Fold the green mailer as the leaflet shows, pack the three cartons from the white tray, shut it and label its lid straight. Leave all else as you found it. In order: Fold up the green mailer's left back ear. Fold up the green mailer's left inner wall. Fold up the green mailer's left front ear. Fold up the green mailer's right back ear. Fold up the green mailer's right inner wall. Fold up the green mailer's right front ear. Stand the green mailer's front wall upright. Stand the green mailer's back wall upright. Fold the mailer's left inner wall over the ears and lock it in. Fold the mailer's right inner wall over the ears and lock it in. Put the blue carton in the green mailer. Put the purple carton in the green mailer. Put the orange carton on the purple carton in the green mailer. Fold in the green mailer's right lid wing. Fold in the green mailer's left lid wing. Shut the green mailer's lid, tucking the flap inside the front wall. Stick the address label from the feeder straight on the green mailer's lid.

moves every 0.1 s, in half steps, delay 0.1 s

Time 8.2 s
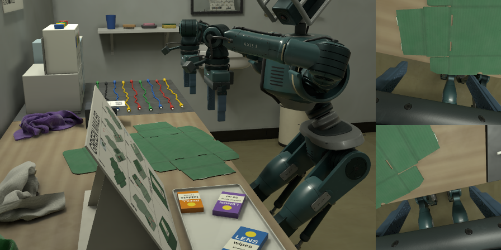C517 R501588647499600500483500599110e511544721 L520586555500600501482499598110e585542520

hold
R500496500 L500496500
R500486500e500486500 L500486500e500486500
R500472500e500470500 L500472500e500470500
R500460500e500460500 L500460500e500460500
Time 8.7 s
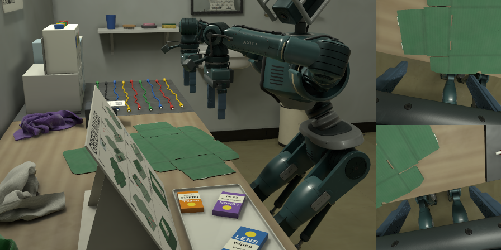C517 R501586647499600500483500599110e511542721 L519583555500600501482499598110e585541520

R500450500e501456499 L500450500e499456501
R500452500e501456499 L500452500e499458501
R500458500e500460500 L500458500e500460500
R500462500e500460500 L500462500e500460500
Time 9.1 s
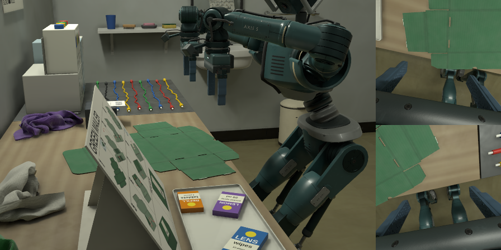C517 R501576647499600500483500599110e511533721 L520573555500600500483500598110e585532520

R500458500e500460500 L500458500e500460500
R500462500e500462500 L500462500e500462500
R500462500e500462500 L500462500e500462500
R500464500e500462500 L500462500e500462500
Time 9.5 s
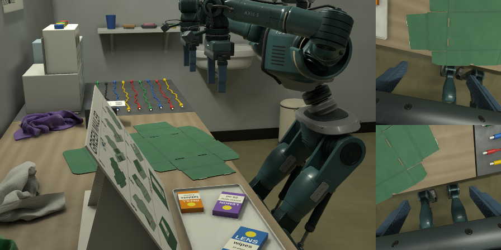C517 R501568647499600500483500599110e511525721 L519565555500600501482499598110e585523520

R500462500e500462500 L500462500e500462500
R500462500e500462500 L500464500e500462500
R500462500e500462500 L500464500e500462500
R500464500e500464500 L500464500e500462500
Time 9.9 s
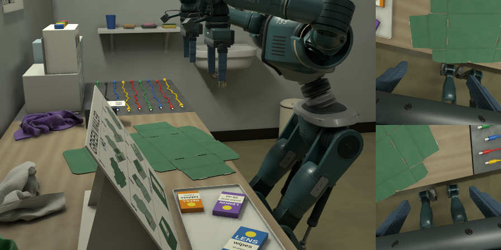C517 R501559647499600500483500599110e511517721 L519557555500600501482499598110e585515520

R500470500e499466501 L500470500e501464499
R500484500e499476501 L500482500e500474497
hold
hold
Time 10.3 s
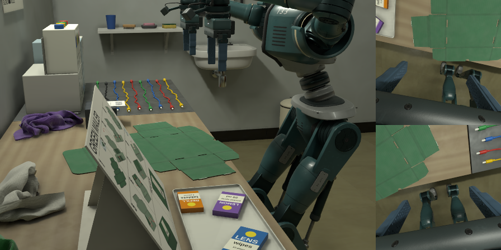C517 R501554647499600499483500599110e511510721 L520552555500600501482499598110e585508520

hold
hold
hold
hold
R504500496497502497500
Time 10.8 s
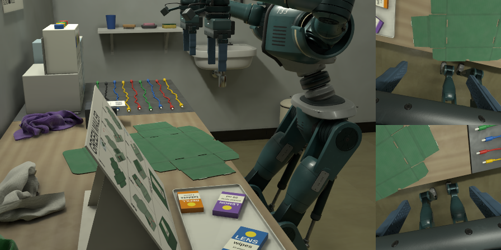C517 R501554647499600500483500599110e511510721 L520552555500600501482499598110e585508520

R511500489494506494500
R518502482490510490500e501498501
R524502473486516486500e501500504
R531500466482520482500e500504506
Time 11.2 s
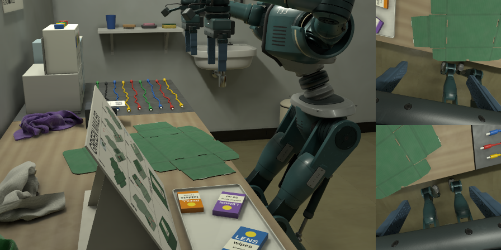C517 R504555645503600495487505599110e511510721 L519552555500600501482499598110e585508520

R540498460477526475500e500506508
R545492455476532467500e500506508
R548486449476538462500e501504510
R552476442475542455500e501506510
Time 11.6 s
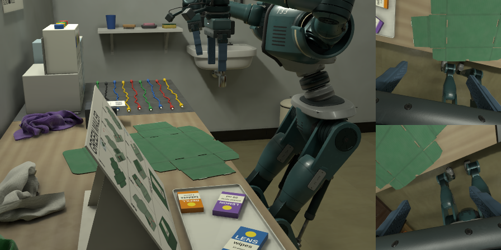C517 R512554637518596478508521598110e511511723 L519552555500600501482499598110e585508520

R552466436473548448500e500510508
R548454435476554439500e500510511
R542442435479558431500e501508513
R531430435479560422500e501512513
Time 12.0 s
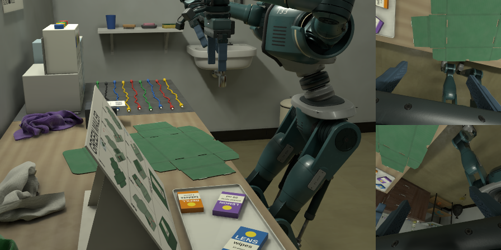C517 R522547623539578451550526583110e511512724 L519552555500600501482499598110e585508520

R516420434482564414500e501514516
R496414439487566405500e501512516
R475414446490566397500e501514516
R452416455491568387500e503512517
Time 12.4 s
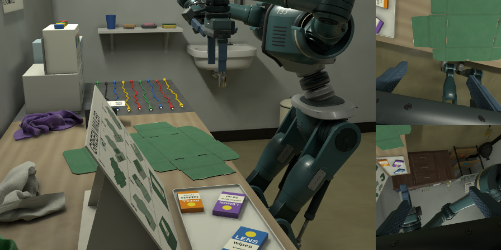C517 R526531610547542423587490548110e511514727 L519552555500600501482499598110e585508520

R428426465493566383500
R408442476494564378500
R391466490496564374500
R378490503494564370500
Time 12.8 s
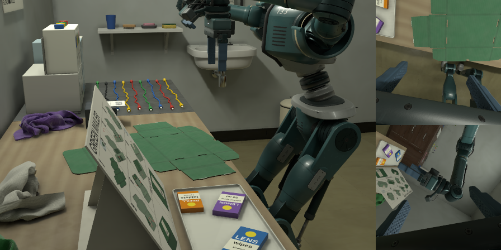C517 R512516602523505403562422510110e511517730 L519552555500600501482499598110e585508520

R374516518494564370500
R374544533493564371500
R384568548493566377500
R395592562494568381500e504514516
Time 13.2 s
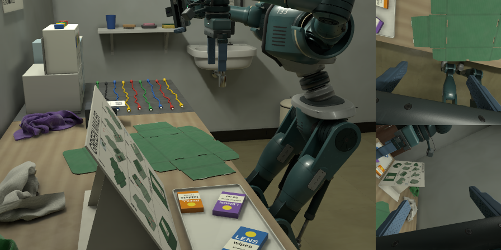C517 R486518606476501403473404505110e512519733 L519552555500600501482499598110e585508520

R411610578494572387500e506510517
R431620589499572397500e506512517
R451624600503572407500e506516517
R472624607507570414500e507514518
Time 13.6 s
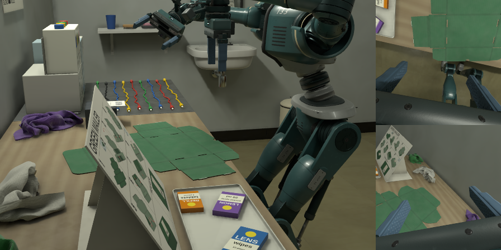C517 R467540622443533425421453540110e513522737 L519552555500600501482499598110e585508520

R494616610511566421500
R511608610514560426500
R526594607518556434500
R538582600520548441500
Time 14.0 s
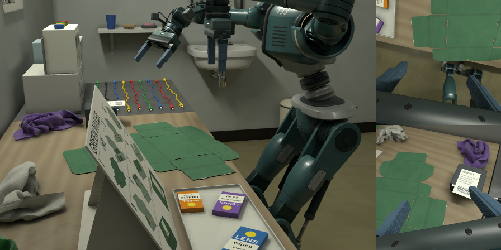C517 R465566645445572457435495576110e515525741 L519552555500600501482499598110e585508520

R547568592521542445500e508512517
R550552583520536449500e506518511
R550538572518530456500
R547528561517524463500
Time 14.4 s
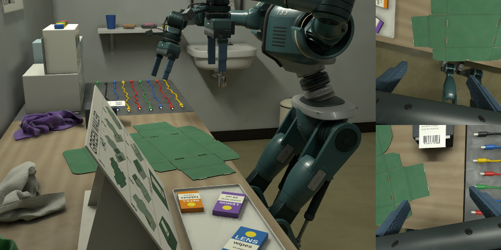C517 R474581665471594484463505593110e517528745 L519552555500600501482499598110e585508520

R542522551516520467500
R537514540513516473500
R530508530508512480500
R520506520506508486500
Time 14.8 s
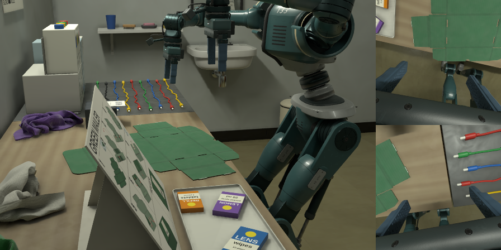C517 R484585676493600497479502598110e519529747 L519552555500600501482499598110e585508520

R511502511503504492500
hold
hold
hold
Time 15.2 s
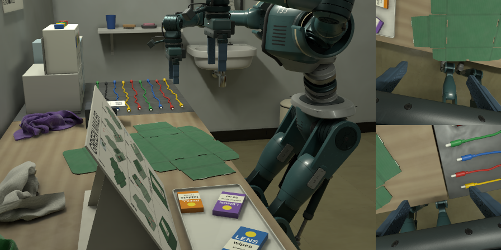C517 R487586679500600500483500599110e519529748 L519552555500600501482499598110e585508520

B501502503
B503508512
B505516525
R500500497 B507524537
B508529545
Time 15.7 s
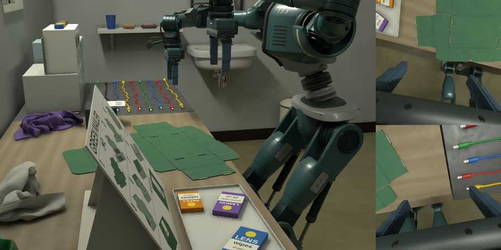C517 R485586672500600499480501598110e515529741 L522551549500600500479500598110e589508516

B509531548
B508530547
B508527542
B506521533
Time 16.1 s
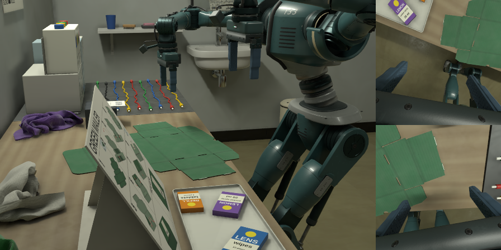C517 R482586642500600500467500594110e503529715 L536552525500600501466499594110e606508501

B504512520
R499500501500500500500
hold
hold
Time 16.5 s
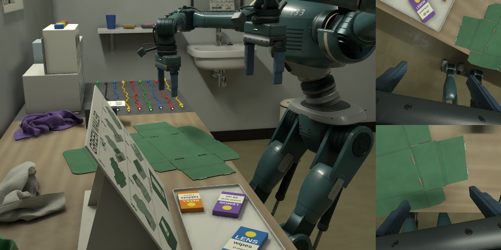C517 R483586627500600500460500592110e498529701 L544552514500600501460499591110e616508495

hold
R501500499
hold
hold
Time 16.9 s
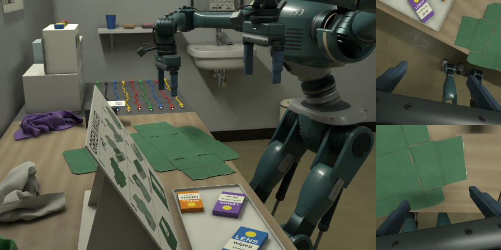C517 R483586628500600500460500592110e498529702 L544552514500600500460499592110e615508496

R501512482500478500470 L470532507500500500460
R503522466500456500500 L442564516500500500460
R503530458500446500500 L429580517500500500460
R501528459500446500500 L429580517500500500460
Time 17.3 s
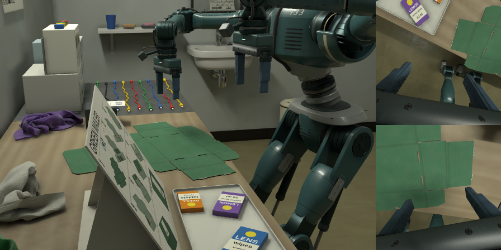C517 R483589623500600500443500582092e497530698 L536560516500600500460500592093e610508496

R504526459499448501500 L429578517500500500460e425508513
R504528459499448501500 L428578518499500501460e424510517
R504528459499448501500 L428578518499500501460e424518520
R501528459500448500500 L428578518501500501460e422526524
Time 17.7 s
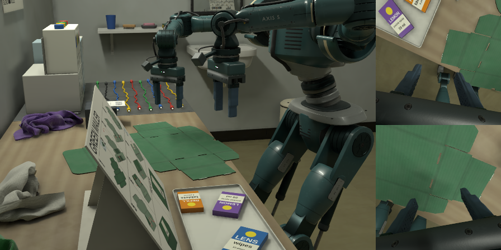C517 R484595614500600500415500553080e495533690 L521577520500600500460500592057e594510499

R501526459500448500500 L428578518501500501460
R504526459499446501500e496504456 L428578518499500501460
R504526459499446501500e499506462 L428578518499500501466
R504526459499446501500e500512460 L428578518
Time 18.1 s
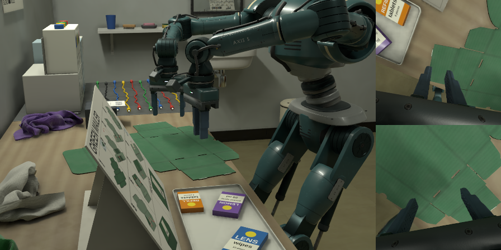C517 R484601606500600500401500517080e494535681 L506593524501600500460500592021e577516505

R504528459499448501500e501516459 L428578518
R503530460499448501500e501512456 L434574518
R501526459500448500500e504512459 L458544511
R503524460500452500500e506516460 L484516504
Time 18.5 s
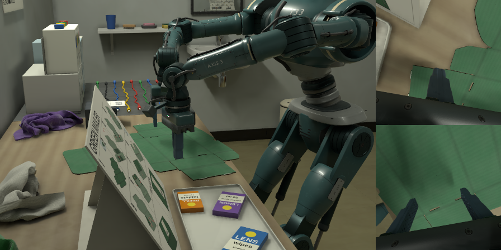C517 R485607597500600500402500478080e494538672 L492609528501600500460500592000e562527515

R504514476499470501500e503508475
R503506492499488501500
hold
R499500501
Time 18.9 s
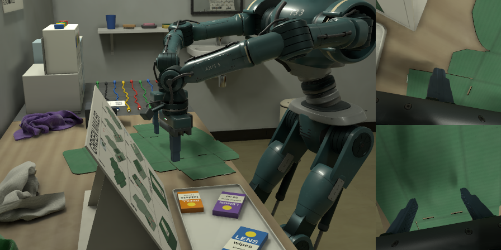C517 R485610593500600500408500460080e494540666 L492610528500600500460500592000e561529516

R499504501 L497504500
R499526507 L487524501
R499548513 L477542506500502500500
R496550510 L482540504
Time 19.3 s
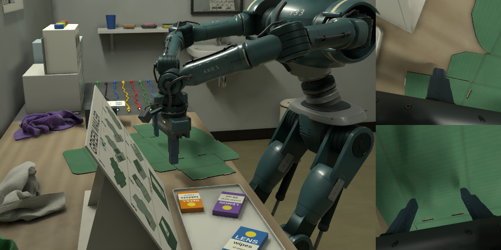C517 R485613594500600500408500460080e494541666 L490613528500600500460500592000e559530518

R499536504501500501500 L493526501
R501518499 L500520500
L500518500
hold
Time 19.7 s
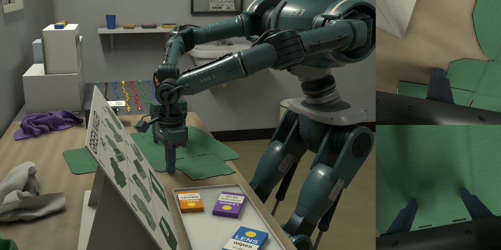C517 R485618595500600501408500460079e495544666 L488619529500600500461500592000e557535521

L499506499
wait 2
R503518500 L497504503
R503524500 L496504507
L496502510
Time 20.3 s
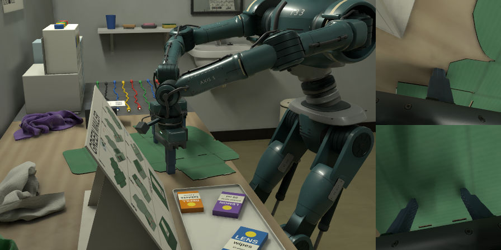C517 R485618595500600500408500460079e495544666 L488619529500600500461500592000e557536521

L496500510
L497496506
L496488504
L496480504
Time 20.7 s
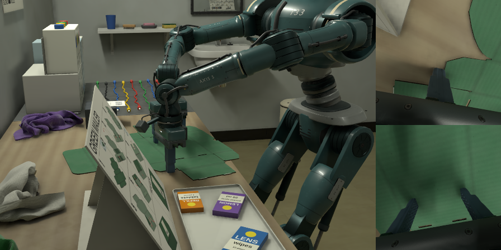C517 R485618595500600501408500460079e495544666 L488618530500600499460501592000e556536522

L494472508501500501500
L492460520507500504500e501474493
L484452533514500506500e503470494
L477462551518500507500
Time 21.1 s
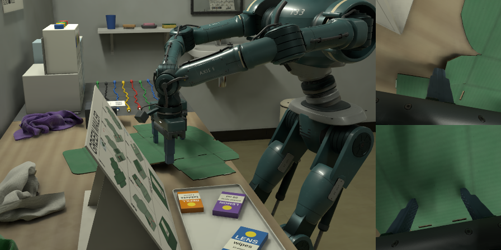C517 R485618595500600501408500460079e495544666 L487611532499600502460498592000e557532520

L472482565518502507500
L466502576523502508500
L469514568523500508500
R503524500 L472522559518500507500
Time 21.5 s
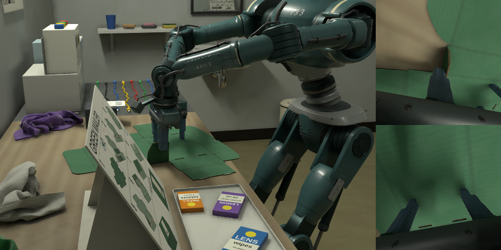C517 R485618595500600500408500460079e495544666 L482608545493598516461483590000e556531522

L475532557514500506500
L479546547
L483546534
L492512520e490500516
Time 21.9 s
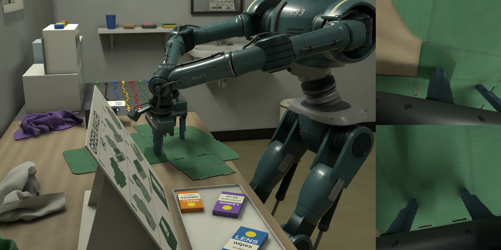C517 R485618595500600501408500460079e495544666 L477615556490597524462474589000e553538527

L497468511
L500446506
L506448503
L530466496499500499500
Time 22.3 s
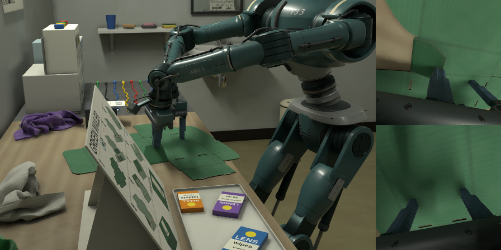C517 R485618595500600501408500460079e495544666 L477608558489597524462474589000e552535528

L557484486494500497500
Re501510499 L569492482493500496500e541466450
L572496476493500496500e541468453
L571506449492500494500e548476452
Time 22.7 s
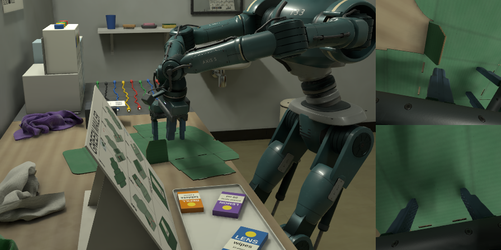C517 R485618595500600501408500460079e495544666 L489604556491598520461478590000e558529519

L571516418489500492500e554486452
L569522402486500492500e558490453
L568522401487500493500e562494455
L571520401487500493500e565494458
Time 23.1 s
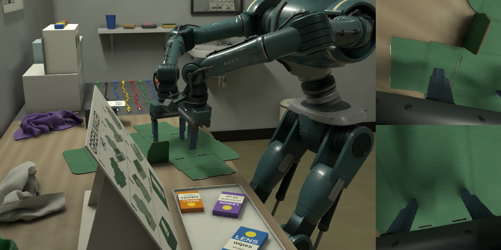C517 R485618595500600501408500460079e495544666 L504606540495599511461488591000e570525509

L569524402486500492500e561496465
L557536418487500493500e544504476
L541548439490500496500
L523544466494500497500
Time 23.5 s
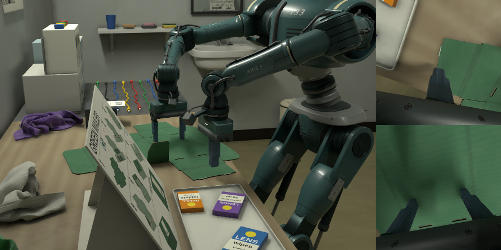C517 R485618595500600501408500460079e495544666 L518613521499600502460498592000e582524501

L506530489
L499520499
L497518500
L497514500
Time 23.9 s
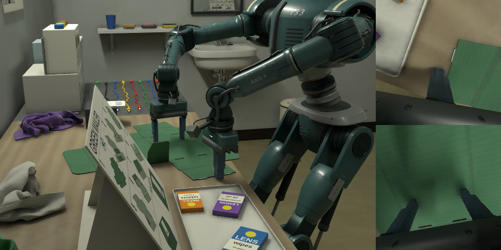C517 R485618595500600500408500460079e495544666 L520618518500600500460500592000e583527500

hold
hold
R503528500 L496506504
L493504510
R503530500 L490504516
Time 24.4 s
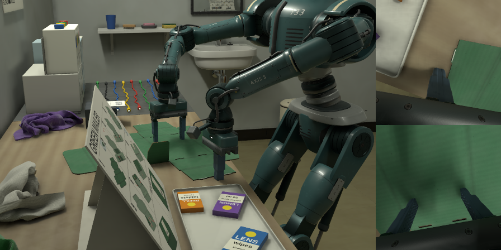C517 R485618595500600501408500460079e495544666 L520619519500600500460500592000e583528500

L492502514
L494496508
L494488503
L494478506
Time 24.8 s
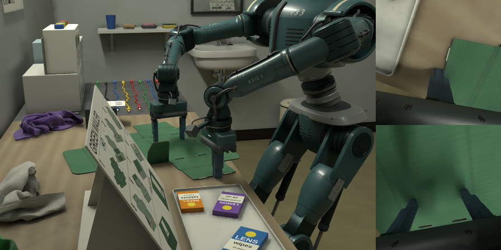C517 R485618595500600501408500460079e495544666 L519618521500600500460500592000e581528501

L493468510
L489456520507500501500
L483448534513500504500e503476500
L475458554516502507500
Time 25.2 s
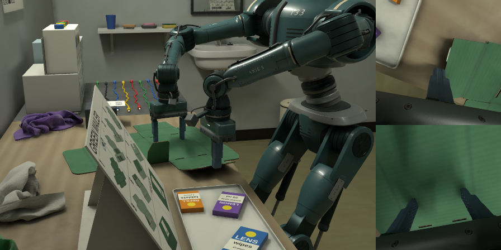C517 R485618595500600501408500460079e495544666 L518610522499600502460498592000e582525501

L469474568520502508500
L463496579523502508500
L466512574523500508500
L469520568520500508500
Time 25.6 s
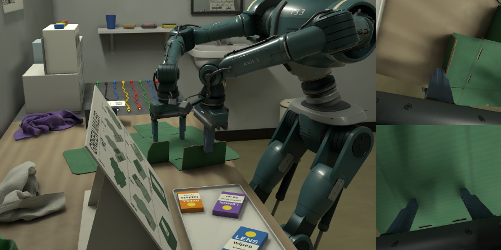C517 R485618595500600500408500460079e495544666 L512605536494599514461484591000e581524502

R503530500 L472530562516500507500e470524516
L475542554e463524520
L479542544e463518523
L486498537503500500500
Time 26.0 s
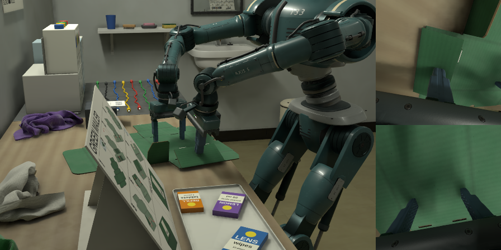C517 R485618595500600501408500460079e495544666 L507612548489597523462475589000e575529505

L497452528501500499500
L530450521494500497500
L562478517490500496500
L579494514489500494500e530470484
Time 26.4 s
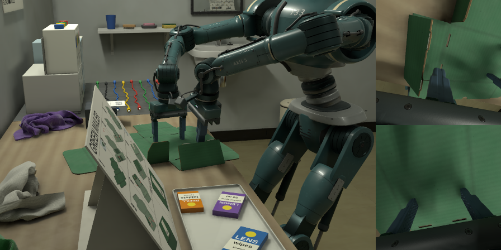C517 R485618595500600501408500460079e495544666 L510605555490597521462477589000e573525506

L585502508487500493500e527472487
L585524486480500489500
L578546462475500486500
L551554455479500490500
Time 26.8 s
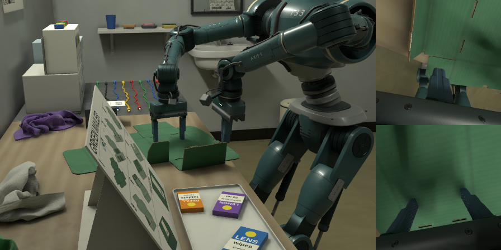C517 R485618595500600501408500460079e495544666 L529607554496600508461491591000e579520503

L521550462487500493500
L506538477
L499528493
L496522499
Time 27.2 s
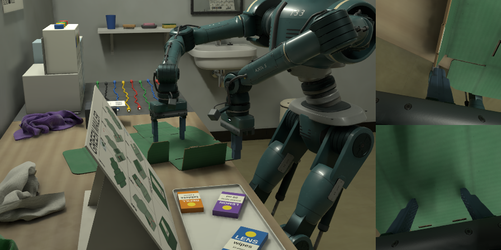C517 R485618595500600501408500460079e495544666 L534616548500600500460500592000e580523502

L496520499
hold
hold
L496506504500500500500
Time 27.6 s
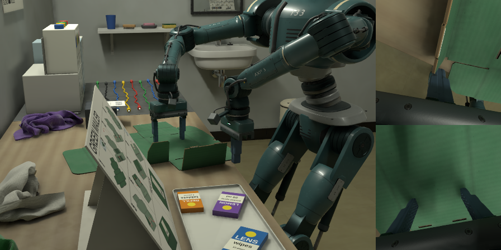C517 R485618595500600501408500460079e495544666 L534619548500600500460500592000e579525503

L492504508
L489504514
L489502514
L493496510
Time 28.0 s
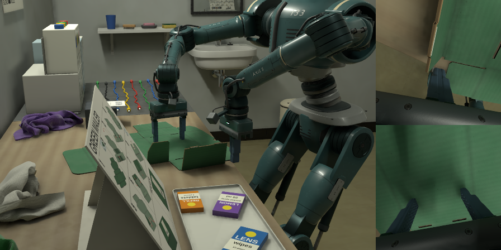C517 R485618595500600501408500460079e495544666 L533619550500600500460500592000e577525503

L494488503e499490501
L494480503e497480503
L493472507e501482501
L490462518506500503500e508482497
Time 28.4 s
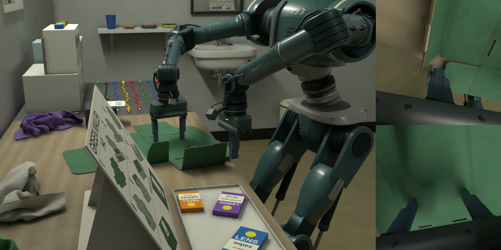C517 R485618595500600501408500460079e495544666 L532615550500600500460500592000e576523504

L483454531514500506500e508484497
L475462551518502507500
L469480565520502508500
L466502574523500508500
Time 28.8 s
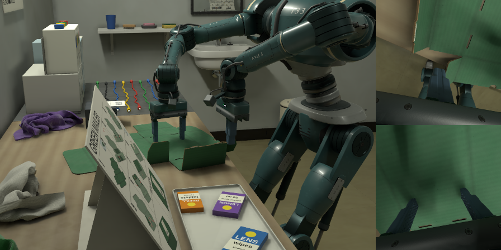C517 R485618595499600501408500460079e495544666 L529606557496600508461491592000e578519504

L469514565523500508500
L472524559520500508500
L473534555514500506500e469524520
L479546544
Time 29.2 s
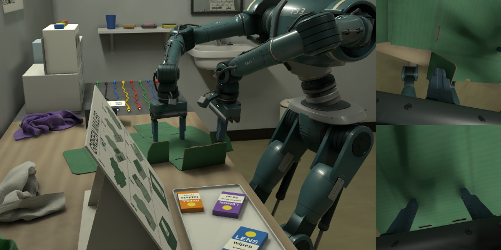C517 R485618595500600501408500460079e495544666 L523610571490597522461476589000e573525506

L483542534503504503500
L487488518500518506500
L487436507497536508540
L477440497492552508540
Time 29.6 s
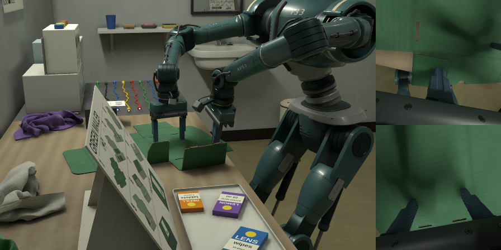C517 R485618595500600501408500460079e495544666 L520611577489597524470474592000e567528511

L467476493487564507540
L460498492484570507540e472494525
L458502489484570507540e472496525
L458502489486570508540e472496528
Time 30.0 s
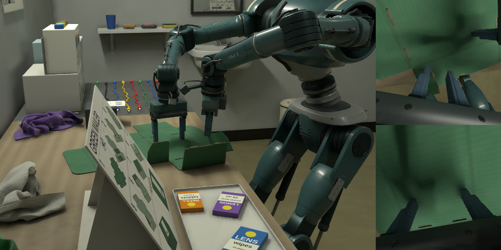C517 R485618595500600501408500460079e495544666 L514605576493598518517483597034e564524513

R503526500 L458504492486570508540
R503512500 L455512497484566504533
R503496500 L453518501486558500500
R503480500 L455522506487554499500
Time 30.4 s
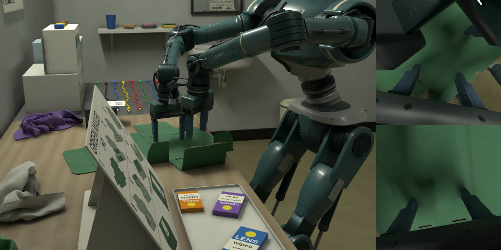C517 R485618595500600501408500460080e495544666 L505607575496599511562494578070e558524520

R499466501499504499460 L455520506489554500500
R480470517499530499460 L456522507489556500500e466514551
R459482533500556500460 L458522506487552499500
R451490541500568500460 L473522504492532500500
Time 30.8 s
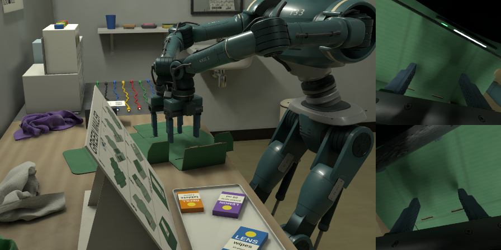C517 R482613597500600500403500474066e494542669 L495611576500600503588499548080e550528530

R452490542500570500460 L490520501
R452488542500570500460e497488531 L499522499
R451490541500570500460 L501522501
R446496540501572499460 L500524500
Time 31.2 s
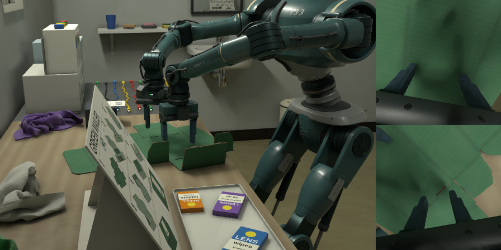C517 R472610606500600500403500525038e494540676 L493616577500600500592500540080e548531535

R445502538501570499500 L500522500
R445504538500570500500 L500514500
R445504538500570500500
R443506537500570500500
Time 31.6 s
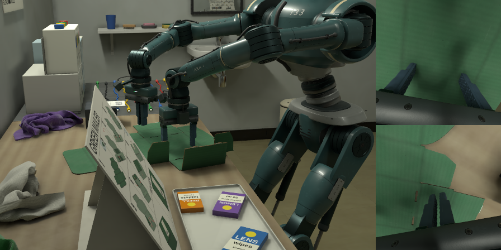C517 R460610614500600500429500570002e494540680 L493618577500600500592500540080e547533535

R446506534500566500500e501500504
R467502521500540500500e499496499
R487500507500514500500
hold
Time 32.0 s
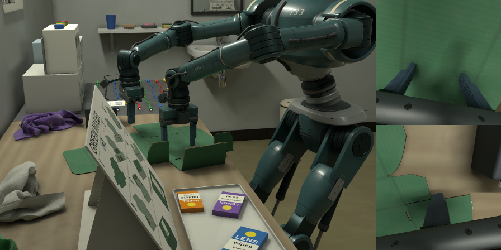C517 R452611620500600500460500592000e494541680 L493618577500600500592500540080e547533535

hold
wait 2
R493520493500498500500
R484536487
R487536490
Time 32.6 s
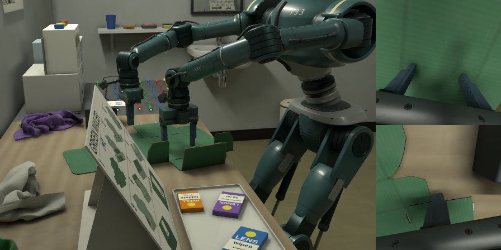C517 R451613619500600500459500591000e494541679 L493618577500600500592500540080e547533535

R494524494
R497520500
R500520500
R500514500
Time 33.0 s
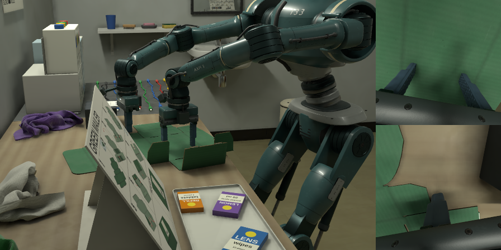C517 R450619619500600500460500591000e495545675 L493618577500600500592500540080e547533535

hold
hold
R501504496 L500518500
R503504492500498500500 L500524500
R504502487
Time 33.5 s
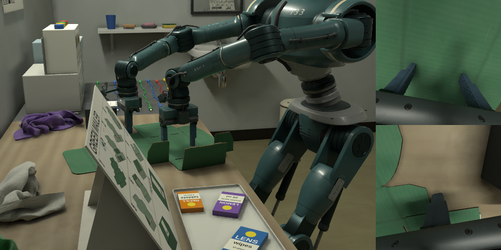C517 R450619618500600500459500591000e495545675 L493618577500600500592500540080e547533535

R503500489
R501496493
R500488494
R500480494
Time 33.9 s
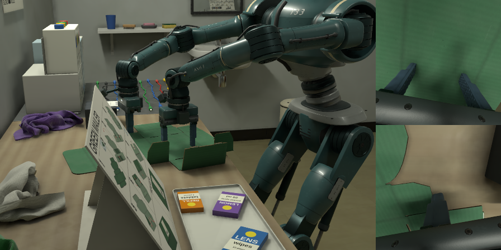C517 R451618617500600501459499591000e495545674 L493618577500600500592500540080e547534535

R501472490
R507460479493500496500
R513452467486500494500
R521462448483498492500e497484494
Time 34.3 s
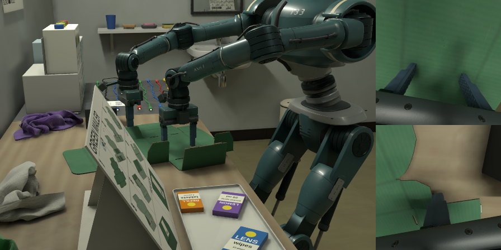C517 R451611615501600498459502591000e494543675 L493618577500600500592500540080e547534535

R528482435482498490500
R532502425479498490500
R528512435479500490500
R525522441482500490500
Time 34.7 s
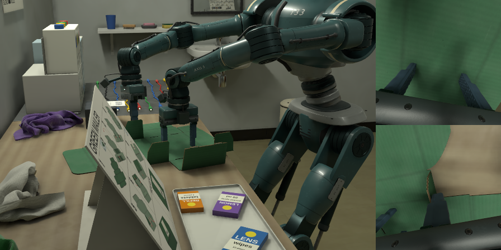C517 R457607602507599485459517590000e494542673 L493618577500600500592500540080e547534535

R524536445487500493500
R517546455493500496500
R511546466
R508510480
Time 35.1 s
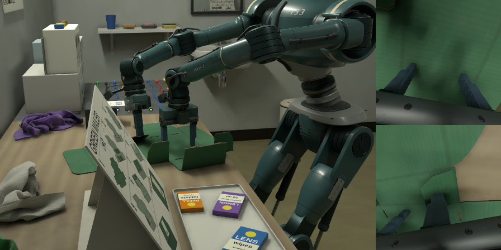C517 R462615592511597477460526588000e496548667 L493618577500600500592500540080e547534535

R507468490
R504446496e492468511
R507448501500500500500e490466516
R517466525504500501500
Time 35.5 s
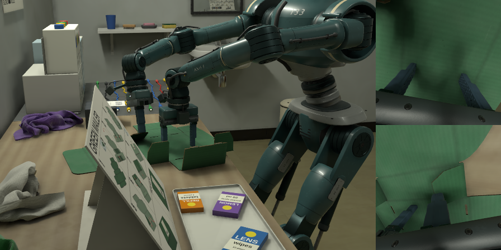C517 R464608589511597476460526588000e495546666 L493618577500600500592500540080e547534535

R528484551506500503500
R533492564507500501500
R531498568507500501500
R510506586510500501500
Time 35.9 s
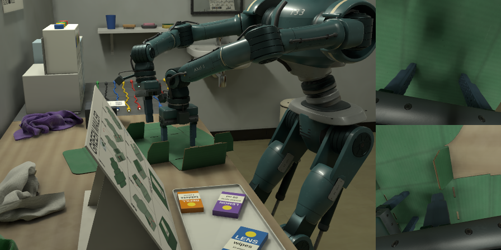C517 R470603600508598480459522589000e494542678 L493618577500600500592500540080e547534535

R486518607513500504500
R475524619516500504500e514490576
R473522617516500504500e517490571
R472520619514500506500e520492568
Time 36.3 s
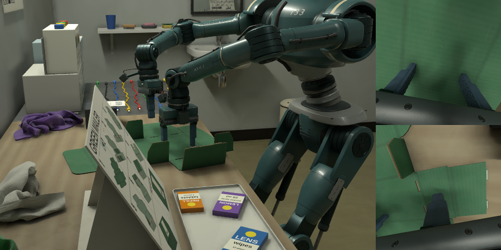C517 R468606623505599489459512590000e496540694 L493618577500600500592500540080e547534535

R475524616514500506500e523494565
R479538598513500504500e520502548
R482548569510500504500e514510528
R489544540e507508513
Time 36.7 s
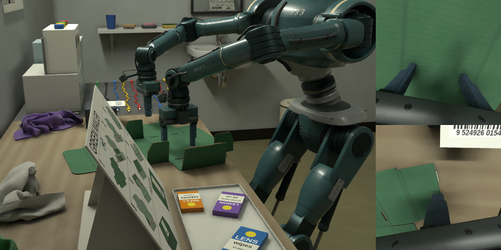C517 R464612645501600498459502591000e501539708 L493618577500600500592500540080e547534535

R494530514503500500500e503508503
R497522500e500506497
R497520497
R497512497
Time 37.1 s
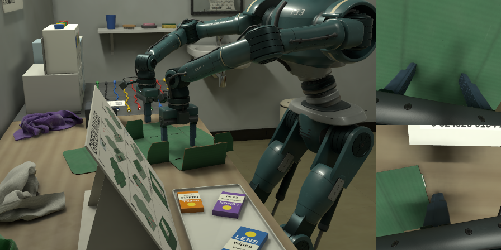C517 R463618648500600500459500591000e502541709 L493618577500600500592500540080e547534535

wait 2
R501504496 L500526500
R506504492 L500528500
R507502487500502500500
R508500486
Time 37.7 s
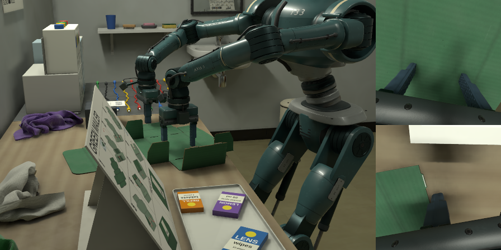C517 R464619648500600500459500591000e502542708 L493618577500600500592500540080e547534535

R503494492
R500488494
R500480494
R503470489497500497500
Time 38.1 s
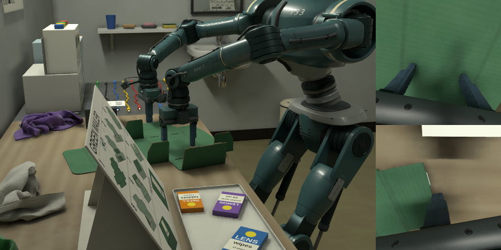C517 R465617646499600501460499592000e501541708 L493618577500600500592500540080e547534535

R507458479493500496500
R514448463489500494500
R523458446484498493500
R528474432482498490500
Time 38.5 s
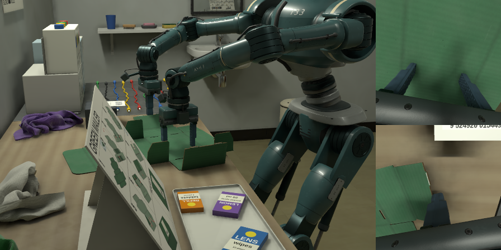C517 R466609644501600497460503592000e501539709 L493618577500600500592500540080e547534535

R532496422477498489500
R531510424479500490500
R528520432482500490500e492514475
R525530435484500493500
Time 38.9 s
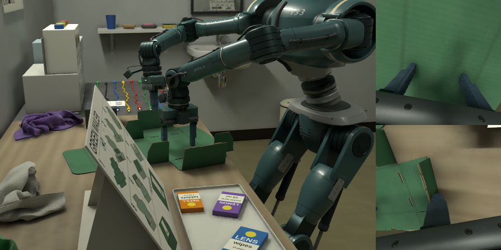C517 R472605629507598484460518590000e500540706 L493618577500600500592500540080e547534535

R521544445490500496500
R518542456
R517498466
R520452477
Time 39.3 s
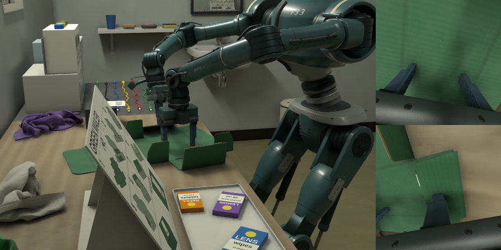C517 R478613618510597476461526588000e499545699 L493618577500600500592500540080e547534535

R537450506504500501500
R557478534511500503500
R564496549513500504500e511482537
R564502555516500504500
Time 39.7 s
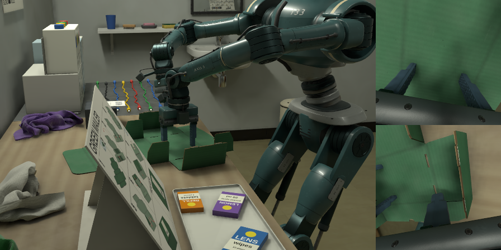C517 R486605618508598480461522589000e499541702 L493618577500600500592500540080e547534535

R547524572521500507500
R524548583527500510500
R503556568521500507500
R489550542513500504500
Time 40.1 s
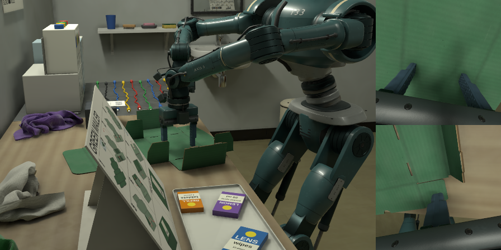C517 R496609633502600494460506591000e502540710 L493618577500600500592500540080e547534535

R487538518507500501500
R493528504
R496522499
R496520499
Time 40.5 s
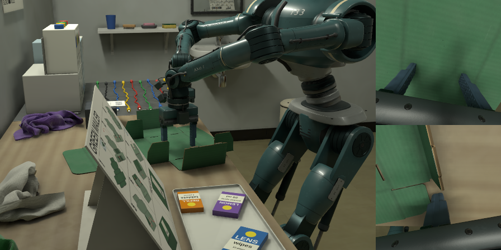C517 R495617639500600500460500592000e503542711 L493618577500600500592500540080e547534535

R497514500
hold
hold
R499506493
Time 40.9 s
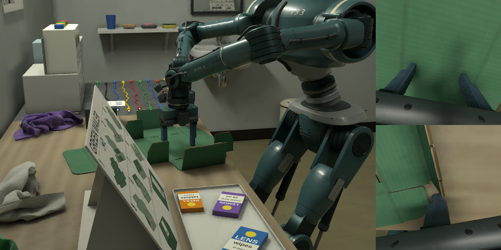C517 R495619639500600500460500592000e503543710 L493618577500600500592500540080e547534535

R499504487500498500500
R499502482
R497500483499498499500
R497496489
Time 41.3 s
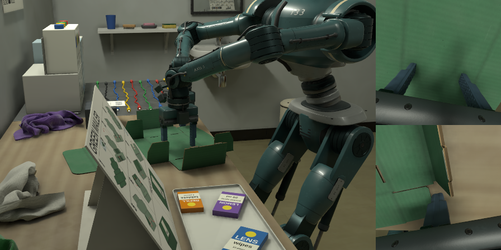C517 R495619636499600500459500591000e502543709 L493618577500600500592500540080e547534535

R497488494
R497480492
R500472489
R504460479492500497500e497480500
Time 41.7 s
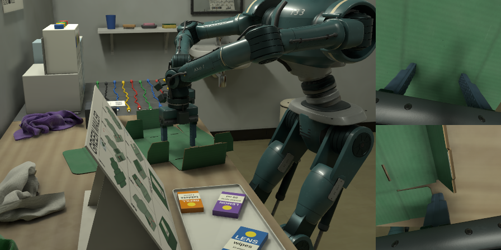C517 R495616636500600501459499591000e502543708 L493618577500600500592500540080e547534535

R511452466486500494500
R520462449482498493500
R527480434480498492500
R530502428479500490500
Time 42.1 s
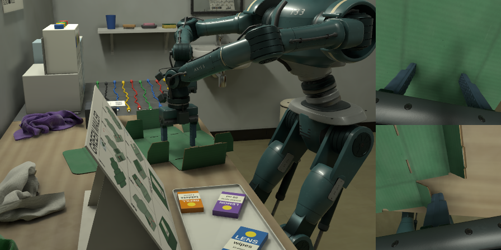C517 R498607629503600492459509591000e501539708 L493618577500600500592500540080e547534535

R527512434479500490500
R524522439482500490500
R523532443487500493500
R517546455493500496500e493522465
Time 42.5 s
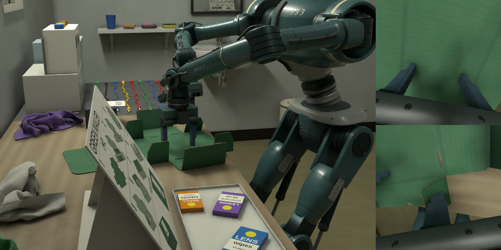C517 R504610615510597478460524588000e499544702 L493618577500600500592500540080e547534535

R513544467497498500500e494518469
R508490480497482503500
R510434493496464507500
R518440510499446513500
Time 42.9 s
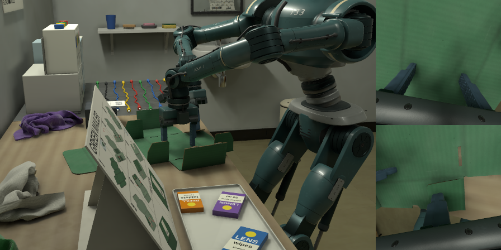C517 R507611609511597476452526584000e498547696 L493618577500600500592500540080e547534535

R533480524501436516500
R541504530503432517500
R542508531504430518500e499490499
R541510530506430517500e496486496
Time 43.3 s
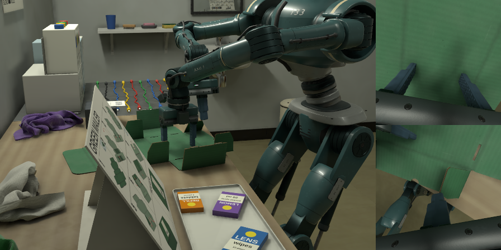C517 R515606614509598482417517552000e498543697 L493618577500600500592500540080e547534535

R535508527504430516500
R517510528506436511500
R494514528508444508500
R482516527508446508500
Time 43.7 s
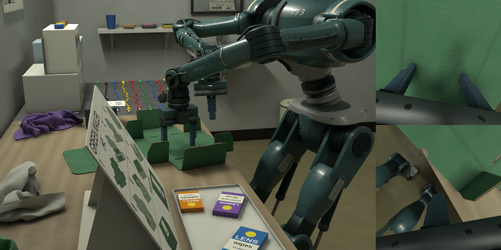C517 R521608620505599490400506507000e497540697 L493618577500600500592500540080e547534535

R479514527510444510500
R480514528511446508500
R482514524510450507500e497484497
R480514511506468506500e497490500
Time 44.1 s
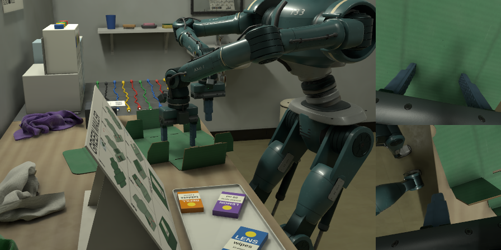C517 R517610626501600498405501468000e497539698 L493618577500600500592500540080e547534535

R479510499501488501500
hold
hold
R499502499500500500500
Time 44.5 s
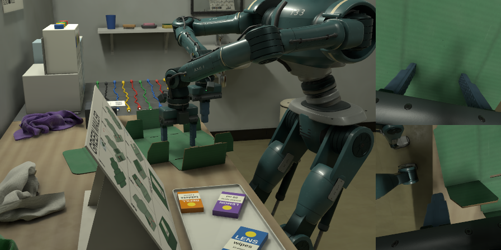C517 R515612627500600500409500459000e497538697 L493618577500600500592500540080e547534535

hold
R497502497
R487502490500502500500 L500530500
R480498483
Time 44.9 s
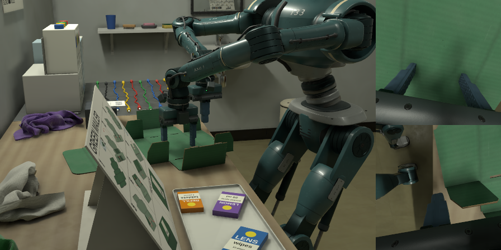C517 R514612626500600500409500459000e497538697 L493618577500600500592500540080e547534535

R476486484
R476474487
R470470487500502500500
R466472486
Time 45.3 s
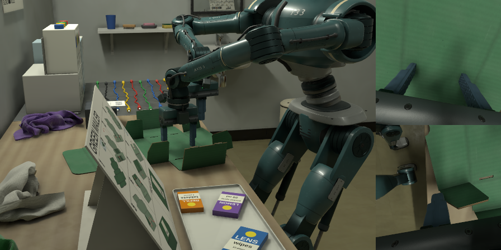C517 R511608624500600501409501459000e496536695 L493618577500600500592500540080e547534535

R463474483
R459478482
R456484479
R453490479
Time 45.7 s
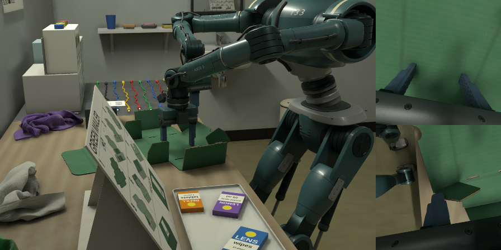C517 R505602621501600501408501460000e496534694 L492618577500600500592500540080e547534535

R453498479497500503500
R453508479e497498486
R455516480e497500483
R460522483e497504486
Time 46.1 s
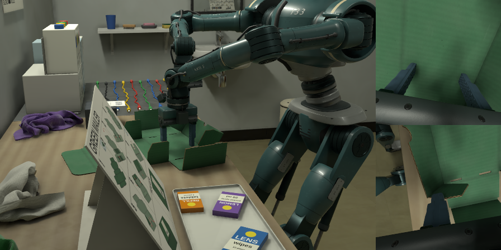C517 R496600617500600500409500460000e495532691 L492618577500600500592500540080e547534536

R476522490
hold
R497520500
hold
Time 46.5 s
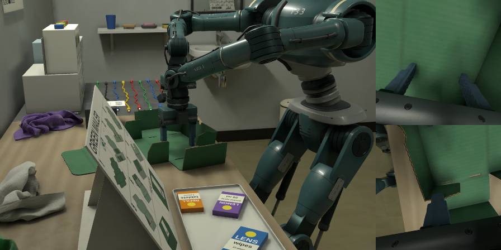C517 R492601615499600500409499460000e494532689 L492618577500600500592500540080e547534536

hold
L508488503
L514446506
L510408507e508438483
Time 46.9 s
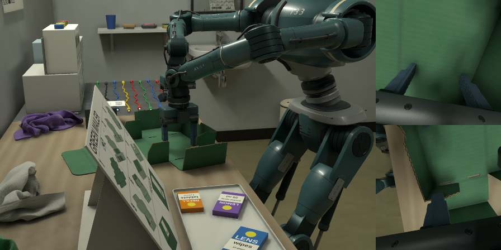C517 R491601615499600499409498460000e494532689 L494616577501600500592499540080e547533535

L510400510e508434489
L517428514
L528462520
L545494528501500496500
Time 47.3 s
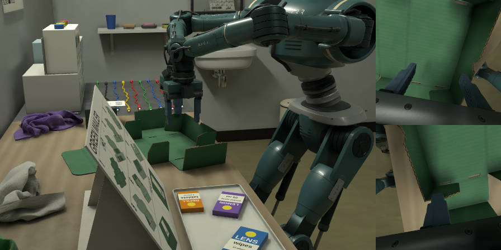C517 R491601615499600499409498460000e494532689 L497598580500600500592500540080e549521532

L551518531501500493500
L533548521
L506568506e493534507
L489572494e490534513
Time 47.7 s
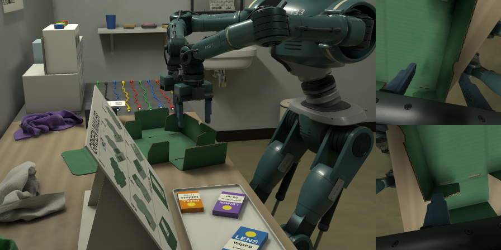C517 R492601615499600499409498460000e494532689 L505604585502600501592498540080e550522531

L483562492
L477546492
L476534490
L482528493
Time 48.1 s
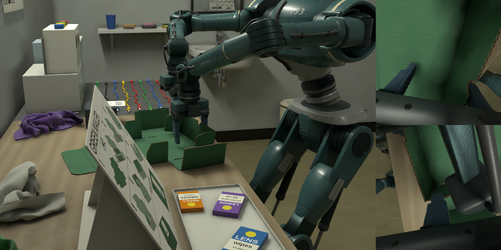C517 R491601614498600499409498460000e494532689 L501615583503600501592497540081e548529534

R506514506501500496540 L490530496
R506494506501498496540 L493522499
R501476501503498497540
R466474483501498499540 L499516499
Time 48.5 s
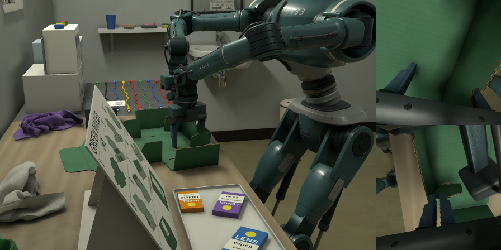C517 R492599615499600499409499459012e495532689 L500618583502600501592498540080e547532535

R432488469501498499540
R412498460500500500540
R411504459500500500540
R411504459500500500540e497504438
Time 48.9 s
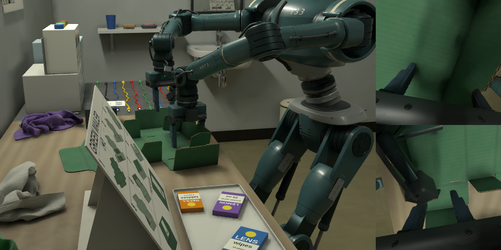C517 R478597609500600500409500458048e494531683 L500618583501600500592499540080e547532535

R409504458500500500533e500500429
R408502459499500501500
R414508462
R443532477500500500500
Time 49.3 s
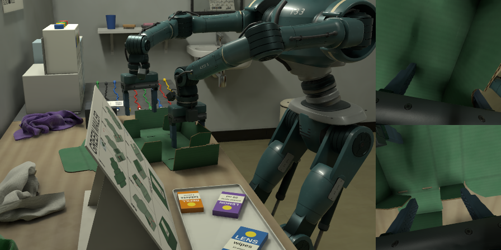C517 R460597600501600500409501458084e494532668 L499618583501600500592500540080e547532535

R477558494501500496500
R492574503503500494500
R494570503503500494500
R496544501
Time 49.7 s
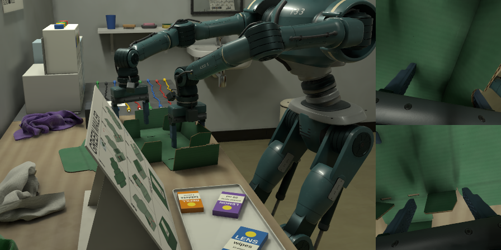C517 R455609599504600502409505458086e496538658 L499618583501600500592500540080e547532535

R497516500
hold
hold
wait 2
R497504500
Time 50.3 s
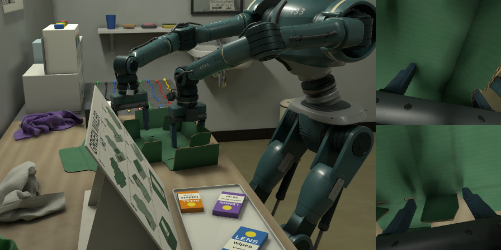C517 R455612599505600502409505458086e497542656 L499618583501600500592500540080e547532535

R496504501
hold
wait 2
R500502506500504500494 L501520499
R501504513500508500500 L501524499
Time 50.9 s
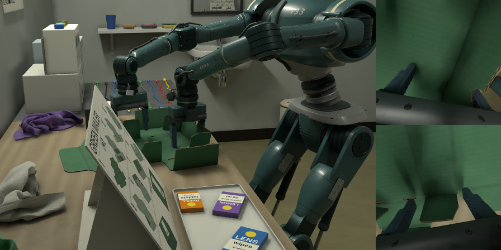C517 R455612599505600502409505458086e497542656 L499618583501600500592500540080e547532535

R500504517500510500500 L501526499
R500504514500508503500
R503500511494506517500e486482551 L501526499503502494500
R511496508489502531500
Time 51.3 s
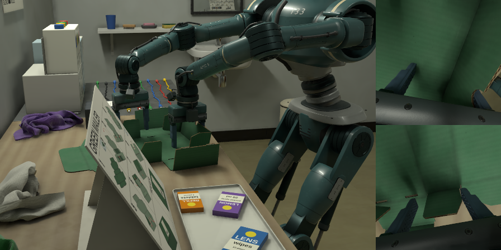C517 R455612602503600501407504464080e495541661 L499618583500600500592501540080e547532535

R518492510487500535500
R527488510487500533500 L501524499
R535482510494500508500
R542476511506498480500
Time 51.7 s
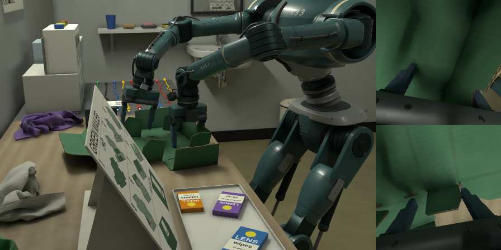C517 R457609604477597492409475466081e493536677 L499618583499600500592501540080e548532535

R547476516516498459500
R550478518520500452500
R554486517514500460500
R554500517
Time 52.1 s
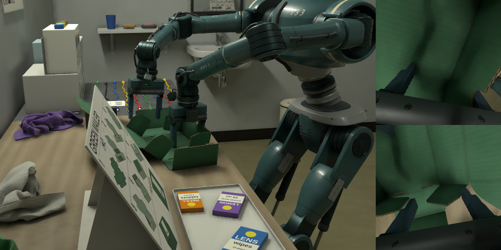C517 R465602607495600498406495465081e493533677 L499618583499600500592501540080e548532535

R551516520503498494500e500500523
R547528518501498501500e501498527
R533528513501500501500
R516524507
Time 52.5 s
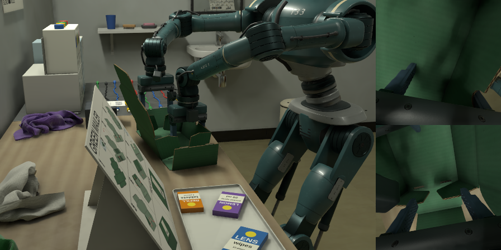C517 R475601610499600500406499465080e493532681 L499618583499600500592501540080e548532535

hold
hold
R511524503501498496489
R511526503501498496477
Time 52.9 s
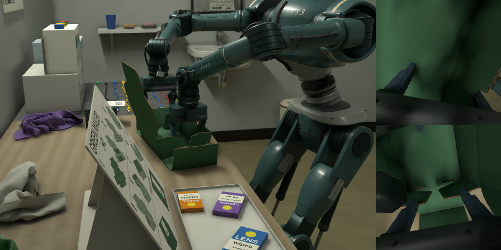C517 R476601610498600500406498465078e493531682 L500618583498600500592502540081e548532535

R508526503
R506526503 L503522500
L503506500503500494500
L504484501500500497500
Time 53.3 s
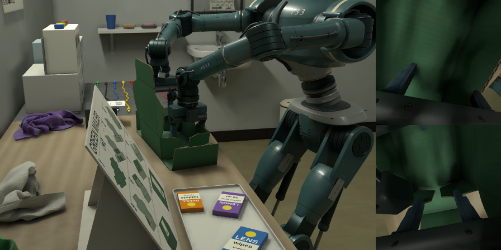C517 R477601610499600500407499464055e494532682 L499618583499600500592501540080e548532535

L507448501
L508416503e508446486
L507406501e510442487
L501414496501496499460e511448489
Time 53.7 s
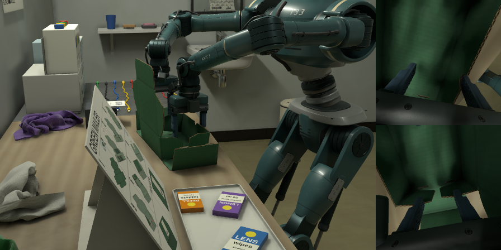C517 R477601610499600500407499464055e493531682 L501608583499600500592501540080e549526533

L506442469501470499500e521464473
L508470441501444499500e531476458
L514486426500430500500e537484452
L513488425500428500500e538482456
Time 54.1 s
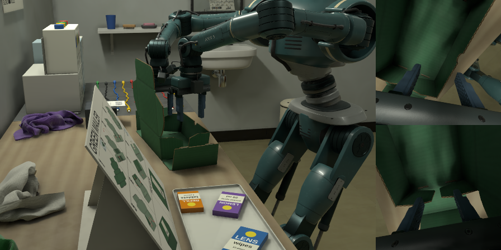C517 R477601610499600500407499464055e493532682 L502595577500600500582500558060e553517527

L513488425501428499500
L514490424503428497500
L518500422510430499500
L520510421517430500500
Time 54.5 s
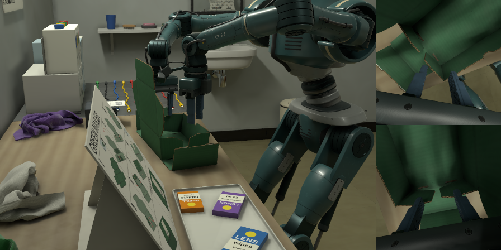C517 R477601610499600500407499464055e493532682 L505592561500600501541499591040e562515517

L521514419521432499500e569516442
L520514421523432500500e571512449
L520512421523432500500
L518510425520436500500
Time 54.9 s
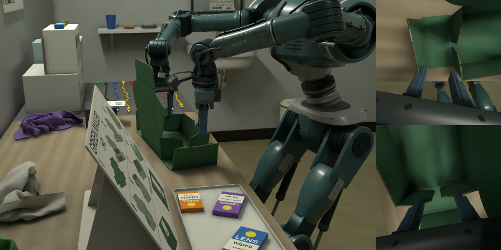C517 R477601610499600500407499464055e493532682 L510594544496599515491485598040e576517505

L510508450513460499500
L503504483506486500500
L499502499500498500500
hold
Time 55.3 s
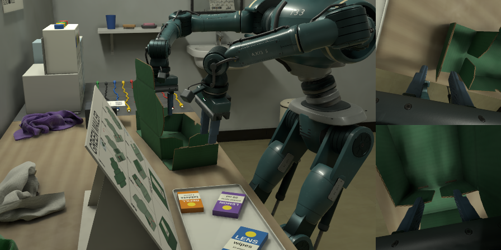C517 R477601610499600500407499464055e493532682 L513595533490597523461475589040e586520499

hold
hold
hold
L496502501
hold
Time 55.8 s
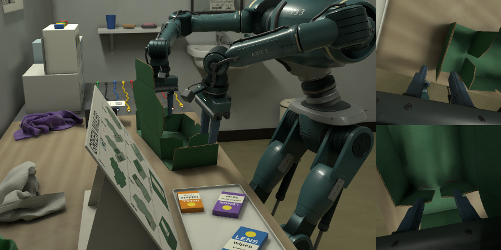C517 R477601610499600500407499464055e494532682 L513595533490597522461476589040e586520499

hold
hold
L467532501501508501500
L443562506503514500486
L453570510503512500500
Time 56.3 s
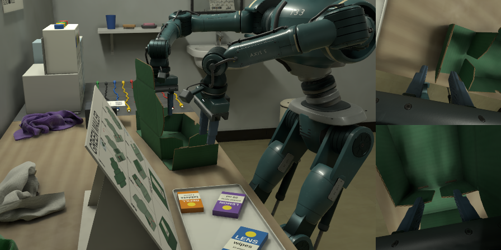C517 R477601610499600500407499464055e493532682 L511598533490597523463475590040e584522500

L479562513500504500474e469526517
L490558513e479518513
L493556513500500500478
L496534507
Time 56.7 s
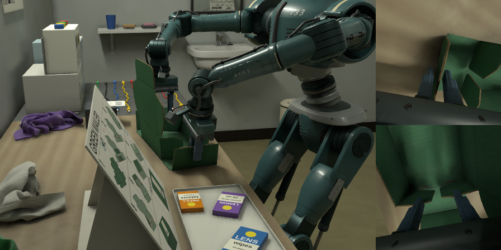C517 R477601610499600500407499464055e494532682 L504611536492597524468475591014e575529505

L499514504
hold
L497504506497502500500
L497494508480502494500
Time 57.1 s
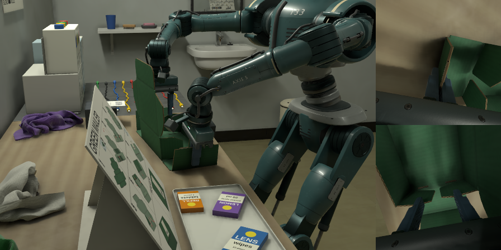C517 R477601610499600500407499464055e493532682 L504615536492597524467475591002e574531505

L497480511462502487500
L494466514453502484500
L493462518455502486500
L490460524460502489500e445458561
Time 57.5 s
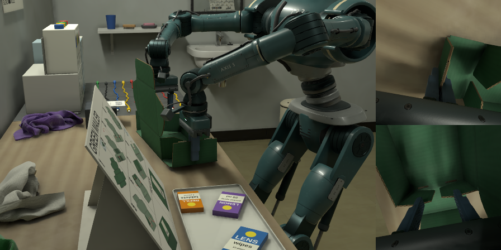C517 R477601610499600500407499464055e494532682 L504611538501600500466500594002e565524512

L487456533469502492500e452462559
L483454542483504497500e469468545
L482458550e480476531
L479468558e483484528
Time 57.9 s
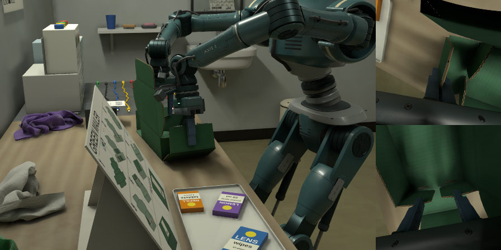C517 R477601610499600500407499465055e493532682 L502602543510597476467525591002e555516524

L479480558504504504511
L487498533514504508500
L500510500527502513520
L507512479537502514500
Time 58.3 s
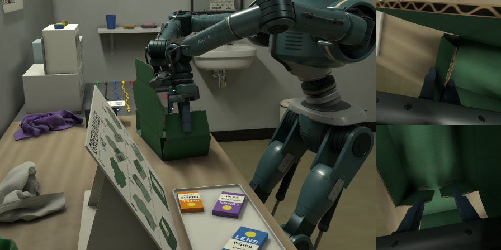C517 R477601610499600500407499464055e494532682 L499597552508598479467522592014e553514528

L507510476542502514516
L506512477544500516500
L506516477544500516517e565534438
L506524477542500514500
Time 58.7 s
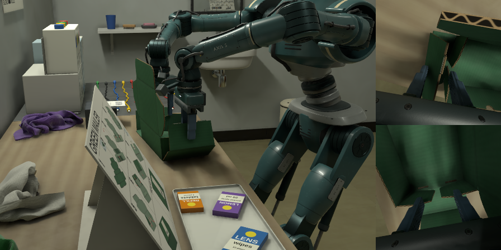C517 R477601610499600500407499464055e494532682 L500599548497600508467491594039e565520513

L503530483540500514518
L500538494541500513500
L496536507540500514500
L496524507525500508500
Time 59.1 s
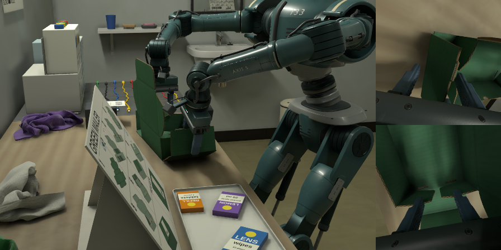C517 R477601610499600500407499464055e493532682 L501605544487592537470460587066e576530504

hold
hold
hold
L496496516508498503508
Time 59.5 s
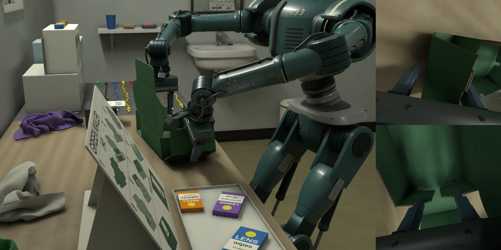C517 R477601610499600500407499464055e494532682 L501608545483587547471450582066e578536503

L492488531518496507516
L490474535527498510500
L487462533531500511510e514516494
L486458534534500511500e511520497
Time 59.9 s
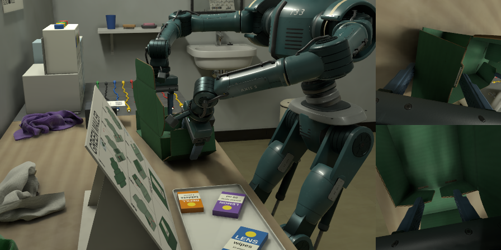C517 R477601610499600500407499464055e494532682 L500605550479580557473440575082e580538502

L484460535535500513505e510524499
L486466537535500513500e507530501
L484472538533500510487e503536506
L489488525520502506500e499526507
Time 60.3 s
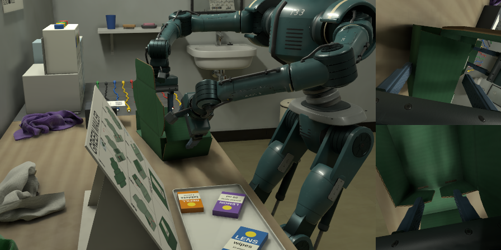C517 R477601610499600500407499464055e494532682 L497596557472561574479421557094e583543502

L497506508504502501475
L500514497496500499500
L501516496494500497484
L500516497484500493500
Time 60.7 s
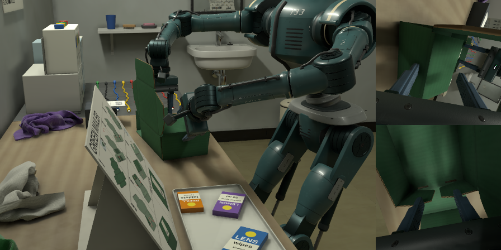C517 R477601610499600500407499464055e493532682 L496596560471555578481417552068e582546502

L499518501473500490491
L497518500462500487500
L497520500456500484488
L492520494452498486500e452436523
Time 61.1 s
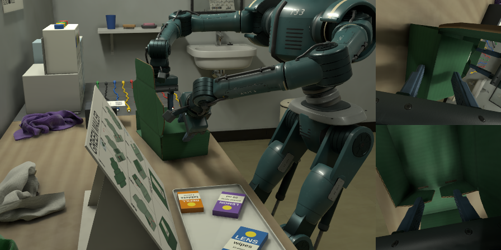C517 R477601610499600500407499465055e493532682 L497599559475570567476429566051e579540503

L483518492450498490493
L480518489449498500500
L483520489449496509494
L486520489451494513500
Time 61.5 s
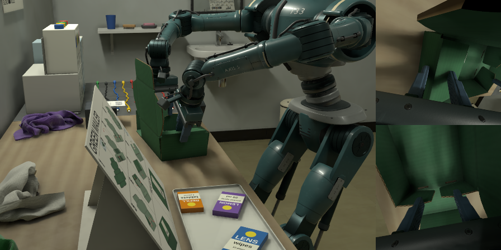C517 R477601610499600500406499465055e494531682 L494602558480590538471458586036e569528509

L486520489453492513493
L490522490460492517496
L496526493465492521497e479488524
L500528494467490521500e480506520
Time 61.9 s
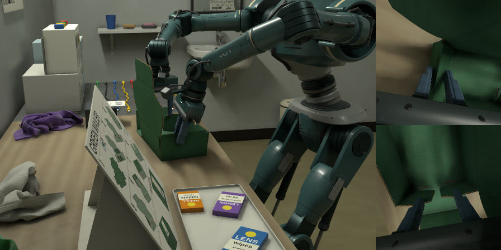C517 R477601610499600500407499465055e493531682 L492605557469595506470484594023e563518515

L501530493469490520489e482522516
L501538490476494524500e489536506
L503544492483498525491
L503534492492498517500
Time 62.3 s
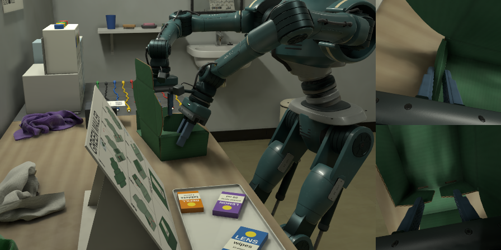C517 R477601610499600500407499465055e493532682 L492608556452586484466499594016e560520518

L504528493497498503495e503528494
L504526493e504522493
Le501518496
L503524494500498494500
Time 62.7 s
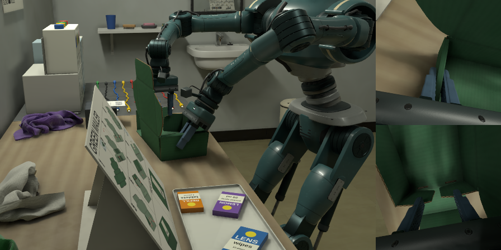C517 R477601610499600500407499465054e493532682 L492609555444581481466499594010e561524516

hold
hold
hold
L503534494
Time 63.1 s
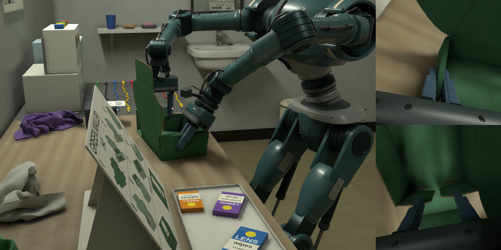C517 R477602610499600500407499464054e494531682 L492609555444581481466499594009e561525516

L504546496
L504552496
L503554497
L503554497
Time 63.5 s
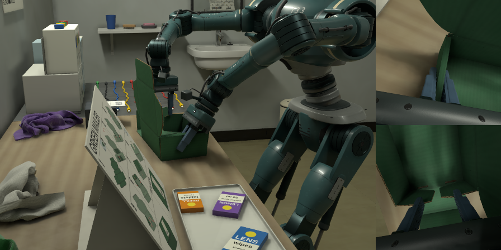C517 R477601610499600500407499464055e494531682 L492612555444580480466500594009e561527516

L503552497
L503550497
hold
hold
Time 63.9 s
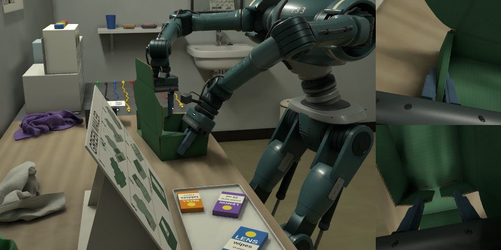C517 R477601610499600500407499464055e494531682 L492614555445581480466500594009e560528517

hold
hold
hold
L501528499500500497505
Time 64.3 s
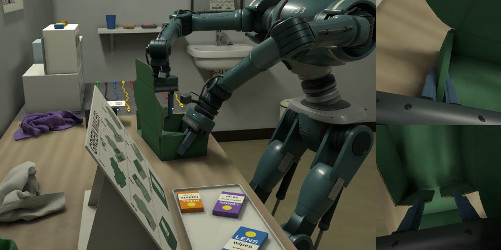C517 R477602610499600500407499464055e493531682 L492614555445581480466500594009e560528517

L500512500e496500504
L499498501
L497490500497498503495
L497490497
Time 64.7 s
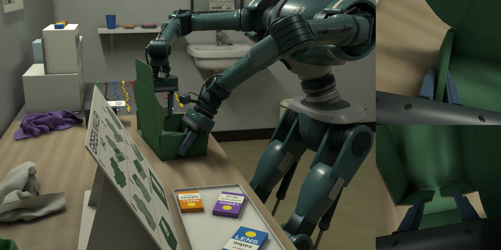C517 R477601610499600500407499464055e494531682 L493614556447583481466499594014e560527517

L499494496
L499498496499500501497
hold
L497500494
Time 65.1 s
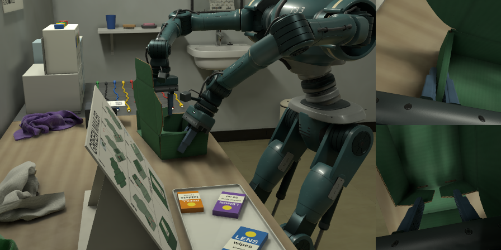C517 R477602611499600500407499464055e494531682 L493612555446582480466500594009e560526517

hold
L499500496501498501500
hold
L499502496
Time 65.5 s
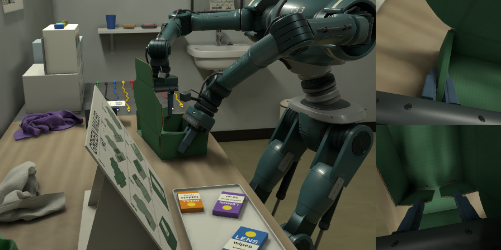C517 R477602611499600500407499464055e494531682 L493612555446582480466501594009e560526517

L499510496
L499520496
R501522501500500497500 L499526496
L499532496
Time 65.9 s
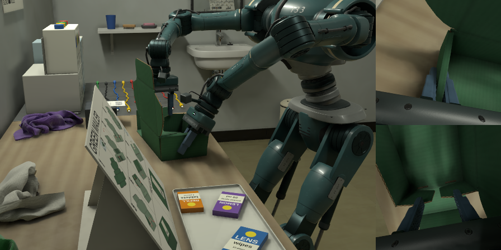C517 R477601610499600500407499464055e493531682 L493613555446582481466500594009e561527516

L499540496
L499548496
L499548496e493520507
hold
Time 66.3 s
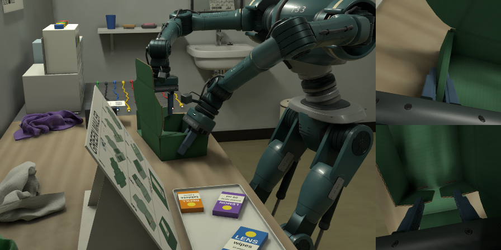C517 R477601610499600499406499465055e494531682 L493614555445581481466499594009e561528516

hold
hold
L499534496499498496500
L499524496
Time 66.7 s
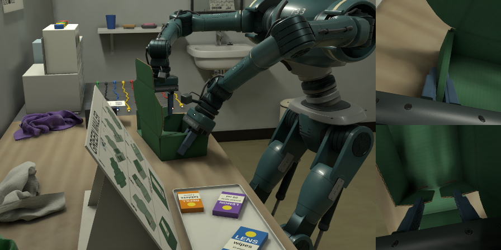C517 R477602610499600499406499465055e494532682 L493614555445581481466499594009e560528517

R503522503 L499512496496498496500
L499500496494498497500
L499498496492498494500
L499498496489498494500
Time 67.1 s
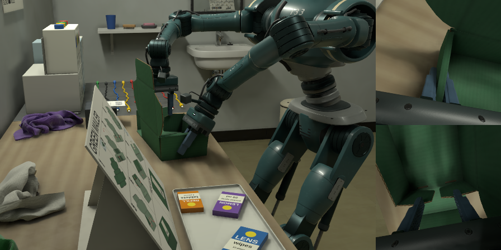C517 R477602611499600500406499465055e494532683 L493613555446582480466501594009e560527517

L499510496
L499522496
L499528496
L499530496
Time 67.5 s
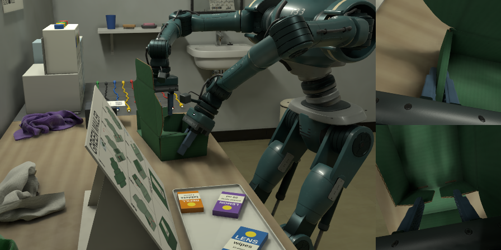C517 R477601610499600500406499465055e494532683 L493614555446582479467502594009e560527517

L499538496e482518521
L499544496
L499546496
hold
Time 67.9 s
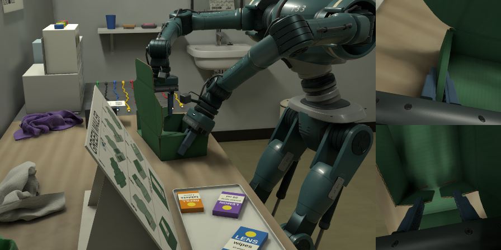C517 R477602610499600499406498465055e494531682 L493614555446582479467502594009e560527517

hold
hold
L499532496494496497505
L499520496499496499500
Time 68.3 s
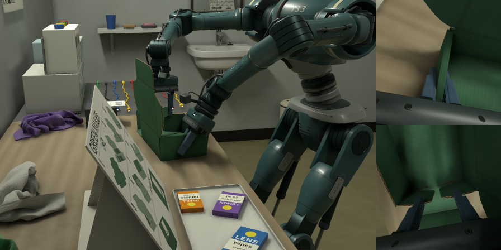C517 R477602610499600499406498465055e494531682 L493614555446582479467502594009e560527517

L499506499501496499500
R503522503501500499497 L497492497501498501500
R501524501 L496490499
R501524501501500499495
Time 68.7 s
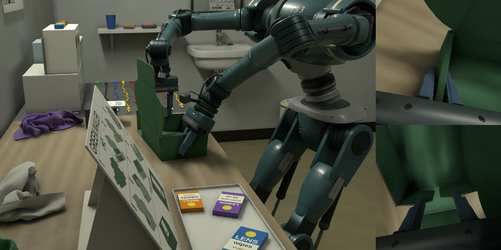C517 R477602611499600500406499465051e494531683 L493613555447583481466500594015e561527516

R500524500
R499524501
R499524501500500497500
hold
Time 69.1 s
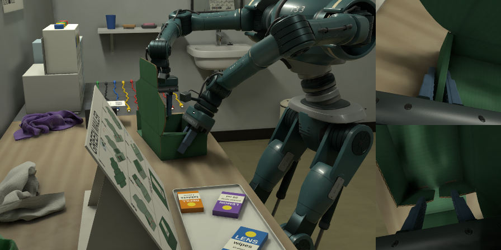C517 R477602610499600500406499465046e494531682 L493612555446582480466500594015e561527516

hold
L499504499500500500494
hold
L500502497
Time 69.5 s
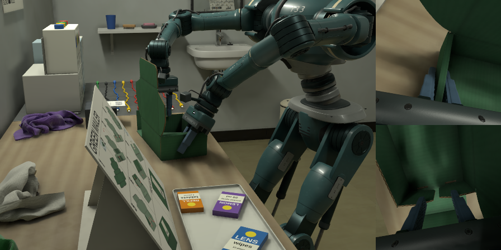C517 R477602610499600499406499465046e494531682 L493613555446582480466500594010e561527516

hold
L499502496500498500500
hold
L499506496
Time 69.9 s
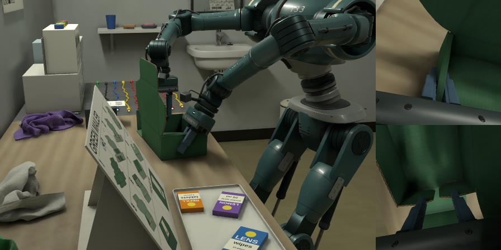C517 R477602610499600499406499465046e494531682 L493613555446582480466500594009e561527516

L499514496
R499524501 L499518496
L499518496497498497500
L499518496494498497500
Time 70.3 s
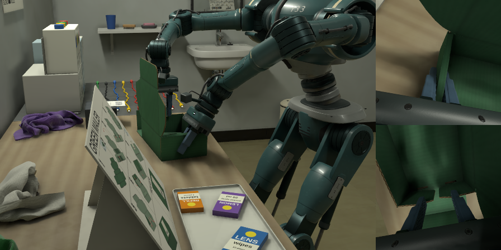C517 R477602610499600499406499465046e494531682 L493613555445581480466500594009e561528516

L500518497493498496500e487498513
L500522497
L500530497
L500538497
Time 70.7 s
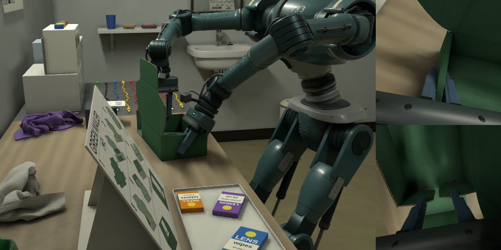C517 R477602610499600499406499465046e494531682 L493613555446581478466502594010e560527517

L500544497500498497500
L500546497
L500544497
hold
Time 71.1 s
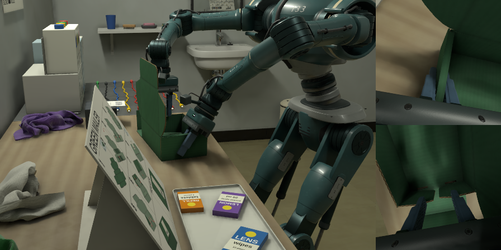C517 R477602610499600499406499465046e494531682 L493615555446582480466501594010e560528517

hold
R503492506503506497494 L499534496
R504464510503516497500 L499528496
R499460516500538497500
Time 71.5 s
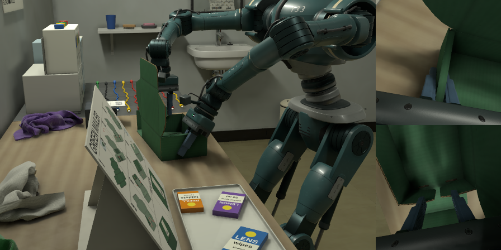C517 R478600611500600500405500468042e494531683 L493615555447582480466501594010e560528517

R490474524500558497500
R483486528500568497500e503486525
R482488530501570499500
R482490530500570497500
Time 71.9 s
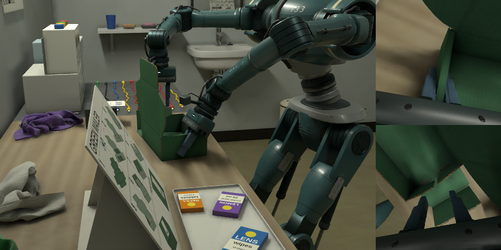C517 R476594616500600500400500510040e494528688 L493615555447582480466501594009e560528517

R483494531499570496500
R483502534494570492500
R484510538487568487500
R484514541484568484500e517508557
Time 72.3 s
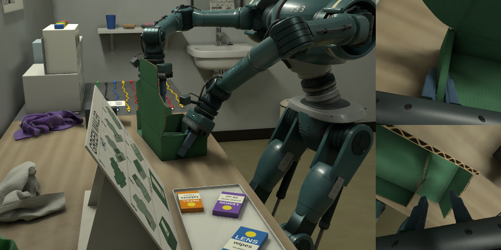C517 R473593624503600496418505557040e496527695 L493615555447582480466501594009e560528517

R483514540484568484500
R482512538484566484500
R483512537484562484500
R487508521490538490500
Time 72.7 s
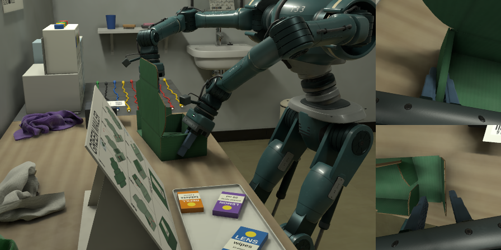C517 R470595633508598481457521588040e500530707 L493615555447582480466501594009e560528517

R494506506497514497500
hold
R497504500
hold
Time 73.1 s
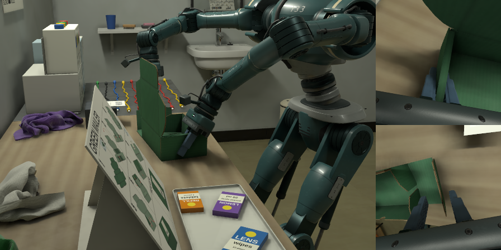C517 R470596634508597477468524592040e502531711 L493615555447582480466501594010e560528517

hold
hold
R496504499
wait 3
R499536496499496499497
R499570493497494497500
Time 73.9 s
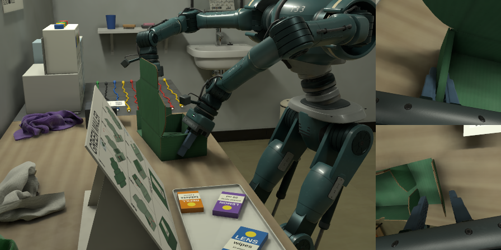C517 R469596634508597477467524591038e502531711 L493615555447582480466501594009e560528517

R500576489499496499488
R500560486499500501477
R503554486e493516482
R501550487500500500481
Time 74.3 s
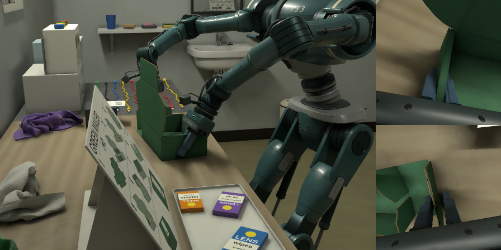C517 R470611632509597476465525590015e501537708 L493615555447582480466501594010e560528517

R500532492
R499514499
hold
R499510501504498501500
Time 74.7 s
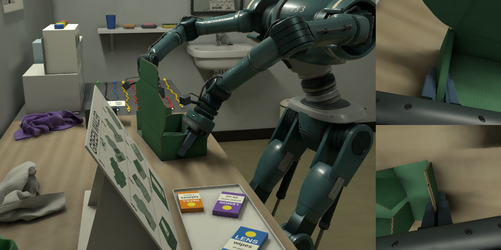C517 R471615631509597475466526590002e500538706 L493615555447582480466501594010e560528517

R500500497521498507500
R503486494540498514500
R504474490548496517500 L499526496
R506466486547496516500
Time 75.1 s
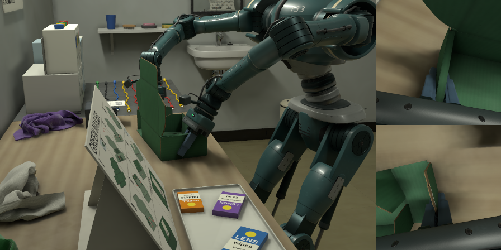C517 R471612630502600495466506594002e498536701 L493615555447582480466501594010e560528517

R508462480540496514500
R511458472531496511500
R516458462517496506500e491470443
R520460452
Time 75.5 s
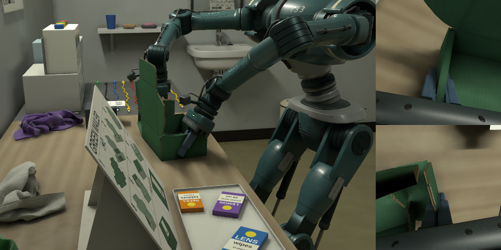C517 R472604626492597523467476591002e494530685 L493615555447582480467501594010e560528517

R523470443
R524482442494494497511
R517500466483494494500
R503514497470496490520
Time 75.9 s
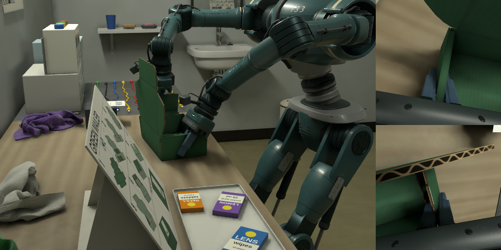C517 R476597616491597523466475591012e493526675 L493615555447583481467501594010e560528517

R493514518462498484500
R487510524458500483516
R486512523455500483500
R487516521458500483518
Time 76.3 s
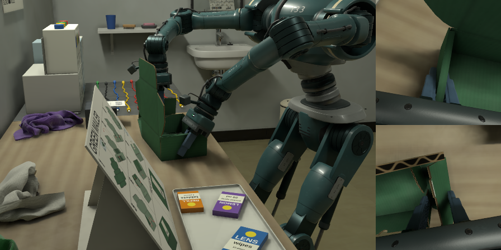C517 R475599620501600496464504593039e495530690 L493615555447583480467501594010e560528517

R489524520459500484500e525526571
R490530516459500484518e525526559
R494536506459500484500
R497538494463500486500
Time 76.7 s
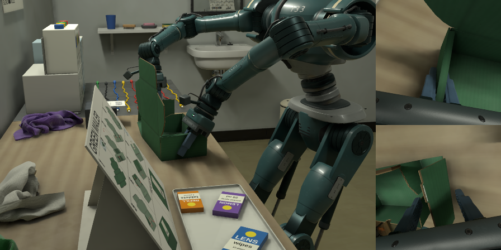C517 R473605624513593466466536587066e500536706 L493615555447583480467501594010e560528517

R499526493477500492500
hold
R497502497499500499500
hold
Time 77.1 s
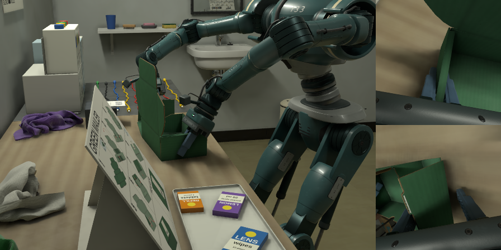C517 R474608623518587453468550581066e503541710 L493615555447583480467501594010e560528517

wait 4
R499502499
hold
hold
hold
R507486479484504493512
R518468459469506489521
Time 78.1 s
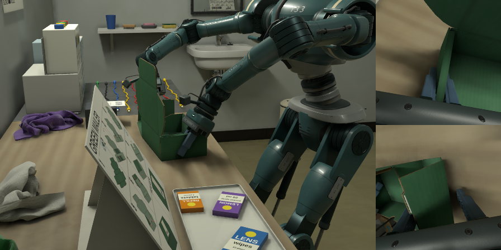C517 R474608623518587453468550581066e503541710 L493615555447583480467501594010e560528517

R520456455460504486500
R516450456459500484515
R513454453458500483500
R513462453459500484487
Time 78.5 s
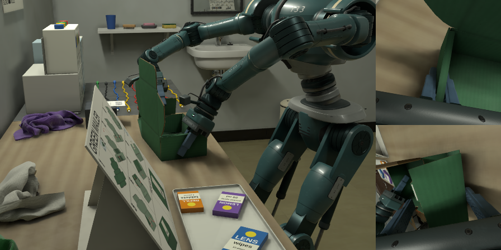C517 R478600614524570432476572565094e505545712 L493615555447583480467501594010e560528517

R508484469
R501502490494500497480
R497512500503500500500
R496518504507500501486
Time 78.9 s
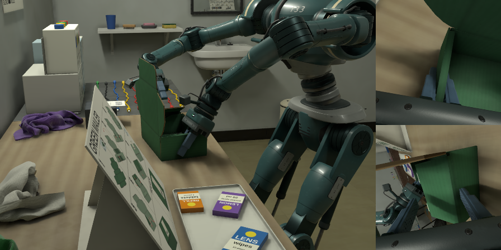C517 R480595608528555421481584552072e506549712 L493615555447583480467501594010e560528517

R499520501517500506500
R499518499527500510490e483470486
R500518497537500511500e476460476
R497518497544500516489e475458469
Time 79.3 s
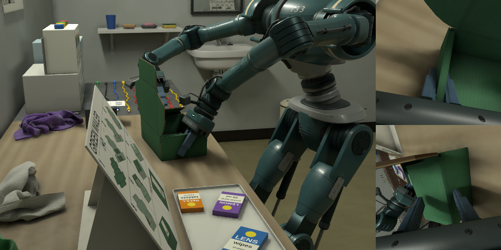C517 R480598609526565428478576561050e504547710 L493615555447583480467501594010e560528517

R490520496545500520500e473458459
R482520496542500523493
R480522497538502530500
R480522497533504538495 L499526496
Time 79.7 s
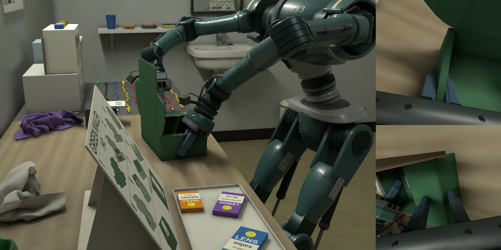C517 R478601609515587452469550581035e499538702 L493615555447583480466501594010e560528517

R483522497528506540500
R484522499527508538496
R489524500523508537500
R492528503517508537495
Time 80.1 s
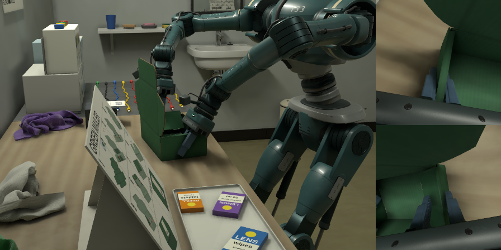C517 R475605608487595472463521590026e496533694 L493615555447583480466501594010e560528517

R496528504510508535500
R497528506510508535493
R496534510504506535500
R494540511497504531491
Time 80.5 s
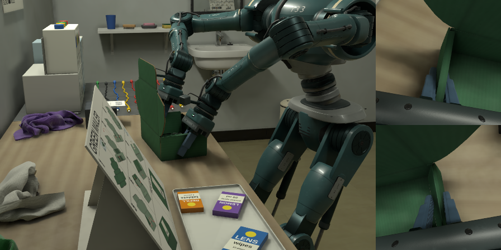C517 R475608608459589482465503594017e495534689 L493615555447583480466501594010e560528517

R494536511497502517500e503522503
R496528510e501508501
hold
hold
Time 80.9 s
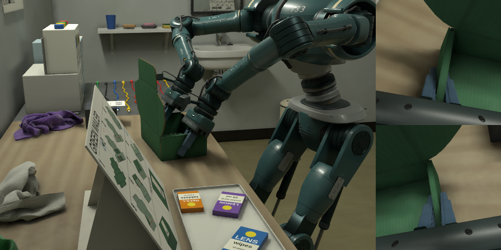C517 R474610609445581479466501594010e495537689 L493615555447583480466501594010e560528517

hold
hold
R497528508501500496500
R497536508
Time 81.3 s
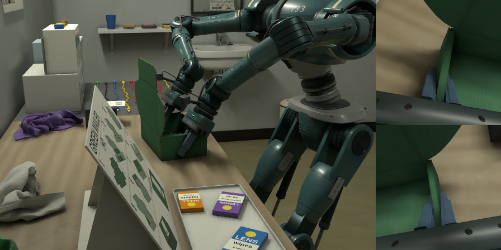C517 R474610609445581480466500594009e495537689 L493615555447583480466501594010e560528517

R497536508504500496497
R497534508507500499506
R497532508507500499508
R497534508508500497500
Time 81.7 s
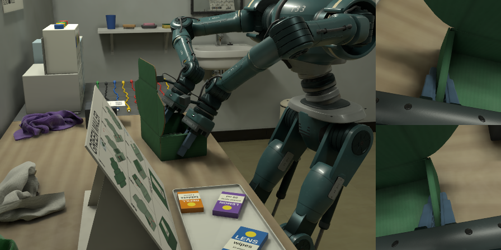C517 R474612609444581481466499594009e495538688 L493615555447583480466501594010e560528517

R496534507
R496536507
R496542507503502497500
R496546507
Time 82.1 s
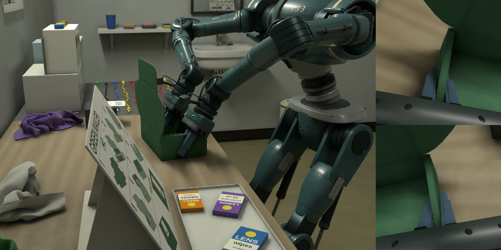C517 R474614609445581482466498594009e495539687 L493615555447583480466501594010e560528517

R496546507
hold
hold
R496528501500500500516 L497516500497498503517
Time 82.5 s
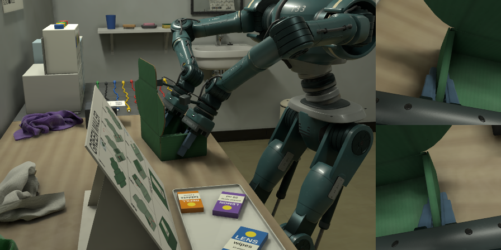C517 R474615609446582482466498594009e495539687 L493615555447583480466501594010e560528517

R497514494 L496506504
R497500489497500503500e499498493 L496496507500498503500
R497484483496500501500e497490492 L496484510501500501500
R506462492501500490500e496470499 L504462507503498492500
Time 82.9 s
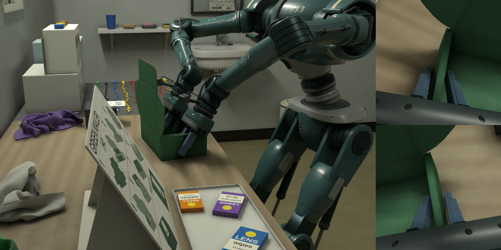C517 R474614608447583481466500594025e495539687 L493614556448583481466500594027e560528517

R516438504507500479500 L516438504506498480500e508444494
R521426510510500473500 L523428506510500473500e513436493
R523430514511500472500 L527432501511500472500e518444490
R524446535511498469500 L544450484510498473500e530456482
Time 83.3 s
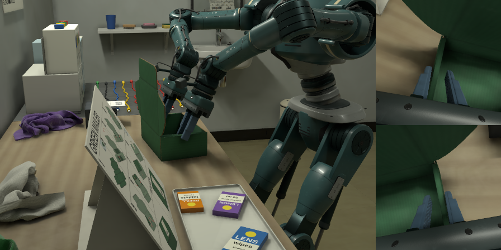C517 R478601608460591486466500594025e494530688 L496601557460591485466500594027e561518516

R527460558511494469500 L564466465510496473500
R525466568513494467500 L572474456510496476500
R524466569513494467500 L572476453510496476500
R525466571513494467500 L572478453510496476500
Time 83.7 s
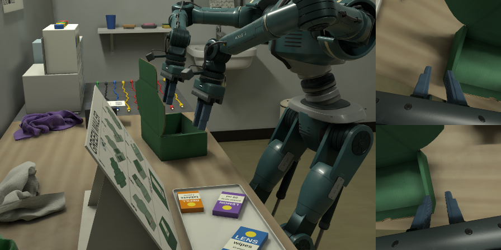C517 R483592620482598493463500593025e496524697 L509593550478597491463500593027e571511510

R524468566511494469500 L574476455511496475500
R516480541508496480500 L574474455511496475500
R506494514 L568476458508496477500e555492476
L542486472504498484500e531492489
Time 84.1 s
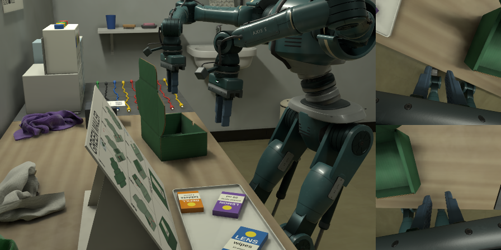C517 R487586631499600499460500592025e499521705 L524588540495600499461499592027e584510502

R499502501501500499500
R499502501 L501502499
hold
hold
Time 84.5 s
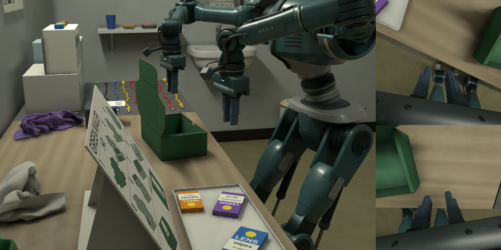C517 R487586631500600500460500592025e499521705 L528586538500600500460500592027e589509500

hold
R500502503
L501502499
R501500501
hold
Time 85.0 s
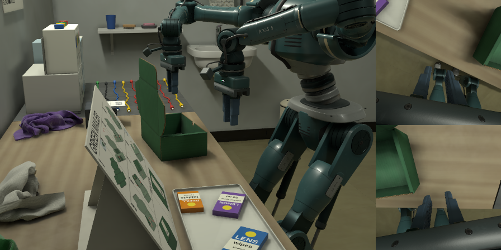C517 R487587632500600500460500592025e499521705 L528587538500600500460500592027e589509500

hold
hold
B500502496
B502508486
B504516473
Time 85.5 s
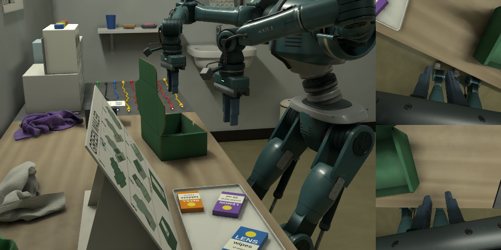C517 R487586632500600500461500592025e500521705 L528587538500600500461500592027e588509500

B506524460
B507528453
B508529451
B508527453
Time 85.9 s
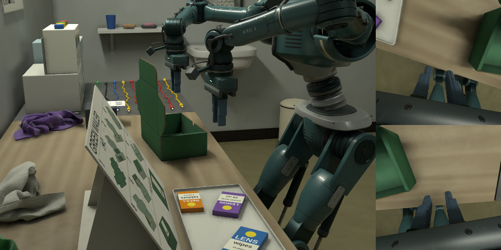C517 R490586636500600500472500596025e510521707 L519587537500600500472500596027e576509493

B506523461
B504516474
B502507488
hold
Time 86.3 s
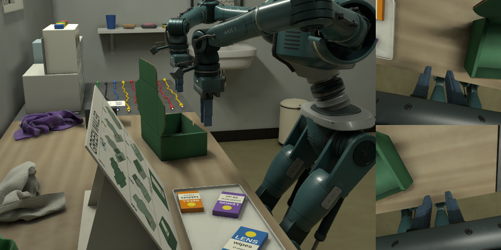C517 R493586638500600500482500598025e521521707 L511587537500600500482500598027e562509487

hold
hold
hold
hold
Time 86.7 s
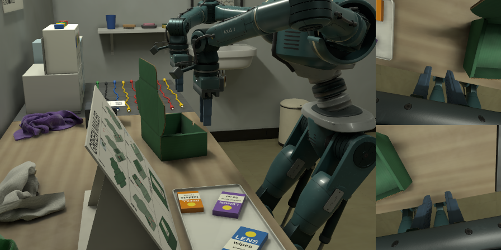C517 R493586639500600500482500598025e521521708 L511587538500600500482500598027e562509487

hold
R487490493493476504489 L507506450500488500540
R473480484486454508500 L514510404500474500540
R467476482484444510500 L518512380500468500540
R467476482484442510500 L518512383500470500540e574518463
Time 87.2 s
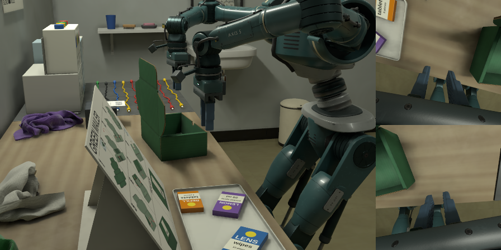C517 R490585637498600495466504594014e522522708 L513588528500600500473500596035e568511483

R466476483483442511500 L517514384500470500532
R467476482483444511500 L517514384500470500500e562532475
R470476482483444511500 L518514383500470500500e558534479
R470476482484442510500 L517514384500470500500
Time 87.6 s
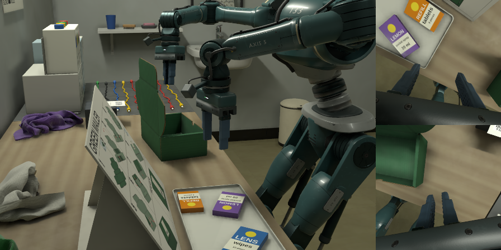C517 R483579633496598482430510571014e522522709 L517590503500600500453500588071e584517475

R469476483484442510500 L516512383500470500500
R469476483483442511500e493502490 L516512383499470499500
R472476483483444511500 L516512383497470500500
R472476483483444511500 L517514384499470501500
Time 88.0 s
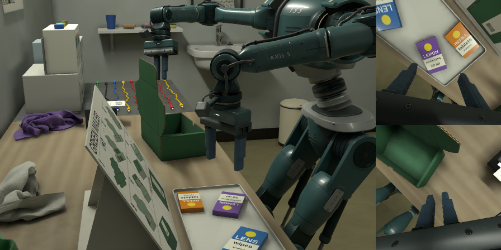C517 R476574630500595469406511534014e521523707 L520593477500600501434500575076e593521473

R472476483484444510500 L517514384499470501500e503500500
R472476483484442510500 L517516384500470500500
R473476484483442511500 L514518384500470500500
R476478487484446510500 L514522393499472499500
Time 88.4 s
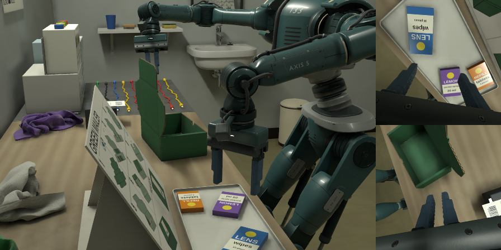C517 R470569626509591459401506492014e518525702 L524596453500600501419500559076e594522473

R484486490490466507500 L507512434497482500500
L501504476
hold
hold
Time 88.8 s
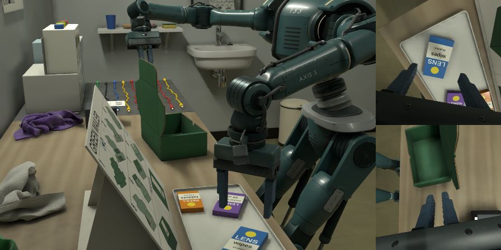C517 R467566624516588456406500466014e515526697 L527599437500600500412500547076e589524473

hold
hold
R500498500
hold
hold
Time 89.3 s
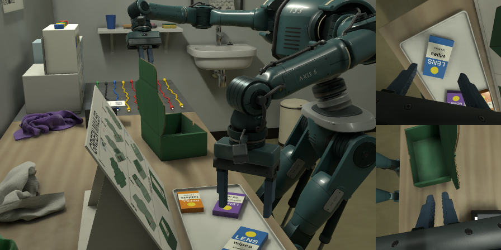C517 R467566624516588456406500466014e515526697 L526599438500600500412500547076e589524473

hold
L501524499500500500497
L501548496
L501560496
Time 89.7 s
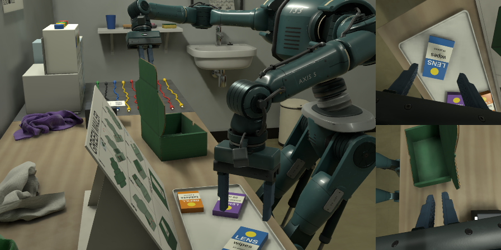C517 R467566624516588456406500466014e515526697 L527602437500600500412501547073e588524473

L500556497
L501544499
L501532499
L500526500
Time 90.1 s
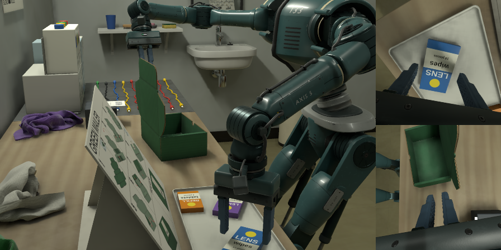C517 R467566624516588456406500466014e515526697 L527613437500600500412501547073e585529474

L500526500
L500516500
hold
hold
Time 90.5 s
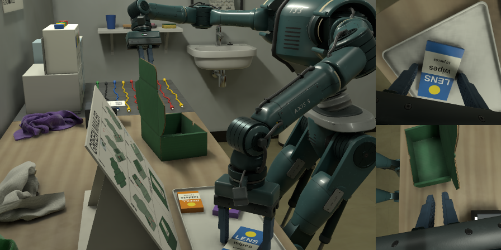C517 R467566624516588456406500466014e515526697 L527617437500600500412501547073e583531475

L500498500501500501474
hold
hold
hold
hold
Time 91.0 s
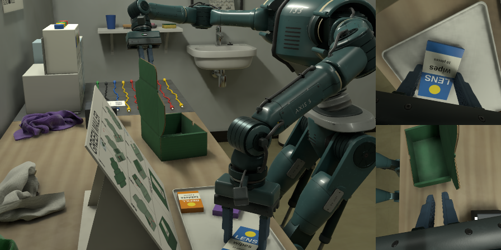C517 R467566624516588456406500466014e515526697 L527617437500600500412500547057e584531475

hold
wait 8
L500470503e507480496
L499444513500502500500e523472492
L493440550500508500500e541476490
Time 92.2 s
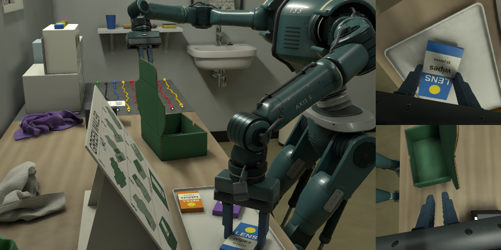C517 R467566624516588456406500466014e515526697 L527613437500600500412500547056e584529474

L489452588500512497500
L484460609499516499500
L484470615500518500500
L484478617501518499500
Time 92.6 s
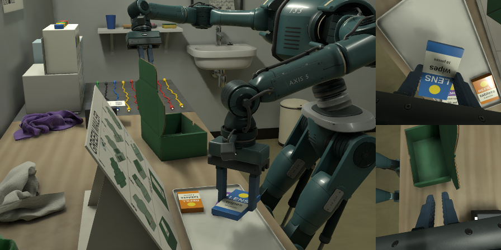C517 R467566624516588456406500466014e515526697 L524603456500600499417500556056e592525473

L484484617501516499500
L483486619501516499500
L483486619501518499500e472486506
L482486620501518499500e460482509
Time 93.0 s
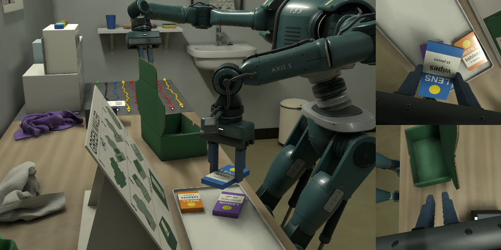C517 R467566624516588456406500466014e515526697 L520599481500600499424501565056e592524473

L482486617501518501500e455484511
L482488617501518501500
L482488617500518500500
L480488619501518499500
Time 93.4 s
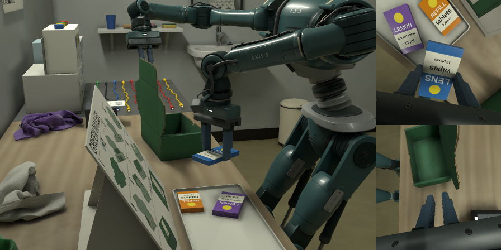C517 R467566624516588456406500466014e515526697 L516597506500600499434500575056e583521475

L479488617501516499500e424484534
L477490616500516500500e422480541
Re499494501 L476490615500516500500e419482550
L472490616500516500500
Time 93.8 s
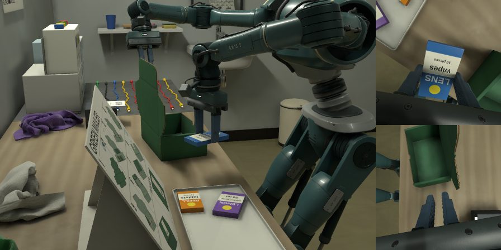C517 R467566624516588456406500466014e515526697 L512594531500600499444501583056e566518482

L468490615501516501500
L463494613501514501500
L459492612501514501500e426498579
L458494610500514500500e429496591
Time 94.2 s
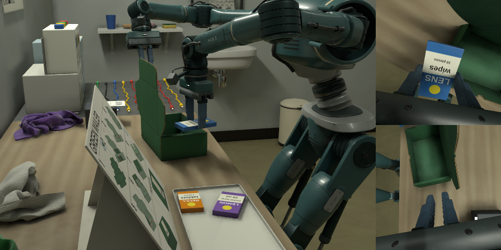C517 R467566624516588456406500466014e515525697 L504592556500600500453501588056e549516496

L453496609500512500500e436502595
L449502610501512501500e442512600
L445508606501510501500e451518603
L441518599501508501500e459524606
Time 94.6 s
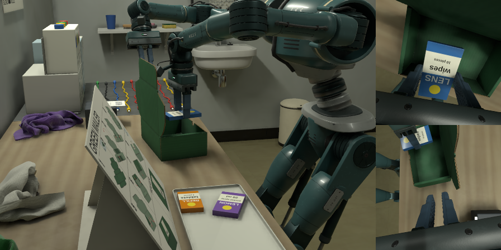C517 R467566624516588456406500466014e515525697 L494592580501600500462500592056e535517517

L441532588501508501500
L459552552
L479572516
L492584497
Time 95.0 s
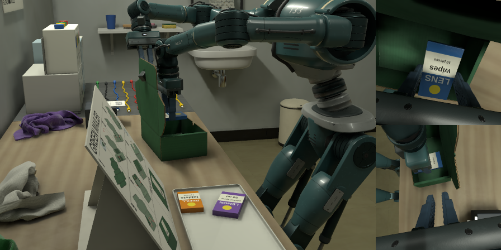C517 R467566624516588456406500466014e515525698 L484601595501600500465500594056e528524537

L497586497
L499566499
L500538497e500514508
L500516497e500502503
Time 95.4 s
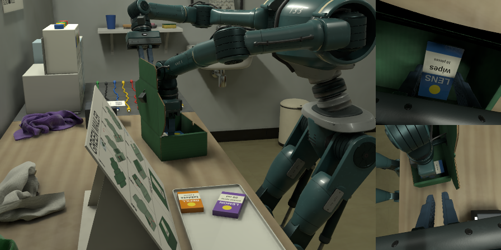C517 R467566624516588456406500466014e515525697 L484616594500600500465500594056e528535540

R500500500
hold
hold
L500500500500500500512
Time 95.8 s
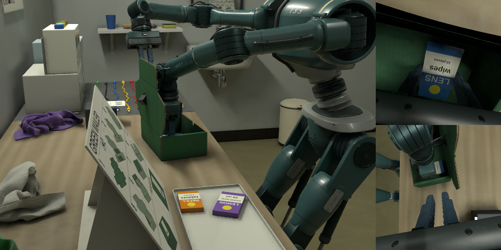C517 R467566624516588456406500466014e515525697 L484617594500600500465500594056e528535540

hold
hold
hold
L500494500
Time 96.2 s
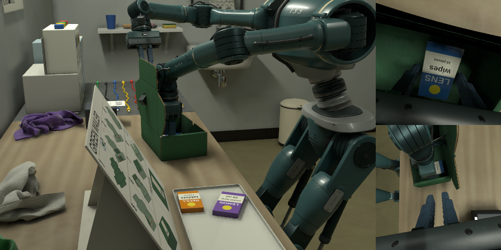C517 R467566624516588456406500466014e515525697 L484617594500600500465500594068e528535540

L500466500
L500436500
L500418500
L506420494499502499500e504450482
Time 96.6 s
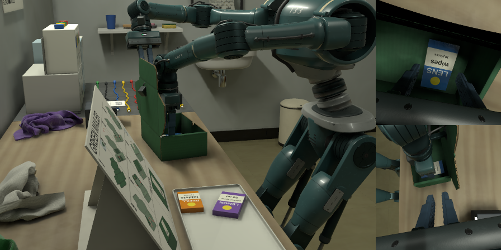C517 R467566624516588456406500466014e515525697 L484608594500600500465500594068e528531539

L528434463499518499500e511448449
L554452429500536500500
L565468404500550500500
L561478397499556499500
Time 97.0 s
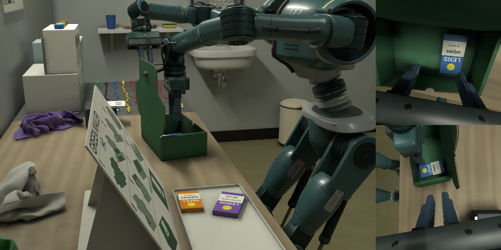C517 R467566624516588456406500466014e515526697 L491595584499600500482500598068e530521528

L557490392500558497500e555486394
L552498391500560497500e561488402
L549502388500562497500e569496405
L545504387499562499500e574500415
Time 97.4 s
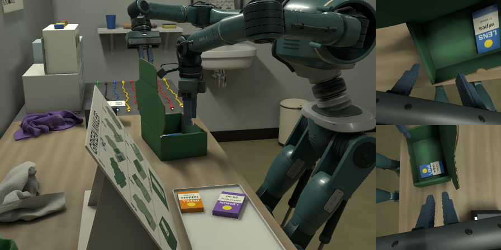C517 R467566624516588456406500466014e515525697 L503593562500600500525500597068e542517505

L541506385499562499500
L535506385499562499500
L532508383499564499500
L531510384500564497500
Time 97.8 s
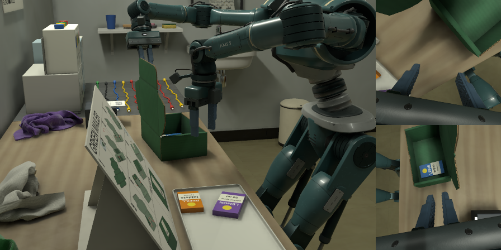C517 R467566624516588456406500466014e515525697 L511594537500600500566500575068e559518487

L528512384501562499500e585508455
L523512384500562500500
L523512381499564501500
L523516381499564499500
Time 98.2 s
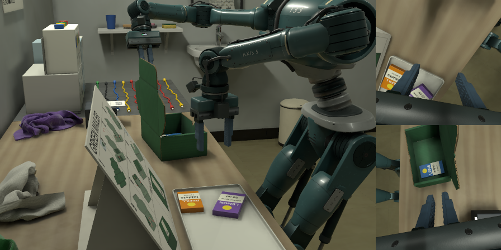C517 R467566624516588456406500466014e515525697 L517596512500600500592500538068e577521477

L521518383500562500500
L520518384500562500500
L520520384499564501500
L517522393499560501500
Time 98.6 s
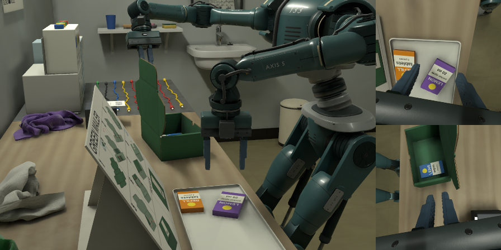C517 R467566624516588456406500466014e515525697 L522600487500600501600500493068e591524473

L510514434500538500500
L504504476
hold
hold
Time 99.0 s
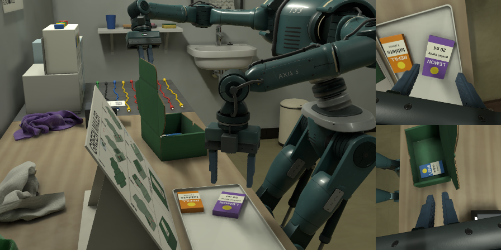C517 R467566624516588456406500466014e515525697 L524602475500600501596500471068e595526472

hold
hold
Re501500499 L497518506e490494501
L496536510
L494544511
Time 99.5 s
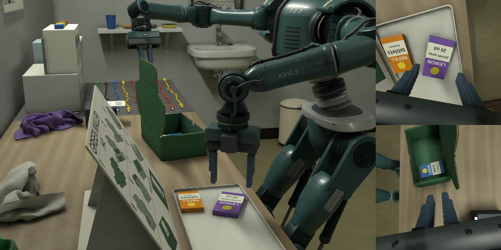C517 R467566624516588456406500466014e515525697 L524604476500600500596500471068e594526472

L496542510
L497534506
L500530503
L499526501
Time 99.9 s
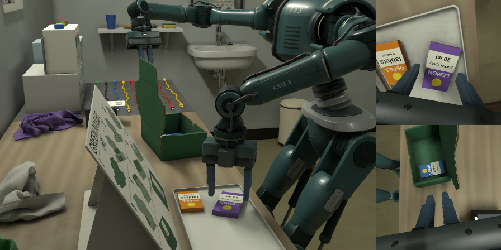C517 R467566624516588456406500466014e515525697 L523612478500600500596500471068e590527473

L500524500
L500516500
hold
hold
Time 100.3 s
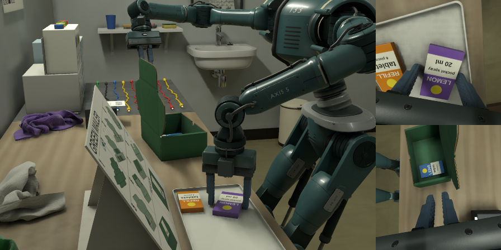C517 R467566624516588456406500466014e515525697 L523617478500600500596500471068e589528473

L500498500499500501478
hold
L501500499500500500500
hold
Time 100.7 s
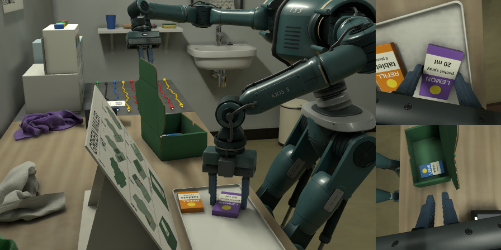C517 R467566624516588456406500466014e515525697 L523617478500600500596500471056e589528473

hold
L501500501
hold
hold
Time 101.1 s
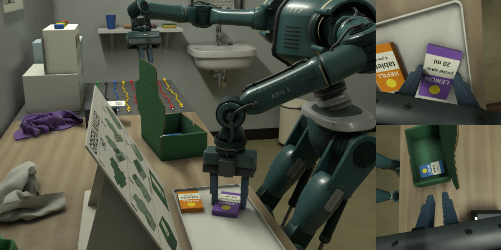C517 R467566624516588456406500466014e515525697 L523617478500600500596500471054e589528473

hold
L500472500
L500446506500496500500
L493434538500472500500
L486440576500448500500
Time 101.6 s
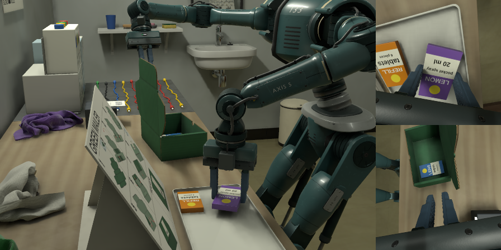C517 R467566624516588456406500466014e515525697 L523612478500600500596500472054e591527473

L479454598499434499500e466478509
L479466606500428497500
L479474609501426499500
L477478610500424500500
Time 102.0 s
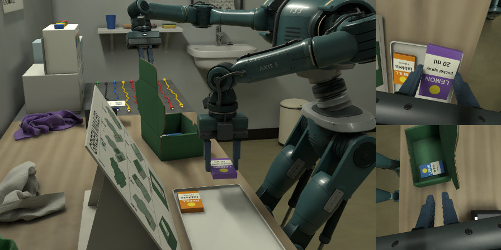C517 R467566624516588456406500466014e515525697 L519601497500600499599500516054e586523474

L477480610500424500500
L477480610501424501500e431484530
L477480610501424501500e426480537
L476480609500424500500e421484545
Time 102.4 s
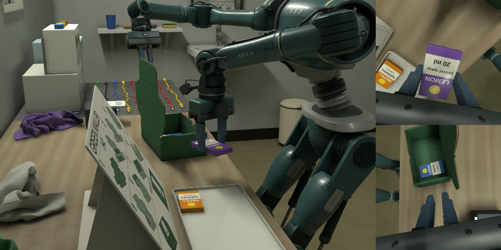C517 R467566624516588456406500466014e515525697 L514597521500600499575500566054e572521479

L472482610500424500500e419488552
L469486610501426501500e421486562
L466486607501426501500
L460490605500428500500
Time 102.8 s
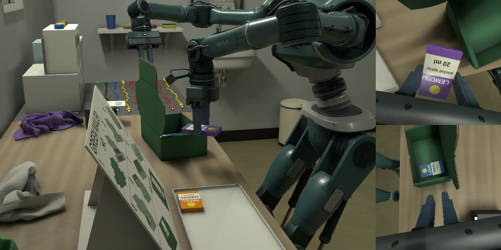C517 R467566624516588456406500466014e515525697 L508593544500600500530500595054e555517490

L452500602500430500500
L448512595501436501500
L449520571500450503500
L458530545500468503500e467516552
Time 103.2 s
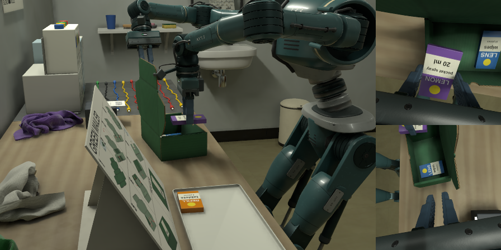C517 R467566624516588456406500466014e515526697 L498593566501600500480501598054e540518508

L472550520501484501500e482526530
L486570503e489534517
L494586497
L497586497
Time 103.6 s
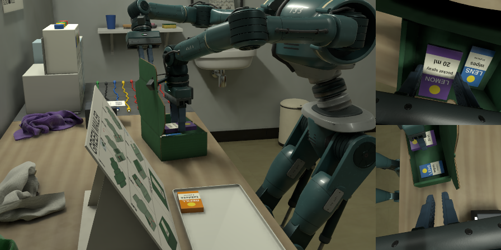C517 R467566624516588456406500466014e515525697 L492603572501600500465500594054e534523516

L501566499
L501538499
L500514500
hold
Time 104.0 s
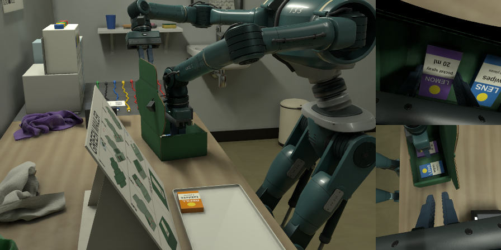C517 R467566624516588456406500466014e515525697 L492617572501600500465500594054e534531518

hold
L500500500500500500512
L500496500
L500466500
L500434500
L499418499e506448489
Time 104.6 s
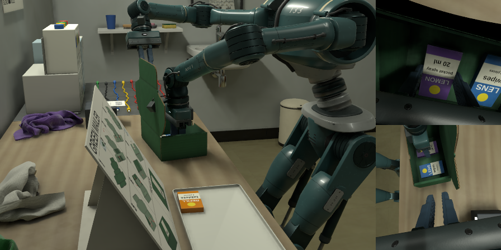C517 R467566624516588456406500466014e515525697 L492615572501600500465500594054e534530518

L503420497500502500500
L513432490500508500500
L524446476500514500500
L535454450500526500500
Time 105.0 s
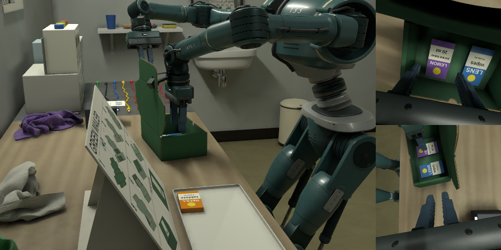C517 R467566624516588456406500466014e515525697 L493598571500600500467500595066e536521514

L541458428499538499496
L541470411499546499500
L535486400500550497500e566490425
L527498394501554499500
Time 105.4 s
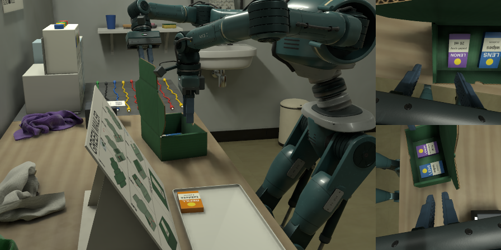C517 R467566624516588456406500466014e515525697 L501590557499600500492500600062e545516500

L517506393501556499500
L508512393499560499500
L500518393499562499500
L494520393499564499500e545512469
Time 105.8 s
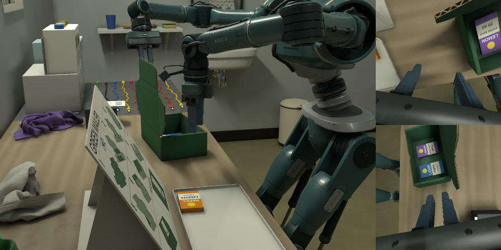C517 R467566624516588456406500466014e515525697 L505590534500600501533500594062e560518486

L493520394500564500500e542506475
L491520393499564501500
L491522393499564501500
L491524395500564500500
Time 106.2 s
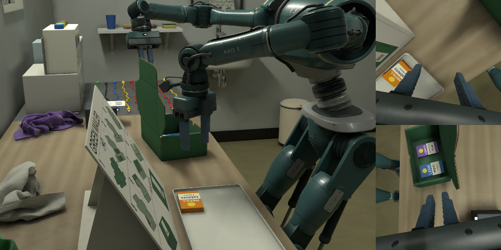C517 R467566624516588456406500466014e515525697 L504595511500600500572500569062e569521480

L493526394500564500500
L491528395499564501500
L493528402499560501500e501510499
L496518439499538501500
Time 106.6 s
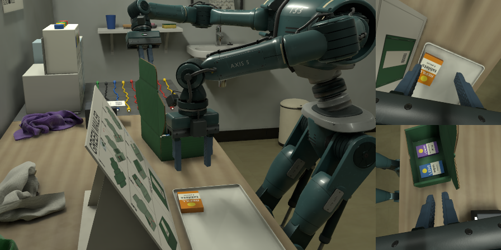C517 R467566624516588456406500466014e515525697 L502600489500600500596500530062e573525478

hold
hold
hold
L499518501
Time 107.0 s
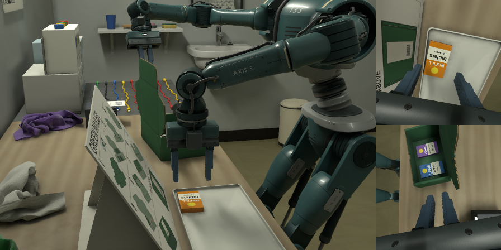C517 R467566624516588456406500466014e515525697 L502603481500600500599500513062e573525478

L497536503
L497544506499502499500
L497540506
L499534504
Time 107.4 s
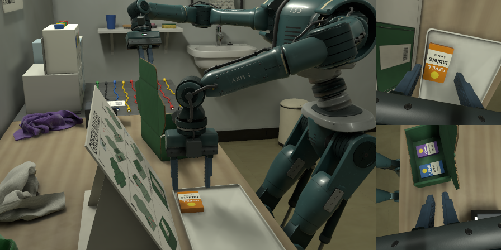C517 R467566624516588456406500466014e515525697 L502608481500600500599500513062e572527479

L500528500
L499522499
L500520500500500500478
L499514501
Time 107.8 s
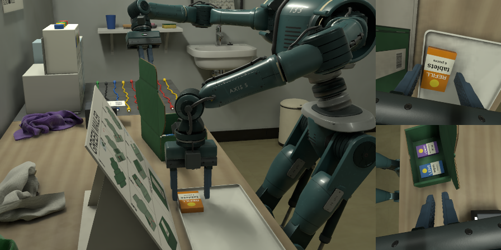C517 R467566624516588456406500466014e515525697 L502615482500600499599500513062e570530480

L497506500
L499506499501500499500
L499506499
hold
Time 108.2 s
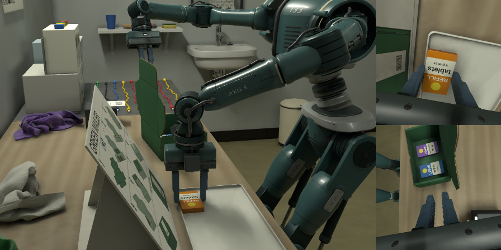C517 R467566624516588456406500466014e515525697 L501616482500600500599500513049e569531480

hold
hold
L500478500
L501452504500498500500
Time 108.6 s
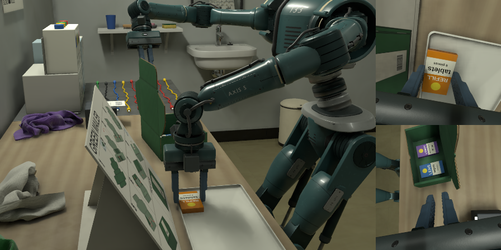C517 R467566624516588456406500466014e515525697 L501616482500600500599500513049e569531480

Re501500499 L506436534500480500500e514466492
L513436569500462500500
L516446589499450499500
L516458598501446499500
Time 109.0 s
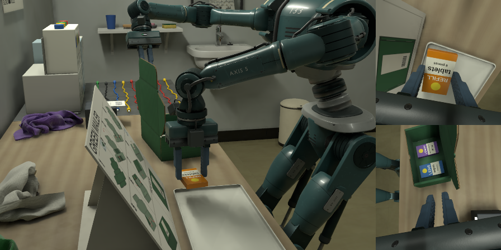C517 R467566624516588456406500466014e515525697 L502603491499600500595501531049e572525479

L517466605501442499500
L516472606501440499500e476480513
L516476606500440500500
L513478606500440500500
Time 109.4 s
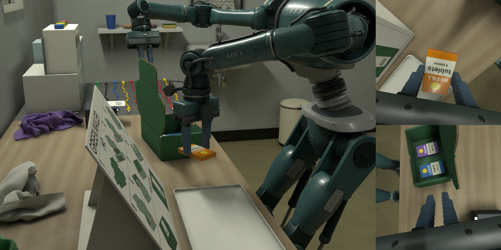C517 R467566624516588456406500466014e515525697 L505596514500600500574500568049e570521480

L510482606500438500500
L506484607501438499500e448484535
L499486609501438499500e441480545
L489486607500436500500
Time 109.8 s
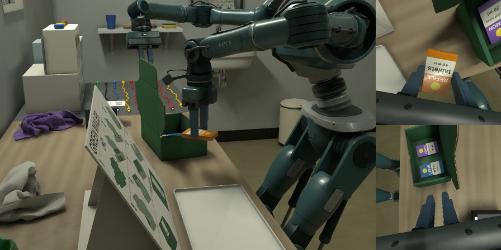C517 R467566624516588456406500466014e515525697 L507592537500600500537500593049e561518486

L477490605501436501500
L466496602501438501500
L455508599501440501500
L451518592499446501500e439508581
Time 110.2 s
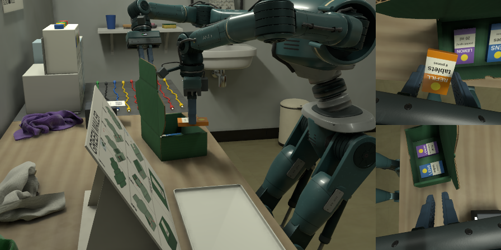C517 R467566624516588456406500466014e515525697 L501590559501600500492500600049e546516499

L456526569500460503500e452514571
L465536544501474501500e469516551
L477546517501486501500e484526524
L489556503e492532511
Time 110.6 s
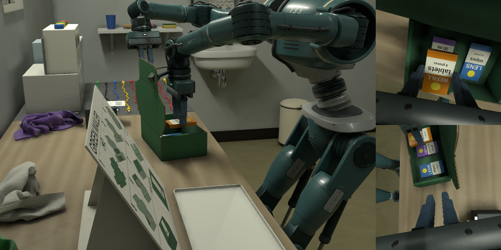C517 R467566624516588456406500466014e515525697 L493597572501600500466500594049e536519514

L494566497e493536510
L499568499
L500548500
L500530500
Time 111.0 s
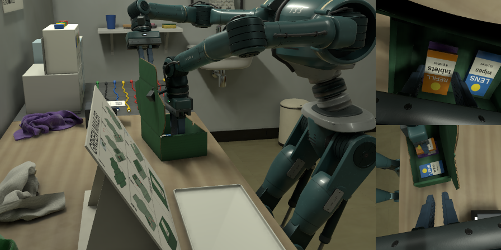C517 R467566624516588456406500466014e515525697 L492610572500600500465500594049e534527517

L499520499
L500518500
L501516499
hold
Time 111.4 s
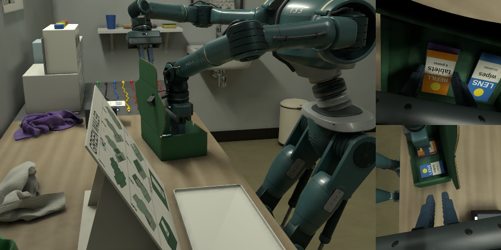C517 R467566624516588456406500466014e515525697 L492613572500600500465500594049e534529517

hold
hold
R465502479496500499500 L501518499
R434502459492500497500
R419504448489500494500 L501520499
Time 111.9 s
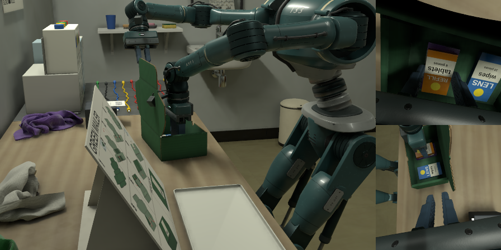C517 R463566621516587454406500466014e514525695 L492613572499600500465500594049e534529517

R424510452490502496500
R455534469492502497500
R484556484
R499568496496502499500
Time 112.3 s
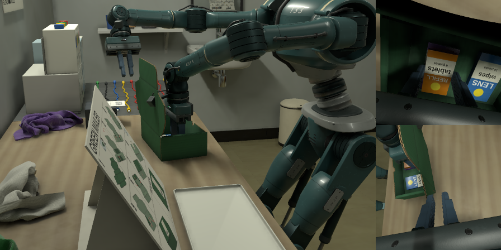C517 R451570613519583448406501467014e508528676 L492613572499600500465500594049e534529517

R504566496493500499509e506534511
R521542501487500496500e511530537
R537516506480500494519e517526559
R540504500473500490500e518528555
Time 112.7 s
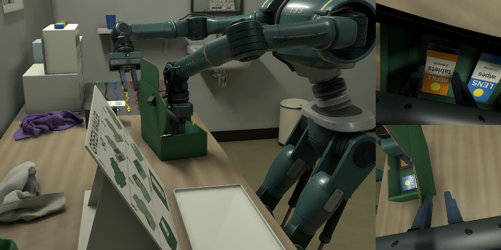C517 R455581613520579442406500467027e509535679 L492613572499600500465500594049e534529517

R537500486469500489515
R531498475469500489500
R528498466469500489513
R528500455467500487500
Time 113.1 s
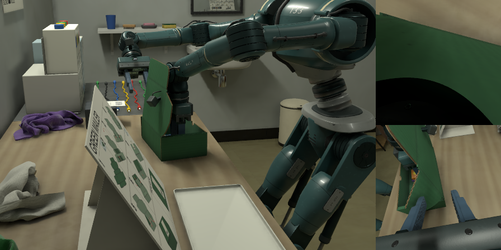C517 R462581610525563426405499467051e513542689 L492613572499600500465500594049e534530517

R530500448469498489489
R524500448480498492500
R513500453493500496478
R506500463
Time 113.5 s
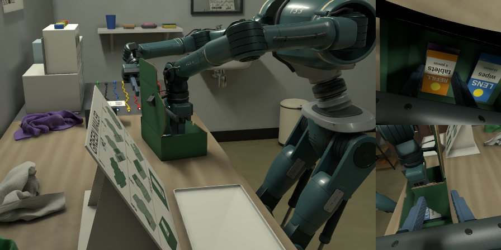C517 R468581600529547417406500467041e514550688 L492613572499600500465500594049e534530517

R501502473500500500484
R494502483
R490502487500500500490
R487502490500500500479
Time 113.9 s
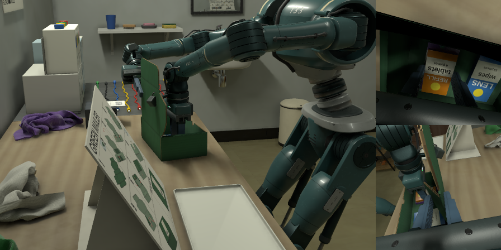C517 R468581596529547417406500467017e513550685 L492613572499600500465500594049e534530517

R487502493
R490502496
hold
R493504496500504500500
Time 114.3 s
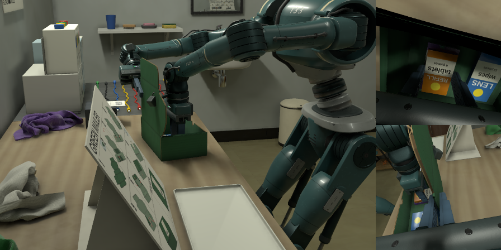C517 R467581595531547417406500465006e512550681 L492613572499600500465500594049e534530517

R494506497 L503518497500500497512
L501510499
L500492500
L499452501
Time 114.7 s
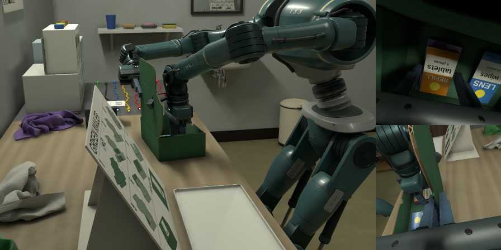C517 R466581594530547417406500466006e512550681 L492614572501600500465501594061e534531518

L501428499501504501460e506454489
Re500494503 L508422492503516503460
L516428484507532504460
L523434477510544504463
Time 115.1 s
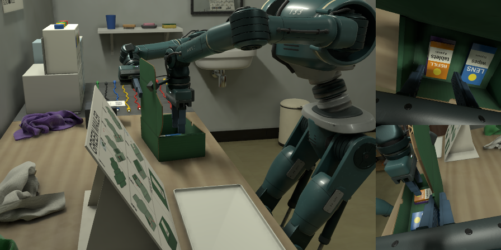C517 R466581594530547417406500467006e512550682 L493600571499600501473498596047e535522515

L525442472511552506500
L516448462511558511500
L504454453511562520500
L499456448511564523500
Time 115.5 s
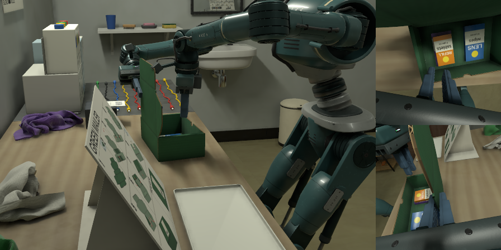C517 R466581594529547417406500467006e512549682 L497587564493599511513490599014e544517502

L499458448511564523500
L499458448511564523500
L500458449511564523500
L501456448510564524500e558508459
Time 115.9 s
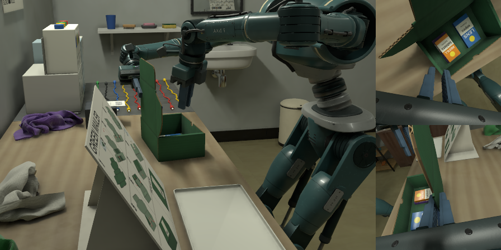C517 R466581594530546417406500467006e512549682 L497578553484596525558489581014e557518489

L501456448510564524500e554506466
L501456448513564524500e552506470
L503460452511562523500
L501474470507538516500
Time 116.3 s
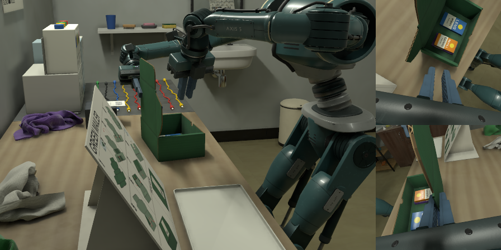C517 R466581594530546417406500467006e512549682 L497568541483590541589497545014e569520481

hold
L500500500500502500500
hold
L492502500
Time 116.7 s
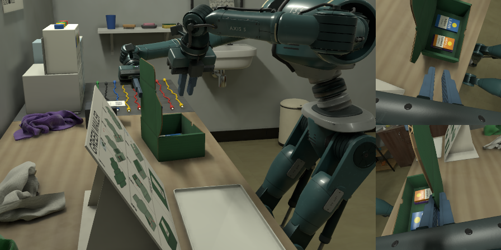C517 R466581594530546417406500467006e512549682 L498566539484588544594500535014e572521479

L453502493504502501500
L412502486508504503500
L393502483510506504500
L400506484510504504500
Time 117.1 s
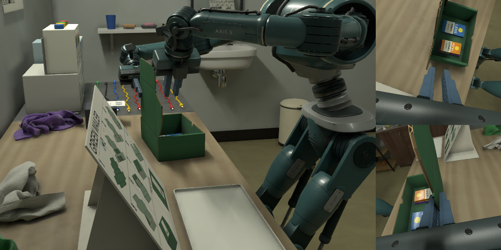C517 R466581594530546417406500467006e512549682 L485566537484586548594500533014e566522482

L436530493508502503500e459518530
L477556503506500503500e489522508
L499568507503500503500e501526499
L504564507506500503509
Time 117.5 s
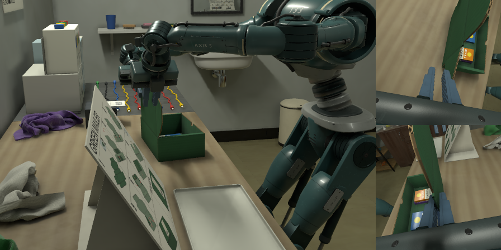C517 R466581594530546417406500467006e512549682 L475574536483583553595500531014e556526489

L520540514513500504500
L534514520521500507517
L534502528528500508500
L524502535531500508515
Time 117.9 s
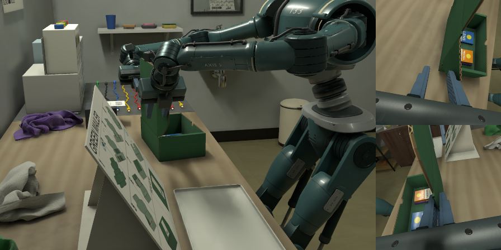C517 R466581594530547417406500466006e512549682 L479581539479576562595500531034e561532485

L510500541531500508500
L503500545531500508513
L497500554533502510500e503534506
L496500561531502511489e500534508
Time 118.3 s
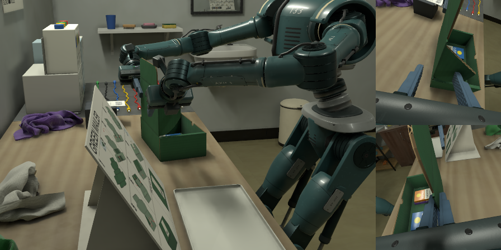C517 R466581594531547417406500465006e512549681 L481581547475558577595499531056e566539483

L490500555521500507500
L484500544508500503476
L483500531
L484500518500498500482
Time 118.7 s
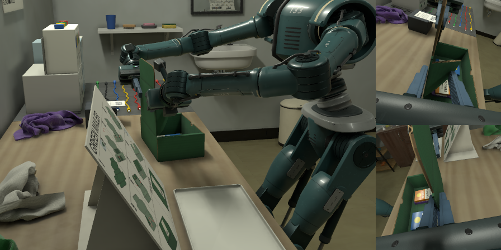C517 R466581595529546416406500467006e512549682 L479581558473547584595500531034e564545486

L487500510
L489500506500500500490
L489500503500500500479
L489502500
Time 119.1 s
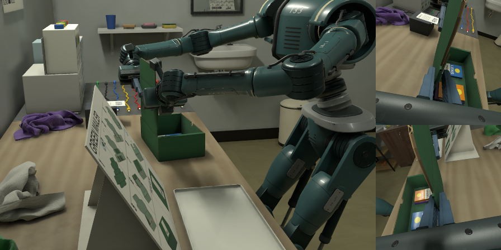C517 R466581595530546417406500466006e512549682 L476581559472547584595500531010e561545488

L492502500
hold
hold
R500506500501500501510 L496504501
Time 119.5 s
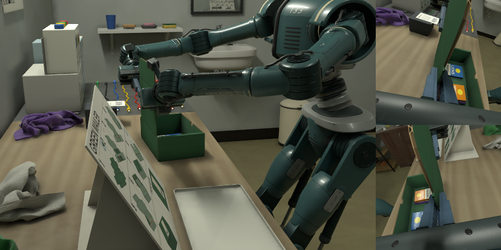C517 R466581595530546416406500467006e512549681 L476581559474547584595500530007e560545489

R500506500501502501507
R500502497500502500515 L497506500
R500500497500502500500
R497498500500502500514
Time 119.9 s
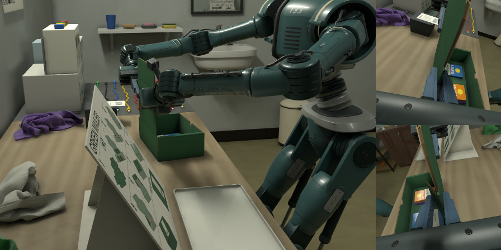C517 R466581594529547416405500467022e512549682 L475581559473547584595500531006e560546489

R494494517
R489490534501502501500
R477488554508502503500
R470486561514500506482
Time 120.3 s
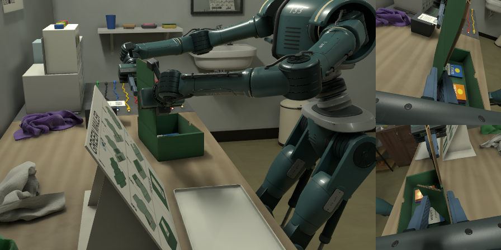C517 R464580599527548417405500469032e513549684 L475581559472547584595500531006e560546489

R467474538518500510500
R467460507518500513500
R467452487518500516500e483446475
R469454483520502517500
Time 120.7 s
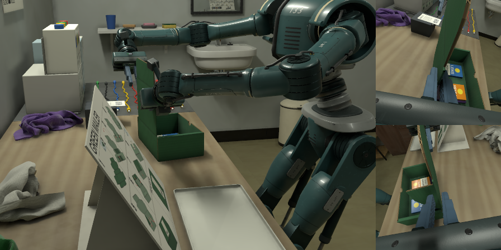C517 R457573605523560423405497469014e511542684 L475581559472547584595500531006e560546489

R480452466524504518500
R494448446527504521500
R501446436527502521500
R504450436525504520500
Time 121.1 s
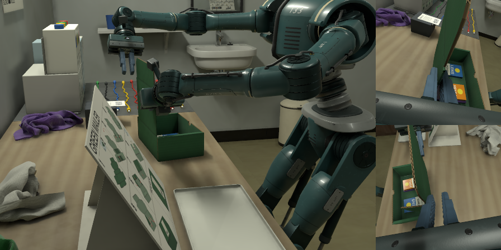C517 R454562597512575435406488469014e508530678 L475581559472547584595500531006e560546489

R517464424518504513500
R532480408510502507500e496466442
R541490400507500504500
R541490400506500503500
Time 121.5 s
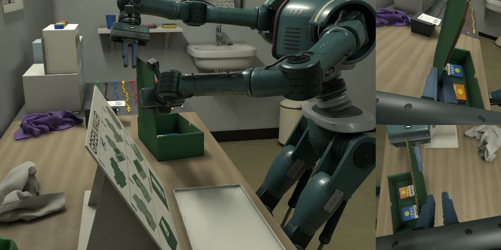C517 R458556580504583445406484469014e507521667 L475581559472547584595500531006e560546489

R541490402506502503500
R538490408504502504500
R524492442
R508498480
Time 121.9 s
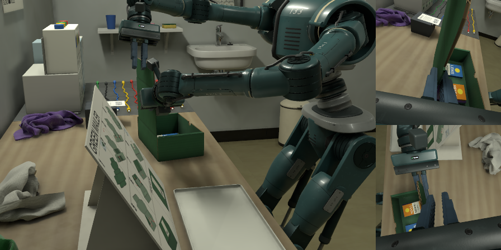C517 R467553559501585448407482469014e508517651 L475581559472547584595500531006e560546488

hold
hold
R517502506499500499505e496494518
R533504510501500499516
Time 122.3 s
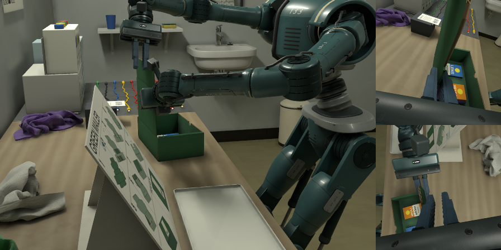C517 R467553559501585448406482469014e508517649 L475581559472547584595500531006e560546488

R533508513504500496500
R527516510510500493518 L500506500499500499500
R521526507514500492500
R518536504517500489510
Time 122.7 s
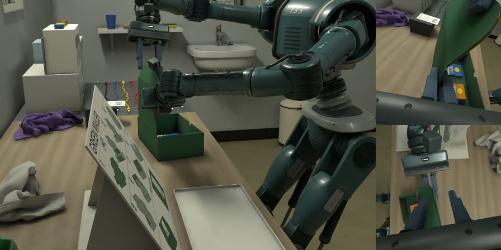C517 R474555561503587451406486470041e508516654 L476581559473547584595501530006e560546488

R514546503521500487500
R513552501521500487500
R514554503518500493500
R516552504516500499500 L500504500499498499510
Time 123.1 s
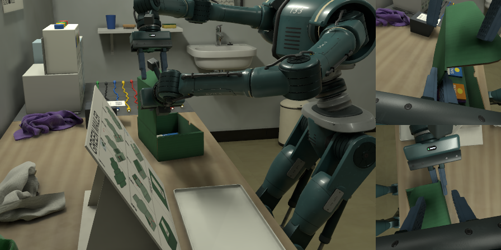C517 R477562562511592464405499469048e508517648 L475581559473547584595500531006e560546489

R510534504510500501500 L503504500499498499507
L504500501499500499513
L506498500
L507496499500500500515
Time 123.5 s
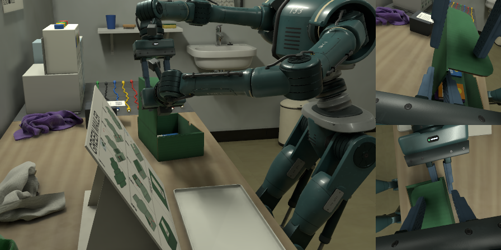C517 R479567563511594469405501468048e508519646 L476581560473547584595500531022e560546488

L510494484
L514492466e520486483
L517490443494500497500
L510494434484500493468
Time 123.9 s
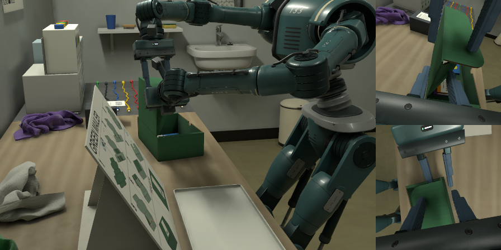C517 R479567563511594469405501469048e508519646 L479580555473548583595500531032e563544486

L477522449475500492500
L446552475467500490500
L452572503470500490500
L475576517476500493500
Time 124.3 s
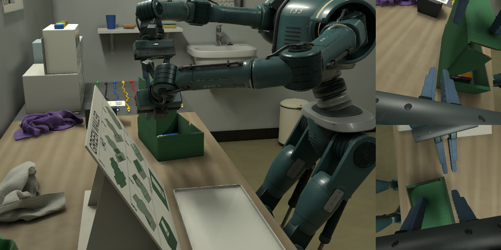C517 R479567563511594469405501469048e508519646 L473586546476564573595500531006e560540487

L490578521482500496500e470510527
L493574521487500496500
L496568518
L500560517
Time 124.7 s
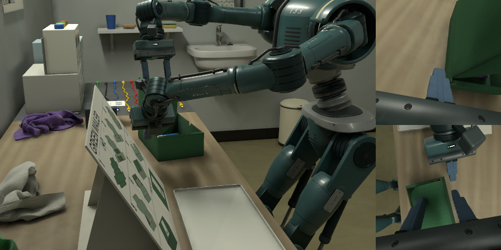C517 R479567563511594469405501469048e508519646 L471602550479573565595500531000e552543494

L500534511499498501500
L499512504
hold
hold
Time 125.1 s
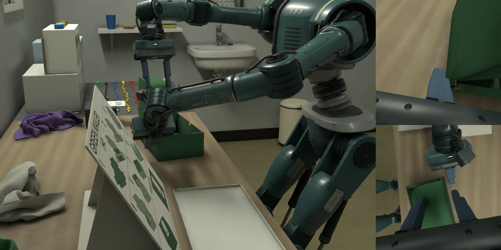C517 R479567563511594469405501469048e508519646 L471608552478573565595500531000e551547496

R514516511507498501494e499492507 L507500501
R530526521514494503496 L511500503500496500500
R535530524514496506500 L514500503500494500500
R535534518510498504503 L513500504501496499500
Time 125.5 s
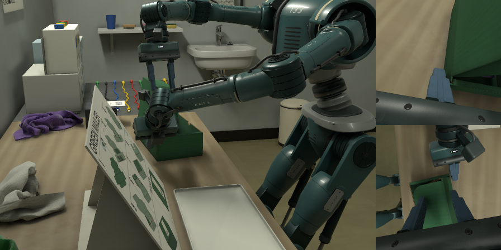C517 R483570565511596475406502466044e508518647 L473608552477573564594500533000e552546495

R534538514508500503500 L508502503
R533542513510500501500
R527542510506500508500
R523542508501500518496
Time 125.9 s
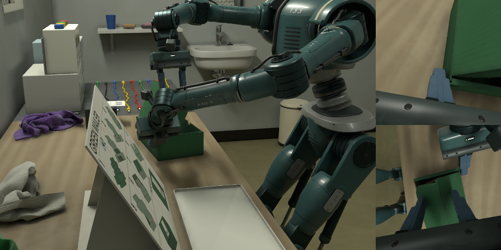C517 R491577568508598481406502466048e508518650 L474608553476573564594500535000e554546494

R514534506496500530500e499486524
R507530504492502540500e501472524
R507530504489502545500e501478518
R508532506490502547497e501486510
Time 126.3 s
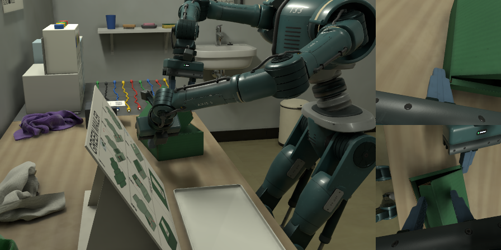C517 R494583570485596477408478468044e507516655 L474608553476573564594500535000e554546494

R510536504489500545500e501492499
R508540503487500544500
R508542503484500544500
R507538501486500540512
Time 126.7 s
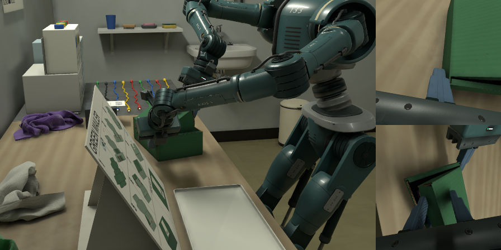C517 R498590571456585470420448471042e508514656 L473608552476573564594500535000e554546494

R508526500493500516500
R513518501503500492522
R516518504507500479500
R521528507508500475509
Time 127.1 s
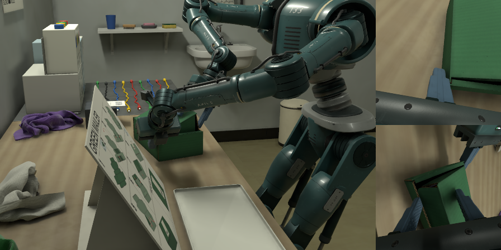C517 R500595572451581468423442472066e507518654 L474608553477573564594500534000e554546494

R521540507508500475500
R516542504506500483500
R508534503503500492500
R504522501e500506494
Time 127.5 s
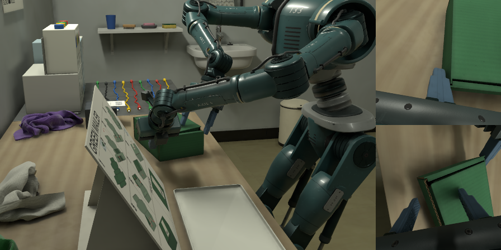C517 R504603573463589472416455470072e507521655 L474608553477573564594500534000e554546494

R500514500501500499500 L500498500
R500512500
hold
hold
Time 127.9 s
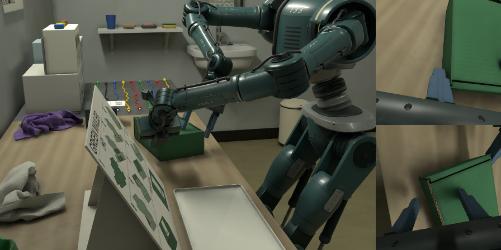C517 R504605573463589472416455470072e507522653 L474608553477573564594500534000e554546494

hold
hold
R500484500 L493500493500488500500
R500460500 L489496486499480499500
R500442497 L500474475496484499500
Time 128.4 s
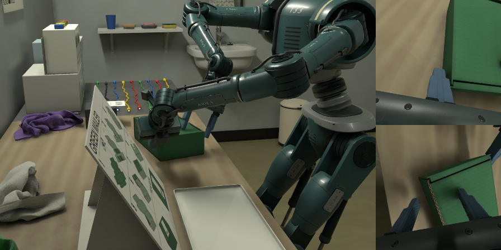C517 R505604573463589472416456470072e507521654 L473608552475573563593500537000e554546493

R497444506500500500460 L514452466493494499500e520458472
R476462535500504503460 L521440462494498497500e524456470
R451480569500508508460 L523440469494496494500e523456475
R438490588500508511464 L520452500494474483500
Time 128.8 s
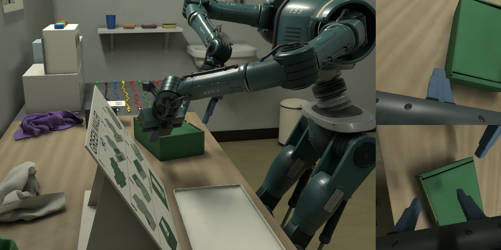C517 R503593576463589473416455470062e507515659 L475600546471576559590500544000e558539488

R438494591501508513500e509484582 L520464534494450472500
R439492589501508513500 L518470549496438465500
R438492588501510513500 L520470551496434465500
R436492589501510513500 L521472549496434465500
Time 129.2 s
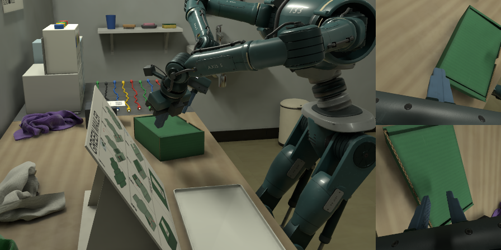C517 R490591595453585476418448475026e509512676 L479591550469583547572488569000e558528487

R439492589500510511500 L521470549496434465500
R441492588500510511500e527496569 L523470551497434463500e460446545
R439492589503508511500e530496564 L524470552497434463500e459448550
R438492588501508513500 L525470551497434466500e460452557
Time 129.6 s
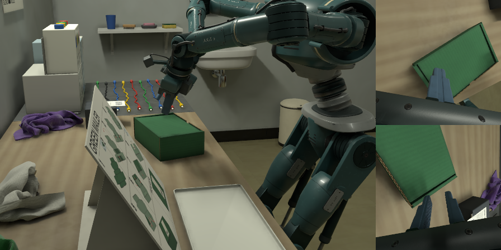C517 R476590614445581479421441481026e514512692 L484584562473591530527477593000e551516494

R436492589501510513500e533526566 L524468552496434465500
R438492591501510513500 L524468552496434465500
R439492589500510511500 L523470551497438469500
R439490586500508511500 L514482531497460480500
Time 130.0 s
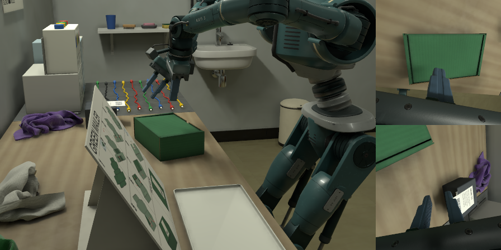C517 R463588633437576484426435485026e521515706 L489577573487597518475479595000e543506507

R442490583501508513500e533524544 L506494511
R463494554e520520525 L500500500501498499500
Re508512511 L501500499
R500498500 L501500499
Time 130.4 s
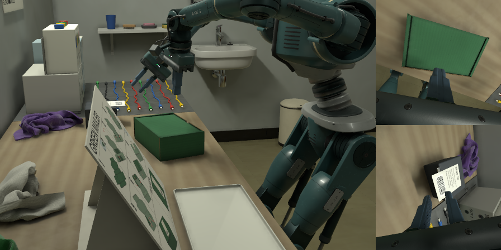C517 R452587649431571488430430488026e528519715 L491575577493599515457483589000e541504512

hold
R499504501500502503500
R493518501497502520500
R489532503494500537500
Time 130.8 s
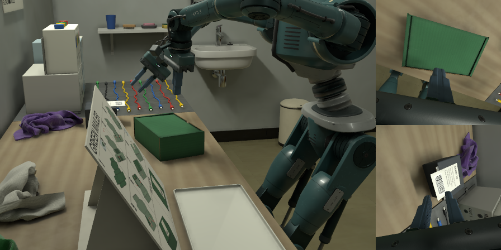C517 R452586649430570488431429489026e528520715 L491575577492599515457483589000e541505511

R489538506492498545500
R487536504493498547500
R484532501493498541500
R480530497494498534500e493550484
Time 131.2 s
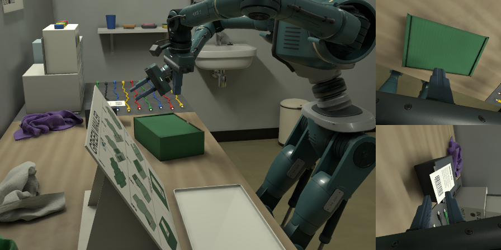C517 R450594650413546485454411492026e529532717 L491575577492599515457483589000e541505511

R473520496497498523500
R467512493497498511500
R465508493499500504500
R467506493500500500474
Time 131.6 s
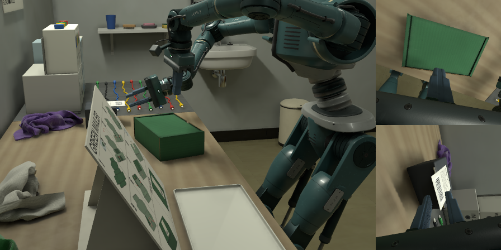C517 R444598649406530483471405495026e527540713 L491575577492599515457483589000e541505511

R480500494
R493494499
R500494500
R501494501
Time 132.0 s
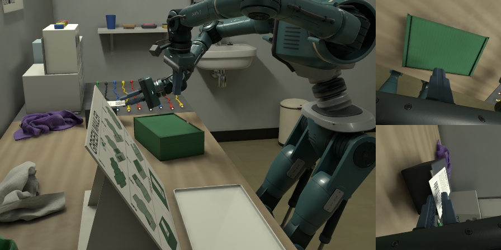C517 R440599648406530482471405495008e525541711 L491575577492599515457483589000e541505511

hold
hold
hold
R500484500
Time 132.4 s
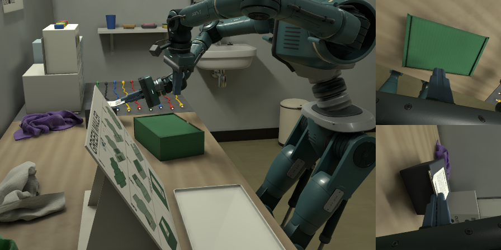C517 R440598648406530482471404495000e525540711 L491575577493599515457483589000e541505511

R497468500
R500456500
R503452500e504474510
R504444501e506468511
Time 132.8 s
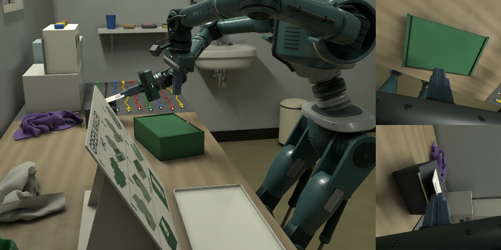C517 R440591648406530483471405495000e526538713 L491575577492599515457483589000e541505511

R511440497e510468516
R533460467500496500500e503482506
R551486438500492500500e490496490
R561500422500490500500e482506479
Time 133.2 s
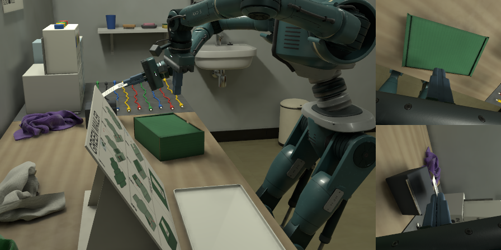C517 R444581644406530481471405494000e527532715 L491575577492599515457483589000e541505511

R562502421501490501500e476508470
R562500421501490501500
R562500421500490500500
R562500421500490500500
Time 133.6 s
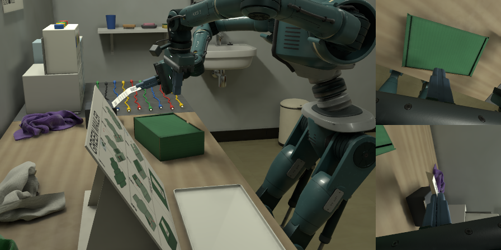C517 R458581627408529474472404492000e523533709 L491575577493599515457483589000e541505511

R562502421500490500500
R561502422500492500500e469516446
R562504421500490500500e469516435
R562510421500490500500e472522435
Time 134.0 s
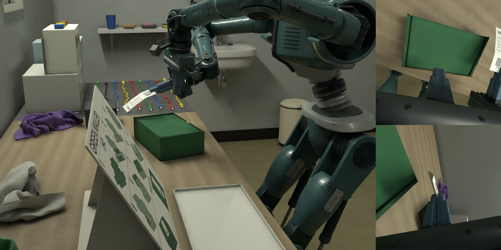C517 R471581610410530468472404490000e517537700 L491575577492599515457483589000e541505511

R562516424500490500500e477530432
R562520424500490500500e480532426
R557516429500492500500e486532426
R535510453500494500500e493522453
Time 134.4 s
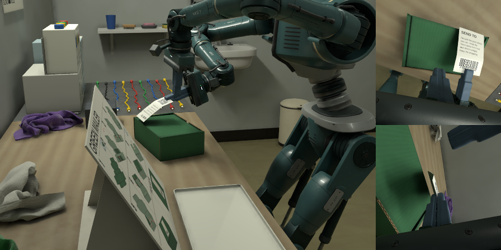C517 R484585594412530462473404488000e511543685 L491575577492599515457483589000e541505511

Re497504483
R500500500
hold
R501502501 L496502501
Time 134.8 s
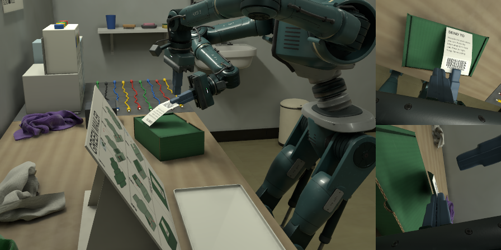C517 R487585590413529460473404488000e510545679 L491575577493599515457483589000e541505511

R501510507 L475514508504502501500
R501518513 L455528517510502504500
R507526513 L443534520511502506500
R514528508 L442534521511502506500
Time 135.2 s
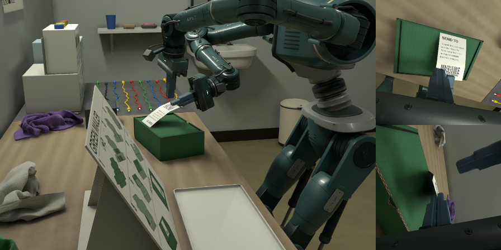C517 R488588592413529460473404488000e511546680 L485579579491598520458478588000e539508513

R516530507 L442532521511502506500e479536527
R514530506 L446532520511502506500e482532527
R511530506 L465520513
R508526503 L487510504503500503500
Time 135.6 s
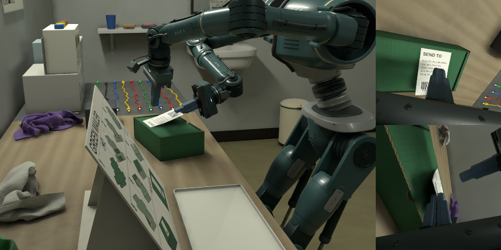C517 R491594593413529460473404488000e512550680 L473586583488596527460470587000e534516519

R504516501 L499520501
L501542499
R500502500 L499556499
L500554500
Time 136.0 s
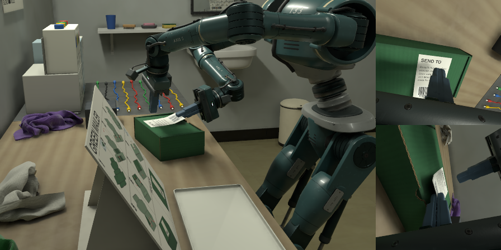C517 R492597593413529460473404488000e513553680 L473592583488595528460470587000e533519520

L500542500
R500498500500500500514 L500530500
R500494500 L500516500
R503490500
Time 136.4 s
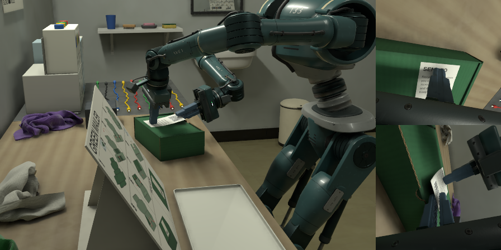C517 R492597593413529460473404488010e513553680 L472600583487595528460469587000e533525520

R520488508
R527482521e501492513
R504470547e504470544
R470458566e511448576
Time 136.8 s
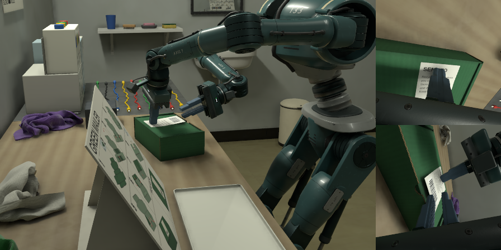C517 R495594596413530460473404488014e513552682 L472600583487595528460469587000e533525520

R445464564500500497500e517442582
R432476551503500494500e517442565
R428482541504500493500
R426482540503500492500
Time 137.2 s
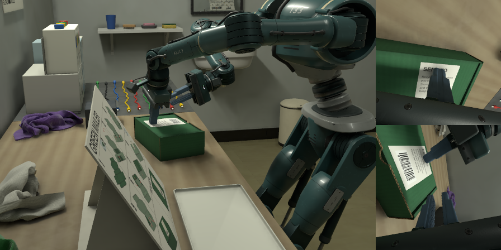C517 R484587609414532460471405487014e516540697 L472600583487595528460470587000e533525520

R426482540501500493500
R431482538501500493500
R459490524
R484496510
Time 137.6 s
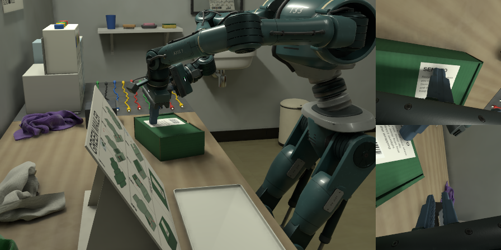C517 R469583617416537461466407485014e520532706 L472600583487595528460470587000e533525520

hold
hold
R500502500500500500540 L500492500
R500502500500500500540 L506482503
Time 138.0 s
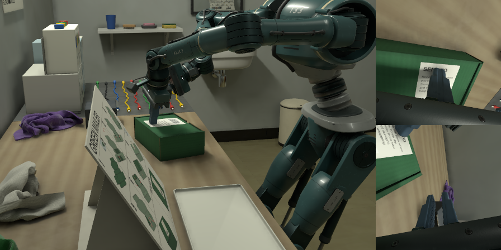C517 R468583617416537461466407485014e521531707 L473600583487595528460470587000e533525520

R500500500500500500540 L534484514e507476487
R501498499500500500540 L559496525e508470486
R501498499500500500535 L545514520e504488493
R500500500 L517522508
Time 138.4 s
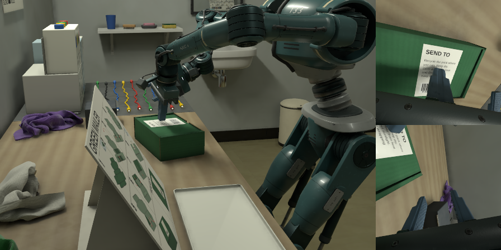C517 R468583617416537461466407485049e521531707 L480598587487595528461469587000e534521519

L501506501
L506484503
L535484516
L559498525
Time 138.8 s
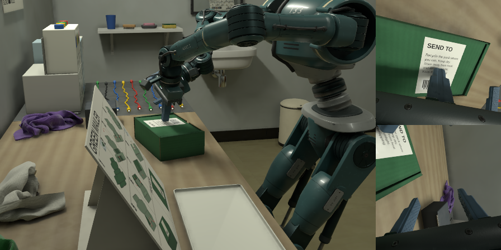C517 R468583617416537461466407485070e521531707 L482598588487595528460469587000e534520518

L545514520
L517520506
L501482501
L501436496499500499540e508460494
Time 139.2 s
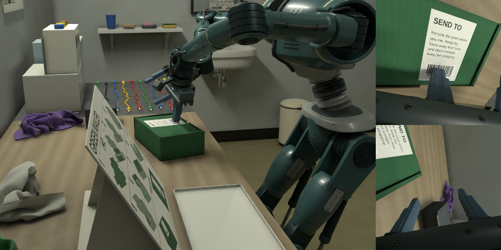C517 R468583617416538461466407485070e521531707 L490600591487595528460470587000e534519517

L508414477493500496540
L517418458487500493540
L520422446484500493540
L520428446484500493540
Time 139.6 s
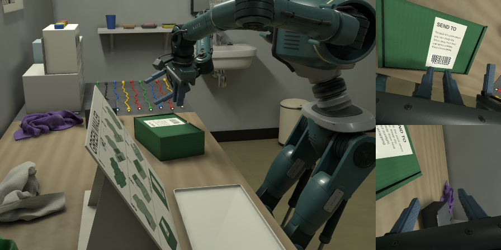C517 R468583617416537461466407485070e521531707 L492583585490597522460476588023e537510514

L514454466489500494540
L506484489494500497534
hold
hold
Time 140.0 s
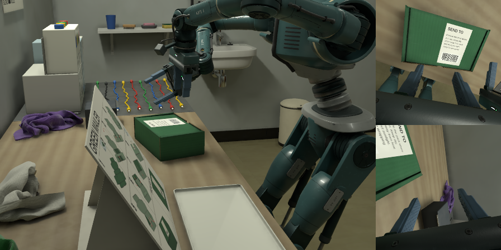C517 R468583617416537461466407485070e521531707 L495575579493599516459483590059e541504511

hold
hold
hold
hold
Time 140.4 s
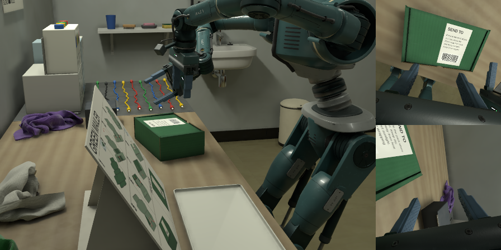C517 R468583617416537461466407485070e521531707 L495575579493599515459483590070e541504512

hold
hold
hold
hold
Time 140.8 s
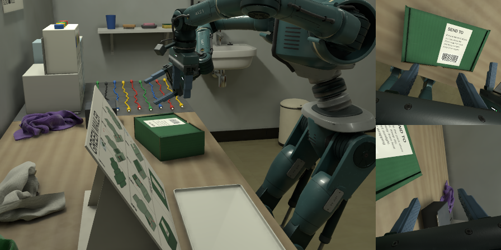C517 R468583617416537461466407485070e521531707 L495575579493599515459483590070e541504512

hold
hold
hold
hold
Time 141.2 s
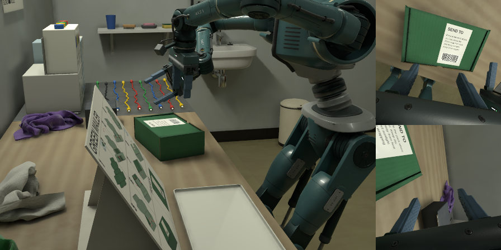C517 R468583617416537461466407485070e521531707 L495575579493599515459483590070e541504512

done
